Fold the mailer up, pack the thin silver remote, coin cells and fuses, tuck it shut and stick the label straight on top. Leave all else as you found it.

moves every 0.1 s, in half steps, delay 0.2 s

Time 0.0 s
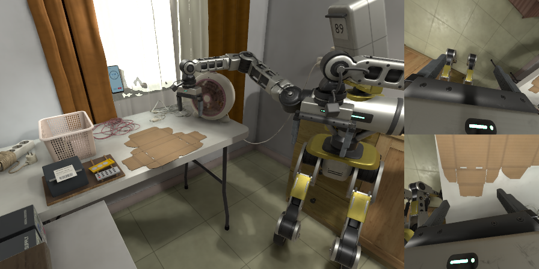C528 R480611512500600500418500557110e548557537 L572587385500600500418500557110e642544369

hold
R500496500 L500496500
R500486500e500486500 L500486500e500486500
R500474500e500472500 L500474500e500472500
R500462500e500462500 L500462500e500462500
R500454500e500458500 L500452500e499458502
R500448500e500456500 L500448500e500454503
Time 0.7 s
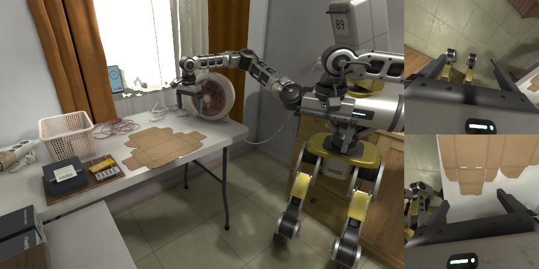C528 R480607512500600500418500557110e548554537 L572583385500600500418500557110e642541369

R500450500e500456500 L500452500e500456503
R500460500e500458500 L500460500e500460500
R500462500e500460500 L500462500e500460500
R500460500e500460500 L500460500e500460500
R500458500e500460500 L500458500e500460500
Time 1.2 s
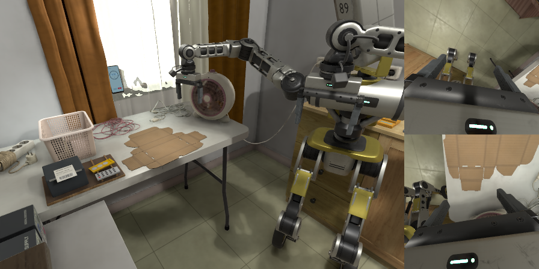C528 R480595512500600500418500557110e548543537 L572571385500600500418500557110e642529370

R500460500e500460500 L500458500e500460500
R500462500e500460500 L500462500e500460500
R500462500e500460500 L500464500e500460500
R500462500e500460500 L500462500e498462499
R500460500e500460500 L500460500e500460500
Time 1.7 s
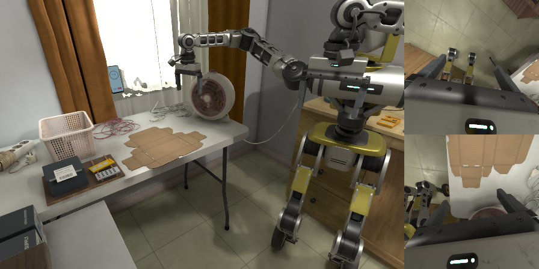C528 R480584512500600500418500557110e548532537 L572560385500600500418500557110e642518370

R500462500e500462500 L500460500e500460500
R500468500e499462502 L500468500e500462497
R500480500e499468502 L500480500e501470496
hold
hold
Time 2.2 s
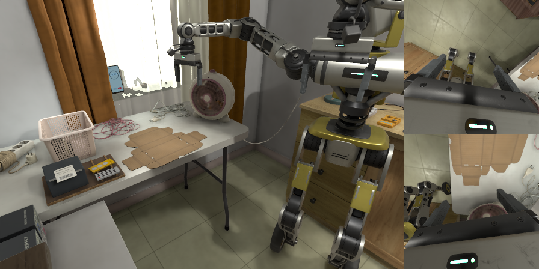C528 R480574512500600500418500557110e548521537 L572550385500600500418500557110e642508370

hold
hold
L500498500
hold
L504502495
L513508488
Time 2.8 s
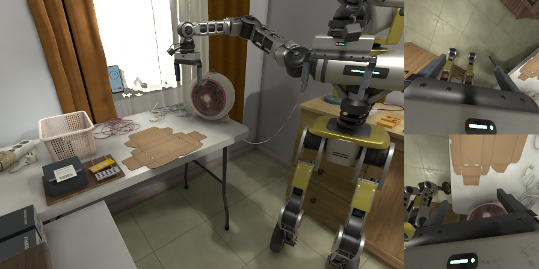C528 R480574512500600500418500557110e548519537 L572550385500600500418500557110e642506369

L524518476497498500500
L537526466496498499500
L548534459496498499500
L561544457497498497500
L571552458497498497500
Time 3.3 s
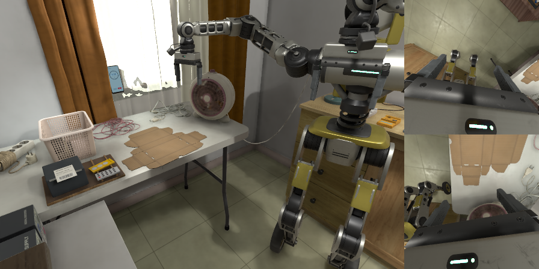C528 R480574512500600500418500557110e548519537 L579554380500600498417501556110e647507365

L578558461
L585560468
L590562478
L591564489
L589560500501502498500
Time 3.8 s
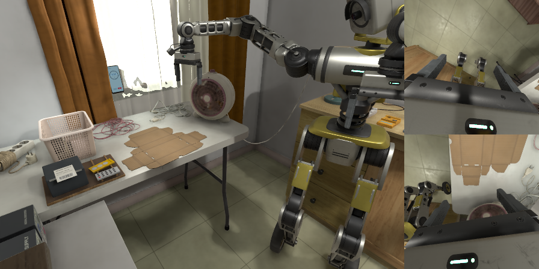C528 R480574512500600500418500557110e548519537 L599569370501600496416503555110e666513353

L582556509503502500500
L574548516504502501500
L562540517504502501500
L548530518504502501500
L534520516
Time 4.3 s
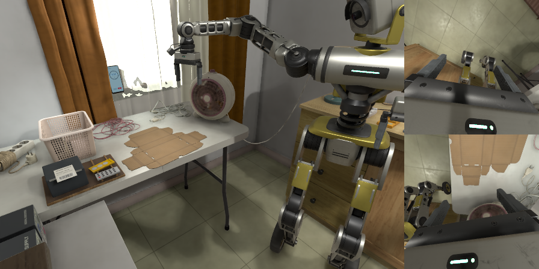C528 R480574512500600500418500557110e548519537 L621584371500600498417501556110e687522348

L519510508
L507504504501500498500
hold
hold
hold
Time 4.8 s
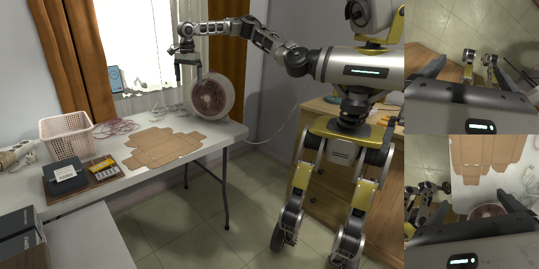C528 R480574512500600500418500557110e548519537 L628588374500600500418500557110e695526348

R501504496498500499500
R503516484497502497500
R506532468494504495500e487522502
R510546451489506491500e477538502
R517558431488506487500e474546499
R526566409486506485500e468550494
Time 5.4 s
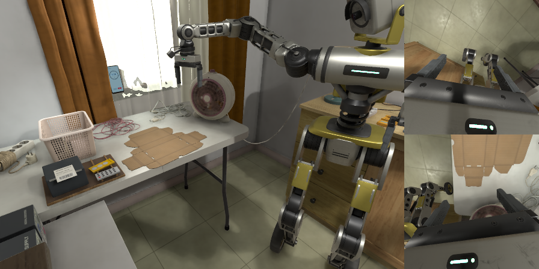C528 R481577509502600498419503558110e547522537 L628588374500600500418500557110e695526348

R534566387486506483500e461560487
R544562369486506480500e456562478
R557556351486504480500e449566467
R571542337487500481500e447560454
R583522329490496484500e443548441
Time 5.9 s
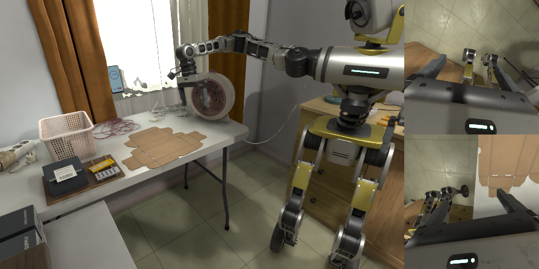C528 R488594483516597485424522561110e537536534 L627588374500600500418500557110e695526348

R599508332496496483500
R611492343498494487500
R621480359501492493500e451514410 Le500500500
R625470378504490498500e456494404
R635462392507490504500e462474394 Le500500500
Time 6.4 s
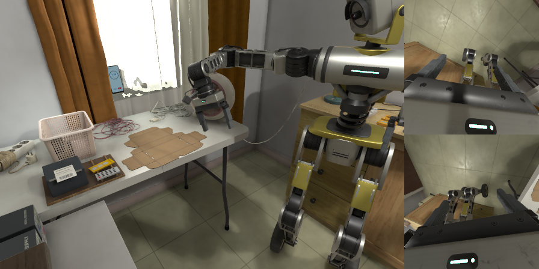C528 R513599439531593480427537557110e523549517 L627588374500600500418500557110e695526348

R630466419511492509500e472462397
R613470452511494512500e485454410
R600476473510496516500e495444417
R584482488510498519500e503442426
R568488498510500522500e508442436
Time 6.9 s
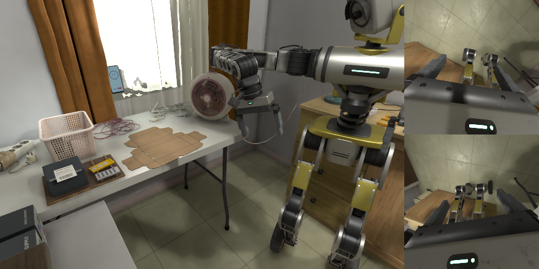C528 R546591415527596490420529553110e514542491 L627588374500600500418500557110e694526348

R552492507509502521500e514444446
R538496511507504519500e515450458
R528498513504504517500e516456469
R519500511504502514500e514466475
R511500509502502510500e512478484
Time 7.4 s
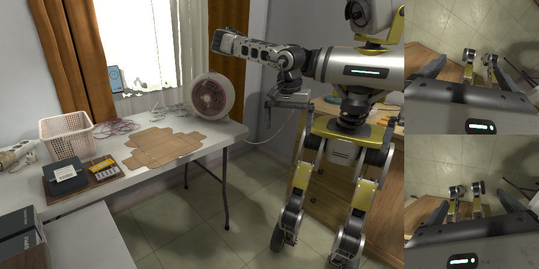C528 R563588415508600498417508555110e517527474 L627588374500600500418500557110e694526348

Re507488492
R502500501
R500500500500500500500
hold
hold
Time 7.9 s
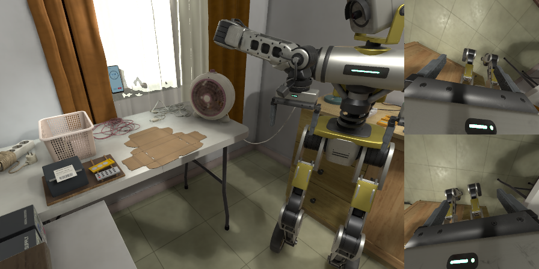C528 R566588416500600499418501557110e519521471 L627588374500600500418500557110e695526348

hold
B504500495
B510500487
B518500477
B525499468
B531499460
L497500500 B537498453
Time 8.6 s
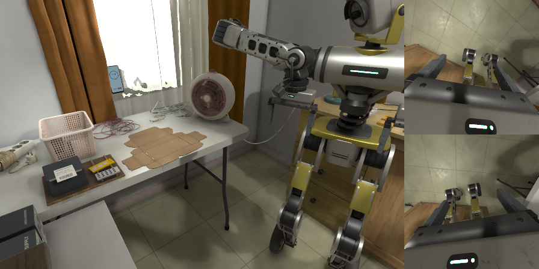C528 R562588416500600500420500560110e517521472 L622588371500600500420500560110e688526343

R499500502 L497500500500502500500 B543498445
B548497439
B552497433
B555496428
B558496424
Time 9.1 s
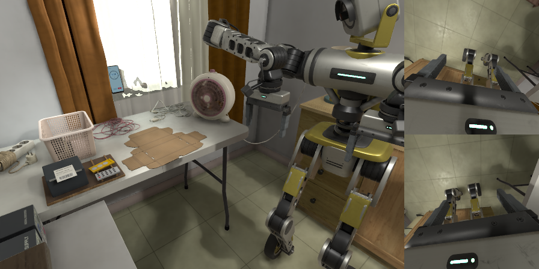C528 R542588416500600500432500574110e508521479 L592588360500600500433500574110e652526320

B561496421
B563495419
B564495417
L499500502 B564495417
B563495418
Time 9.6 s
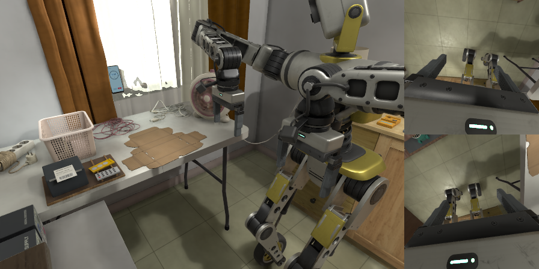C528 R512588422500600500456500590110e497521492 L545588354500600500457500590110e591526300

B561495421
B559496424
B556497427
B553497432
B549497438
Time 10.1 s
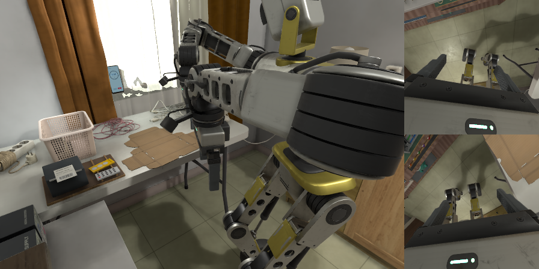C528 R483588438500600500485500599110e491521509 L494588364500600500485500599110e522526298

B543497444
B537498451
B532499458
R501500498 L501500498 B526500467
B519500475
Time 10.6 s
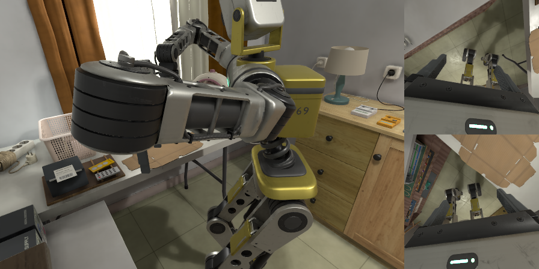C528 R466588455500600500508500600110e489521523 L460588380500600500508500600110e472526310

B512500484
R501498498 L504498498
L501500498500498500500 B501500494
L501500498 B500500486
B500500473
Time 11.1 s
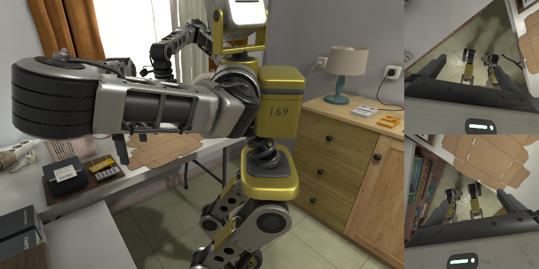C528 R460588462500600500516500599110e489521527 L449588388500600500516500599110e455526316

R500502503 B500500462
B500500451
B500500442
L499500502500502500500 B500500435
B500500429
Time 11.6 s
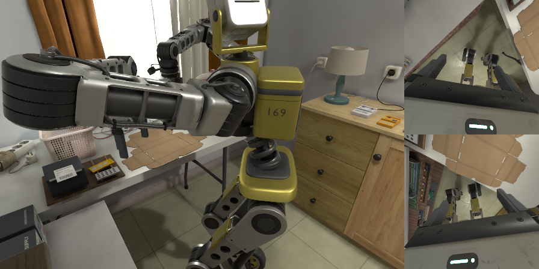C528 R467588469500600500527500596110e502521531 L447588397500600500526500596110e445526325

B500500424
L502500501 B500500422
R502500501 B500500421
B500500422
B500500425
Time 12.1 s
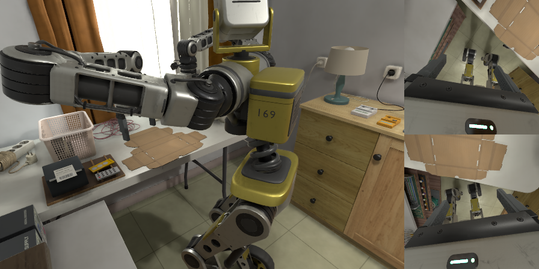C528 R484588485500600500551500586110e535521535 L445588421500600500552500586110e424526352

B500500430
B500500436
B500500443
R498500499 B500500452
L498500499 B500500463
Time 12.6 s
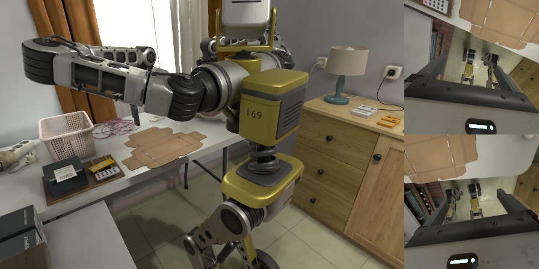C528 R506588495500600500573500569110e568522530 L451588444500600500573500568110e412526384

B500500474
B500500486
R497500500 L498500499500498500500
hold
hold
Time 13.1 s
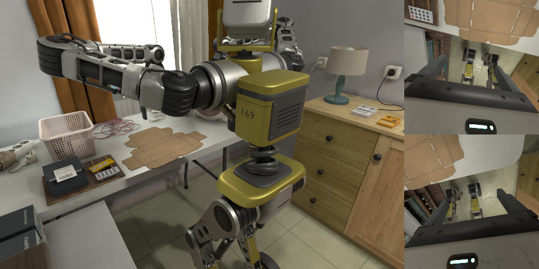C528 R516588498499600500581500559110e582521524 L455588454500600500581500559110e409526399

hold
hold
R494510495503488500460 L489512501500512500500
R484524488507476498500 L475528502500528500500
R472540481513458498500 L454548505500550500500
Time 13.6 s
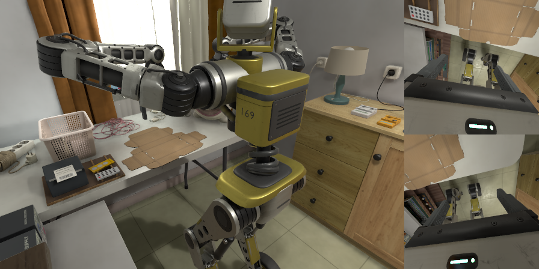C528 R516588498500600500581500559110e582521524 L455588453500600500580500559110e409526398

R463554476515440497500 L438564508500570500500
R455564472518430497500 L428574507500582500500
R452568470521428497500e393512495 L425578507500586500500e492538475
R449566467521426497500e393514487 L425580507501588498500e493532481
R449566467521426497500e397524482 L425580507501588498500e493532486
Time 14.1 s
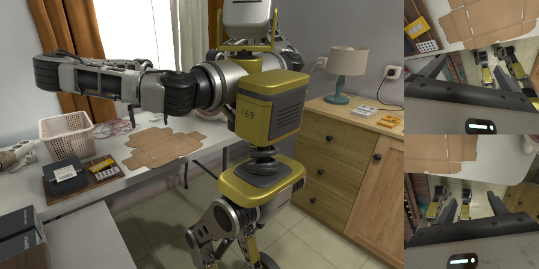C528 R508600493499599512548490587070e564523526 L442602455500600499599500513110e406536393

R449568467520426498500e403528475 L425580507502584501500e494532495
R448566468518426497500 L431582507502578501500e497530500
R451564468518430497500 L448586505502562501500e498534511
R455558469518436497500 L465586504502542501500e499530520
R466544476514450499500 L485572503502522501500
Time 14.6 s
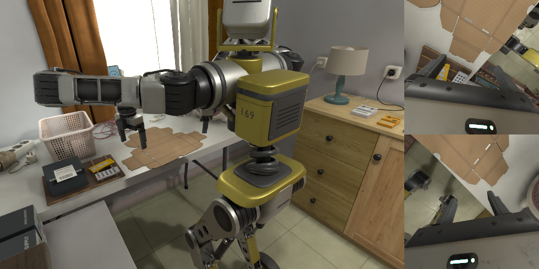C528 R494618484489596527481472594070e536529520 L422624457500600500580499440110e405545391

R476528485508466499500 L496548502500508500500
R488514492503484500500 L500524500
hold
hold
hold
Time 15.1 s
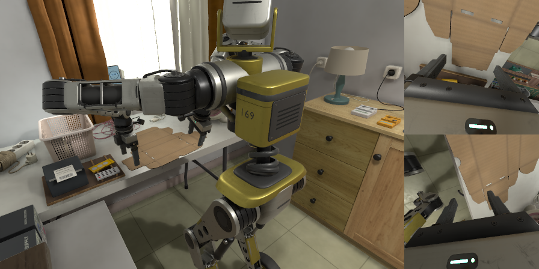C528 R486629478478593530446463575070e524535514 L417640457500600500566499425110e406551395

hold
L500504500
L500510500
L501518498
L501524498
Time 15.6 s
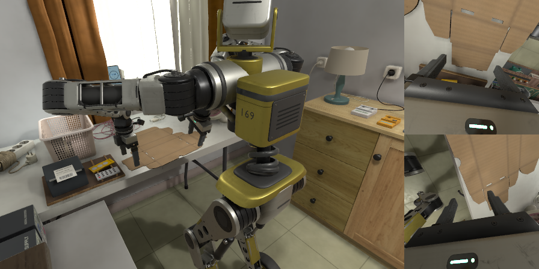C528 R486629478478593530446463576070e524535514 L417641457500600500566500425110e406551395

L500524500
L500520500
L500512500
L500508500500500500487
L500508500
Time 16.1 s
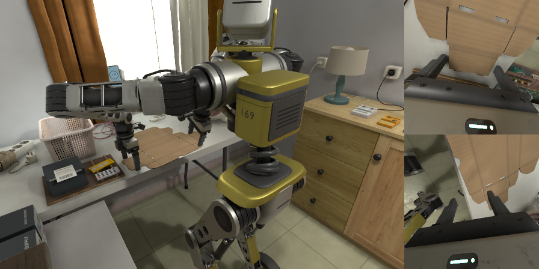C528 R486629478478593530446463576070e524535514 L418646457500600500566500425110e406553396

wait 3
L501508498500500500497
hold
hold
L501506498
R497504500 L503504500
R496506499 L504502501500504500500
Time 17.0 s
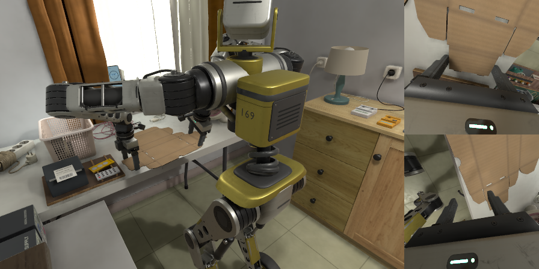C528 R486629478478593530446463576070e524535514 L417646457500600500566500425099e406554396

R494508498 L509498505500508500500
R493508499 L512496508500510500500
R491510498 L512496510500510500500
R493510496 L511496509500510500500
R493510496 L509498508500508500511
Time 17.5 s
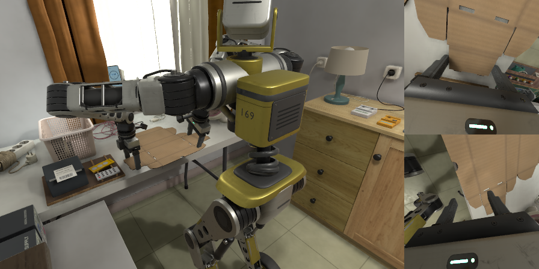C528 R484630478479593530446463576070e523537513 L419645458500600500562500422099e406554397

R493510499 L505500504500506500500
R493510499 L502498501
R491510498 L502490504
R493510496 L506480511500498500470
R494510498 L519476530
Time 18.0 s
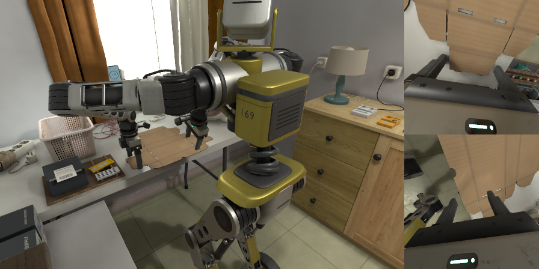C528 R482633477478593530446463576070e521539512 L421645459500600500558500418110e406554399

R493510499 L531476550
R493510499 L542486571e515496571
R493510496 L552496584e525502590
R493512496 L555500589e532508591
R493510499 L555502587e538514585
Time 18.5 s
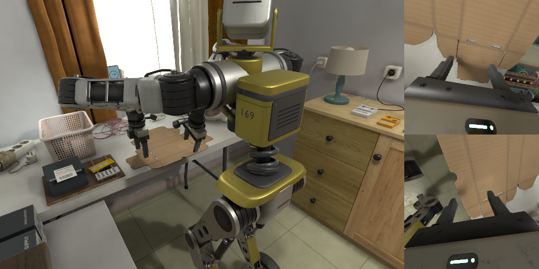C528 R480636477479593530446463576070e520541511 L428640472500600500558500419080e408552408

R493508499 L547506577e538516572
R494508498 L539512562e536516560
R494508498 L524514539
L514514520
R498502499
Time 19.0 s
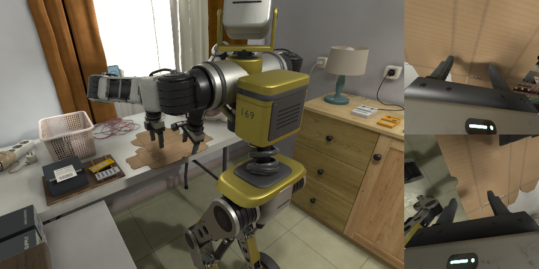C528 R479638476479593530446463576070e518544510 L441641492500600500558500419080e417556430

L500504503
hold
L500500500
L500500500
R497508503500498500500 L496508499
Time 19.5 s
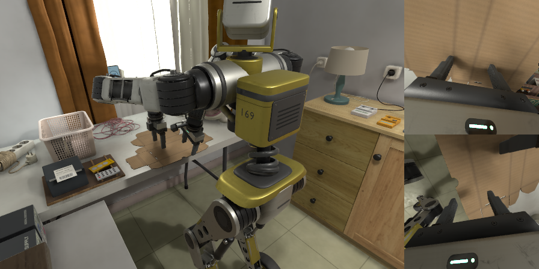C528 R478639476478593530446463576070e518544510 L442643494500600500558500419080e419557433

R496520505500496500500 L493518499500498500500
R495528506 L496524499
R493530508 L500524500
R490522512 L500524497
R488510516e498498499
R491496513
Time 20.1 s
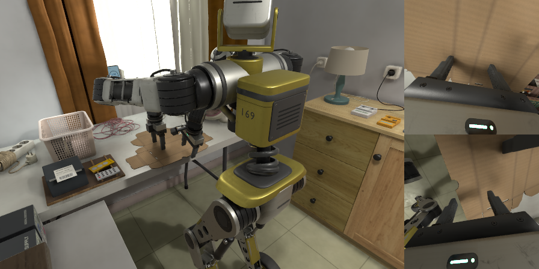C528 R477644477478593530445463575070e517548509 L441645494500600500559500419080e420559433

R496486505
R497478503
R496472505
R493468508
R491466511500500500490
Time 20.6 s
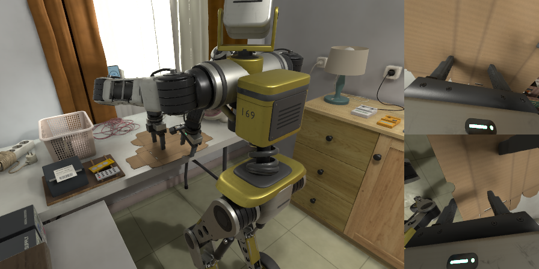C528 R476643479478593530445463575070e518546510 L441645494500600500559500419080e420559433

R487468515
R483470520502500501482
R479476524
R478484526499500502490
R478494526
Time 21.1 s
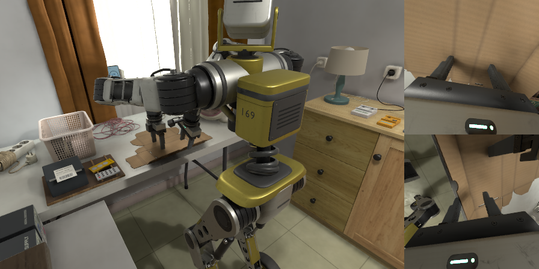C528 R474635481478593530445463574050e520540511 L440645495500600500560500420080e420559433

R477500527502502501490
R475508532
R475514532
R479520527e497508497
R482524521
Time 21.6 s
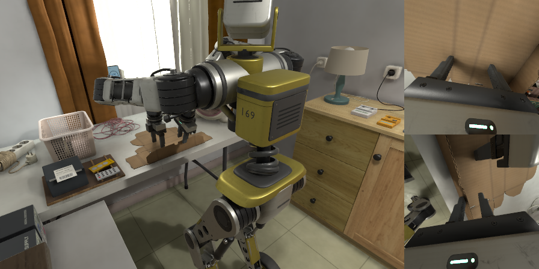C528 R470634488478593530445463575031e522540513 L440645495500600500560501420080e420559433

R486526517
R488528514
R491530511
R492530509
R495532506
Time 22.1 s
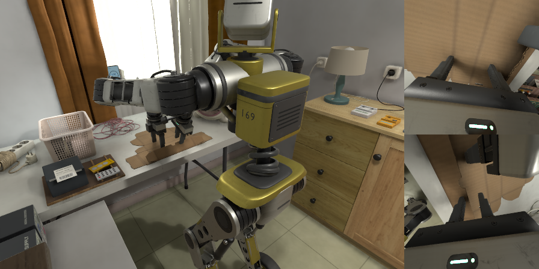C528 R466638492478593530445463575031e521542512 L440645495500600500560501420080e420559433

R497530503e502532504
R499530502e506536505
R499534502e506538505
R499536502e500532500
hold
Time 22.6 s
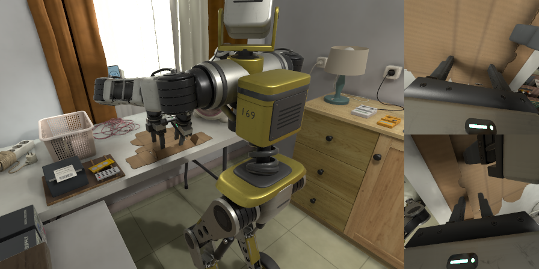C528 R465640493478593531445462575030e522546513 L440645495500600500560501420080e420559433

R499536502
hold
hold
R500512497
R504490493
R510478485
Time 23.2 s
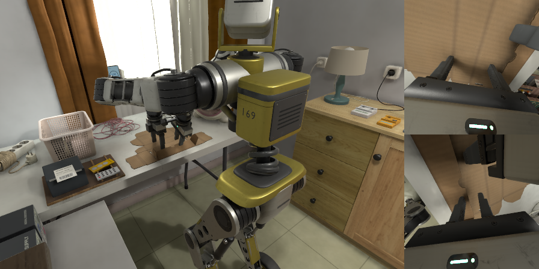C528 R465640493478593531445462575030e522547514 L440645495500600500560501420080e420559433

R514472478
R518480473
R520488470498500499500
R522498469491500495500 L504516493
R519504472485500490500 L504506493
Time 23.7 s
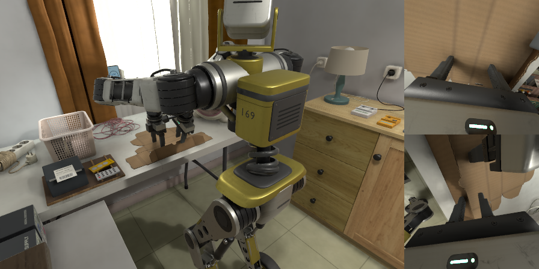C528 R468635489478593531445462575031e523543514 L441645495500600500559500420080e420559433

R515508479480500486500e508500507 L502488494
R513504485480500486500 L500468494500500500460
R514490493481506489500 L499458492500496500460
R517476504481514489500 L501460480500490500460
R522464514479530487500 L502448464500482500484
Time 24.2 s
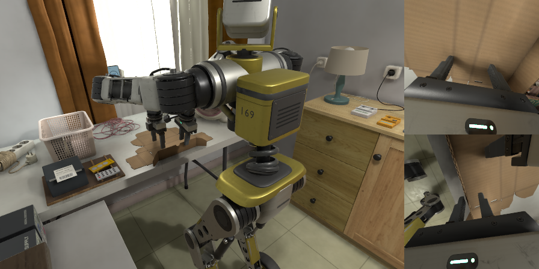C528 R473635483487597518442477579031e525543515 L441642494500600500559500419077e419556432

R531458516478548489500 L501436453500470500500
R533466517483570496500e547486525 L497444448501450498500e472462450
R531482516490586502500e541486520 L497462448504430498500e476470448
R528494516496594505500e535490514 L493480449504412498500e476482451
R527498518499598504500e531494513 L491492452504400498500
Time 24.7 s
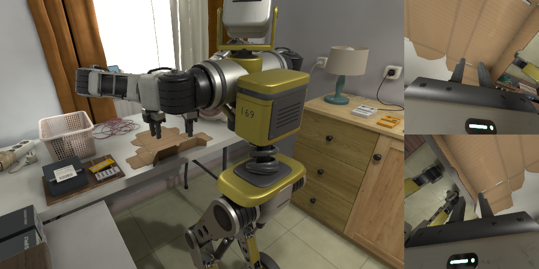C528 R480626486498600502474497596031e535540522 L441628484500600501577501436030e412548422

R528498519500600506500e534496513 L492500454504394498500
R530498518500600506500e532498512 L492500454504394498500
R528500516500600506500e526498509 L491498452504394498500
R525500517500600506500 L491498455507394498500
R521502513499600504500 L495502459505394497500
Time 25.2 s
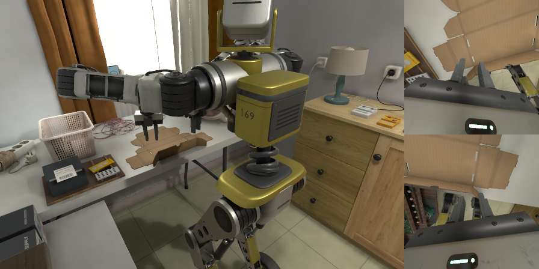C528 R488624490495600504560500580031e544539525 L439625471498600505598501521030e408545408

R515502507498600506533 L499502465504394495534
R510504503496600507500e510508503 L503504471504392495500
R506506500495600506500e507508504 L507506477505392494500
R503506500495600506500 L510508479505394494500
R503506500495594506500 L510506482505400494500e499510489
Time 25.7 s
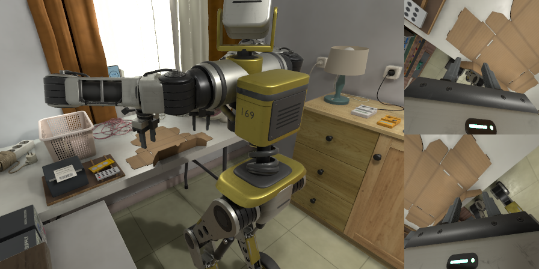C528 R493625493495600507600505501063e549540527 L438625461495600507537495593063e406548398

R504506498496568505500 L508504488504428495500e499506492
R500504494497538503500e512542505 L504504493501458496500e500502494
R497502495500524503500e534608506 L502504494501472496500
R500502500500522503500e543652492 L503502497501474498500
R503502503499524502500e539650476 L503500497501476498500
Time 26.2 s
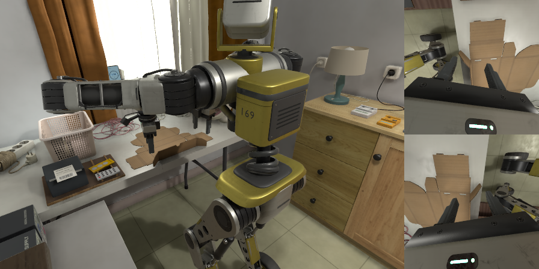C528 R493626492495600507577508436064e551546528 L440626456495600507464492593064e406550395

R503502503499524502500e527630462 L504502495501476498500
R502502504500524500500e518612455 L502502494501476498500
R502502501502522501500e509592453 L504502495501478498500
R500502500500518503500e504572456 L503502497501480498500
R500502500499516502500e501558462 L501502496501482498500
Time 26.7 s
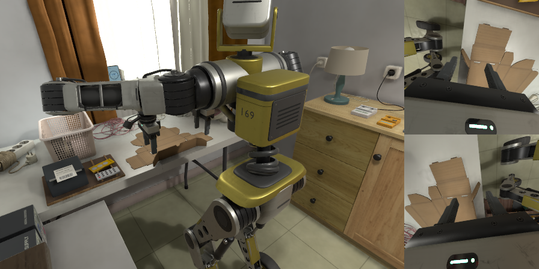C528 R493626493495600507561508421064e560582522 L441626455495600507443491582064e405551394

R500502500500516500500e497548463 L504500498501484498500e502526491
R500502500500516500500e497540466 L503500500500486500500e506560481
L500502497500490500500e506554481
L497502497e503524490
hold
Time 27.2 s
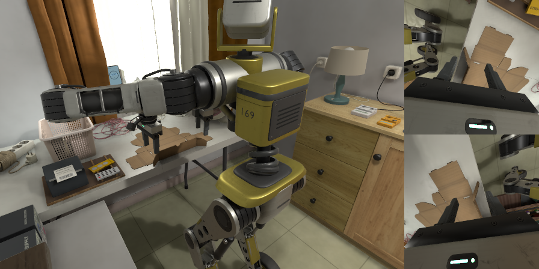C528 R494626493495600507547508412064e560597511 L442626455495600507430491571064e406557392

hold
R502512501 L499512502
R499524504 L499526504
R498542506 L499542504
R498552506 L499550504500498500500
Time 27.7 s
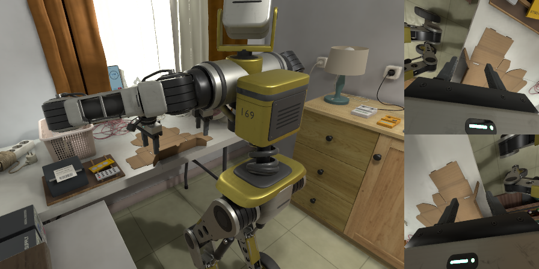C528 R494627493495600507546508412064e561598510 L442627454495600507429491570064e406561390

R498546506 L497546503
R497532503502500501460 L499532504500500500460
R499516502500500500460 L500516503500500500460
R502504501500500500460 L500504500500500500460
R500500500500500500476 L500500500500500500475
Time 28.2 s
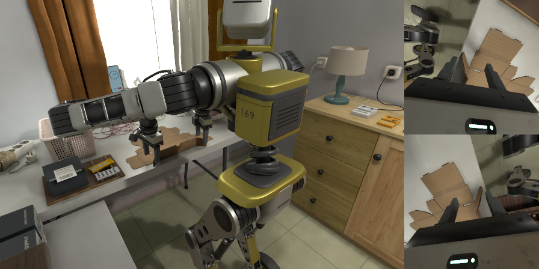C528 R493638494495600507546509412048e564601508 L441638456495600507429491569052e407566392

hold
L503502500
R496502499499494502500 L502502501500506500500
R493500505500472500500 L498502506499528502500
R489500509501444498500 L494500513497554503500
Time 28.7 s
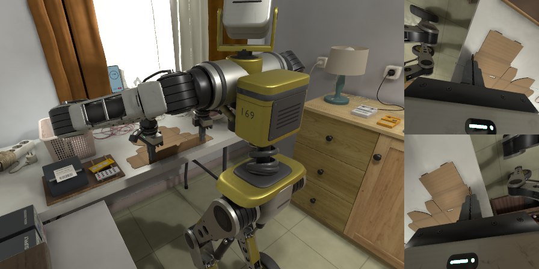C528 R493639495496600507546509412001e564601508 L441639456494600507428491569001e408566392

R481500513504416495500 L493500520495584503500e499486523
R475500513504396493500 L493500526493604505500e498482527
R471500509504388493500 L499500528495612506500e501484535
R469500505505386494500 L505500531495614506500
R470500498505388494500 L509500529493614508500
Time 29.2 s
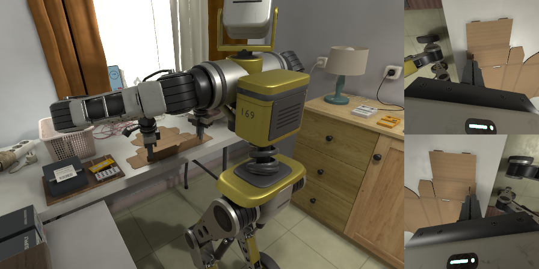C528 R490638498495600507587508451001e561595513 L439638459494600507477492597001e407563396

R471500494507392492500e467466517 L515502526493608508500
R474500491505404494500e468468512 L516502521495596506500
R478500489500422497536 L517502517497578500536
R476498482481454513500 L523500517505548478500
R471492478460482529540 L530494520515520452540
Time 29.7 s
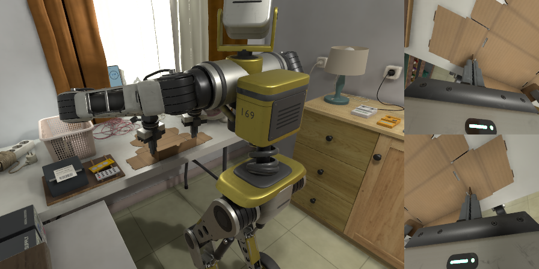C528 R483638498495600507589502546001e554586518 L441638466495600507569498573001e408560404

R474484478453496539532 L531484519524504444533
R480480477459492541500 L528478513529508448500
R498486477475458526500 L520484496519542469500e498504472
R516494482489420509500 L510494479508580488500e501500517
R526500488499398502500 L505498473501602498500e505502544
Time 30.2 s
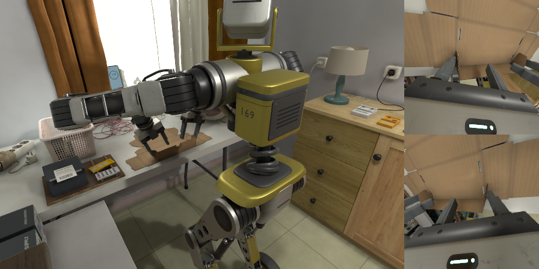C528 R477635492471592475571538559070e564589518 L448635470533592521577461551070e407563394

R529500494500394500496 L499500470500608500495e508506555
R527502499506396500500 L494504474502604507500e508498555
R522508505517402502500 L489508480505596515500e508492549
R515516510540416508500 L485516490518584534500
R507524514558430518485 L484524497534572550486
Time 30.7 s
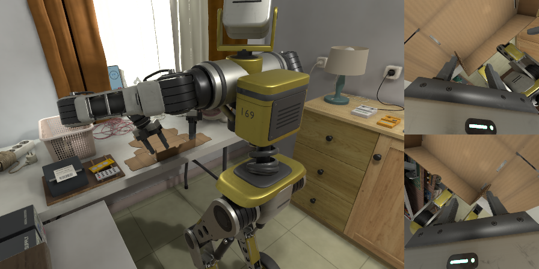C528 R483635490499591458501542591066e555584520 L449635464541591489587458475065e408563404

R495520509550444522500 L493520508537556543500
R485514503533458517484 L501514514528542526483
R482508493518476510500 L511508515515524513500
R485502484506492505484 L519502511506508505485
R492500482 L520500504
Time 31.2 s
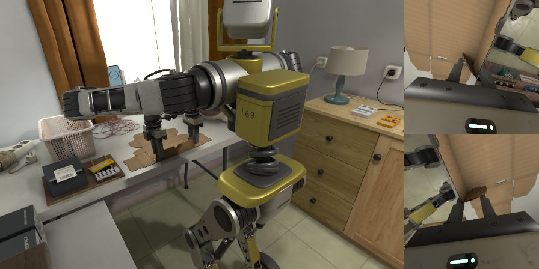C528 R484639492502600497443503582035e549580520 L446639464502600498563497422034e409561408

R495500485498500499490 L516500500498500499489
R498500490 L510500498
R495500496499500502500 L506500500
R493500505499500502497 L500500506
R488500511499500502516 L494500513501500498515
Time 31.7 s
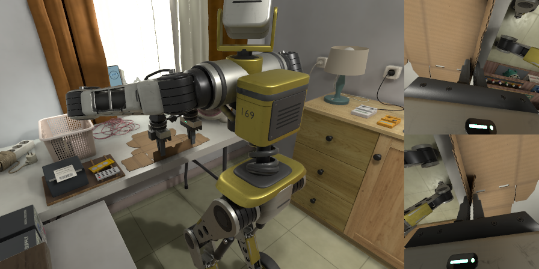C528 R482640488501600500440500580008e546580519 L450640465500600500560500420009e409561410

R483500520 L490500521
R480500523500502500540 L485500524500502500537
R483500523500502500528 L483500523
R487498518500500500522 L487500518500500500516
R494498510 L492500509
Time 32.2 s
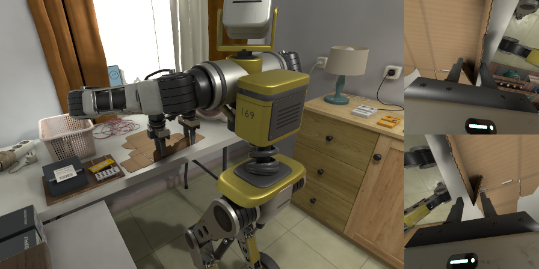C528 R479640492500600500440500580046e545580519 L448640469500600500560500420052e410562412

hold
hold
L500500500
hold
hold
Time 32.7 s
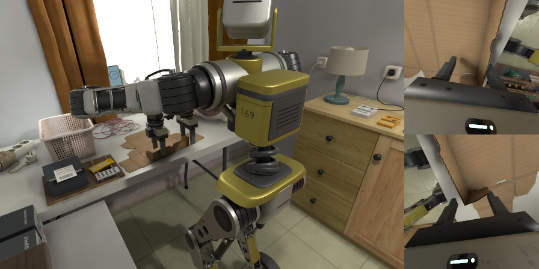C528 R477639494500600500440500580068e544579519 L446640471500600500560500420068e410562413

R500484500 L500484500e497484500
R502466501500502500500 L500464500500498500500
R503452505499514502500 L494450498500486500500
R509450511499530502500 L487448494498468499500
R514462520500554500500e518486513 L477464490500446497500
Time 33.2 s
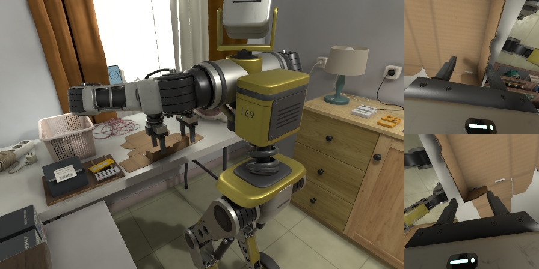C528 R477636494500600500441500580068e544578519 L446636471500600500560500420068e410559413

R520480525498574499500 L469482490500426497500
R522494530497586500500 L465496488500414497500
R525502532497590500500 L462500486500410497500e493500468
R525504532497592500500 L461502485500408497500e495500469
R524504531496592502500 L461502487500408497500e495498469
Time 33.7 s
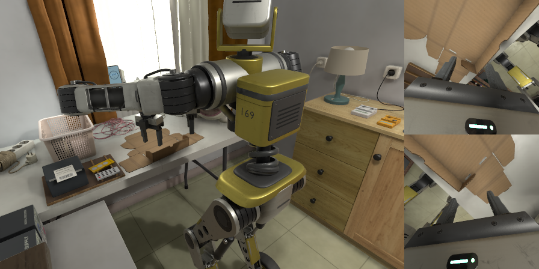C528 R481628500499600499490501600068e550576522 L440628469502600500593499463068e407556406

R524504531497590500500 L462506486500412497500
R525510532497582500500 L462510486500418497500
R525522529497562500500 L466520484498436499500
R525534526500542500500 L470534482498458499500
R526544522500522500500 L472544484500480500500
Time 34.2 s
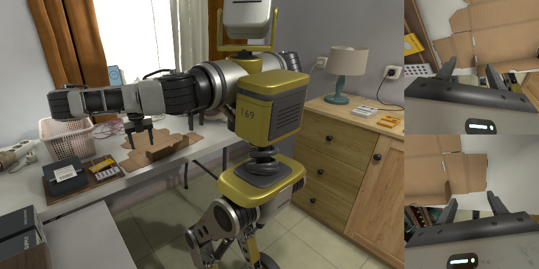C528 R488629508497600497566504575068e560580522 L429629465503600503590496543068e406557397

R524548518 L473548482500494500500
R518540513 L482540487
R512526508500500500500 L489528491500500500500
R505514504 L491528489
hold
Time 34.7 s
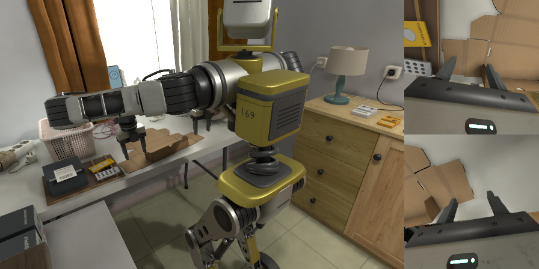C528 R494640514496600497580505560068e568584521 L423638461504600504580494560068e406560392

hold
hold
hold
hold
R496500502
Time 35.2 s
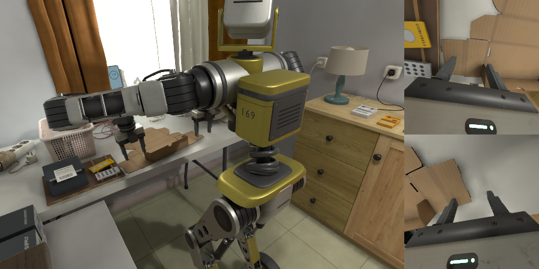C528 R495641514496600497580505560068e569585521 L422638461507600506580491560069e406560391

R495500503
R496500502
hold
hold
R494488498e495490506 L495516490
R488472492 L495504490
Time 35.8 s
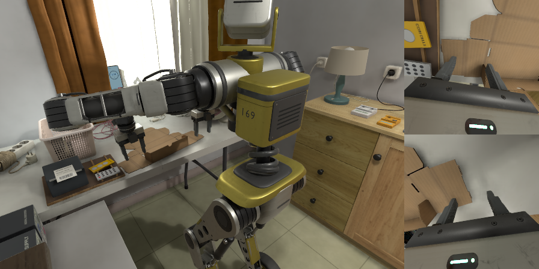C528 R494641515496600497580505560068e568585521 L422638461507600506580491560069e406560391

R477452483 L499484492
R468444473501498498482 L507464498496500507482
R454454461504494498500 L523458504499496507500e498480509
R441474452504490498500 L537468506498492506500e498484517
R433490445506490500500 L549482508498490506500e501494527
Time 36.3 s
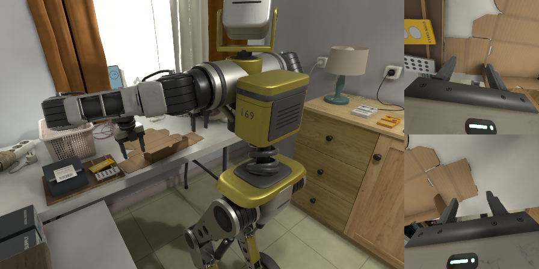C528 R490632511496600498580504560051e563582522 L422635460504600503580495560065e406559390

R435500447506490500500 L552490507499488507500
R449502459504492498500 L543494505500490506500
R465502473503494500500 L529498503500494503500
R482502487 L514500502
hold
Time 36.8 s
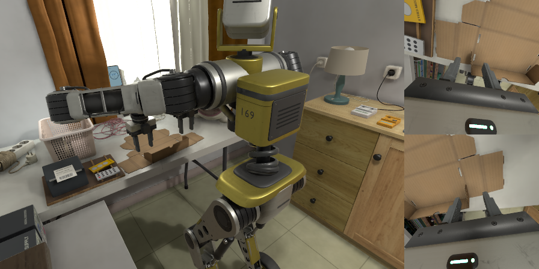C528 R474629498498600502574500567050e544582517 L434629462498600503574500567050e406557396

hold
hold
hold
hold
R504502498
hold
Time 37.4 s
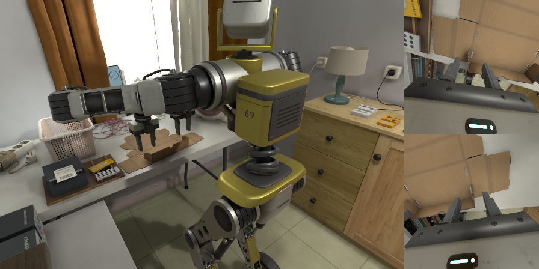C528 R472629496497600503573500568050e542582516 L436629462498600502573500568050e406558397

hold
hold
R500508500 L500508500
R500518500502500501500 L500518500502500501500
R501530498503500503500 L501532498503500503500
R501538498503500503500 L501538498503500503500
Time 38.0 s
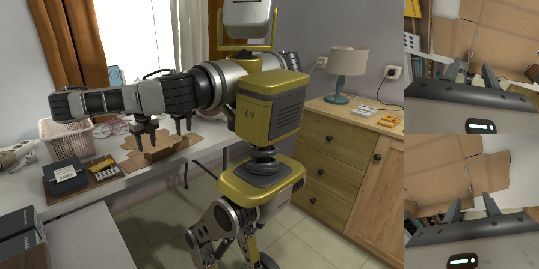C528 R472630496497600502573500568050e542582516 L436630462498600503573500568050e406558397

R498534499503500503500 L501532498503500503500
R500524500502500501460 L500522500503500503460
R500510500502500501460 L500512500502500501460
R500504500502500501462 L500504500500500500460
L500500500500500500487
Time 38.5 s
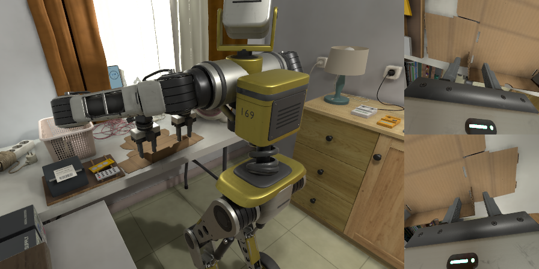C528 R472638496496600505573500568038e544586515 L436638462495600505573500568044e407562398

hold
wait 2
R503500500 L502500501
R507500501498502499500 L503500505498502499500
R513502503498506499500 L506502511498506499500
R518502507497508497500 L510502516497508500500
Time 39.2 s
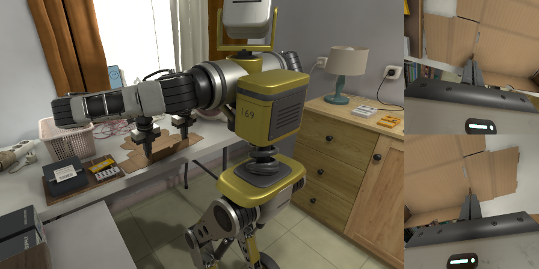C528 R473638496495600505573500568001e544586515 L436638462495600505573500568001e407562397

R520502507497508497500 L511502518496508499500
R525502505497510497500 L511502520497510497500
R525502505497510497500 L514502520497510497500
R523502507497510497500 L514502520496510499500e505496531
R518502507498508499500 L511502518497508500500
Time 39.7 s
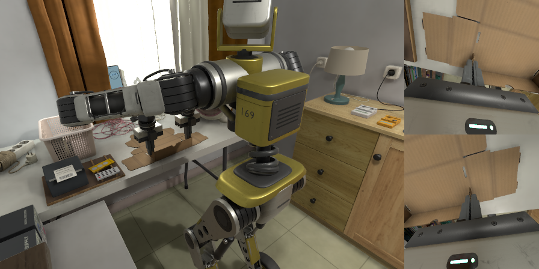C528 R477638497497600503578500563001e548586516 L438638466498600503578500563001e408563403

R513502503498506499500 L507500514498506499500
R507502501498504499500
R503500500500502500529 L500500503499500502529
hold
L500500500
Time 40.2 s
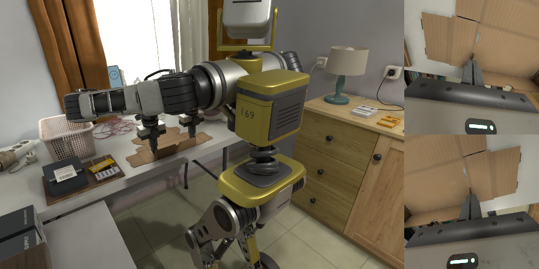C528 R482639498499600501582500557001e552587517 L441639470500600502582499557001e409562408

hold
hold
hold
R500486500e496488507 L500486500
R502470504 L496470499
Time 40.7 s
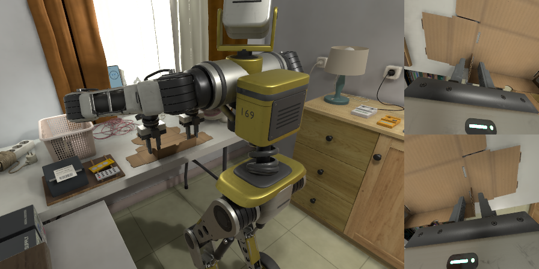C528 R482639498499600502582500557030e552587517 L441639470499600501582500558030e409562408

R510456516 L483456496501500498500
R521454528497500500539 L468454488501500496539
R532470546495500503500 L445470484501500496500
R540492561495498503500 L430494480500500494500
R541516556496498502500 L435516481501500496500
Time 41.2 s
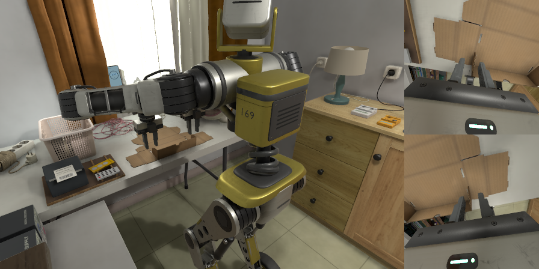C528 R484631501499600501582501557030e554583520 L437630469500600502582499558046e407559404

R534534543 L449532483501500496500
R525546526499500502500 L466546484
R518550516 L478550489e501510496
R512540510 L488540492
R507526504 L493524496
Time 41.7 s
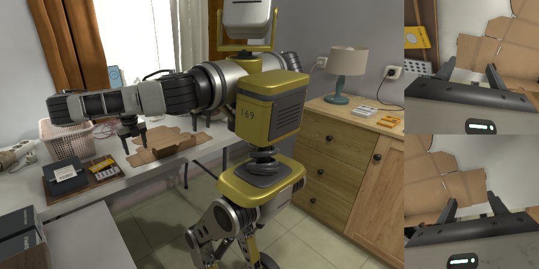C528 R493635514496600497581504558069e567583522 L423635464504600502582495558069e406560395

R503512503 L498512496
hold
R500500500 L500502500
hold
hold
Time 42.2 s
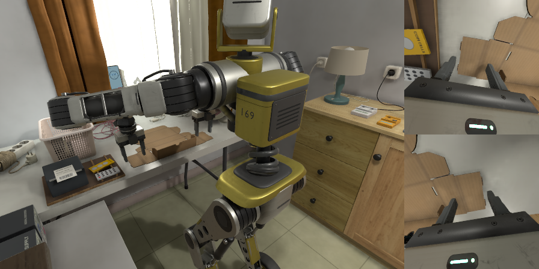C528 R495642515496600498581505558069e569585521 L421641462504600502582495558069e407561395

hold
R497512500 L502512501
R496524499 L502522504
R494522498 L502522504
R494512498 L503514503
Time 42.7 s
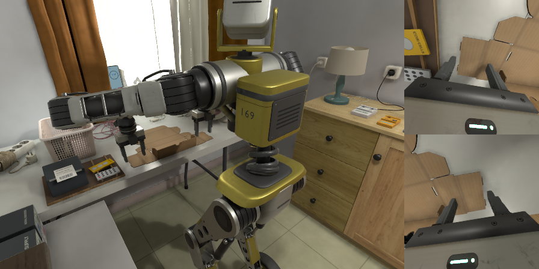C528 R495642515496600498581505558069e569585521 L421642463504600503582495558069e407561395

R495506496 L506506502
R495504496 L507504504
R492504493 L510504506
R491502492 L510504506
R492502493 L509502505
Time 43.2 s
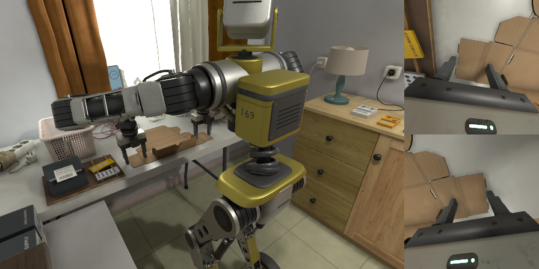C528 R494645515497600498581504558069e568586520 L421645463503600502582496558069e407563397

R492500493 L507500504
R494492495 L507494504
R492484493 L507484504
R492474493 L509474505
R491468492 L510468506
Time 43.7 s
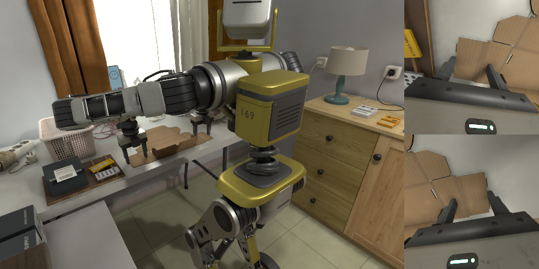C528 R493645514497600498582503558070e567586520 L422645464503600502582497558070e407563397

R488462492 L513462509
R484458488e485482508 L515456510
R479452485 L521452515
R480454486496500505500 L520454514504500495500
R502480501490500515500 L498482499510500485500
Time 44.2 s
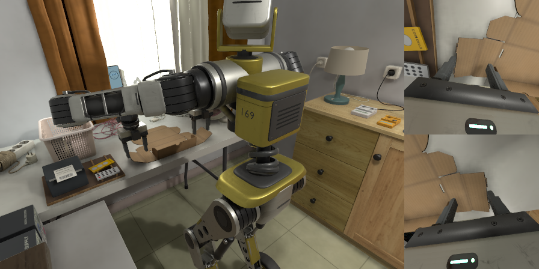C528 R492637513497600498582503558070e565583521 L424637465503600502582497558070e407560397

R525512517481500526500 L475512483518500473500
R531542519478500529500 L470540480520500470500
R521552515482500527500 L479552485519498474500
R511538509488500516500 L488538492513498485500
L494514498
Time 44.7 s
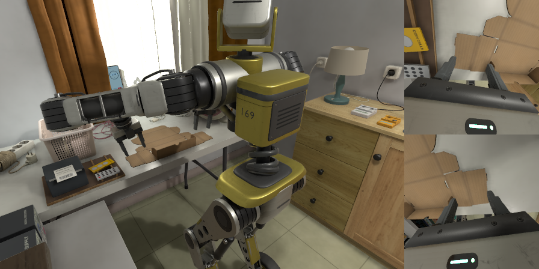C528 R494635515482597487580522556069e576584521 L422635464518597513580478556069e406560388

R500502500
hold
hold
hold
R495516496514500480500 L504516501484502518500e498498536
R491528495526500464500 L505528504473502535500e499500565
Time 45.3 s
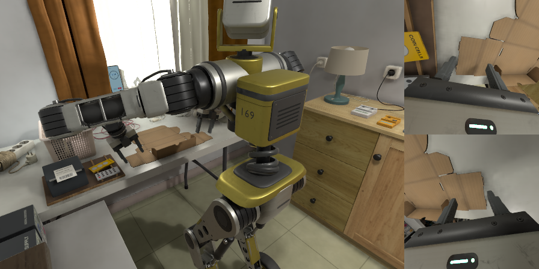C528 R495640516475595482578531555069e581585519 L420640462525595518577469555069e407563385

R490526497523500470500 L502526507478500531500e501502557
R496516499512500484500 L502516504490500518500e503504534
R497506497505500494500 L506508502496500507500e501502517
R494504495 L507504504
R492502493500500500500 L509502505
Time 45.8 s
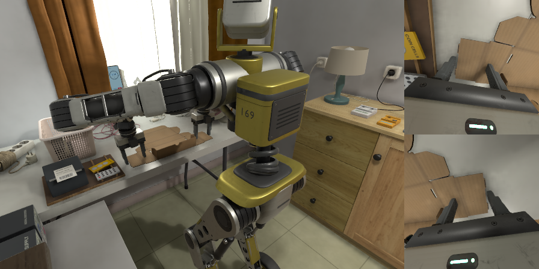C528 R494645515495600496581506558069e569586520 L421645463505600504581494558070e407563395

R492502493 L509502505
R494500495
R494498495 L507498504
R494490495 L507492504
R492482493 L506482505
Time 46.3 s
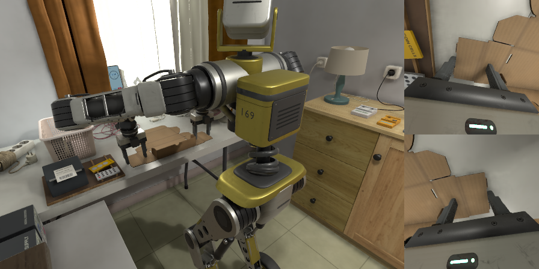C528 R493645514496600497582505557070e567587520 L422645464504600503581495558070e407563397

R492474493 L508474507
R491466492 L512468508
R485458490 L515460510
R480454486 L518454513
R476452482 L524450515
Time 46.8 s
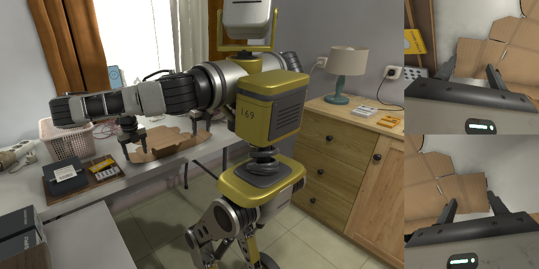C528 R492639514496600498582504557070e567585521 L422639464504600503581495558070e407561396

R473452479e474482506 L527452518
R471456478 L530456520
R469462478 L531462522
R474472481 L527474518
R484482488497500503500 L516482512
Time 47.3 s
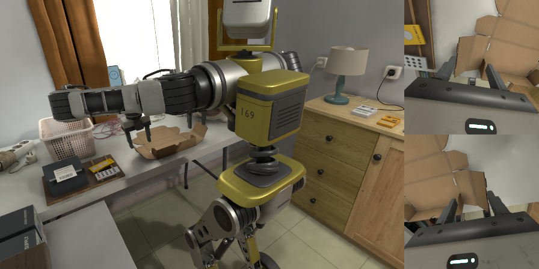C528 R486627510496600497582505557070e561581522 L428627468504600503581495558070e406557398

R503490503493500508500 L497490497505500491500
R523496517488500516500 L476496485512500484500
R542522528485500521500 L458522472515500479500
R548550533483500525500 L454550468517500475500
R538572527482500524500 L461572472517500475500e503520450
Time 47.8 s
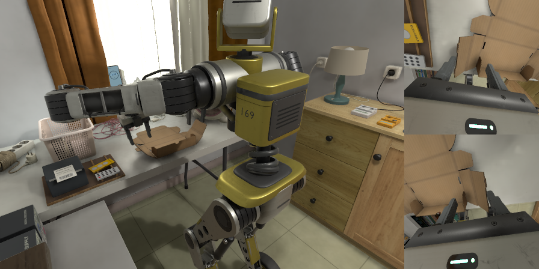C528 R487624510488599492581515557069e562581523 L427624468512599509581485557070e406556396

R525574517486500520500 L474574481514500480500e505522470
R513550509492500512500 L487548491509500489500
L495518496
hold
L500500500
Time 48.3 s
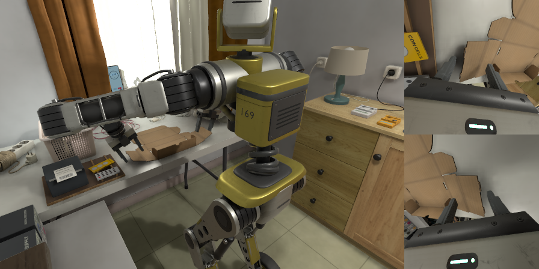C528 R495639515472594480577535554069e582586519 L420639463528594520577465554069e407562384

hold
hold
hold
R498500499
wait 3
R488494492 L513496509
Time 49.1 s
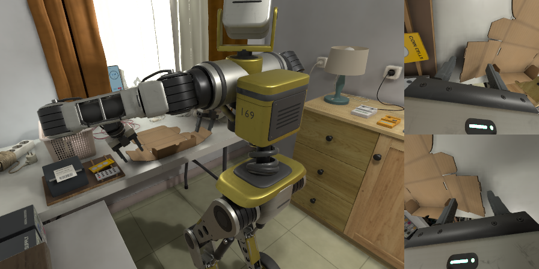C528 R494639515472594480577534554069e582586519 L420639463528594520577466554069e407562384

R479488485 L525488517
R477476483 L527476518
R480464486 L522464514
R474456481 L527456518
R470456477 L531456522
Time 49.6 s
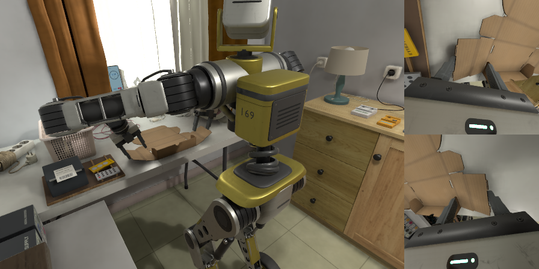C528 R491635513472594481577534554070e579586519 L424635465527594520577466555070e407561386

R465458473 L536458526
R462462473 L536462526
R459466470 L540466527
R458470469497500503500e458492503 L543470529503500497500
R455478469496500505500 L545478531504500495500
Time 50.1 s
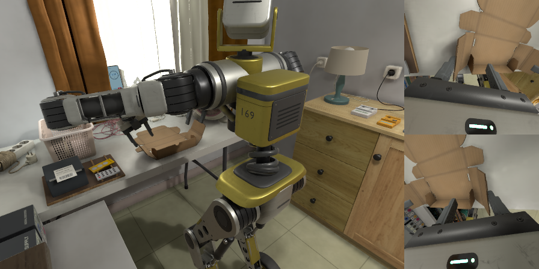C528 R483624507472594481577534554070e570585521 L432624471528594520577466554070e406559390

R455488469496500505500 L544490532502500494500e503500534
R461498472 L539498528e502500531
R467504477 L533502523501500498500e504502530
R482504487 L518504513
R498502499 L502504501499500502500
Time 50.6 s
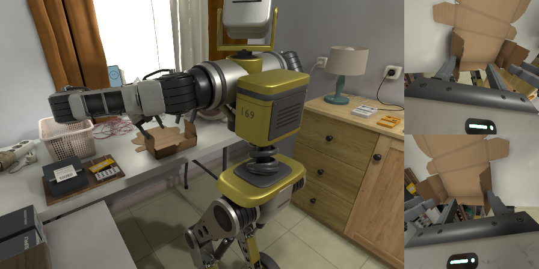C528 R472620499470593479576537553069e559584520 L443620479530593521576463554069e406558398

R524506518508500491500 L475506483494500510500
R549512535515500479500 L451512465486500520500
R562522545518500473500 L436524455482500524500
R566534546518500473500 L434534454482500527500
R563544543518500476500 L439542458483500525500
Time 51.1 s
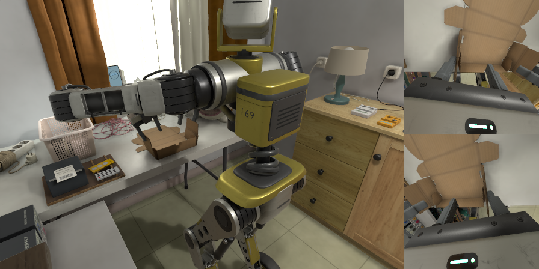C528 R477622503479597486579525556069e558583521 L438622475521597515579474556069e406557399

R551546539514500480500 L448544466485500521500e500500500
R521530534508500488500 L461530490490500512500e501498511
R493510533 L472510518
R468500544501500498500 L468502546
R453502557 L464502564
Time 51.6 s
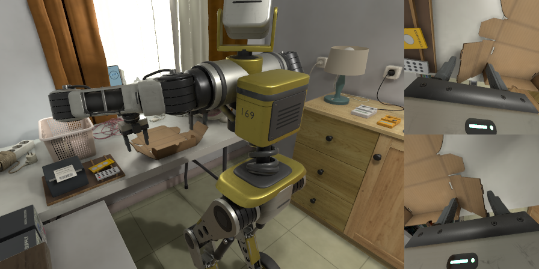C528 R488631514496600497582505558069e563582522 L424632468504600502582495558069e406557398

R446510548 L474512567
R445520527 L493520560
R452532504 L512532547502500501500
R464540490 L522540532
R478536489 L518536516
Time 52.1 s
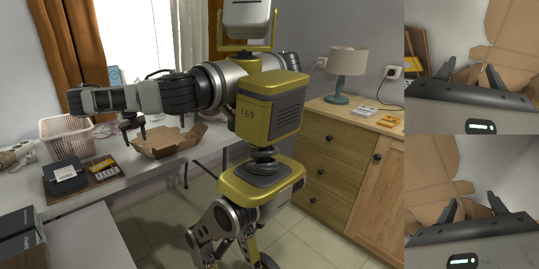C528 R476634524497600497582504557069e551580521 L419635484504600502581495558069e410560412

R490524494 L510524506
R497512497 L504512501
hold
R500500500 L500500500
hold
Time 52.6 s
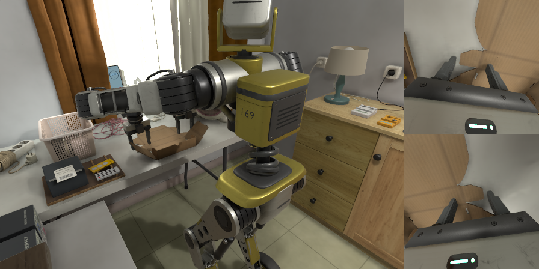C528 R472641522496600497582504557069e545583517 L422642487504600502581496558069e412564417

R500502500 L500502500
R498512499e497498500 L502512501
R497522497 L503522503
R494520498 L503522503
R497514497 L503514503
R495506496 L505506504
R493504496 L506504505e502496507
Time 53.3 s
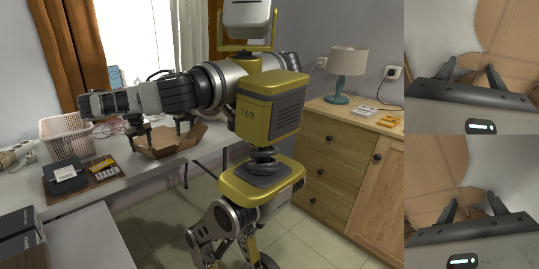C528 R471645522496600498582504557069e545583517 L422645487504600502582495558069e413566418

R491502495 L510504506
R491502495 L510504506
R492500493 L510502506
R494498495
R494494495 L507496504
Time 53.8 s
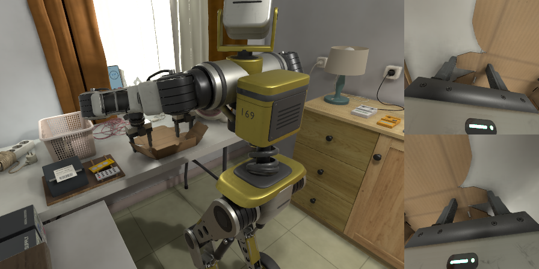C528 R470645521497600498582504557070e543584516 L423645488503600502581496558070e414565419

R494488495 L507490504
R492480493 L509482505
R492476493 L510478506
R489474491 L513474509
R485474490 L515474510
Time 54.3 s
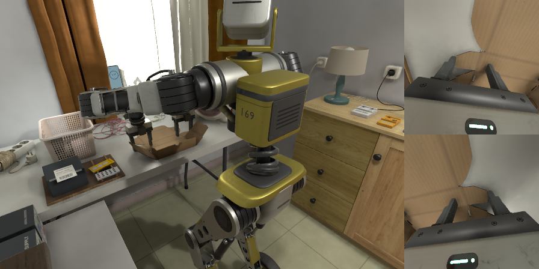C528 R470644521497600498582503557070e543583516 L423644488503600502581497558070e413565419

R482476487 L518474513
R482478487 L518480513
R485484487 L516486512
R488490490496500505500 L513490509
R500490500491500511500 L502490501508502488500
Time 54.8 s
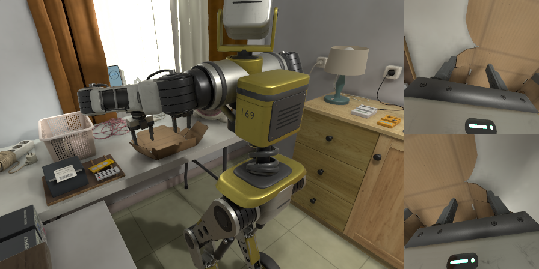C528 R468637519497600498582503557070e541581517 L426637490503600502581497558070e413562420

R512490508487498518500 L489490491514500480500
R521504515485500524500 L477502483517500475500
R524518515482500527500 L477518483518500473500
R516532512482500524500 L485532490517500477500
R503532503486500520500 L495534496514500480500
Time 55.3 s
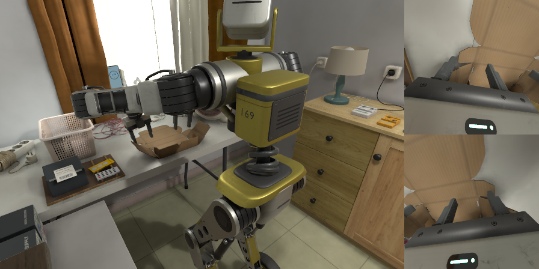C528 R469635520486599490581517557069e548583519 L425635489514598510580482557069e411563414

R491520495490500515500 L506520505510500485500
R487504491494500510500 L512502510508500491500e501504498
R489488491496500505500 L513486509504500495500e499492502
R492480493499500502490 L509480505501500498490
R488476492 L512476508
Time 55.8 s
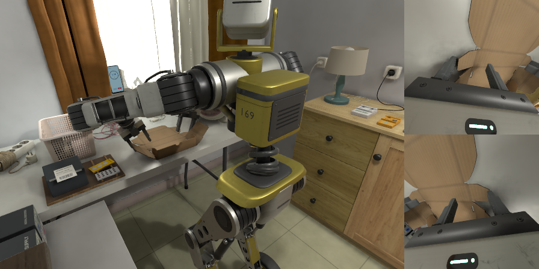C528 R469641520470593479576537554069e557588517 L424641488530593521576463554069e410569408

R485476490500500500490 L515476510500500500490
R482480487 L518482513
R480488486500500500491 L520488514500500500490
R479498487 L521498515
R479504487500500500490 L521504515500500500490
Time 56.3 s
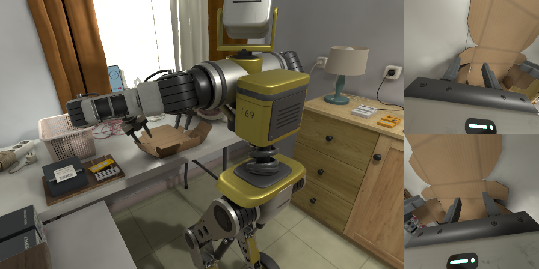C528 R466635518469593478576538553050e554586518 L427635491531593522576462553050e410566409

R479510485e480498496 L521512515
R477514483 L521514515
R479518485 L521520513
R482522487 L518522510
R488520492 L512518508
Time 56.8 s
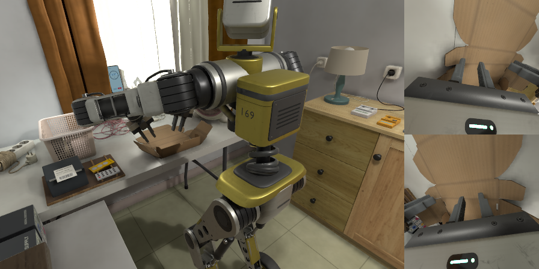C528 R460636514469593478576538553031e549586516 L433637495531593522576462553030e412568413

R495512496 L506512505
R498506499
hold
hold
hold
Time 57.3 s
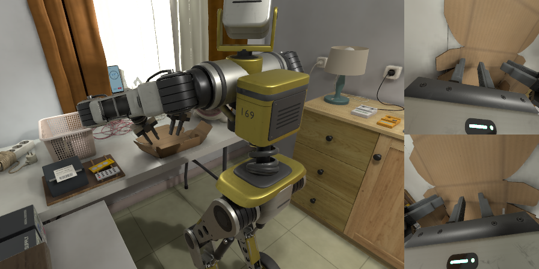C528 R457640512469593478576538553031e546588514 L436641497531593522576462553030e413570416

R505490504 L497490497
R509480508 L490482494
R520474514 L478476486
R530476520501500498500 L470476480499500502500
R531486522505500491500 L470484480493500508500e491476489
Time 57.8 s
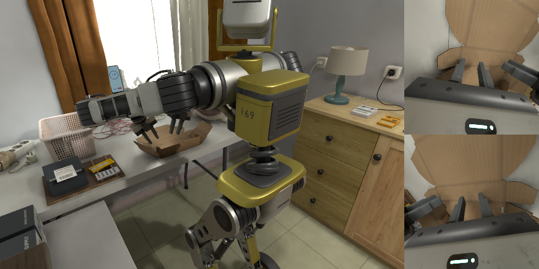C528 R458638513469593478576538553031e547587515 L435639496531593522576462553030e413569415

R528496519510500485500 L472494481490500515500
R523504517513500482500 L476504482486500520500
R520506514513500482500 L480506486486500520500
R512492508509500487500 L490494494491500511500
R509476502 L496480499493500502500
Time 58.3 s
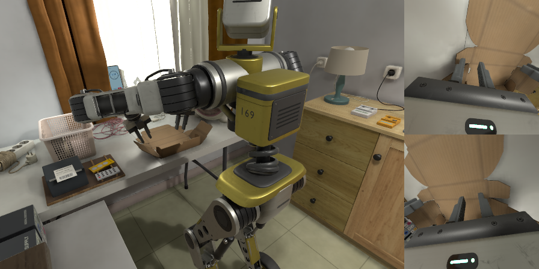C528 R466635518477596485579527555031e550584518 L427636491522596515579473556030e411564413

R518462500504500495500 L499470502483502498500
R536458502508500491479 L498470506470504495503
R549466505512500486500 L498482509461504493500
R556480506513500485500 L495496509456504493500
R556490506513500485500 L495500509456504493500
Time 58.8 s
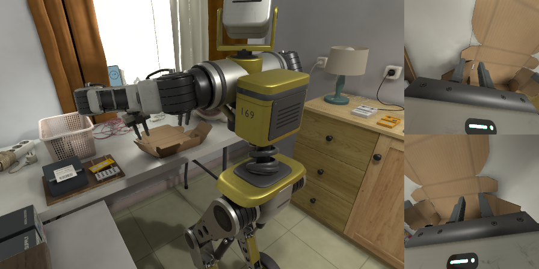C528 R471629519486599491581516557024e551580520 L426631490519598500580485557030e413561420

R547494504512500489500e524486512 L496500507466504494500
R533494502508500491500 L497500503477502496500
R516496500 L497500500487500500500
R503500500501500498500
hold
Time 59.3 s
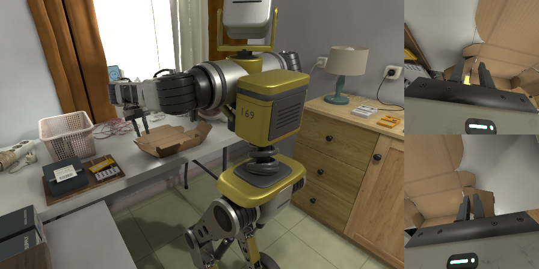C528 R484625520497600503582501558009e557577524 L425630492525591467582499557033e429563443

R500500500
hold
R500500500500500500531 L497500500502500501537
R493502508497500503500 L498502499510500501500
R488502516495502506500 L501506496520498501500
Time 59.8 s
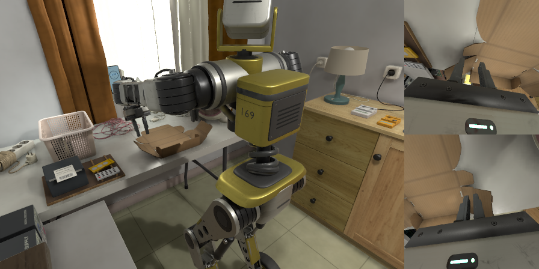C528 R484625520498600503582500558012e557577524 L425630492524591465582500558033e431563444

R483510520491502511500 L501508493533496502500e430488422
R479520519487502515500 L502508491541496504500
R477528515483500520530 L505510488546496502500
R478538507482500521500 L508518491545496499500
R483548501482500521500 L508526494542498497500
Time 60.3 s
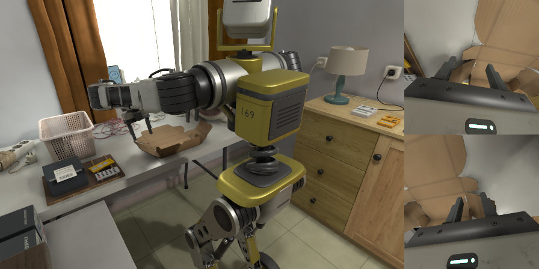C528 R480628524489599495582512556055e558578523 L425632491522597491581487558070e417561429

R490548497484500518500 L507534498529498494500
R495542496491500513500 L506538502516498490500
R497530497495500509500 L505530504508500491500
R497520500498500506500 L503520503
L502510501501500498500
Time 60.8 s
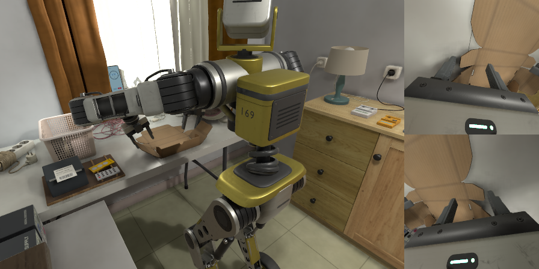C528 R477640524473595482578532554070e562585520 L427640490526595518578468554070e411566411

R500502500 L501504498
hold
hold
R494500495 L510500506
R487500491 L518500513
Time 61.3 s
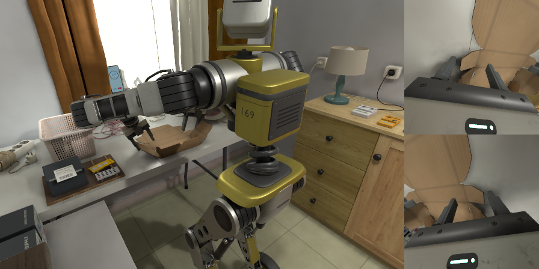C528 R477641524472594481578534553070e563587519 L427641490528594519578466553070e411568411

R487498491499500502500 L515500510501500498500
R493496496 L506498505
R494490495497500503500 L507492504503500497500
R491484492 L509486505501502496500
R491480492497500503500 L509484505501502496500
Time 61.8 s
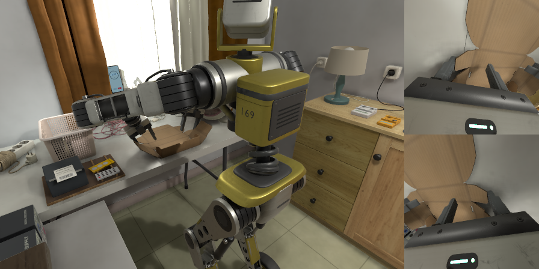C528 R475641523471594481578534553070e561587519 L429641492528594520577466553070e412568412

R488480492496500505490 L506482505503500497490
R488484492 L508482507503500497500
R485486490499500502489 L512482508503500497480
R482488487 L516486512e499488510
R479492485500500500490 L520490514500500500470
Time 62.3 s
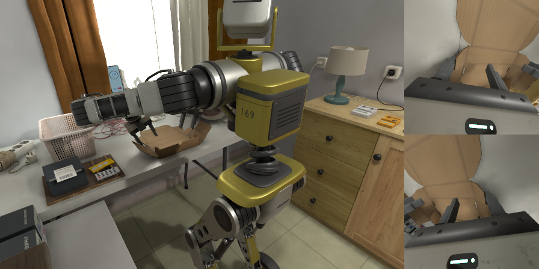C528 R472636521469593479577537552050e560586519 L431637493530593521577463552070e411567412

R479498485 L522498514
R479504487500500500490 L522504514500500500490
R478510486 L521510515
R478514486 L521514515
R480520486 L520518514
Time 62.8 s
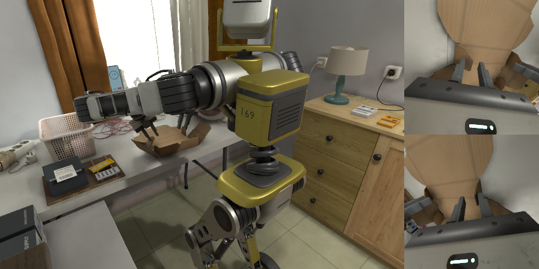C528 R467635517469593479577537552030e556586519 L436635496531593521577463552030e412566415

R482524487 L519522511
R488520492 L512520508
R493512496 L506514505
R498506499
hold
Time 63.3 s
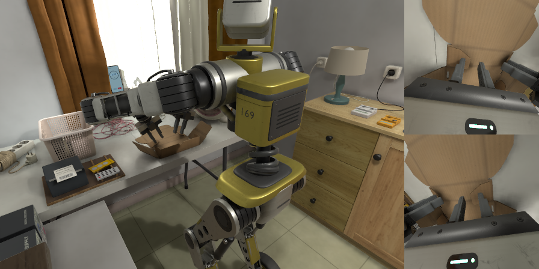C528 R462640515469593479577537552030e551588516 L441640500531593521577463552030e415569419

hold
hold
hold
hold
R502502501
hold
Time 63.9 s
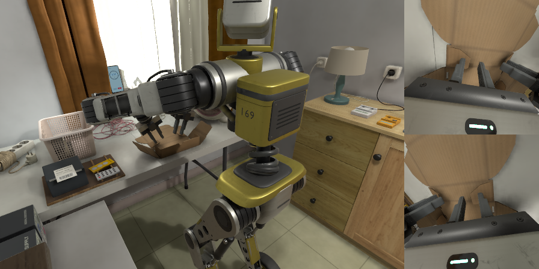C528 R462640514469593479577537552030e551588516 L441641500531593521577463552030e415569420

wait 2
R497504497 L498504499
R494506495 L497506497
R498496499 L494496495
R507482504 L488484492
R521472515 L478472486
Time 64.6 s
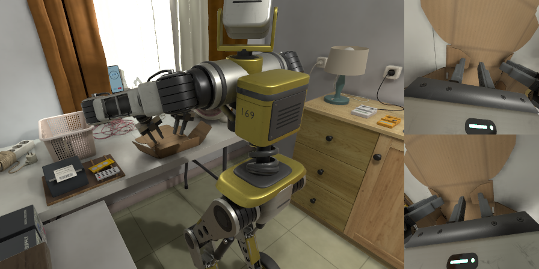C528 R462641514469593479577537552030e550588515 L441641500531593521577463552030e415570419

R531472522e531482519 L469470478499500502500
R533482523505500494500 L467482477493500508500
R528494519510500485500 L472496481490500515500
R523504517513500479500 L476504485487500518500
R520504514511500481500 L482506487487500518500
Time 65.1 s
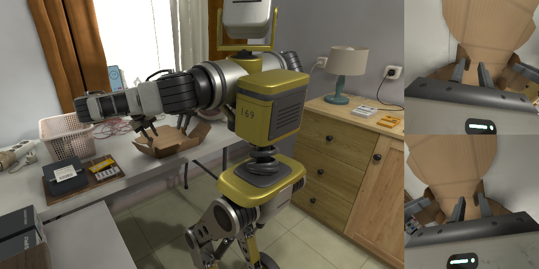C528 R468635518471594481577535553030e555585519 L434635495529594520577465553030e412566415

R512490508508500488500 L490498494492500512500
R507474498504500495500 L496486499
R507460482505500497500 L498474499497500500500
R516458463510500495480 L500468500493502499503
R525470443516500493500 L499474504484502497500
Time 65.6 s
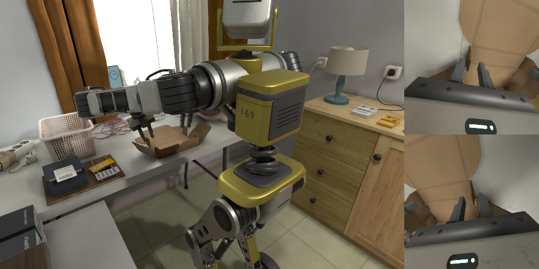C528 R472633520483598489581520555030e553582520 L430635493517598512581479555030e412563417

R535486425522502490500 L498486506474502496500
R539496415522502490500 L496496507466504494500
R540502410522502493500 L495502506461504493500
R539508415518500497500e491516489 L496504507461504496500
R535510422514500502500e494518489 L498502506464504496500
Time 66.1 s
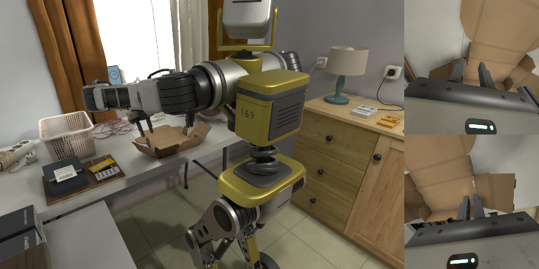C528 R479627504490599504582506556009e554582521 L430630494520598494581487557033e416561427

R527510441510500503500e495516490 L498500506474502496500
R517508459505500504500 L497500503483502498500
R508504478502500501500 L497500500490500499500
hold
hold
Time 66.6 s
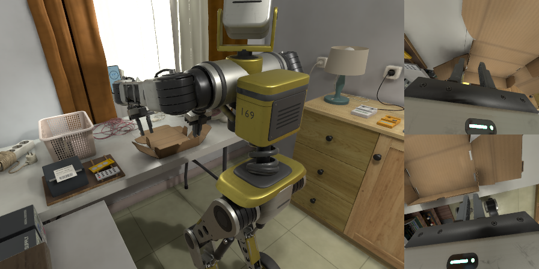C528 R488629486488598517583500556009e552586518 L429630495524591466583499556033e432563445

hold
R499506502 L497510500
R499514502 L498522499
R497524500 L498536499
R496530499 L497544497
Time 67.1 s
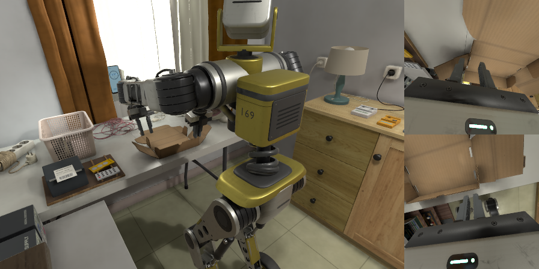C528 R488629486488598517583500556009e552586518 L429631495524590465583500556033e434564447

R497526500 L498538499
R497518500 L498528499500500500497
R496508505 L500514500
R495502506 L500506500502500501497
R495500506 L498498499506500505500
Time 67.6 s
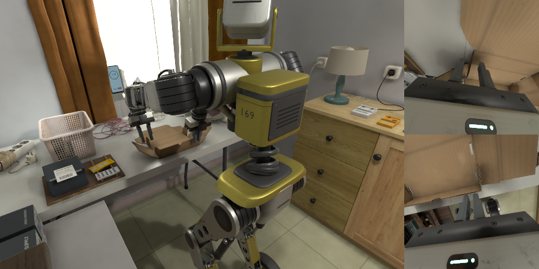C528 R487636486488598517583500556009e553589516 L428640494524590465582500557030e440569449

R495500506 L500494497513500509497e428478454
R495500506 L500494497520500514500
R493500508 L501492496525500517497
R492500506 L500492494530500520500
R490498505 L498490493537500524497
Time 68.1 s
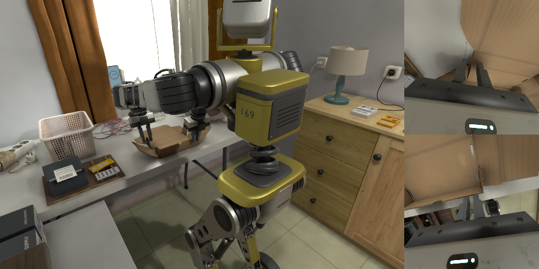C528 R486636487488598517583500556009e553588516 L428640494518595473583501556024e429566441

R489498504 L499490492543500529500
R490494497 L498488490549502532497
R494490492500500500521 L498490487552502534500e462478428
R497480497502500501500 L496494486555500537497e471494430
R501470511505500504500 L498496487555500537500
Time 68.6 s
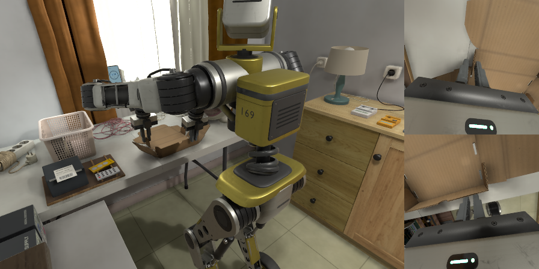C528 R483635488488598517583500556009e551588516 L427637492493599509582501557015e413559421

R505458534508500507500 L496498489554502536497
R510452553511500509500 L498500490554502536500
R517462572512500510500 L501502490551500533497
R522476588511500512500 L502504489548500530500e511556472
R526486599511502512500e577470524 L503510490538500527500e513548485
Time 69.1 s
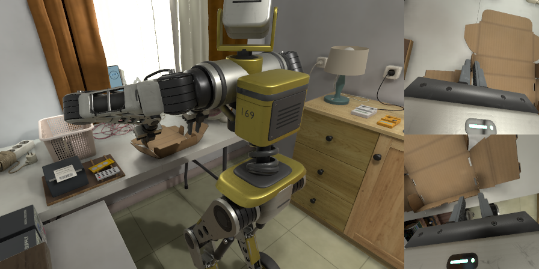C528 R484626494484596522583501556030e553584519 L426636489463575554583501556008e409565405

R526492602511502512500e579470518 L504514493527500521500e512540495
R526496599509500511500 L501516496516498512497
R524498595508500512500 L500518497508498507500
R519510577508500509500
R514524554506500508500 L498518499497500500506
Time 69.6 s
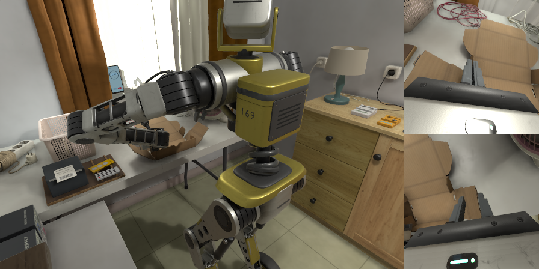C528 R491622519474591531583505556030e573576525 L428635486450544575583499556002e411575400

R506538529
R501544511
R497540500
R496528499
R497514500
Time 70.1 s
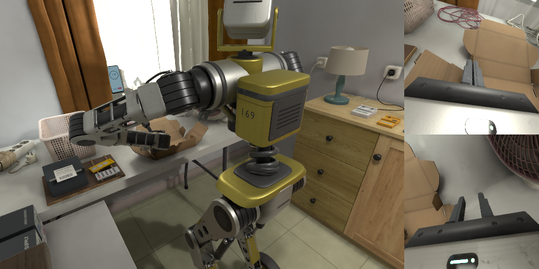C528 R494629532468588535582507556030e582577523 L428635486449541575583500556001e412576400

hold
hold
hold
hold
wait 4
R497484500 L496510499496500499520
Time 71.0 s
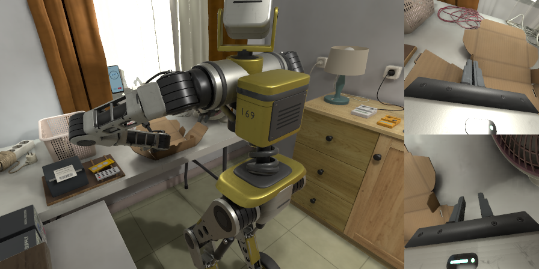C528 R493633531468588535582507556030e582579523 L428635486449541575583500556002e412576400

R498466496 L496504499494500498530
R498454477498500496500 L495504503487498491500
R498454451495500493479e475484510 L495500509478498486500
R491472424494500492500 L491508511463500476500e491470508
R489492406492500488500 L491512511449500467500e490460515
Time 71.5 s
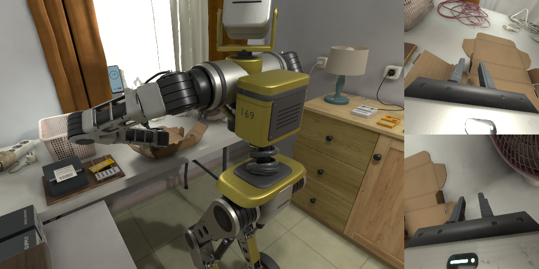C528 R493625528470589534583506556029e581577524 L427636486451549572582500557032e411575400

R488502397490498487500 L492510512445500463500e492454530
R488506400491498489500 L495508512445500463500e498468536
R487510402491500489500 L495508509443498462500e507496538
R480518404488500487500 L498508506437498457500e518512553
R475528410488498487500 L500506506434500454500e528508574
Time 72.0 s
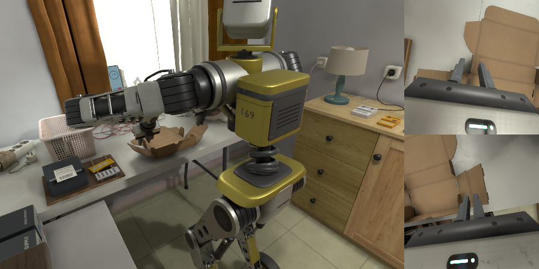C528 R490624503478594527583503556009e566580523 L425638489471587540582501557032e409566406

R477536435489500491500 L502502507441502458500
R480540462491500492500 L500498506449500464500
R484538479494500495500 L499498504457500471500
R489532488 L499498504466500476500
R495524496 L497498503475500483500
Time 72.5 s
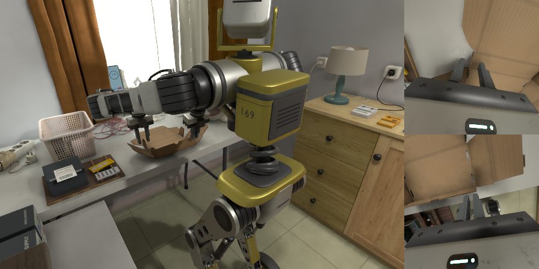C528 R485632485488598518582500557009e550587516 L424638491507599489582500557032e417568425

R499512502 L497498500488500492500
L497500500
hold
hold
hold
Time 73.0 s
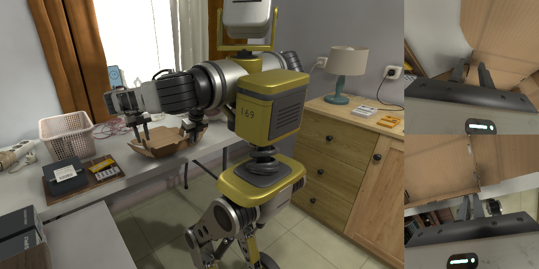C528 R484636484488598518582500557009e550589515 L424638492518595475583500556032e425568437

hold
L498502499
R500500500498500499500
hold
hold
L498504499493498496500
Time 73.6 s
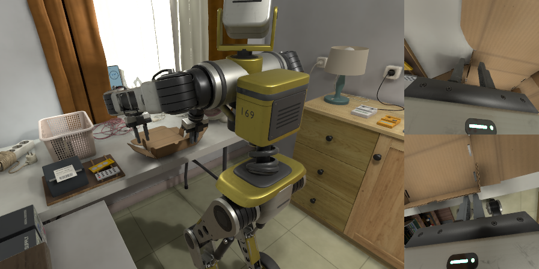C528 R484636484489598517583500556009e550589515 L424638492517595475582500557032e425569436

L500510497487498491500
L501512498484498488500
L503510497485500490497
L504504495491500495500
L501502496496500499497
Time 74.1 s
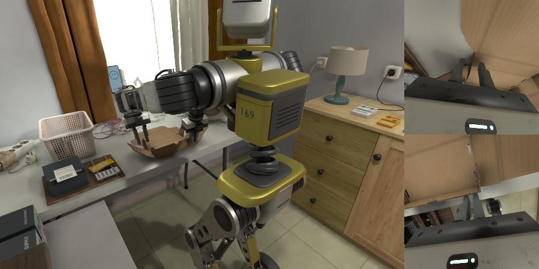C528 R484636484489598517582500557009e550589515 L424640491524591466582500558031e432570443

hold
L499500502500500500497
L499500502
L500500500502500501497
hold
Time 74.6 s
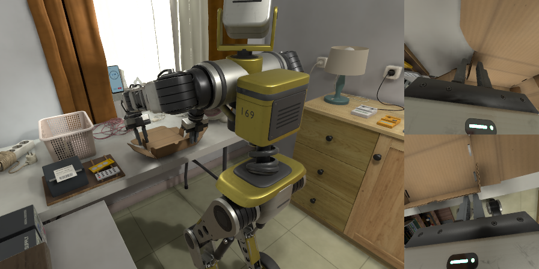C528 R484636484489598517582500557009e550589515 L424640491525590463582500558023e438570448

L500500500500500500497
hold
L500500500500500500497
hold
L500500500500500500497
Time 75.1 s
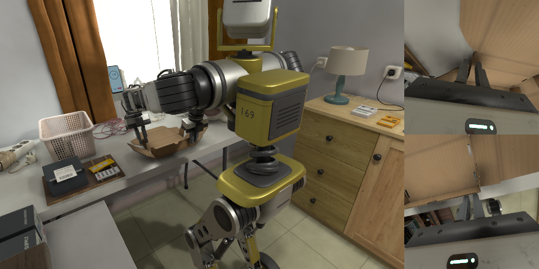C528 R484636484489598517582500557009e550589515 L424640491525590464582500557014e438570447

hold
L500500500500500500497
hold
L500500500500498500497
hold
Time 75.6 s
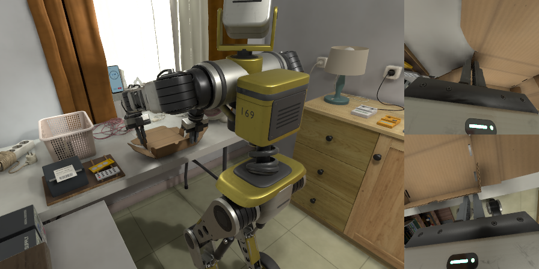C528 R484636484489598517582500557009e550589515 L424640491525590464582500557006e437570447

hold
R503498500499498502500 L499498502507502504500
R503498500500496503500 L499496502513502509500
R500500503 L500494497521500515506
R498500506 L501494496527498518500e428486430
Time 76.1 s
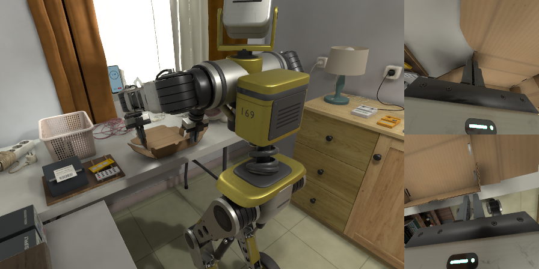C528 R484636484488598517582500557009e550589515 L424640491523592467582500557002e435570445

R495500509 L501494496530500520500
R492500509 L504492495536500526500
R492500509 L504492495543500529500
R492500509 L505492494549502535500
R492500512 L505494494554502538500
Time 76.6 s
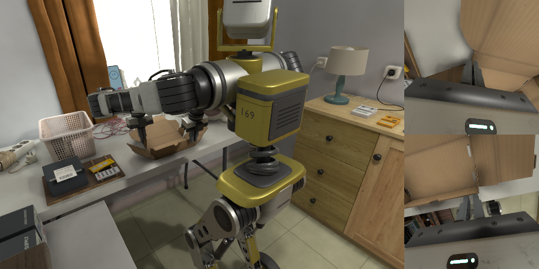C528 R483636486487598517582501558009e551589515 L425638490503600494581501558002e417567426

R491500513 L507496492557502538500
R492500512 L508500491557502538500
R491500511 L509502492554502538500
R492500509 L508504494552500537500
R493500508 L505506494548500536500
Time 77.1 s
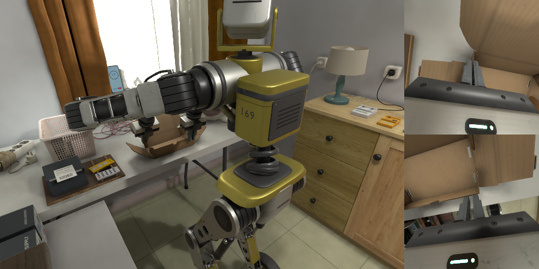C528 R481636489487598517581500558009e550588516 L426636488471586541581500558002e410568405

R495500506 L505508494545500533500e515548473
R496500507 L504508495538502527500e516540485
L503508497529502522500
R499500502 L500506500520500514500
R499500502 L500504500511500509500
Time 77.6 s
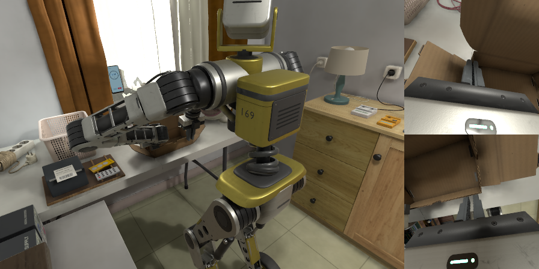C528 R479636491487598517581501558009e550588516 L428637486451553570582500557002e412579396

L499502502
hold
hold
R504486501
R510470506503498503521
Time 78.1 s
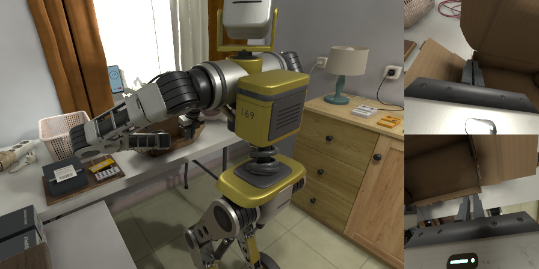C528 R479636491487598517581501558009e550587516 L428637486449545573582500557002e414582395

R519454521506496505500e521474521
R524448542509496508500e536466528
R526456567511498509500e555468528
R526472586511498512500e573472526
R526484599511500515500e581474519
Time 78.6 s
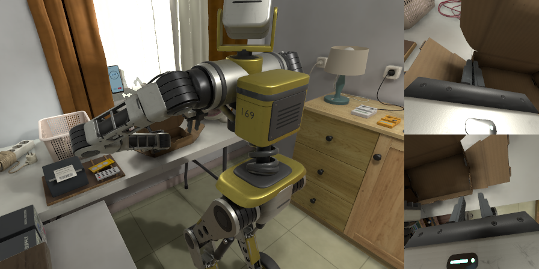C528 R484626498482596522580501560030e554583520 L428637486449545573582500557002e414582395

R525490603511500515500e580476514
R523496602510500513500
R522498598508500512500
R518510581508502509500
R511524557506502508500
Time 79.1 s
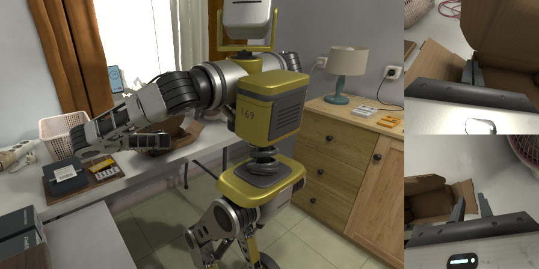C528 R490622524470591530579506560030e575576525 L428637486449545573582500557002e414583395

R504538530
R499544510502500501500
R498538499
R500528497
R498514499
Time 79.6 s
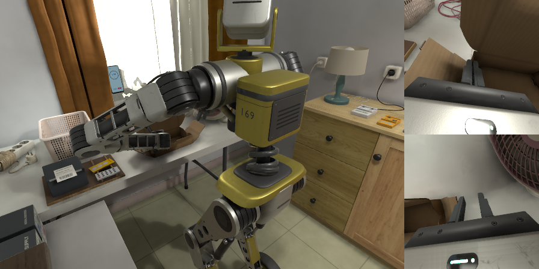C528 R492630535466588534579507560030e582577523 L428637486449545573582500557002e414583395

hold
hold
hold
R503498503503500503523
R502494504506500505500
R488482492506502511500
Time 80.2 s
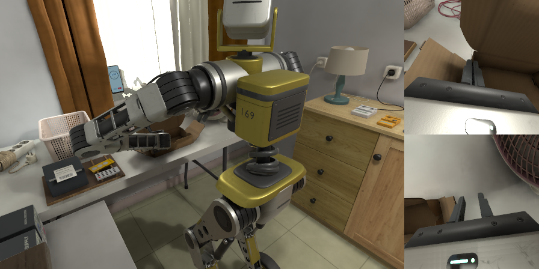C528 R492633534466588534579507560030e582579523 L428637486449545573582500557002e414583395

R471470478507502514500
R461470469505502515500e480504502
R455478467503502518500
R447492460495502530500
R443508456485502542500
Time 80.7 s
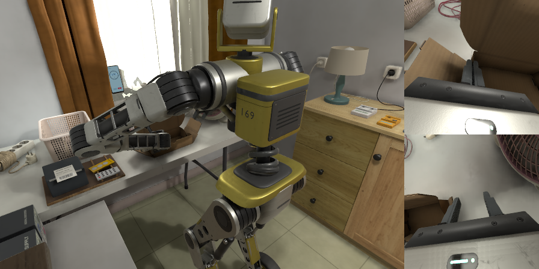C528 R487628531459582539579512560053e581580522 L428637486449545573582500557002e414582395

R453520462478502547500
R465530473475502547497
R474532478473502543500
R476526482476502540496
R479516482481502531500e512526476 L502502501500500500500
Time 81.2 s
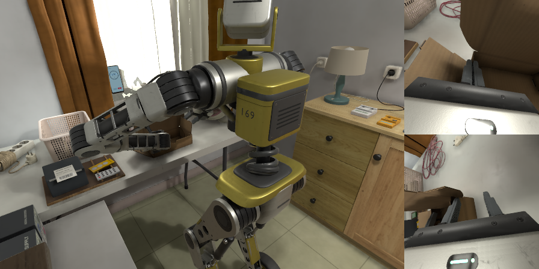C528 R475628521432566530570548553050e584588517 L428637486448545573582500558002e414582395

R476514482487500518496e496522483
R476510482499500504500e481520489
R476510482509502492496
R479512482521500473500
R486520488533500455497
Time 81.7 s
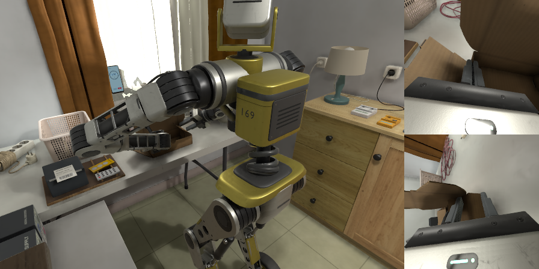C528 R469633517418553523557570543042e586596511 L427637486447545572581500559002e414583395

R492524493540500445500
R495530496542500441500e405496506
R498534499538500446497e411496500
R500534500532500454495
R505530497519500469500
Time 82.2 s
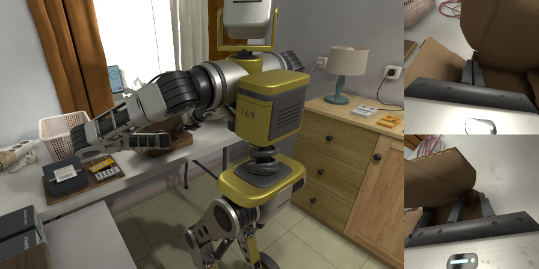C528 R466637514441569542576530558035e567597512 L428637486448545573581500558002e414583396

R508522494509500484500
R510516498502500491500
R512510505501500496490
R512506508500500497489
R510506506500498497490
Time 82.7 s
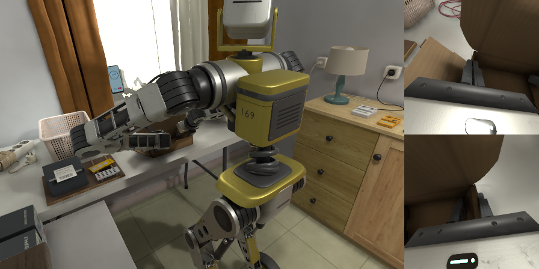C528 R466641514458572555580501560030e556597510 L428637486449545573582500558002e414583396

hold
R504506501500500497497
hold
hold
R501506498497496500500
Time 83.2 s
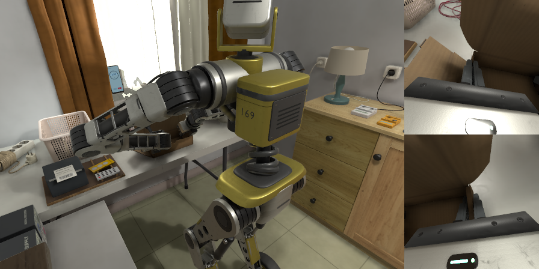C528 R468641515459572555580500559010e558597511 L428637486448545573582500558002e414583396

hold
hold
R500506497498496499503
hold
hold
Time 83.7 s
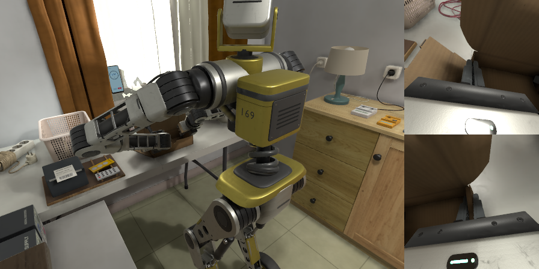C528 R468641515459572556581500559009e558597511 L428637486448545573582500558002e414583395

R500500500500500500497 L500500500
R500500500500500500497
hold
hold
hold
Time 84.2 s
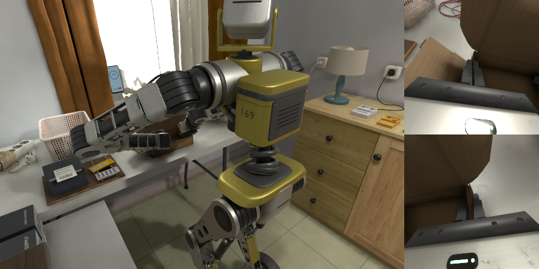C528 R468642515459572556581500559010e558597511 L428637486448545573582500558002e414583395

R500514500
R500526500
R501534498
R501536496
R503530497
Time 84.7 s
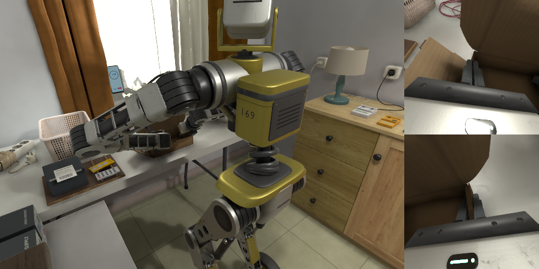C528 R468643515459571557581500559010e558598510 L428637485448545573582500558002e414583395

R503530497
hold
hold
hold
R499502502500500500500 L499502502500500500500
hold
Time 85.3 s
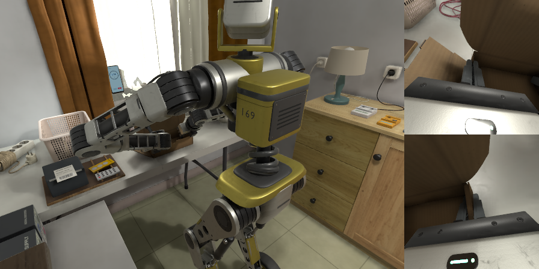C528 R468643515458571556581500559010e558598510 L428637485448545573581500558002e414583395

hold
hold
hold
R500506500 L500502500500500500520
R500508500
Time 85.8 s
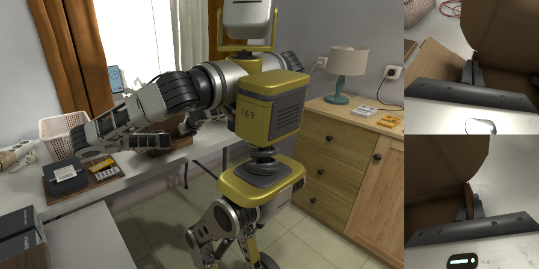C528 R468643516459571556581501559010e558599510 L428637485448545572581500558002e414583395

hold
L501500498
L506494490
L514486475497500500500
L514472459491500495500
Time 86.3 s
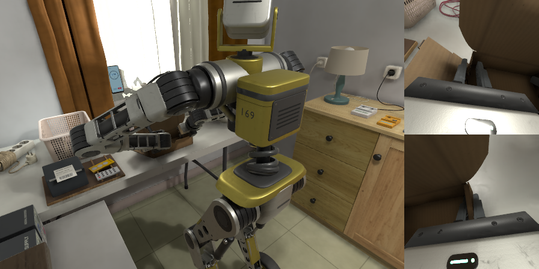C528 R468643515458571556580501559010e558598510 L428637485448546572581500558022e414583395

L509460450482500487500
L488456450469500478500
L470458456457498471500e472418462
L454460461455498467500e476410464
L439466466456500465500
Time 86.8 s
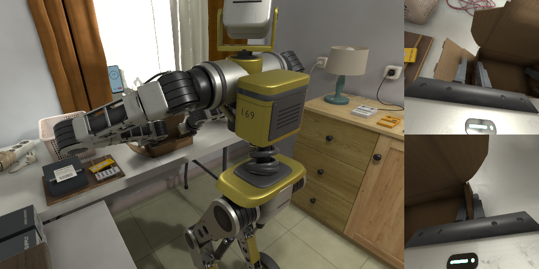C528 R468643515458571556580501559010e558599510 L429628473455563562581501558022e410575387

L422478478468500470508
L411494493483500477500
L418512501493500484500
L434524504498500490500
L458536503501500496500
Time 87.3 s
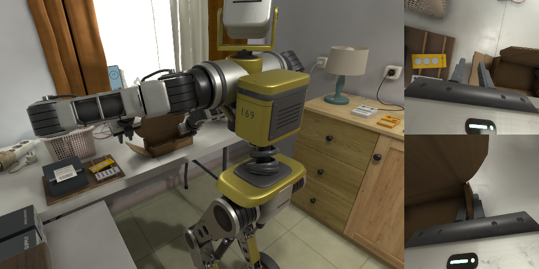C528 R468643515458571556580501559010e558598510 L410622467474587541581496559030e407557377

L482544503
L497540503
L503528503
L502516501
hold
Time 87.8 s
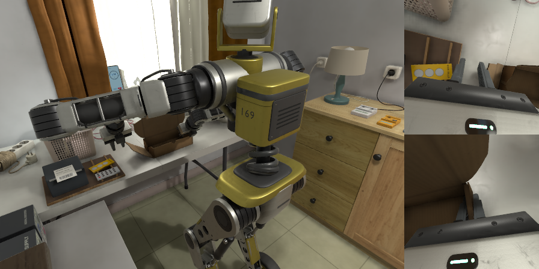C528 R468643515458571556580501559010e558598510 L403632468477588541581493559030e407559377

hold
hold
hold
hold
hold
hold
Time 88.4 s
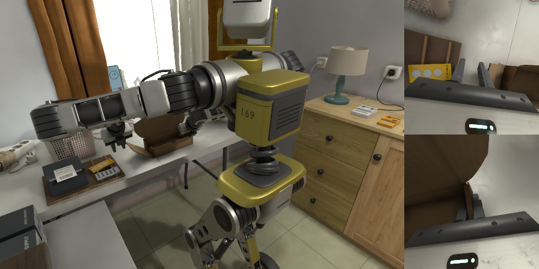C528 R468643515458571556580501559010e558598510 L403633468477588541581493559030e407560378

L500498497502498501523
L501494496506498502500
L512482505511498502500
L528472519514498502500
L541470530517498502500
L548480533520500498500
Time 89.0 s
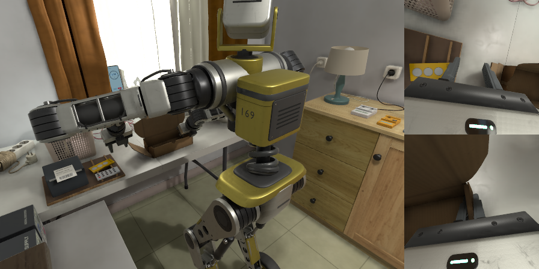C528 R468643515458571556580501559010e558598510 L404631468475586545580492559053e408560376

L554496538527498487500e501512508
L557508544536496473500
L549522535538496464500
L537534524537498460497
L530536518534498461500
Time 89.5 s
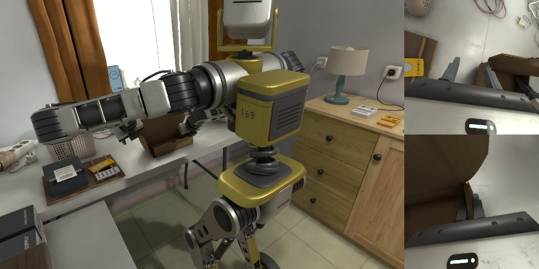C528 R468643515458571556581501559010e558599510 L416626477481575564577471557053e408563376

L524530518530498465496
L523518517522498474500
L524514518513500485496
L525510517504500498500
L525510517495500509497
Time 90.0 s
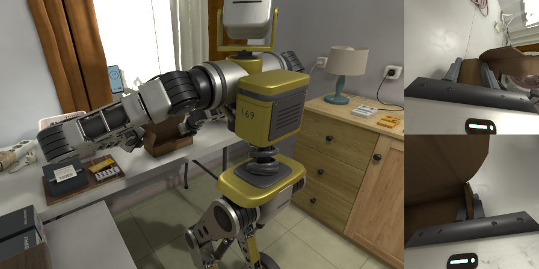C528 R468643516458571556581500559010e558599510 L424632483500555583559433545046e412572372

L525512517481500528500
L515520510467500545497
L508526507459502554500e493506576
L503530503457502556500e499510587
L502534501460500553500
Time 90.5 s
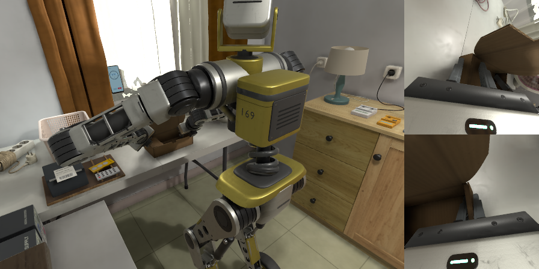C528 R468643516459571556581500559010e558599510 L429635486490562578568448551035e412578379

L501534498465500544495
L500524494477500530500
L503520490485500514500
L498516487
L492510488496500502488
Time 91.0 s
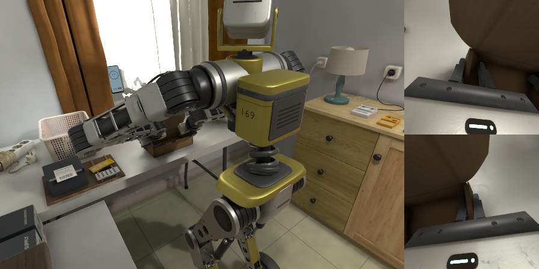C528 R468643516458571556581501559010e558598510 L430641487461572557580496559031e414582397

L488506490
L492504493497500500490
hold
hold
hold
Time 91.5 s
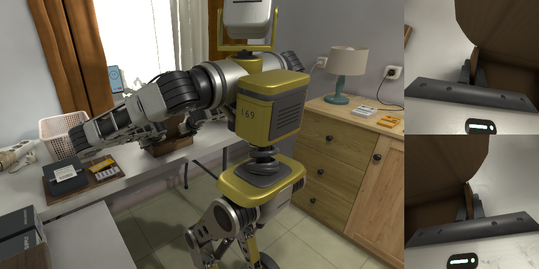C528 R468643515458571556580501559010e558598510 L429642484459573555580500560009e414582396

hold
L498506499502502501500
L498506499505502504500
L497508500508500507500
L497512503509500508500
L497518503508502507500
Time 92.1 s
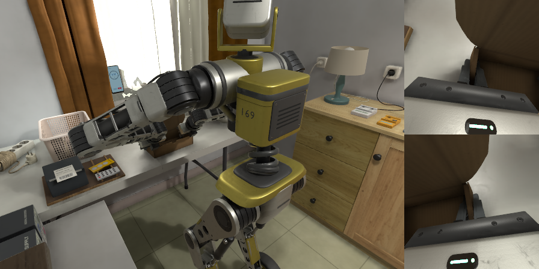C528 R468643515458571556580501559010e558598510 L428642484458571557580500560010e414582395

L497526500507502504500
L497528500
L498532499502500501500
hold
hold
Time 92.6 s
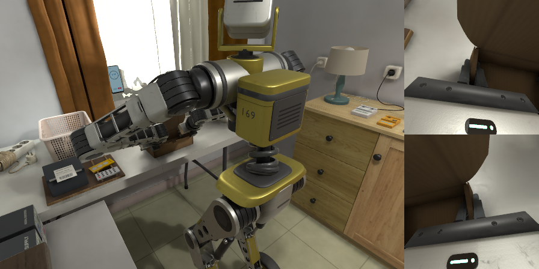C528 R468643515458571556581501559010e558598510 L428642485455565561580500560010e415584394

hold
hold
R499506502500500500516 L497518497500500500516
R499504502 L497506497e497494500
R500500503 L498498499
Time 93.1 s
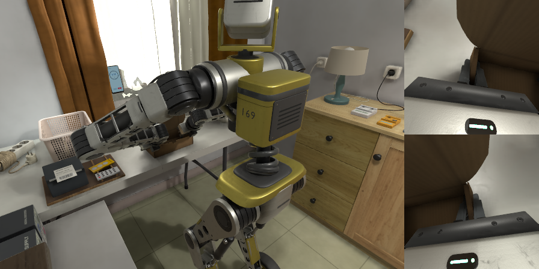C528 R468643515458571556581501559011e558598510 L428642485454565561580500560010e415584395

R500496503 L497494500
R500492503 L497490500
R501486498 L498484499
R508478491501500498500 L505478491
R518468482500496494500 L513472479
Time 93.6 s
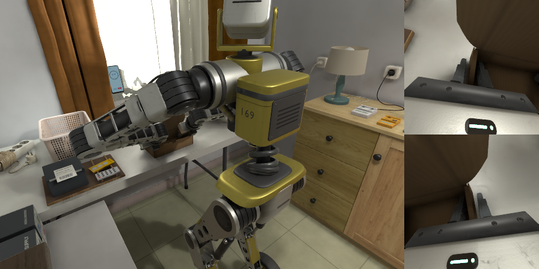C528 R468642516458572556581501559026e558598510 L428640485455565561580500560026e414583395

R532448472497486485500 L516454469497500497500
R544428467494476474506e507460535 L511440459491500495540
R548422472490460460500 L492444448480500486540
R547428485488446450500 L471460433467500477540
R541444498485436450500 L455480414455500469534
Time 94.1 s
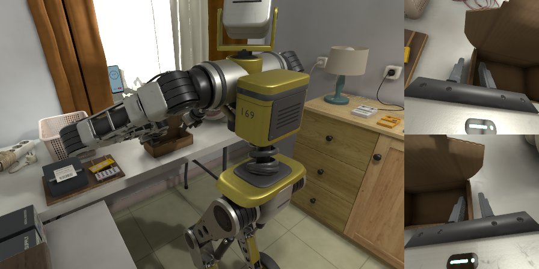C528 R475629509462579549571492569032e560593514 L431629477457569558580500559050e412579390

R535458509482430453500 L446498401452498464500e490426426
R529468515481428457500 L440506398461498469500e502440420
R527470518481428460500 L437510401473498479500e512452418
R527472518482430463500 L438516407486498488500
R527476518482434466500 L438518418
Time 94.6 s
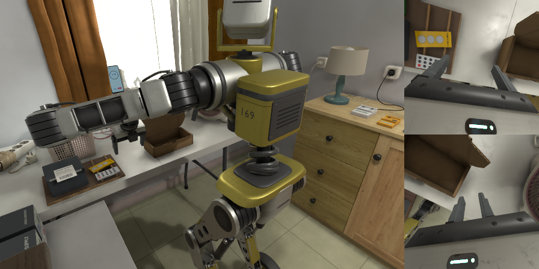C528 R485616510480596517512485598032e563577525 L418626453479594528580500560099e409561372

R521482515485450474500 L451514437
R513488509492466482500 L467508461
R507494504497482492500 L484506481
hold
hold
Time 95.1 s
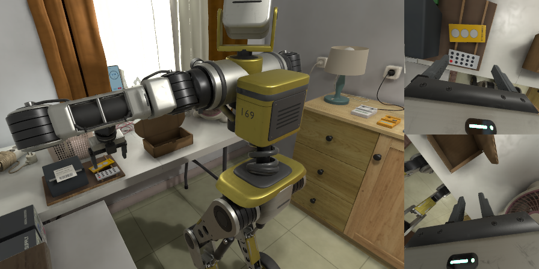C528 R491610514500600500464500593032e561568527 L405629436482595525579500561099e414553355

hold
L494508498
L490516494
L487526491499502502500
L487532491
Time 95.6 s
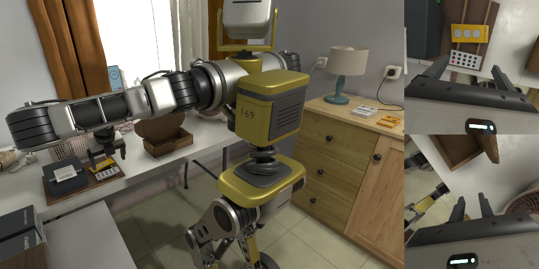C528 R491610514500600500463500593032e561568527 L404630435481595524579500561099e415553354

L490534494
L497532497
L500524500
L500514500
L498506499
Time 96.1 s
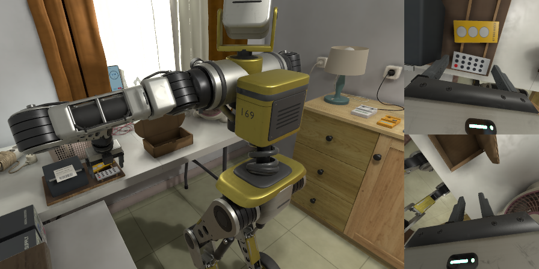C528 R491610514500600500463500593032e561568527 L402639434481595524580501560099e414555355

L500502500500500500497
hold
L500500500500500500497
hold
L500500500500500500497
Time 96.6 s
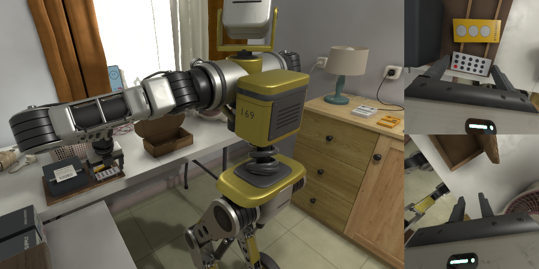C528 R491610514500600500463500593032e561568527 L402640434481595524580501560093e414555356

hold
L500500500500500500497
hold
L500500500500500500497
hold
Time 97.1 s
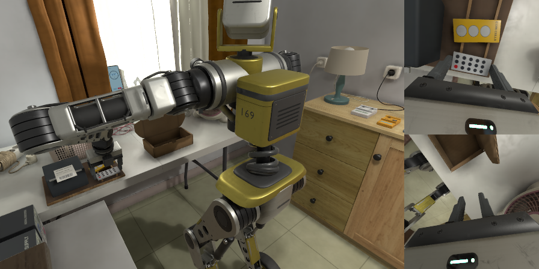C528 R491610514500600500463500593032e561568527 L402640434481595524580501560085e414555356

hold
hold
L503482503
L506464508
L520450525
L539448547
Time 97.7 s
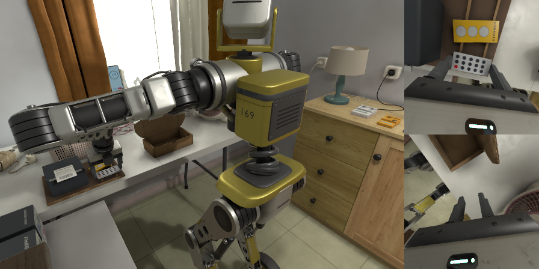C528 R491610514500600500463500593032e561568527 L402637434481595524580501560085e414555356

L558456574
L570470594
L576482605e470536614
L576490608e480536628
L579496605e491534630
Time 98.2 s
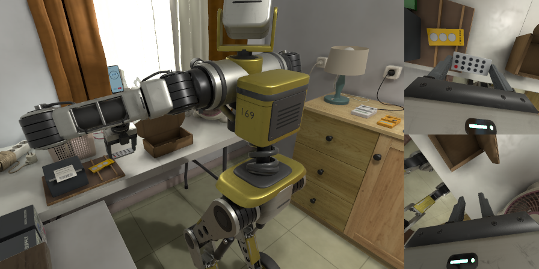C528 R491610514500600500463500593032e561568527 L416626452481595524580501560085e410559367

L583502603
L587502601
L587504601
L579514589
L567528573e541522588
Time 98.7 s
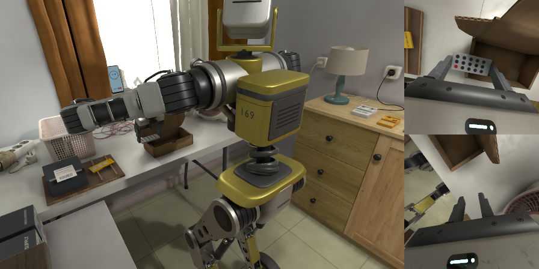C528 R491610514500600500463500593032e561568527 L437626480481595524580501560085e409568402

L545548549e534524556
L523564528e525528526
L508566509
L502556501
L501536498
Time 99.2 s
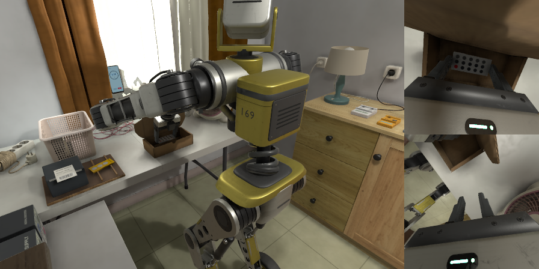C528 R491611514500600500463500593032e561568527 L450638494481595524580501560085e419576423

L500518500
L500506500
hold
hold
L498504499500500500509
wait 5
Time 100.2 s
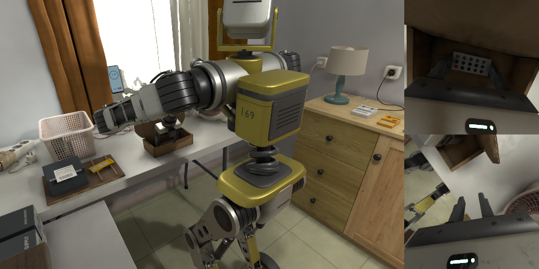C528 R491610514500600500463500593032e561568527 L450644495481595524580501560085e421580422

hold
hold
L498490499
L498470499
L494444498
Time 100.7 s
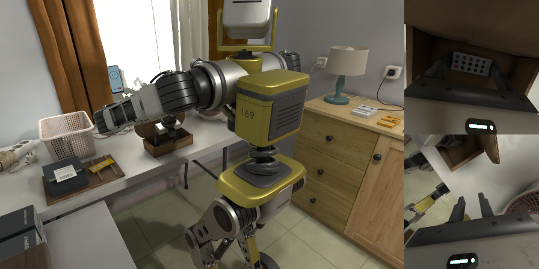C528 R491610514500600500463500593032e561568527 L450644494481595524580500560094e421580422

L488424490
L465426473500498500513e468458470
L437446451500496500500e458460438
L414470431498494499500e456468410
L402488421498494499500e462474391
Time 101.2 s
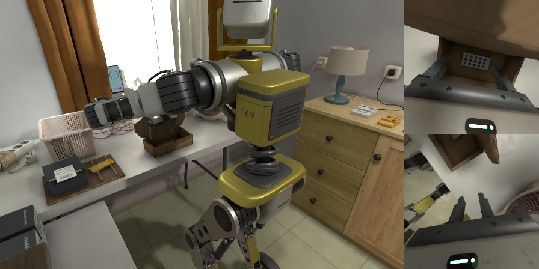C528 R491610514500600500463500593032e561568527 L445628490481595524579500561107e416573419

L396496419500494500500e473474387
L393498416500494500500e483470385
L399502416499490502500
L407508421497484503500
L417512428497480503500
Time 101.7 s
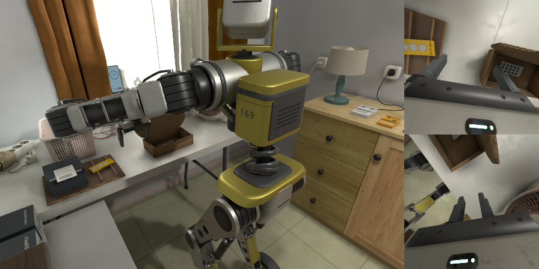C528 R491610514500600500463500593032e561568527 L418625469480595523576500565107e407565391

L420518437496480505500
L428518449496486505500
L443514465499494502500
L463508482
L482502493
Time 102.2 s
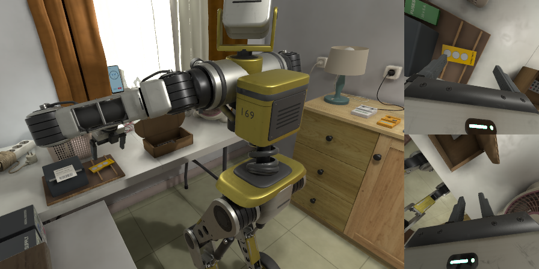C528 R491610514500600500463500593032e561568527 L397629451474595517565504576107e409561373

hold
hold
hold
L497508497
L492518493
L488528490
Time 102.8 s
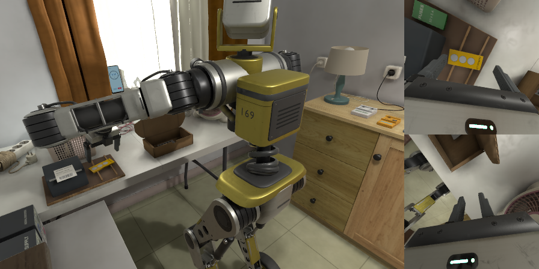C528 R491610514500600500463500593032e561568527 L393630450474595517565504576107e409560370

L488532490
L492534493
L497532497
L498522499
L500514500
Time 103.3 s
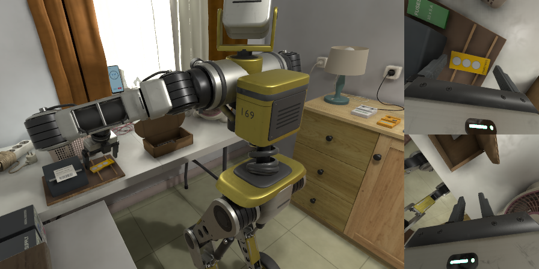C528 R491610514500600500463500593032e561568527 L391638448474595517565504576107e409562370

hold
L500502500500500500497
L500500500500500500496
hold
L500500500500500500497
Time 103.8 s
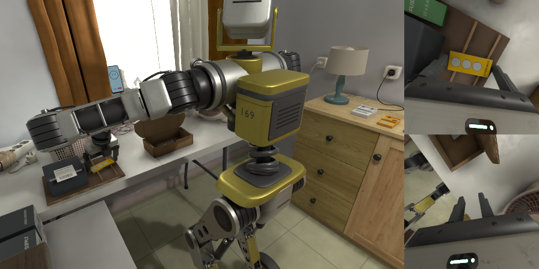C528 R491610514500600500463500593032e561568527 L391640448474595517565504576103e409563371

hold
L499500502500500500497
hold
L500498500500500500497
hold
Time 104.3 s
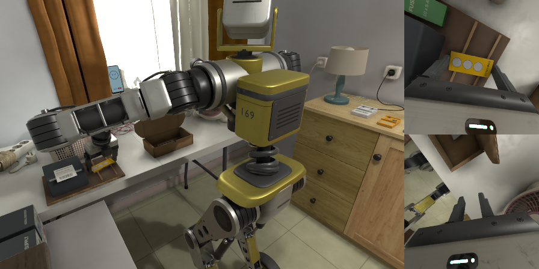C528 R491610514500600500463500593032e561568527 L391640448474595517565504576097e409563371

L500500500500500500497
hold
hold
L500500500500500500496
L500500500500500500509
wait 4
L503482503
L509462505
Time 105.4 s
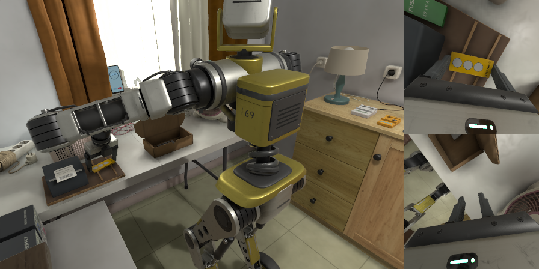C528 R491610514500600500463500593032e561568527 L391640448474595517565504576094e409563371

L531448516e495480506
L553446530500502500500e493488520
L572454548501508498500
L581468562501516496500
L585480570503520497500
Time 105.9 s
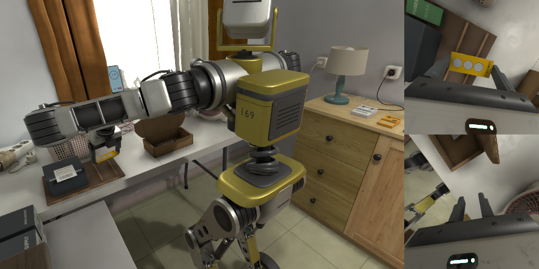C528 R491610514500600500463500593032e561568527 L397630451474595518566504575094e409560372

L587486577501520498500
L594494581500514500500e500520598
L601498584500510500500
L606500586499508502500
L606502583499506502500
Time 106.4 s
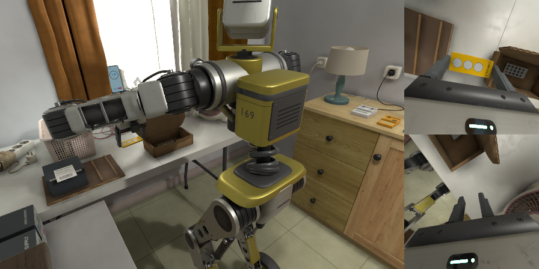C528 R491610514500600500463500593032e561568527 L420625471479595522576502565094e407565391

L596510575499506502500e539520608
L580524563e542518589
L554544544500502500500
L530564523
L512566508
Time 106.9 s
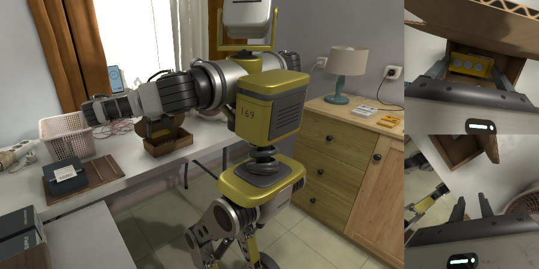C528 R491610514500600500463500593032e561568527 L446627491479595522580504560094e416571421

L504556501
L500536500502502501500
L500520500
hold
hold
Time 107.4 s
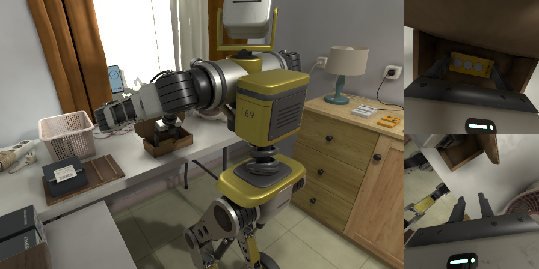C528 R491610514500600500463500593032e561568527 L450642495479595522580504560094e421579424

L498500499
hold
hold
hold
L500500500500500500510
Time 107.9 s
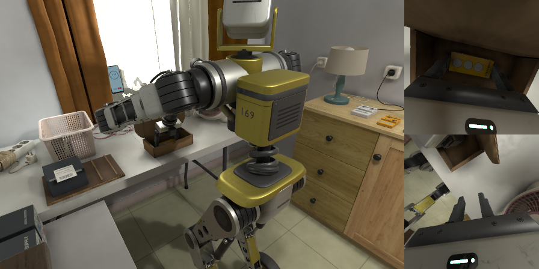C528 R491610514500600500463500593032e561568527 L450643495479595522580504559094e421579424

hold
hold
hold
L500490500
L500472500
L495446496498500499500
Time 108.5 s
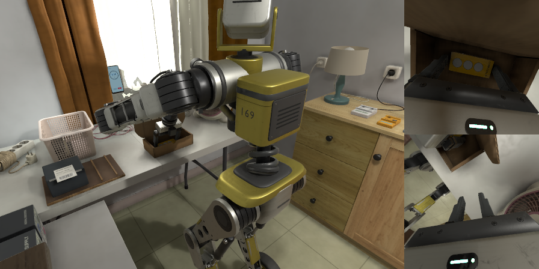C528 R491610514500600500463500593032e561568527 L450643495479595522580504559104e421579424

L489424491e478460495
L470426477497498497493
L447448454497498495500
L424472432494498492500
L410490420492498491500
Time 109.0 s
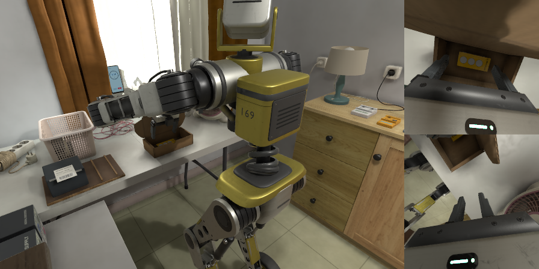C528 R491611514500600500463500593032e561568527 L447628492479596521580504560097e417572422

L406500416491498492500
L404504415491498492500e476470395
L400504422494496492500
L395506439495496493500
L388512462495496496500
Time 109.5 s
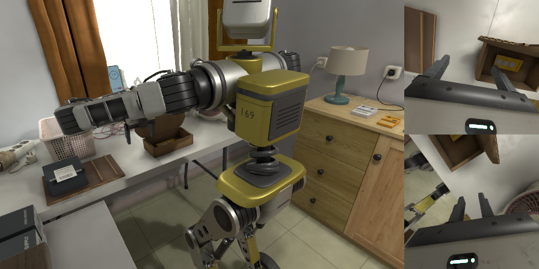C528 R491610514500600500463500593032e561568527 L424625471487598515579502561097e408565395

L380518486497496497500
L378520495498496499500
L380518489
L384514472500498503500
L390510450e498490490
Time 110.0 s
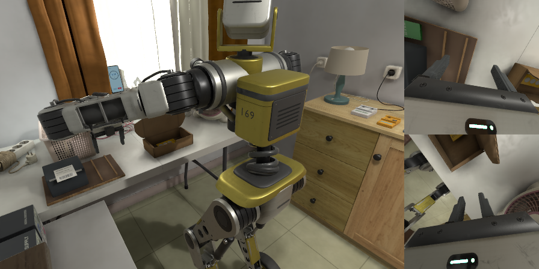C528 R491610514500600500463500593032e561568527 L393629462491599511577500564097e407563385

L394506436
L400504430
L417504440500500500500
L441502458
L467502477
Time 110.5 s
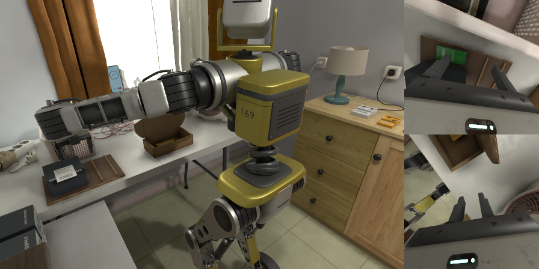C528 R491610514500600500463500593032e561568527 L364631448490599511576500565097e407562382

L488502490
hold
L500500500
hold
L500504500
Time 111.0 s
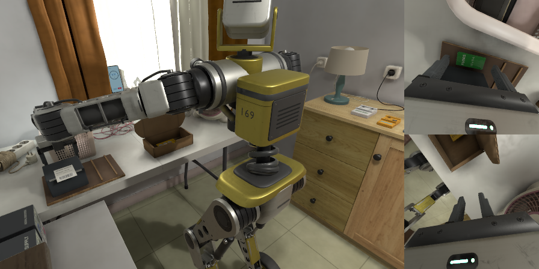C528 R491610514500600500463500593032e561568527 L356632442490599512576500565097e407562382

L501512498
L501522498
L501532498
L503534500
L501532498
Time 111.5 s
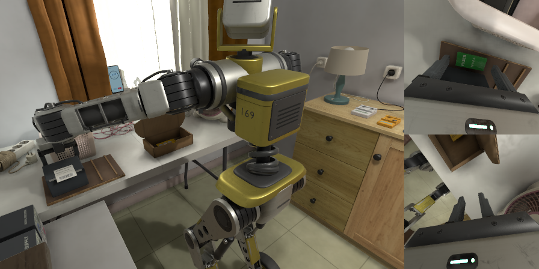C528 R491610514500600500463500593032e561568527 L356635442490599511576501565097e407563382

L500526500
L500518500
L500510500
hold
L500500500500500500497
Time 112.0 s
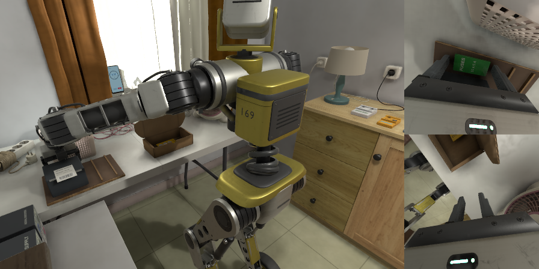C528 R491610514500600500463500593032e561568527 L356642441490599511576500565097e408566384

L500500500500500500496
hold
L500500500500500500497
hold
L500500500500500500497
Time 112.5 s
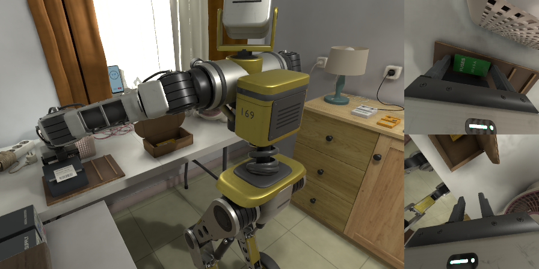C528 R491610514500600500463500593032e561568527 L356642441490599511576500565090e408566384

hold
L500500500500500500497
hold
L500500500500500500497
hold
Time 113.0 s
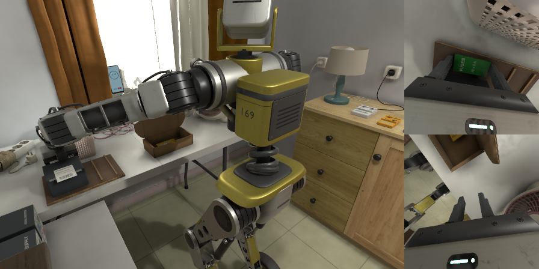C528 R491610514500600500463500593032e561568527 L356642441490599511576500565084e408566384

L500500500500500500497
hold
L500500500500500500497
hold
hold
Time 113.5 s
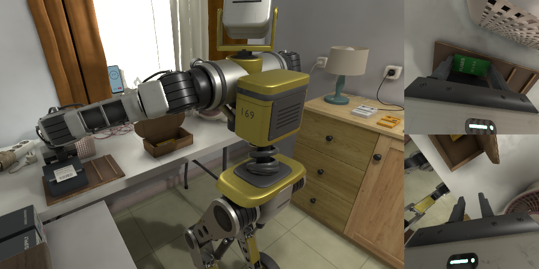C528 R491610514500600500463500593032e561568527 L356642441490599511576500565078e408566384

L500500500500500500496
L500500500500500500509
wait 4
L502482501
L506464508
L523452522
L545454536
L571466553e496486502
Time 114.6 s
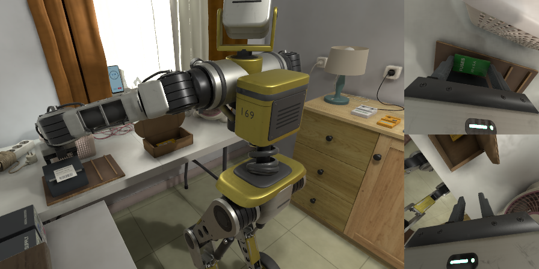C528 R491610514500600500463500593032e561568527 L356638442490599511576500565078e408565383

L591482565e497492513
L603490567e497496519
L608490561
L614486540500502500500
L618484519500504500500
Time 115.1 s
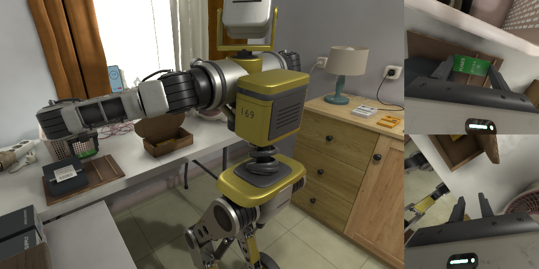C528 R491611514500600500463500593032e561568527 L376631456489599511576501565078e407562384

L620482505500504497500
L621482506500504497500
L615484525
L609490548498504499500
L600492568e507514590
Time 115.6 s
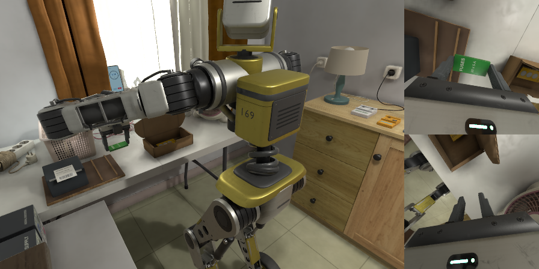C528 R491610514500600500463500593032e561568527 L408626463490599512578501563078e407563385

L597494581500502500500e515512605
L596494585e525514609
L596498582501502498500e535514607
L583510572
L567524560
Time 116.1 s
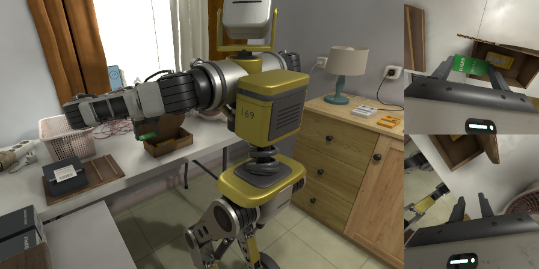C528 R491610514500600500463500593032e561568527 L435624481490599511579501561078e410567409

L543546539500502500500
L521564518
L507564504
L502552501
L500534500
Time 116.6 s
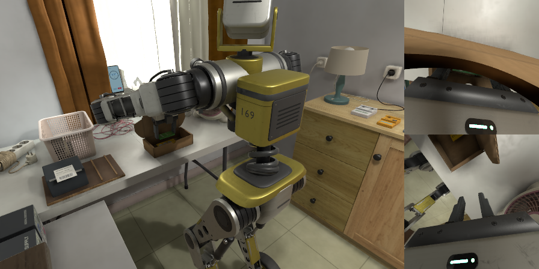C528 R491610514500600500463500593032e561568527 L450633494491599511580501560078e419573426

L500518500
hold
L498502499
hold
hold
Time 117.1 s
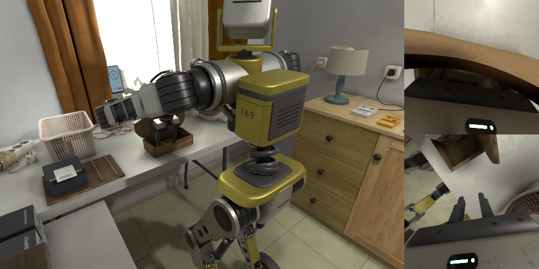C528 R491610514500600500463500593032e561568527 L451641494491599512580501560078e421577426

hold
L500502500500500500510
hold
hold
hold
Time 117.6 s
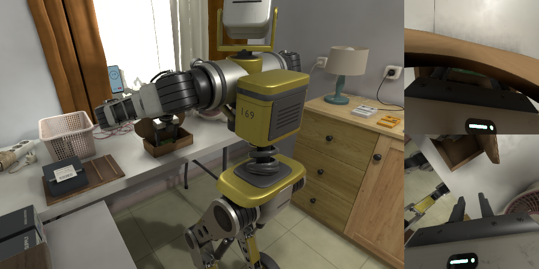C528 R491610514500600500463500593032e561568527 L451641494491599512580500560078e421577425

R499500502 L500498500
R497498503499498502500 L500484500
R493496505497496503500 L500464500
R488492511498494506500 L498438499500502500500
R483488514495490509500 L494420492500508503500e480456496
R481486516494488510500 L480420477500522506500
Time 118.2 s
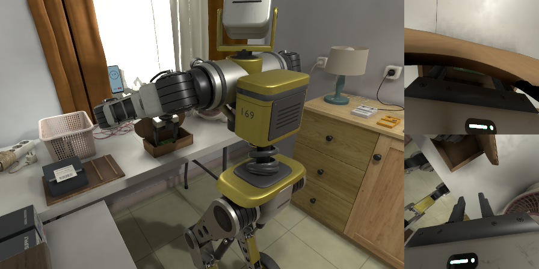C528 R490610515499600499462500593032e561568527 L451638494491599512580500560088e420576425

R480486517495488512500 L466430457499538510460
R479486516495486512500 L451444440500554513460
R479486516494486510500 L442456432500564513463
R480486514494488510500 L437464441503572508500
R480488514495488512500 L437468457509576502500
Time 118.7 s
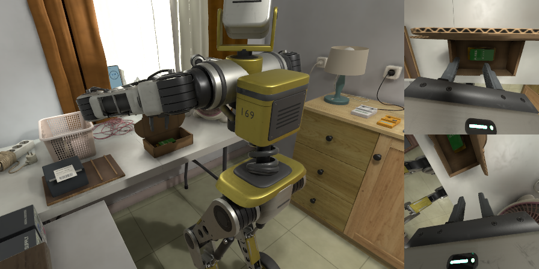C528 R485607519490599494452501588032e561567528 L444619486488598515593506536048e412564416

R481488516495488512500 L440474478514576493500
R483490514495488509500 L441478495516574485500
R480494511495492506500 L442480500517574480500
R478498510496494505500 L443480501518574479500
R479504506 L449484507518568482500
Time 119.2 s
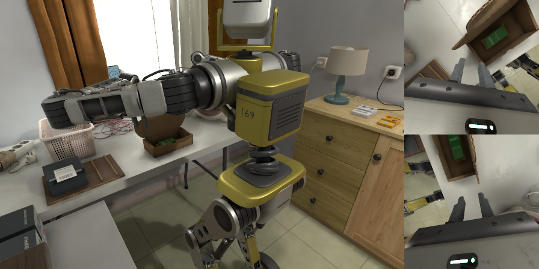C528 R480603523482597487442500582032e560566528 L427610476504596529595505470032e406558390

R480508504 L456490515516562485500e500504521
R482508503502500501500 L470498522512548489500
R485506503 L485504524507526492500
R490504502 L498508517503512497500
L501504508
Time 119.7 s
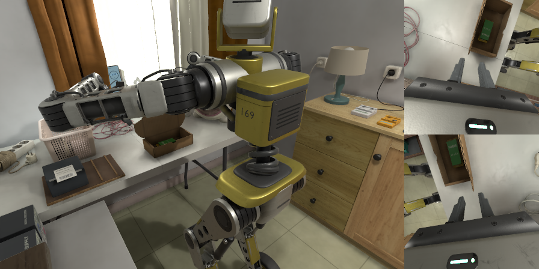C528 R474604524480597485440500580032e556567527 L415607479537588530564499423032e406559391

hold
hold
R498512499 L503510503
R495528496 L509524508
R491546492 L518540513
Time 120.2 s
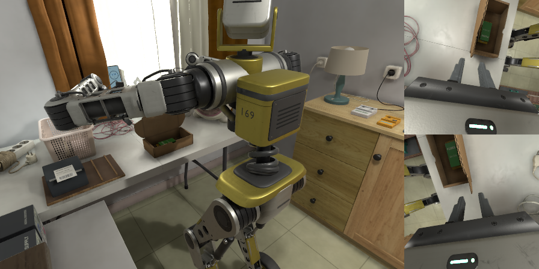C528 R473605525479597485440500580032e555567527 L414608481540587529560499420032e406560394

R487556491 L523548517
R489550491 L521544515
R494534495500500500497 L514532512500500500497
R497518497 L508516507
R498506499500500500497 L502504501502500501497
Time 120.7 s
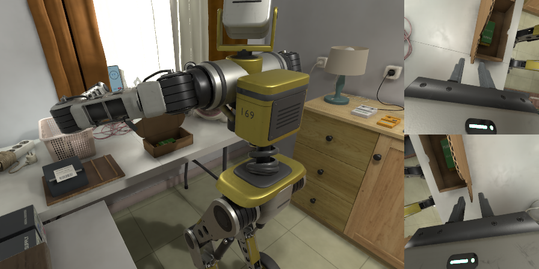C528 R471616523480597485440500580032e553572525 L419618484540587529560499420032e408565397

hold
R500500500500500500497 L498500499500500500497
L500500500
R500500500500500500497 L500500500500500500497
hold
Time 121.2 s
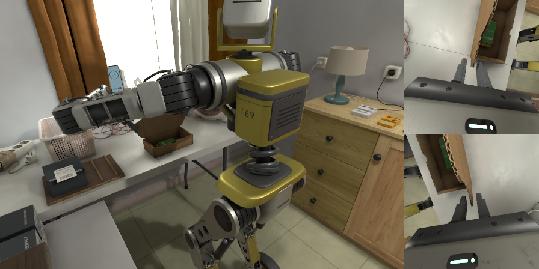C528 R470618522480597485440500580023e553573524 L419620485540587530560500420023e408565397

R500498500500500500497 L500500500500500500497
hold
R500500500500500500497 L500500500500500500497
hold
R500500500500500500497 L500500500500500500497
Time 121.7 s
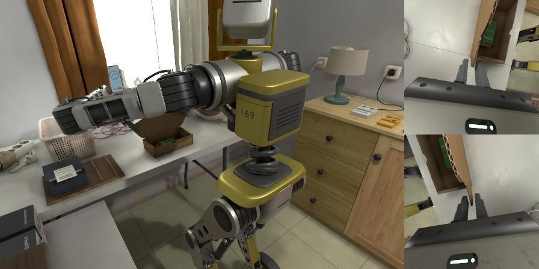C528 R470618522480597485440500580017e553573524 L420620485540587530560500420017e408566398

hold
R500500500500500500497 L500500500500500500497
hold
R500500500500500500497 L500500500500500500497
hold
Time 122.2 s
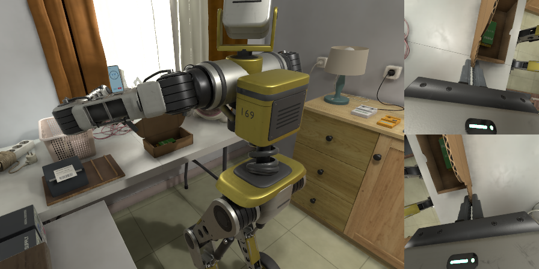C528 R470618522480597485440500580005e553573524 L419620485540587530560500420007e408566398

R500500500500504500500 L501500498500498500500
R503500497500516500500 L504500495500484500500
R505500491500532500500 L507500492500466500500
R507500485500556500507 L513500488500444500500e495486451
R507500480500574500500 L519500487500426500500
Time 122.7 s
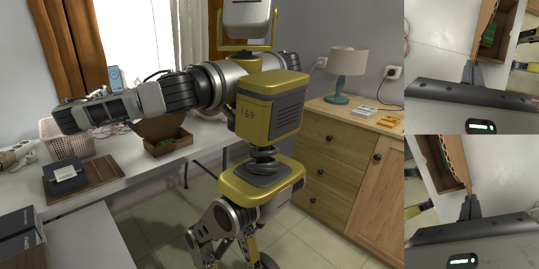C528 R471618522479597486444500583002e554573524 L420620485538587532564500423002e408565396

R504500477502578501500e514510499 L522500490500422500500
R501500477502576501500e503510497 L523502491502424501500e503508471
R498502477502574504500e495514493 L525504492503426503500e509534484
R495504475505578507500 L527506497506424502500e517562499
R494504474508580509500 L527506499507420504500e524580518
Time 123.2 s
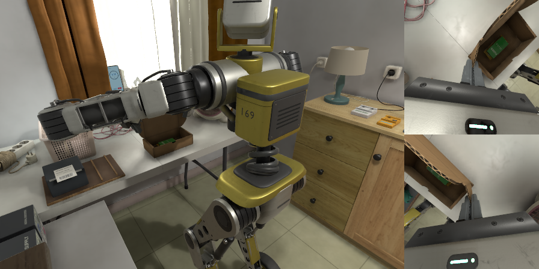C528 R472618517474597502503499600002e557576524 L424619482512586549597501474002e407564384

R492506472508580515500 L527510499515418505500
R491508474511576520500 L526510501522420505500
R494510474516562524500 L523514501525436508500
R497514479519546527500 L517516499528454511500
R502516483525524526500 L512518495529474515500
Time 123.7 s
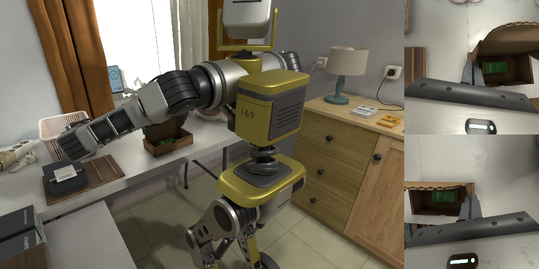C528 R471619511474592528569498572002e552583519 L432621481470579554589502546002e413582388

R506518487527508523500 L508518491528490519500
R508518491530500523500 L506520490529500522500
R508520491531500522500 L505520491527500523500
R507520492529500522500e513516490 L504520493526500522500e517520480
R505518494526500519500 L502520494523500520500
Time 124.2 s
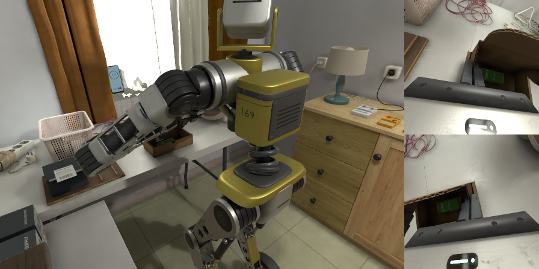C528 R472623506462575553583502556002e553591515 L435624480448555565577497564002e421593386

R504516495521500515500 L501516496520500517500
R501512496516500512500 L500512497515498513500
R500508497509500508500 L500508500508498507500
R501504498503500503500
hold
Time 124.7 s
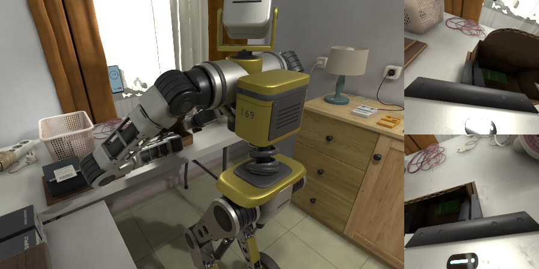C528 R473627505451554568582503557002e556595512 L436629478441530575578497563002e425598381

hold
R500500500500500500517
hold
hold
hold
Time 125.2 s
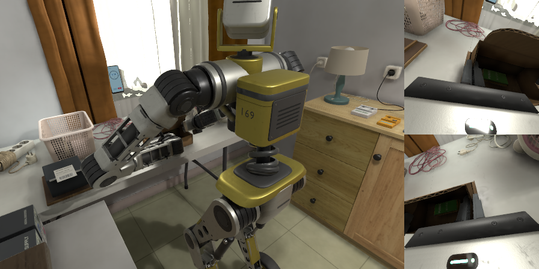C528 R473628504451553569582503557019e556595512 L436629478441529575578497563002e425598381

hold
hold
R500500500
R506492490
R515482479500498497500
R531466474496490486500
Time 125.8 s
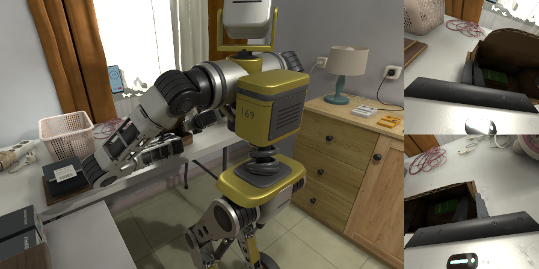C528 R473628504450553569582503557019e556595512 L436629478440529575578497563002e425598382

R542454476494482471500e506468526
R543446490489468451500
R537444506485452434515
R521444513485438429500
R500446513485430429500
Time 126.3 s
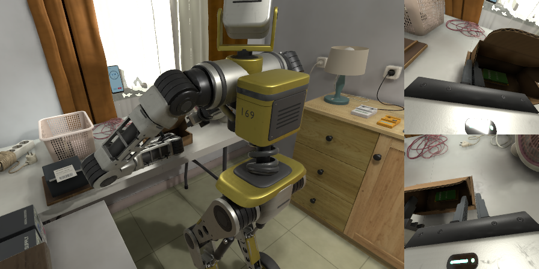C528 R481618499454566559573490568019e558589517 L436629478440529575578497563002e425598382

R480452511485424434500
R464458506486420440500
R443472496485418450500
R424486485486418459500
R415502477488426468500
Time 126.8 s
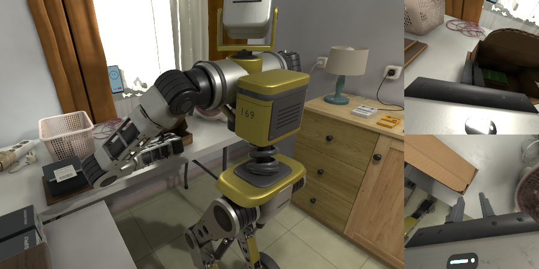C528 R480605502478594526504474597034e552569525 L436629478440529575578497563002e425598382

R413514473493440478500
R431520475495460488500
R456518481497480495500
R483514486498492499500
R502512486
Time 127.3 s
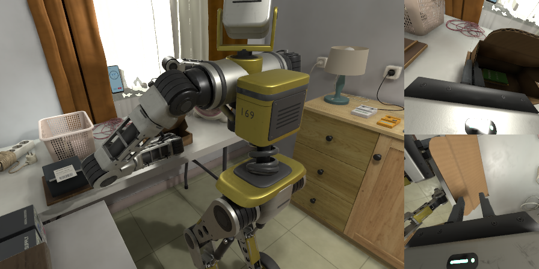C528 R459605496495600507443491582034e529562517 L436629478440529575578497563002e425598382

R510514485502500501500
R513520485
R512524486504500501500
R509528489509500505500
R505532494515500510500
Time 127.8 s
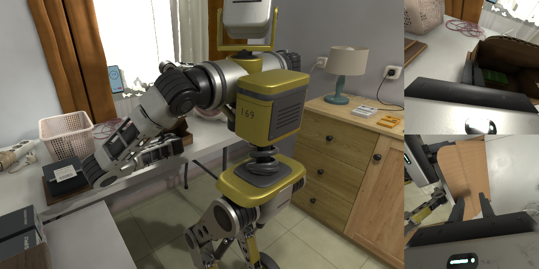C528 R459608492494600507440491580034e528564515 L436629478441529575578497563002e425598381

R504532498520500514500
R500528503514500512500
R498526509
R495526512500500497500
R495526512
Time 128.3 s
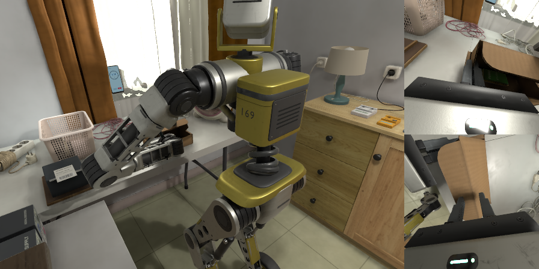C528 R459614490485597519442476578034e530567516 L436629478440528575578497563002e426598381

R495522509
R496518507502502501495
R496514507503502503500
R498512509505500504491
R498512509
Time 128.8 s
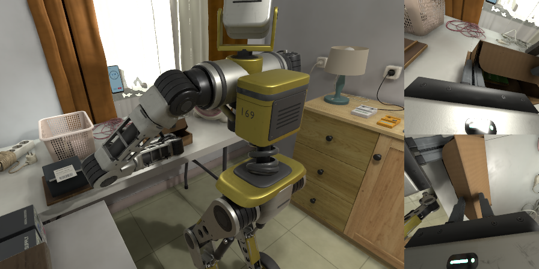C528 R458617492486597519442477578029e529568516 L436629478440528575577497563002e426598381

R498512506500500500497
hold
R499512504500502500500
hold
hold
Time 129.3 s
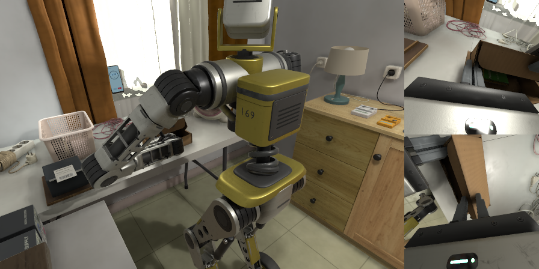C528 R457617493484597521442474577020e530568516 L436629478440529574577497564002e426598382

hold
hold
R500500500500500500500 L500500500500500500500
hold
hold
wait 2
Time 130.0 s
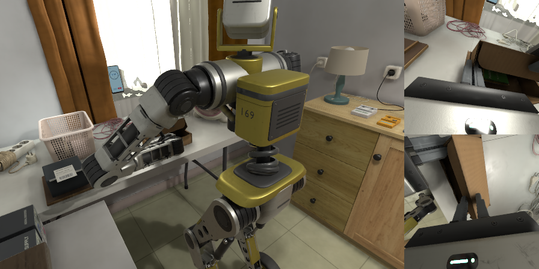C528 R457617493484596521441473577020e530568516 L436629478439529574577498564002e426598382

R499500502500500500495
R497500503 L499502502500500500514
hold
L500500500
hold
hold
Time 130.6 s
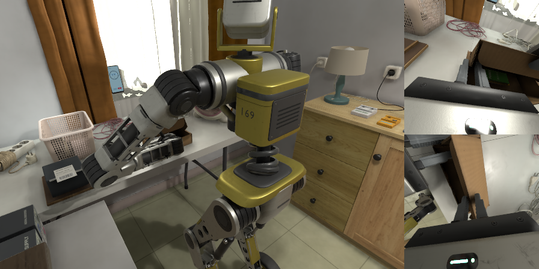C528 R457617494484596521441473577016e530568516 L436629478440529574577498564016e426598382

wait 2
R500500500 L512494486
L522488469
L520484446
L505482430
R501504498503500503500 L469480426496500499500
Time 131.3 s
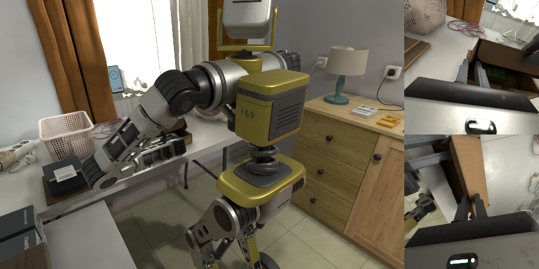C528 R457617494484596521441473577016e530568516 L439627474440529574577498564016e426598380

R503508497508500507500 L434480430491500498528e458410432
R505514494515500510500 L406476443480504499500
R508518491520500514500 L396472453470510501500
R509524489524500518500 L400470454462516501500
R509524489526500519500 L413470451455522501500
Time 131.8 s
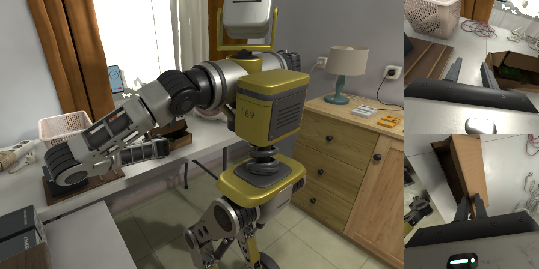C528 R458618493478593529443464574016e530568516 L424621456442538572579504562044e418580363

R506522490521500515500 L438474447452528498500
R504520493517500514500 L463478442452532498500
R504518493514500512500 L476482439453534499500
R504514495513500509500 L480484441453534499500
R503512497510500506500 L484484439452534501500
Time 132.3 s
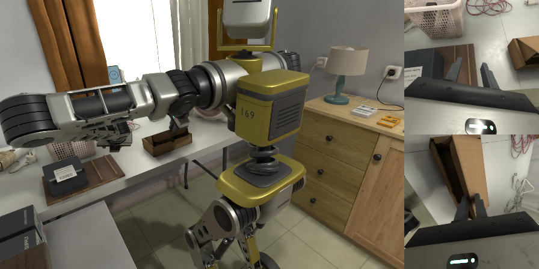C528 R460624490465582546451442565016e531572515 L407614441458566562591525534044e420545346

R503510497508500507500 L485484437452536501500
R501508498506498505500 L479486435451542502500
R501506498 L471488433449548507500
R503512497483498486500 L458494435456558512500
R508518494458498466515 L445502442466568518500
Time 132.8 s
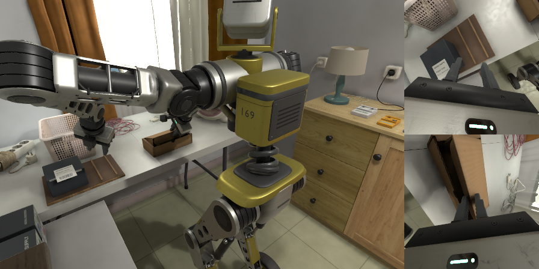C528 R460626490460575552455434560016e531575514 L401610425474588539594532489044e427524343

R511518491447498457500 L434514448476570522500
R509516489450498463507 L430524450485564521500
R508514488462500473500 L440528459490548515500
R505514491477500483503 L457524471494528510500
R502516494489500491500 L476516485498512506500
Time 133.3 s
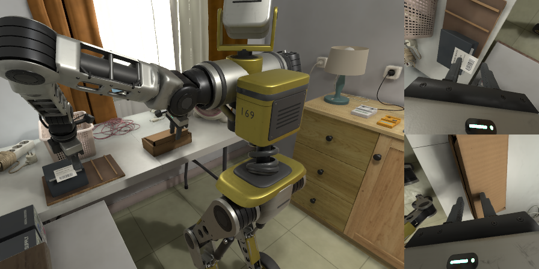C528 R462629488484596521440474576038e532574515 L385613410477593529565537433044e429517346

R503518497 L491508492499504502500
R501518498e500500500
R502518501
R499512502
hold
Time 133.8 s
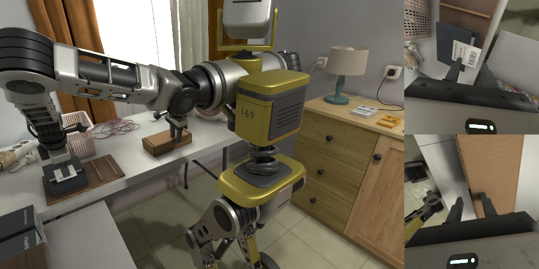C528 R463634486489599514439483577041e532576514 L381615407477593530557537427044e427520345

hold
L497508503
L495516506
L491524508
L489530509
L491532511
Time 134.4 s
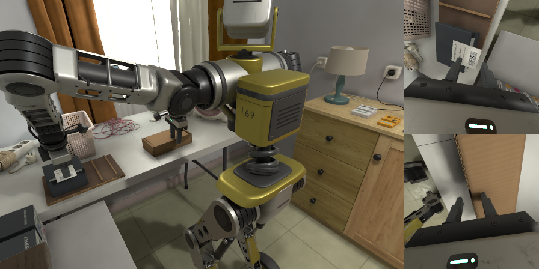C528 R463634486489598514439482577041e532576514 L380617407477593530557537427044e426522345

L492528509500502500500
L493520505
L496512505
L497500503
L499490502
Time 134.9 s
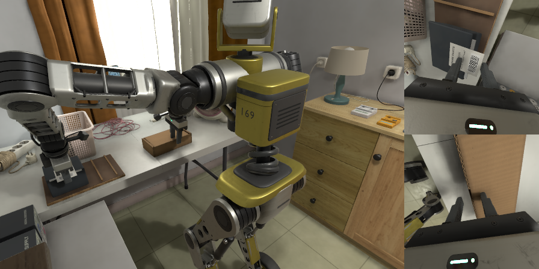C528 R463634486489598514439482577041e532576514 L378624409477593530557537426044e423529346

L497484503
L496484505
L496486505
L497490503502500501460
L510502488500500500460
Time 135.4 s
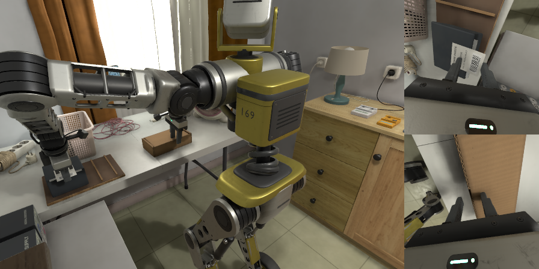C528 R463634486489598514439482577041e532576514 L378622410478593529557537426044e423528346

L519512474500500500460
R500494500 L510508485500498500487
R500482503 L505506494
R498464506 L492498509
R501452511497500500460 L484480518
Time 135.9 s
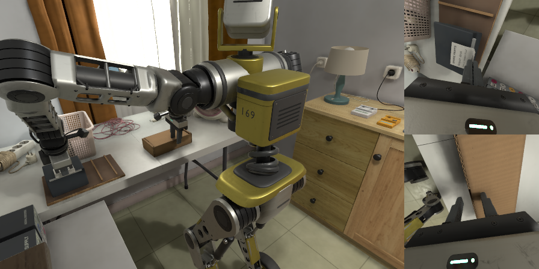C528 R463634487489598514439483577041e532576514 L380621408476592530556539427000e425524346

R503454524492498503500 L482472524
R503462539489498504500 L481472526
R504472551485500503500 L481470526
R505476559485500503500 L477462533
R506480563483498504500 L481458534
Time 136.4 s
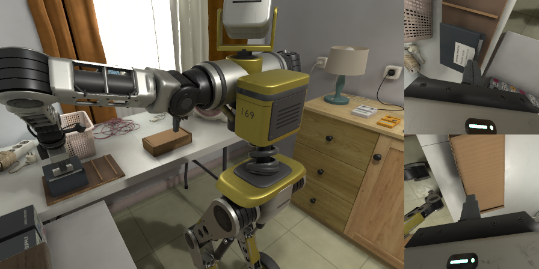C528 R464624492488599509439486578000e535571518 L377617411478593529558536427000e424527346

R506480561483498504500 L486448538
R506480558483500504500 L507450551e488514511
R504482554485500503500 L532460561e485526511
R504488538490498502500 L550478559498502499500e482544511
R503494521494500500500 L557492554e481562513
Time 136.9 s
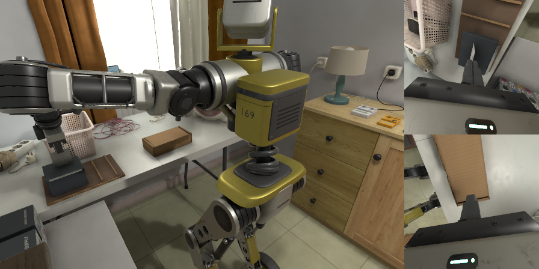C528 R465618508485599493438496579000e544569523 L373605422477593529557537427000e421531347

R501496511497500500500 L558500550498500499500
R501496508 L567504557502498501500
R500498506499500502500 L583508572508498507500
L596510588518500516500
R500502500500500500500 L601514594527500523500
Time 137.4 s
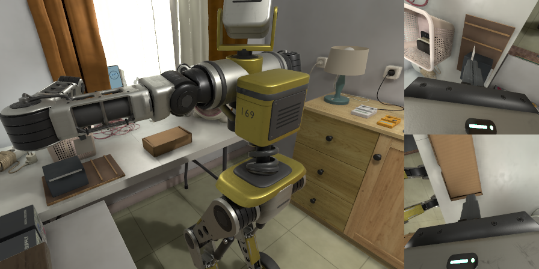C528 R466615514484598487438500578000e546568524 L388602437478593529557536427000e417554351

L601520592535500527500
L600524589538500530500
L600528586538500530500
L598532582538500527500
L598538576536500526500
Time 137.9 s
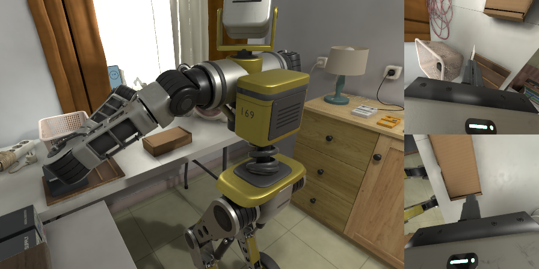C528 R466615514484598487438500578000e546568524 L415607461460577550547564440000e419583366

L599542572535500527500
L599542569532500527500
L596542566532500525500
L579534555527500521500
L557524538518500516500
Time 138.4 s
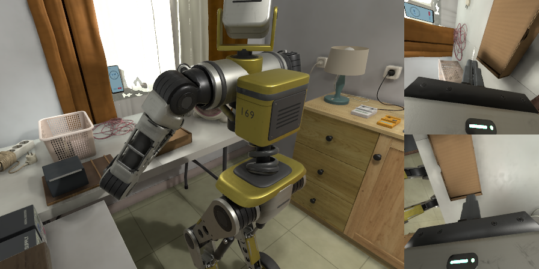C528 R466615514484598487438500578000e546568524 L442617482444545570528589464000e439610382

L531514522511500509500
L512506508
hold
hold
hold
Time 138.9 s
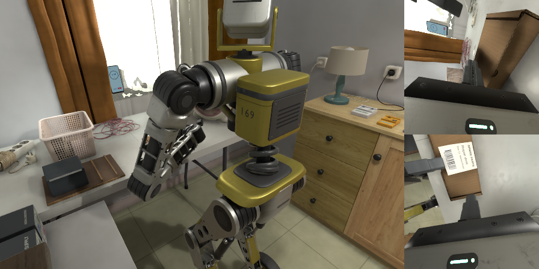C528 R466615514484598487438500578000e546568524 L455623491440527575517596479000e452617388

hold
R491506495503500497500 L501502498500502500500
R478514486508500494500 L504504495502502501500
R460524473515500489500 L508508491502502501500
R448534466519502484500 L511510491502504501500
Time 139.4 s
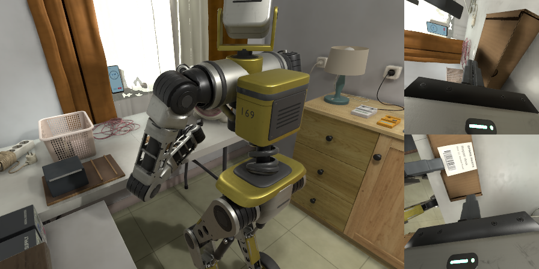C528 R464616513485598488438500578000e545568523 L456623491441527576517596478000e451617388

R440542462517500486500 L511514491
R442546460515500489500 L507516492502502501500
R454544468511500494500 L504514495
R468538475 L503510497
R484530488
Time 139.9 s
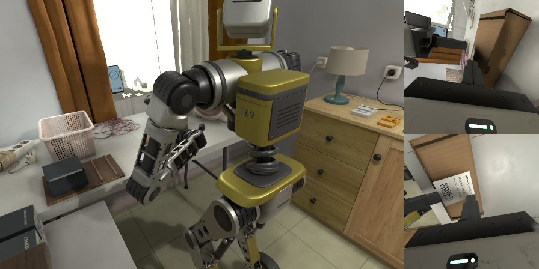C528 R450627504497600503438496578000e526569512 L458626488442526577515597480000e451617385

R494522495
R500514500
R500508500
hold
L500500500500500500510
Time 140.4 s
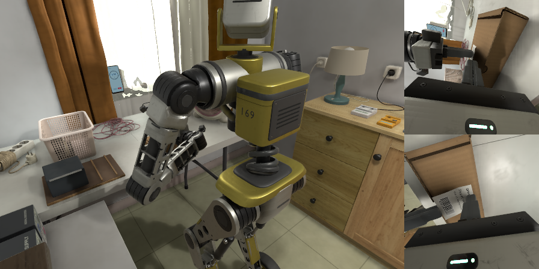C528 R447632501497600504438495578000e520571507 L458627488442526577515597480000e452617385

hold
hold
hold
hold
hold
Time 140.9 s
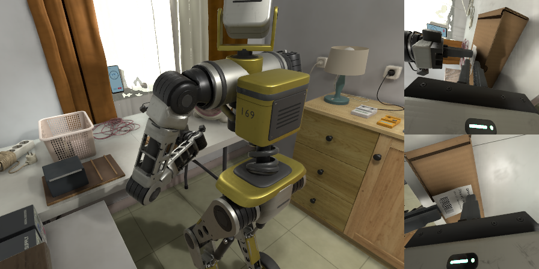C528 R447632501497600504438495578000e520571507 L458627488442526577515597480010e452617384

hold
hold
hold
hold
hold
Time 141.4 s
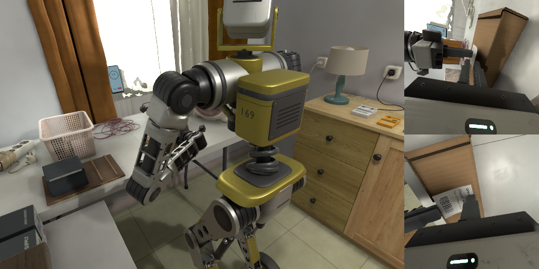C528 R447632501497600504438495578000e520571507 L458627488442526577515597480010e452617384

L505500494498500499500
L510502488497498497500
R500508503 L518506479497498497500
R500506503 L518512476495496496500
R502496501 L510524485495496496500
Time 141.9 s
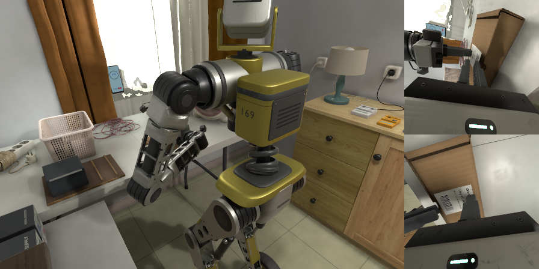C528 R447632501497600504438495578000e520571507 L459627486441527576517596479010e452617384

R503488500 L501532496495498496500
R510488488 L496530502
R518496476e512498513 L493520505498500499500e492498506
R516510482 L496510505
R505518494
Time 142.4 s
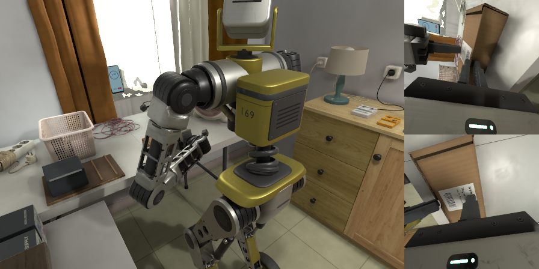C528 R449631500497600504438495578000e521571508 L461634484441531574520595476010e455618382

R501516498
L500500500
R503508497
R507508492
R512508486
R514510480
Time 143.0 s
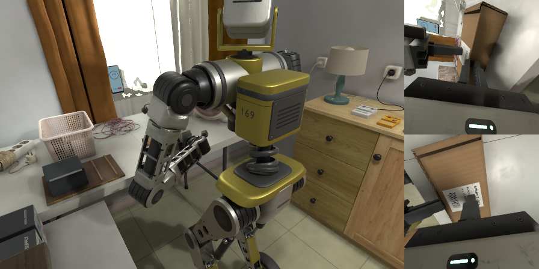C528 R450633498496600504438495578000e523572509 L461635484441531574520595476010e454617383

R518510476
R519510474497500497500
R519510474
R518510476
R514510480
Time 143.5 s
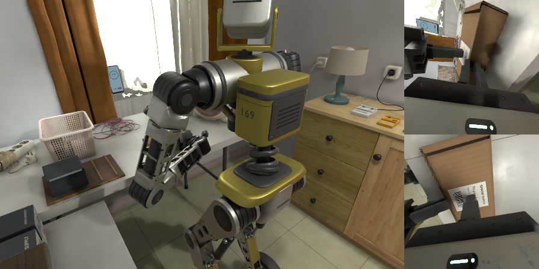C528 R453633494496600505438494578000e525573510 L461635484441532574520595475010e454617382

R510510485
R509512489
hold
hold
hold
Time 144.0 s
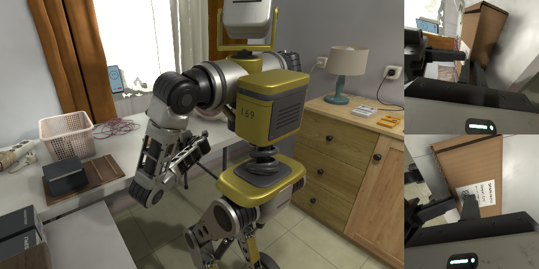C528 R455633491496600505438494578000e526574511 L461635484441532574520595475010e454617382

R504502495 L501496496
R505492494 L509492487
R509490487 L514490480e501500493
R515496479 L515490479e495498496
R516510482 L506494484e491496495
R508518491 L495500488
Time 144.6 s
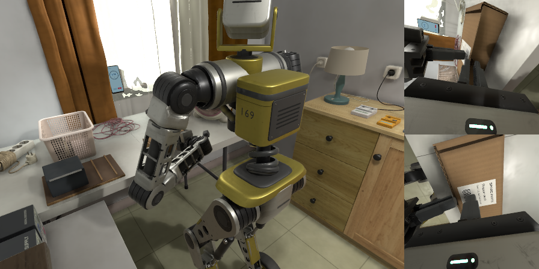C528 R456632490497600504438495578000e526574511 L463633481441532574520595475010e454617381

R503514497 L482500484
R501508498 L474500481
R503496500 L469502478
R509482505 L468500475
R520460517 L468500475
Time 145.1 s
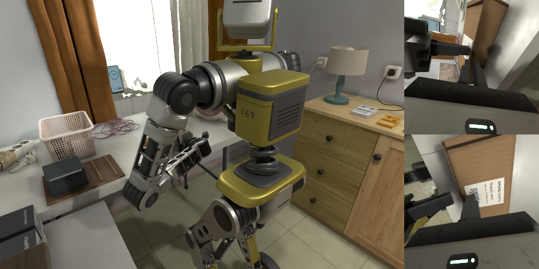C528 R458633487497600504438495578000e527575511 L461633477441532574520595476010e451615377

R535446527 L470498477
R551442541500504500500e550466543 L472492481
R564448552498508499540e564470545 L473486482498500499540
R568452556497514497540 L476478488496500499500
R568454556497520497540 L478472492496500499500
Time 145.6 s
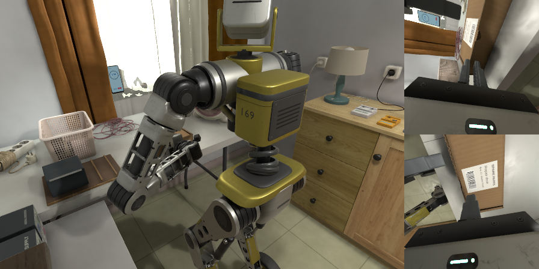C528 R466623493497600504439495579000e534570518 L452632471441532575520595475010e444610370

R565456553497526497529 L478468495497500497500
R560460549495526496500 L481472494
R547470538495520496500 L485478495498500499500
R532480525498514499500 L490486497
R515492513
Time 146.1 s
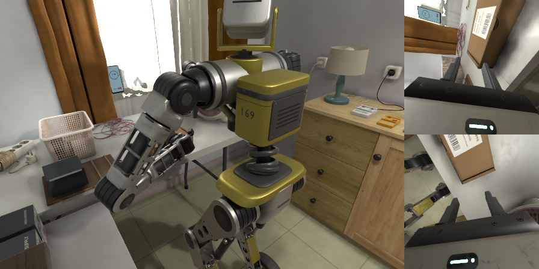C528 R483611508499600501455499589060e553565527 L447625468442535574522594473050e438606367

L499498502
hold
L500500500
hold
hold
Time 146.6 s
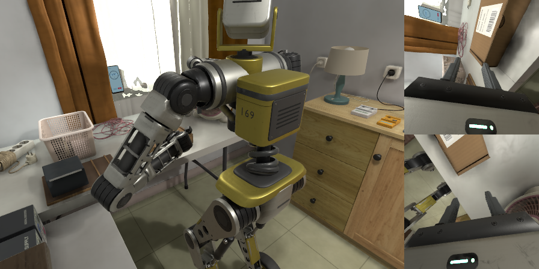C528 R488608511500600500460500592060e557564528 L445623468442535574522594472050e437605367

hold
hold
L501500498
hold
hold
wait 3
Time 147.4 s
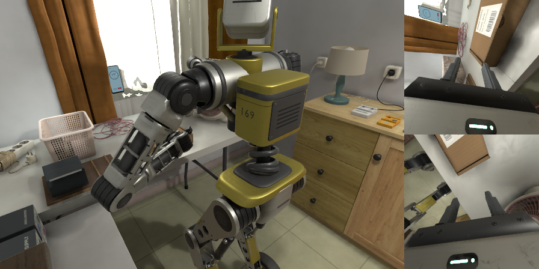C528 R488608511500600500460500592060e557564528 L445623467442535574522594472050e437605367

hold
hold
hold
hold
hold
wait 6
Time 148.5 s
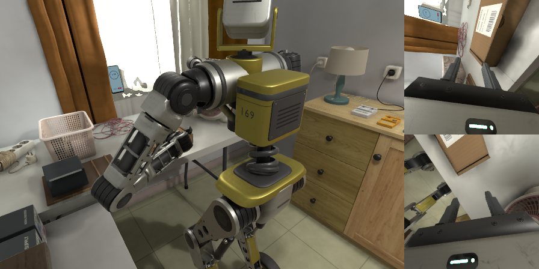C528 R488608511500600500460500592060e557564528 L445623467442535574522594472050e437605367

done
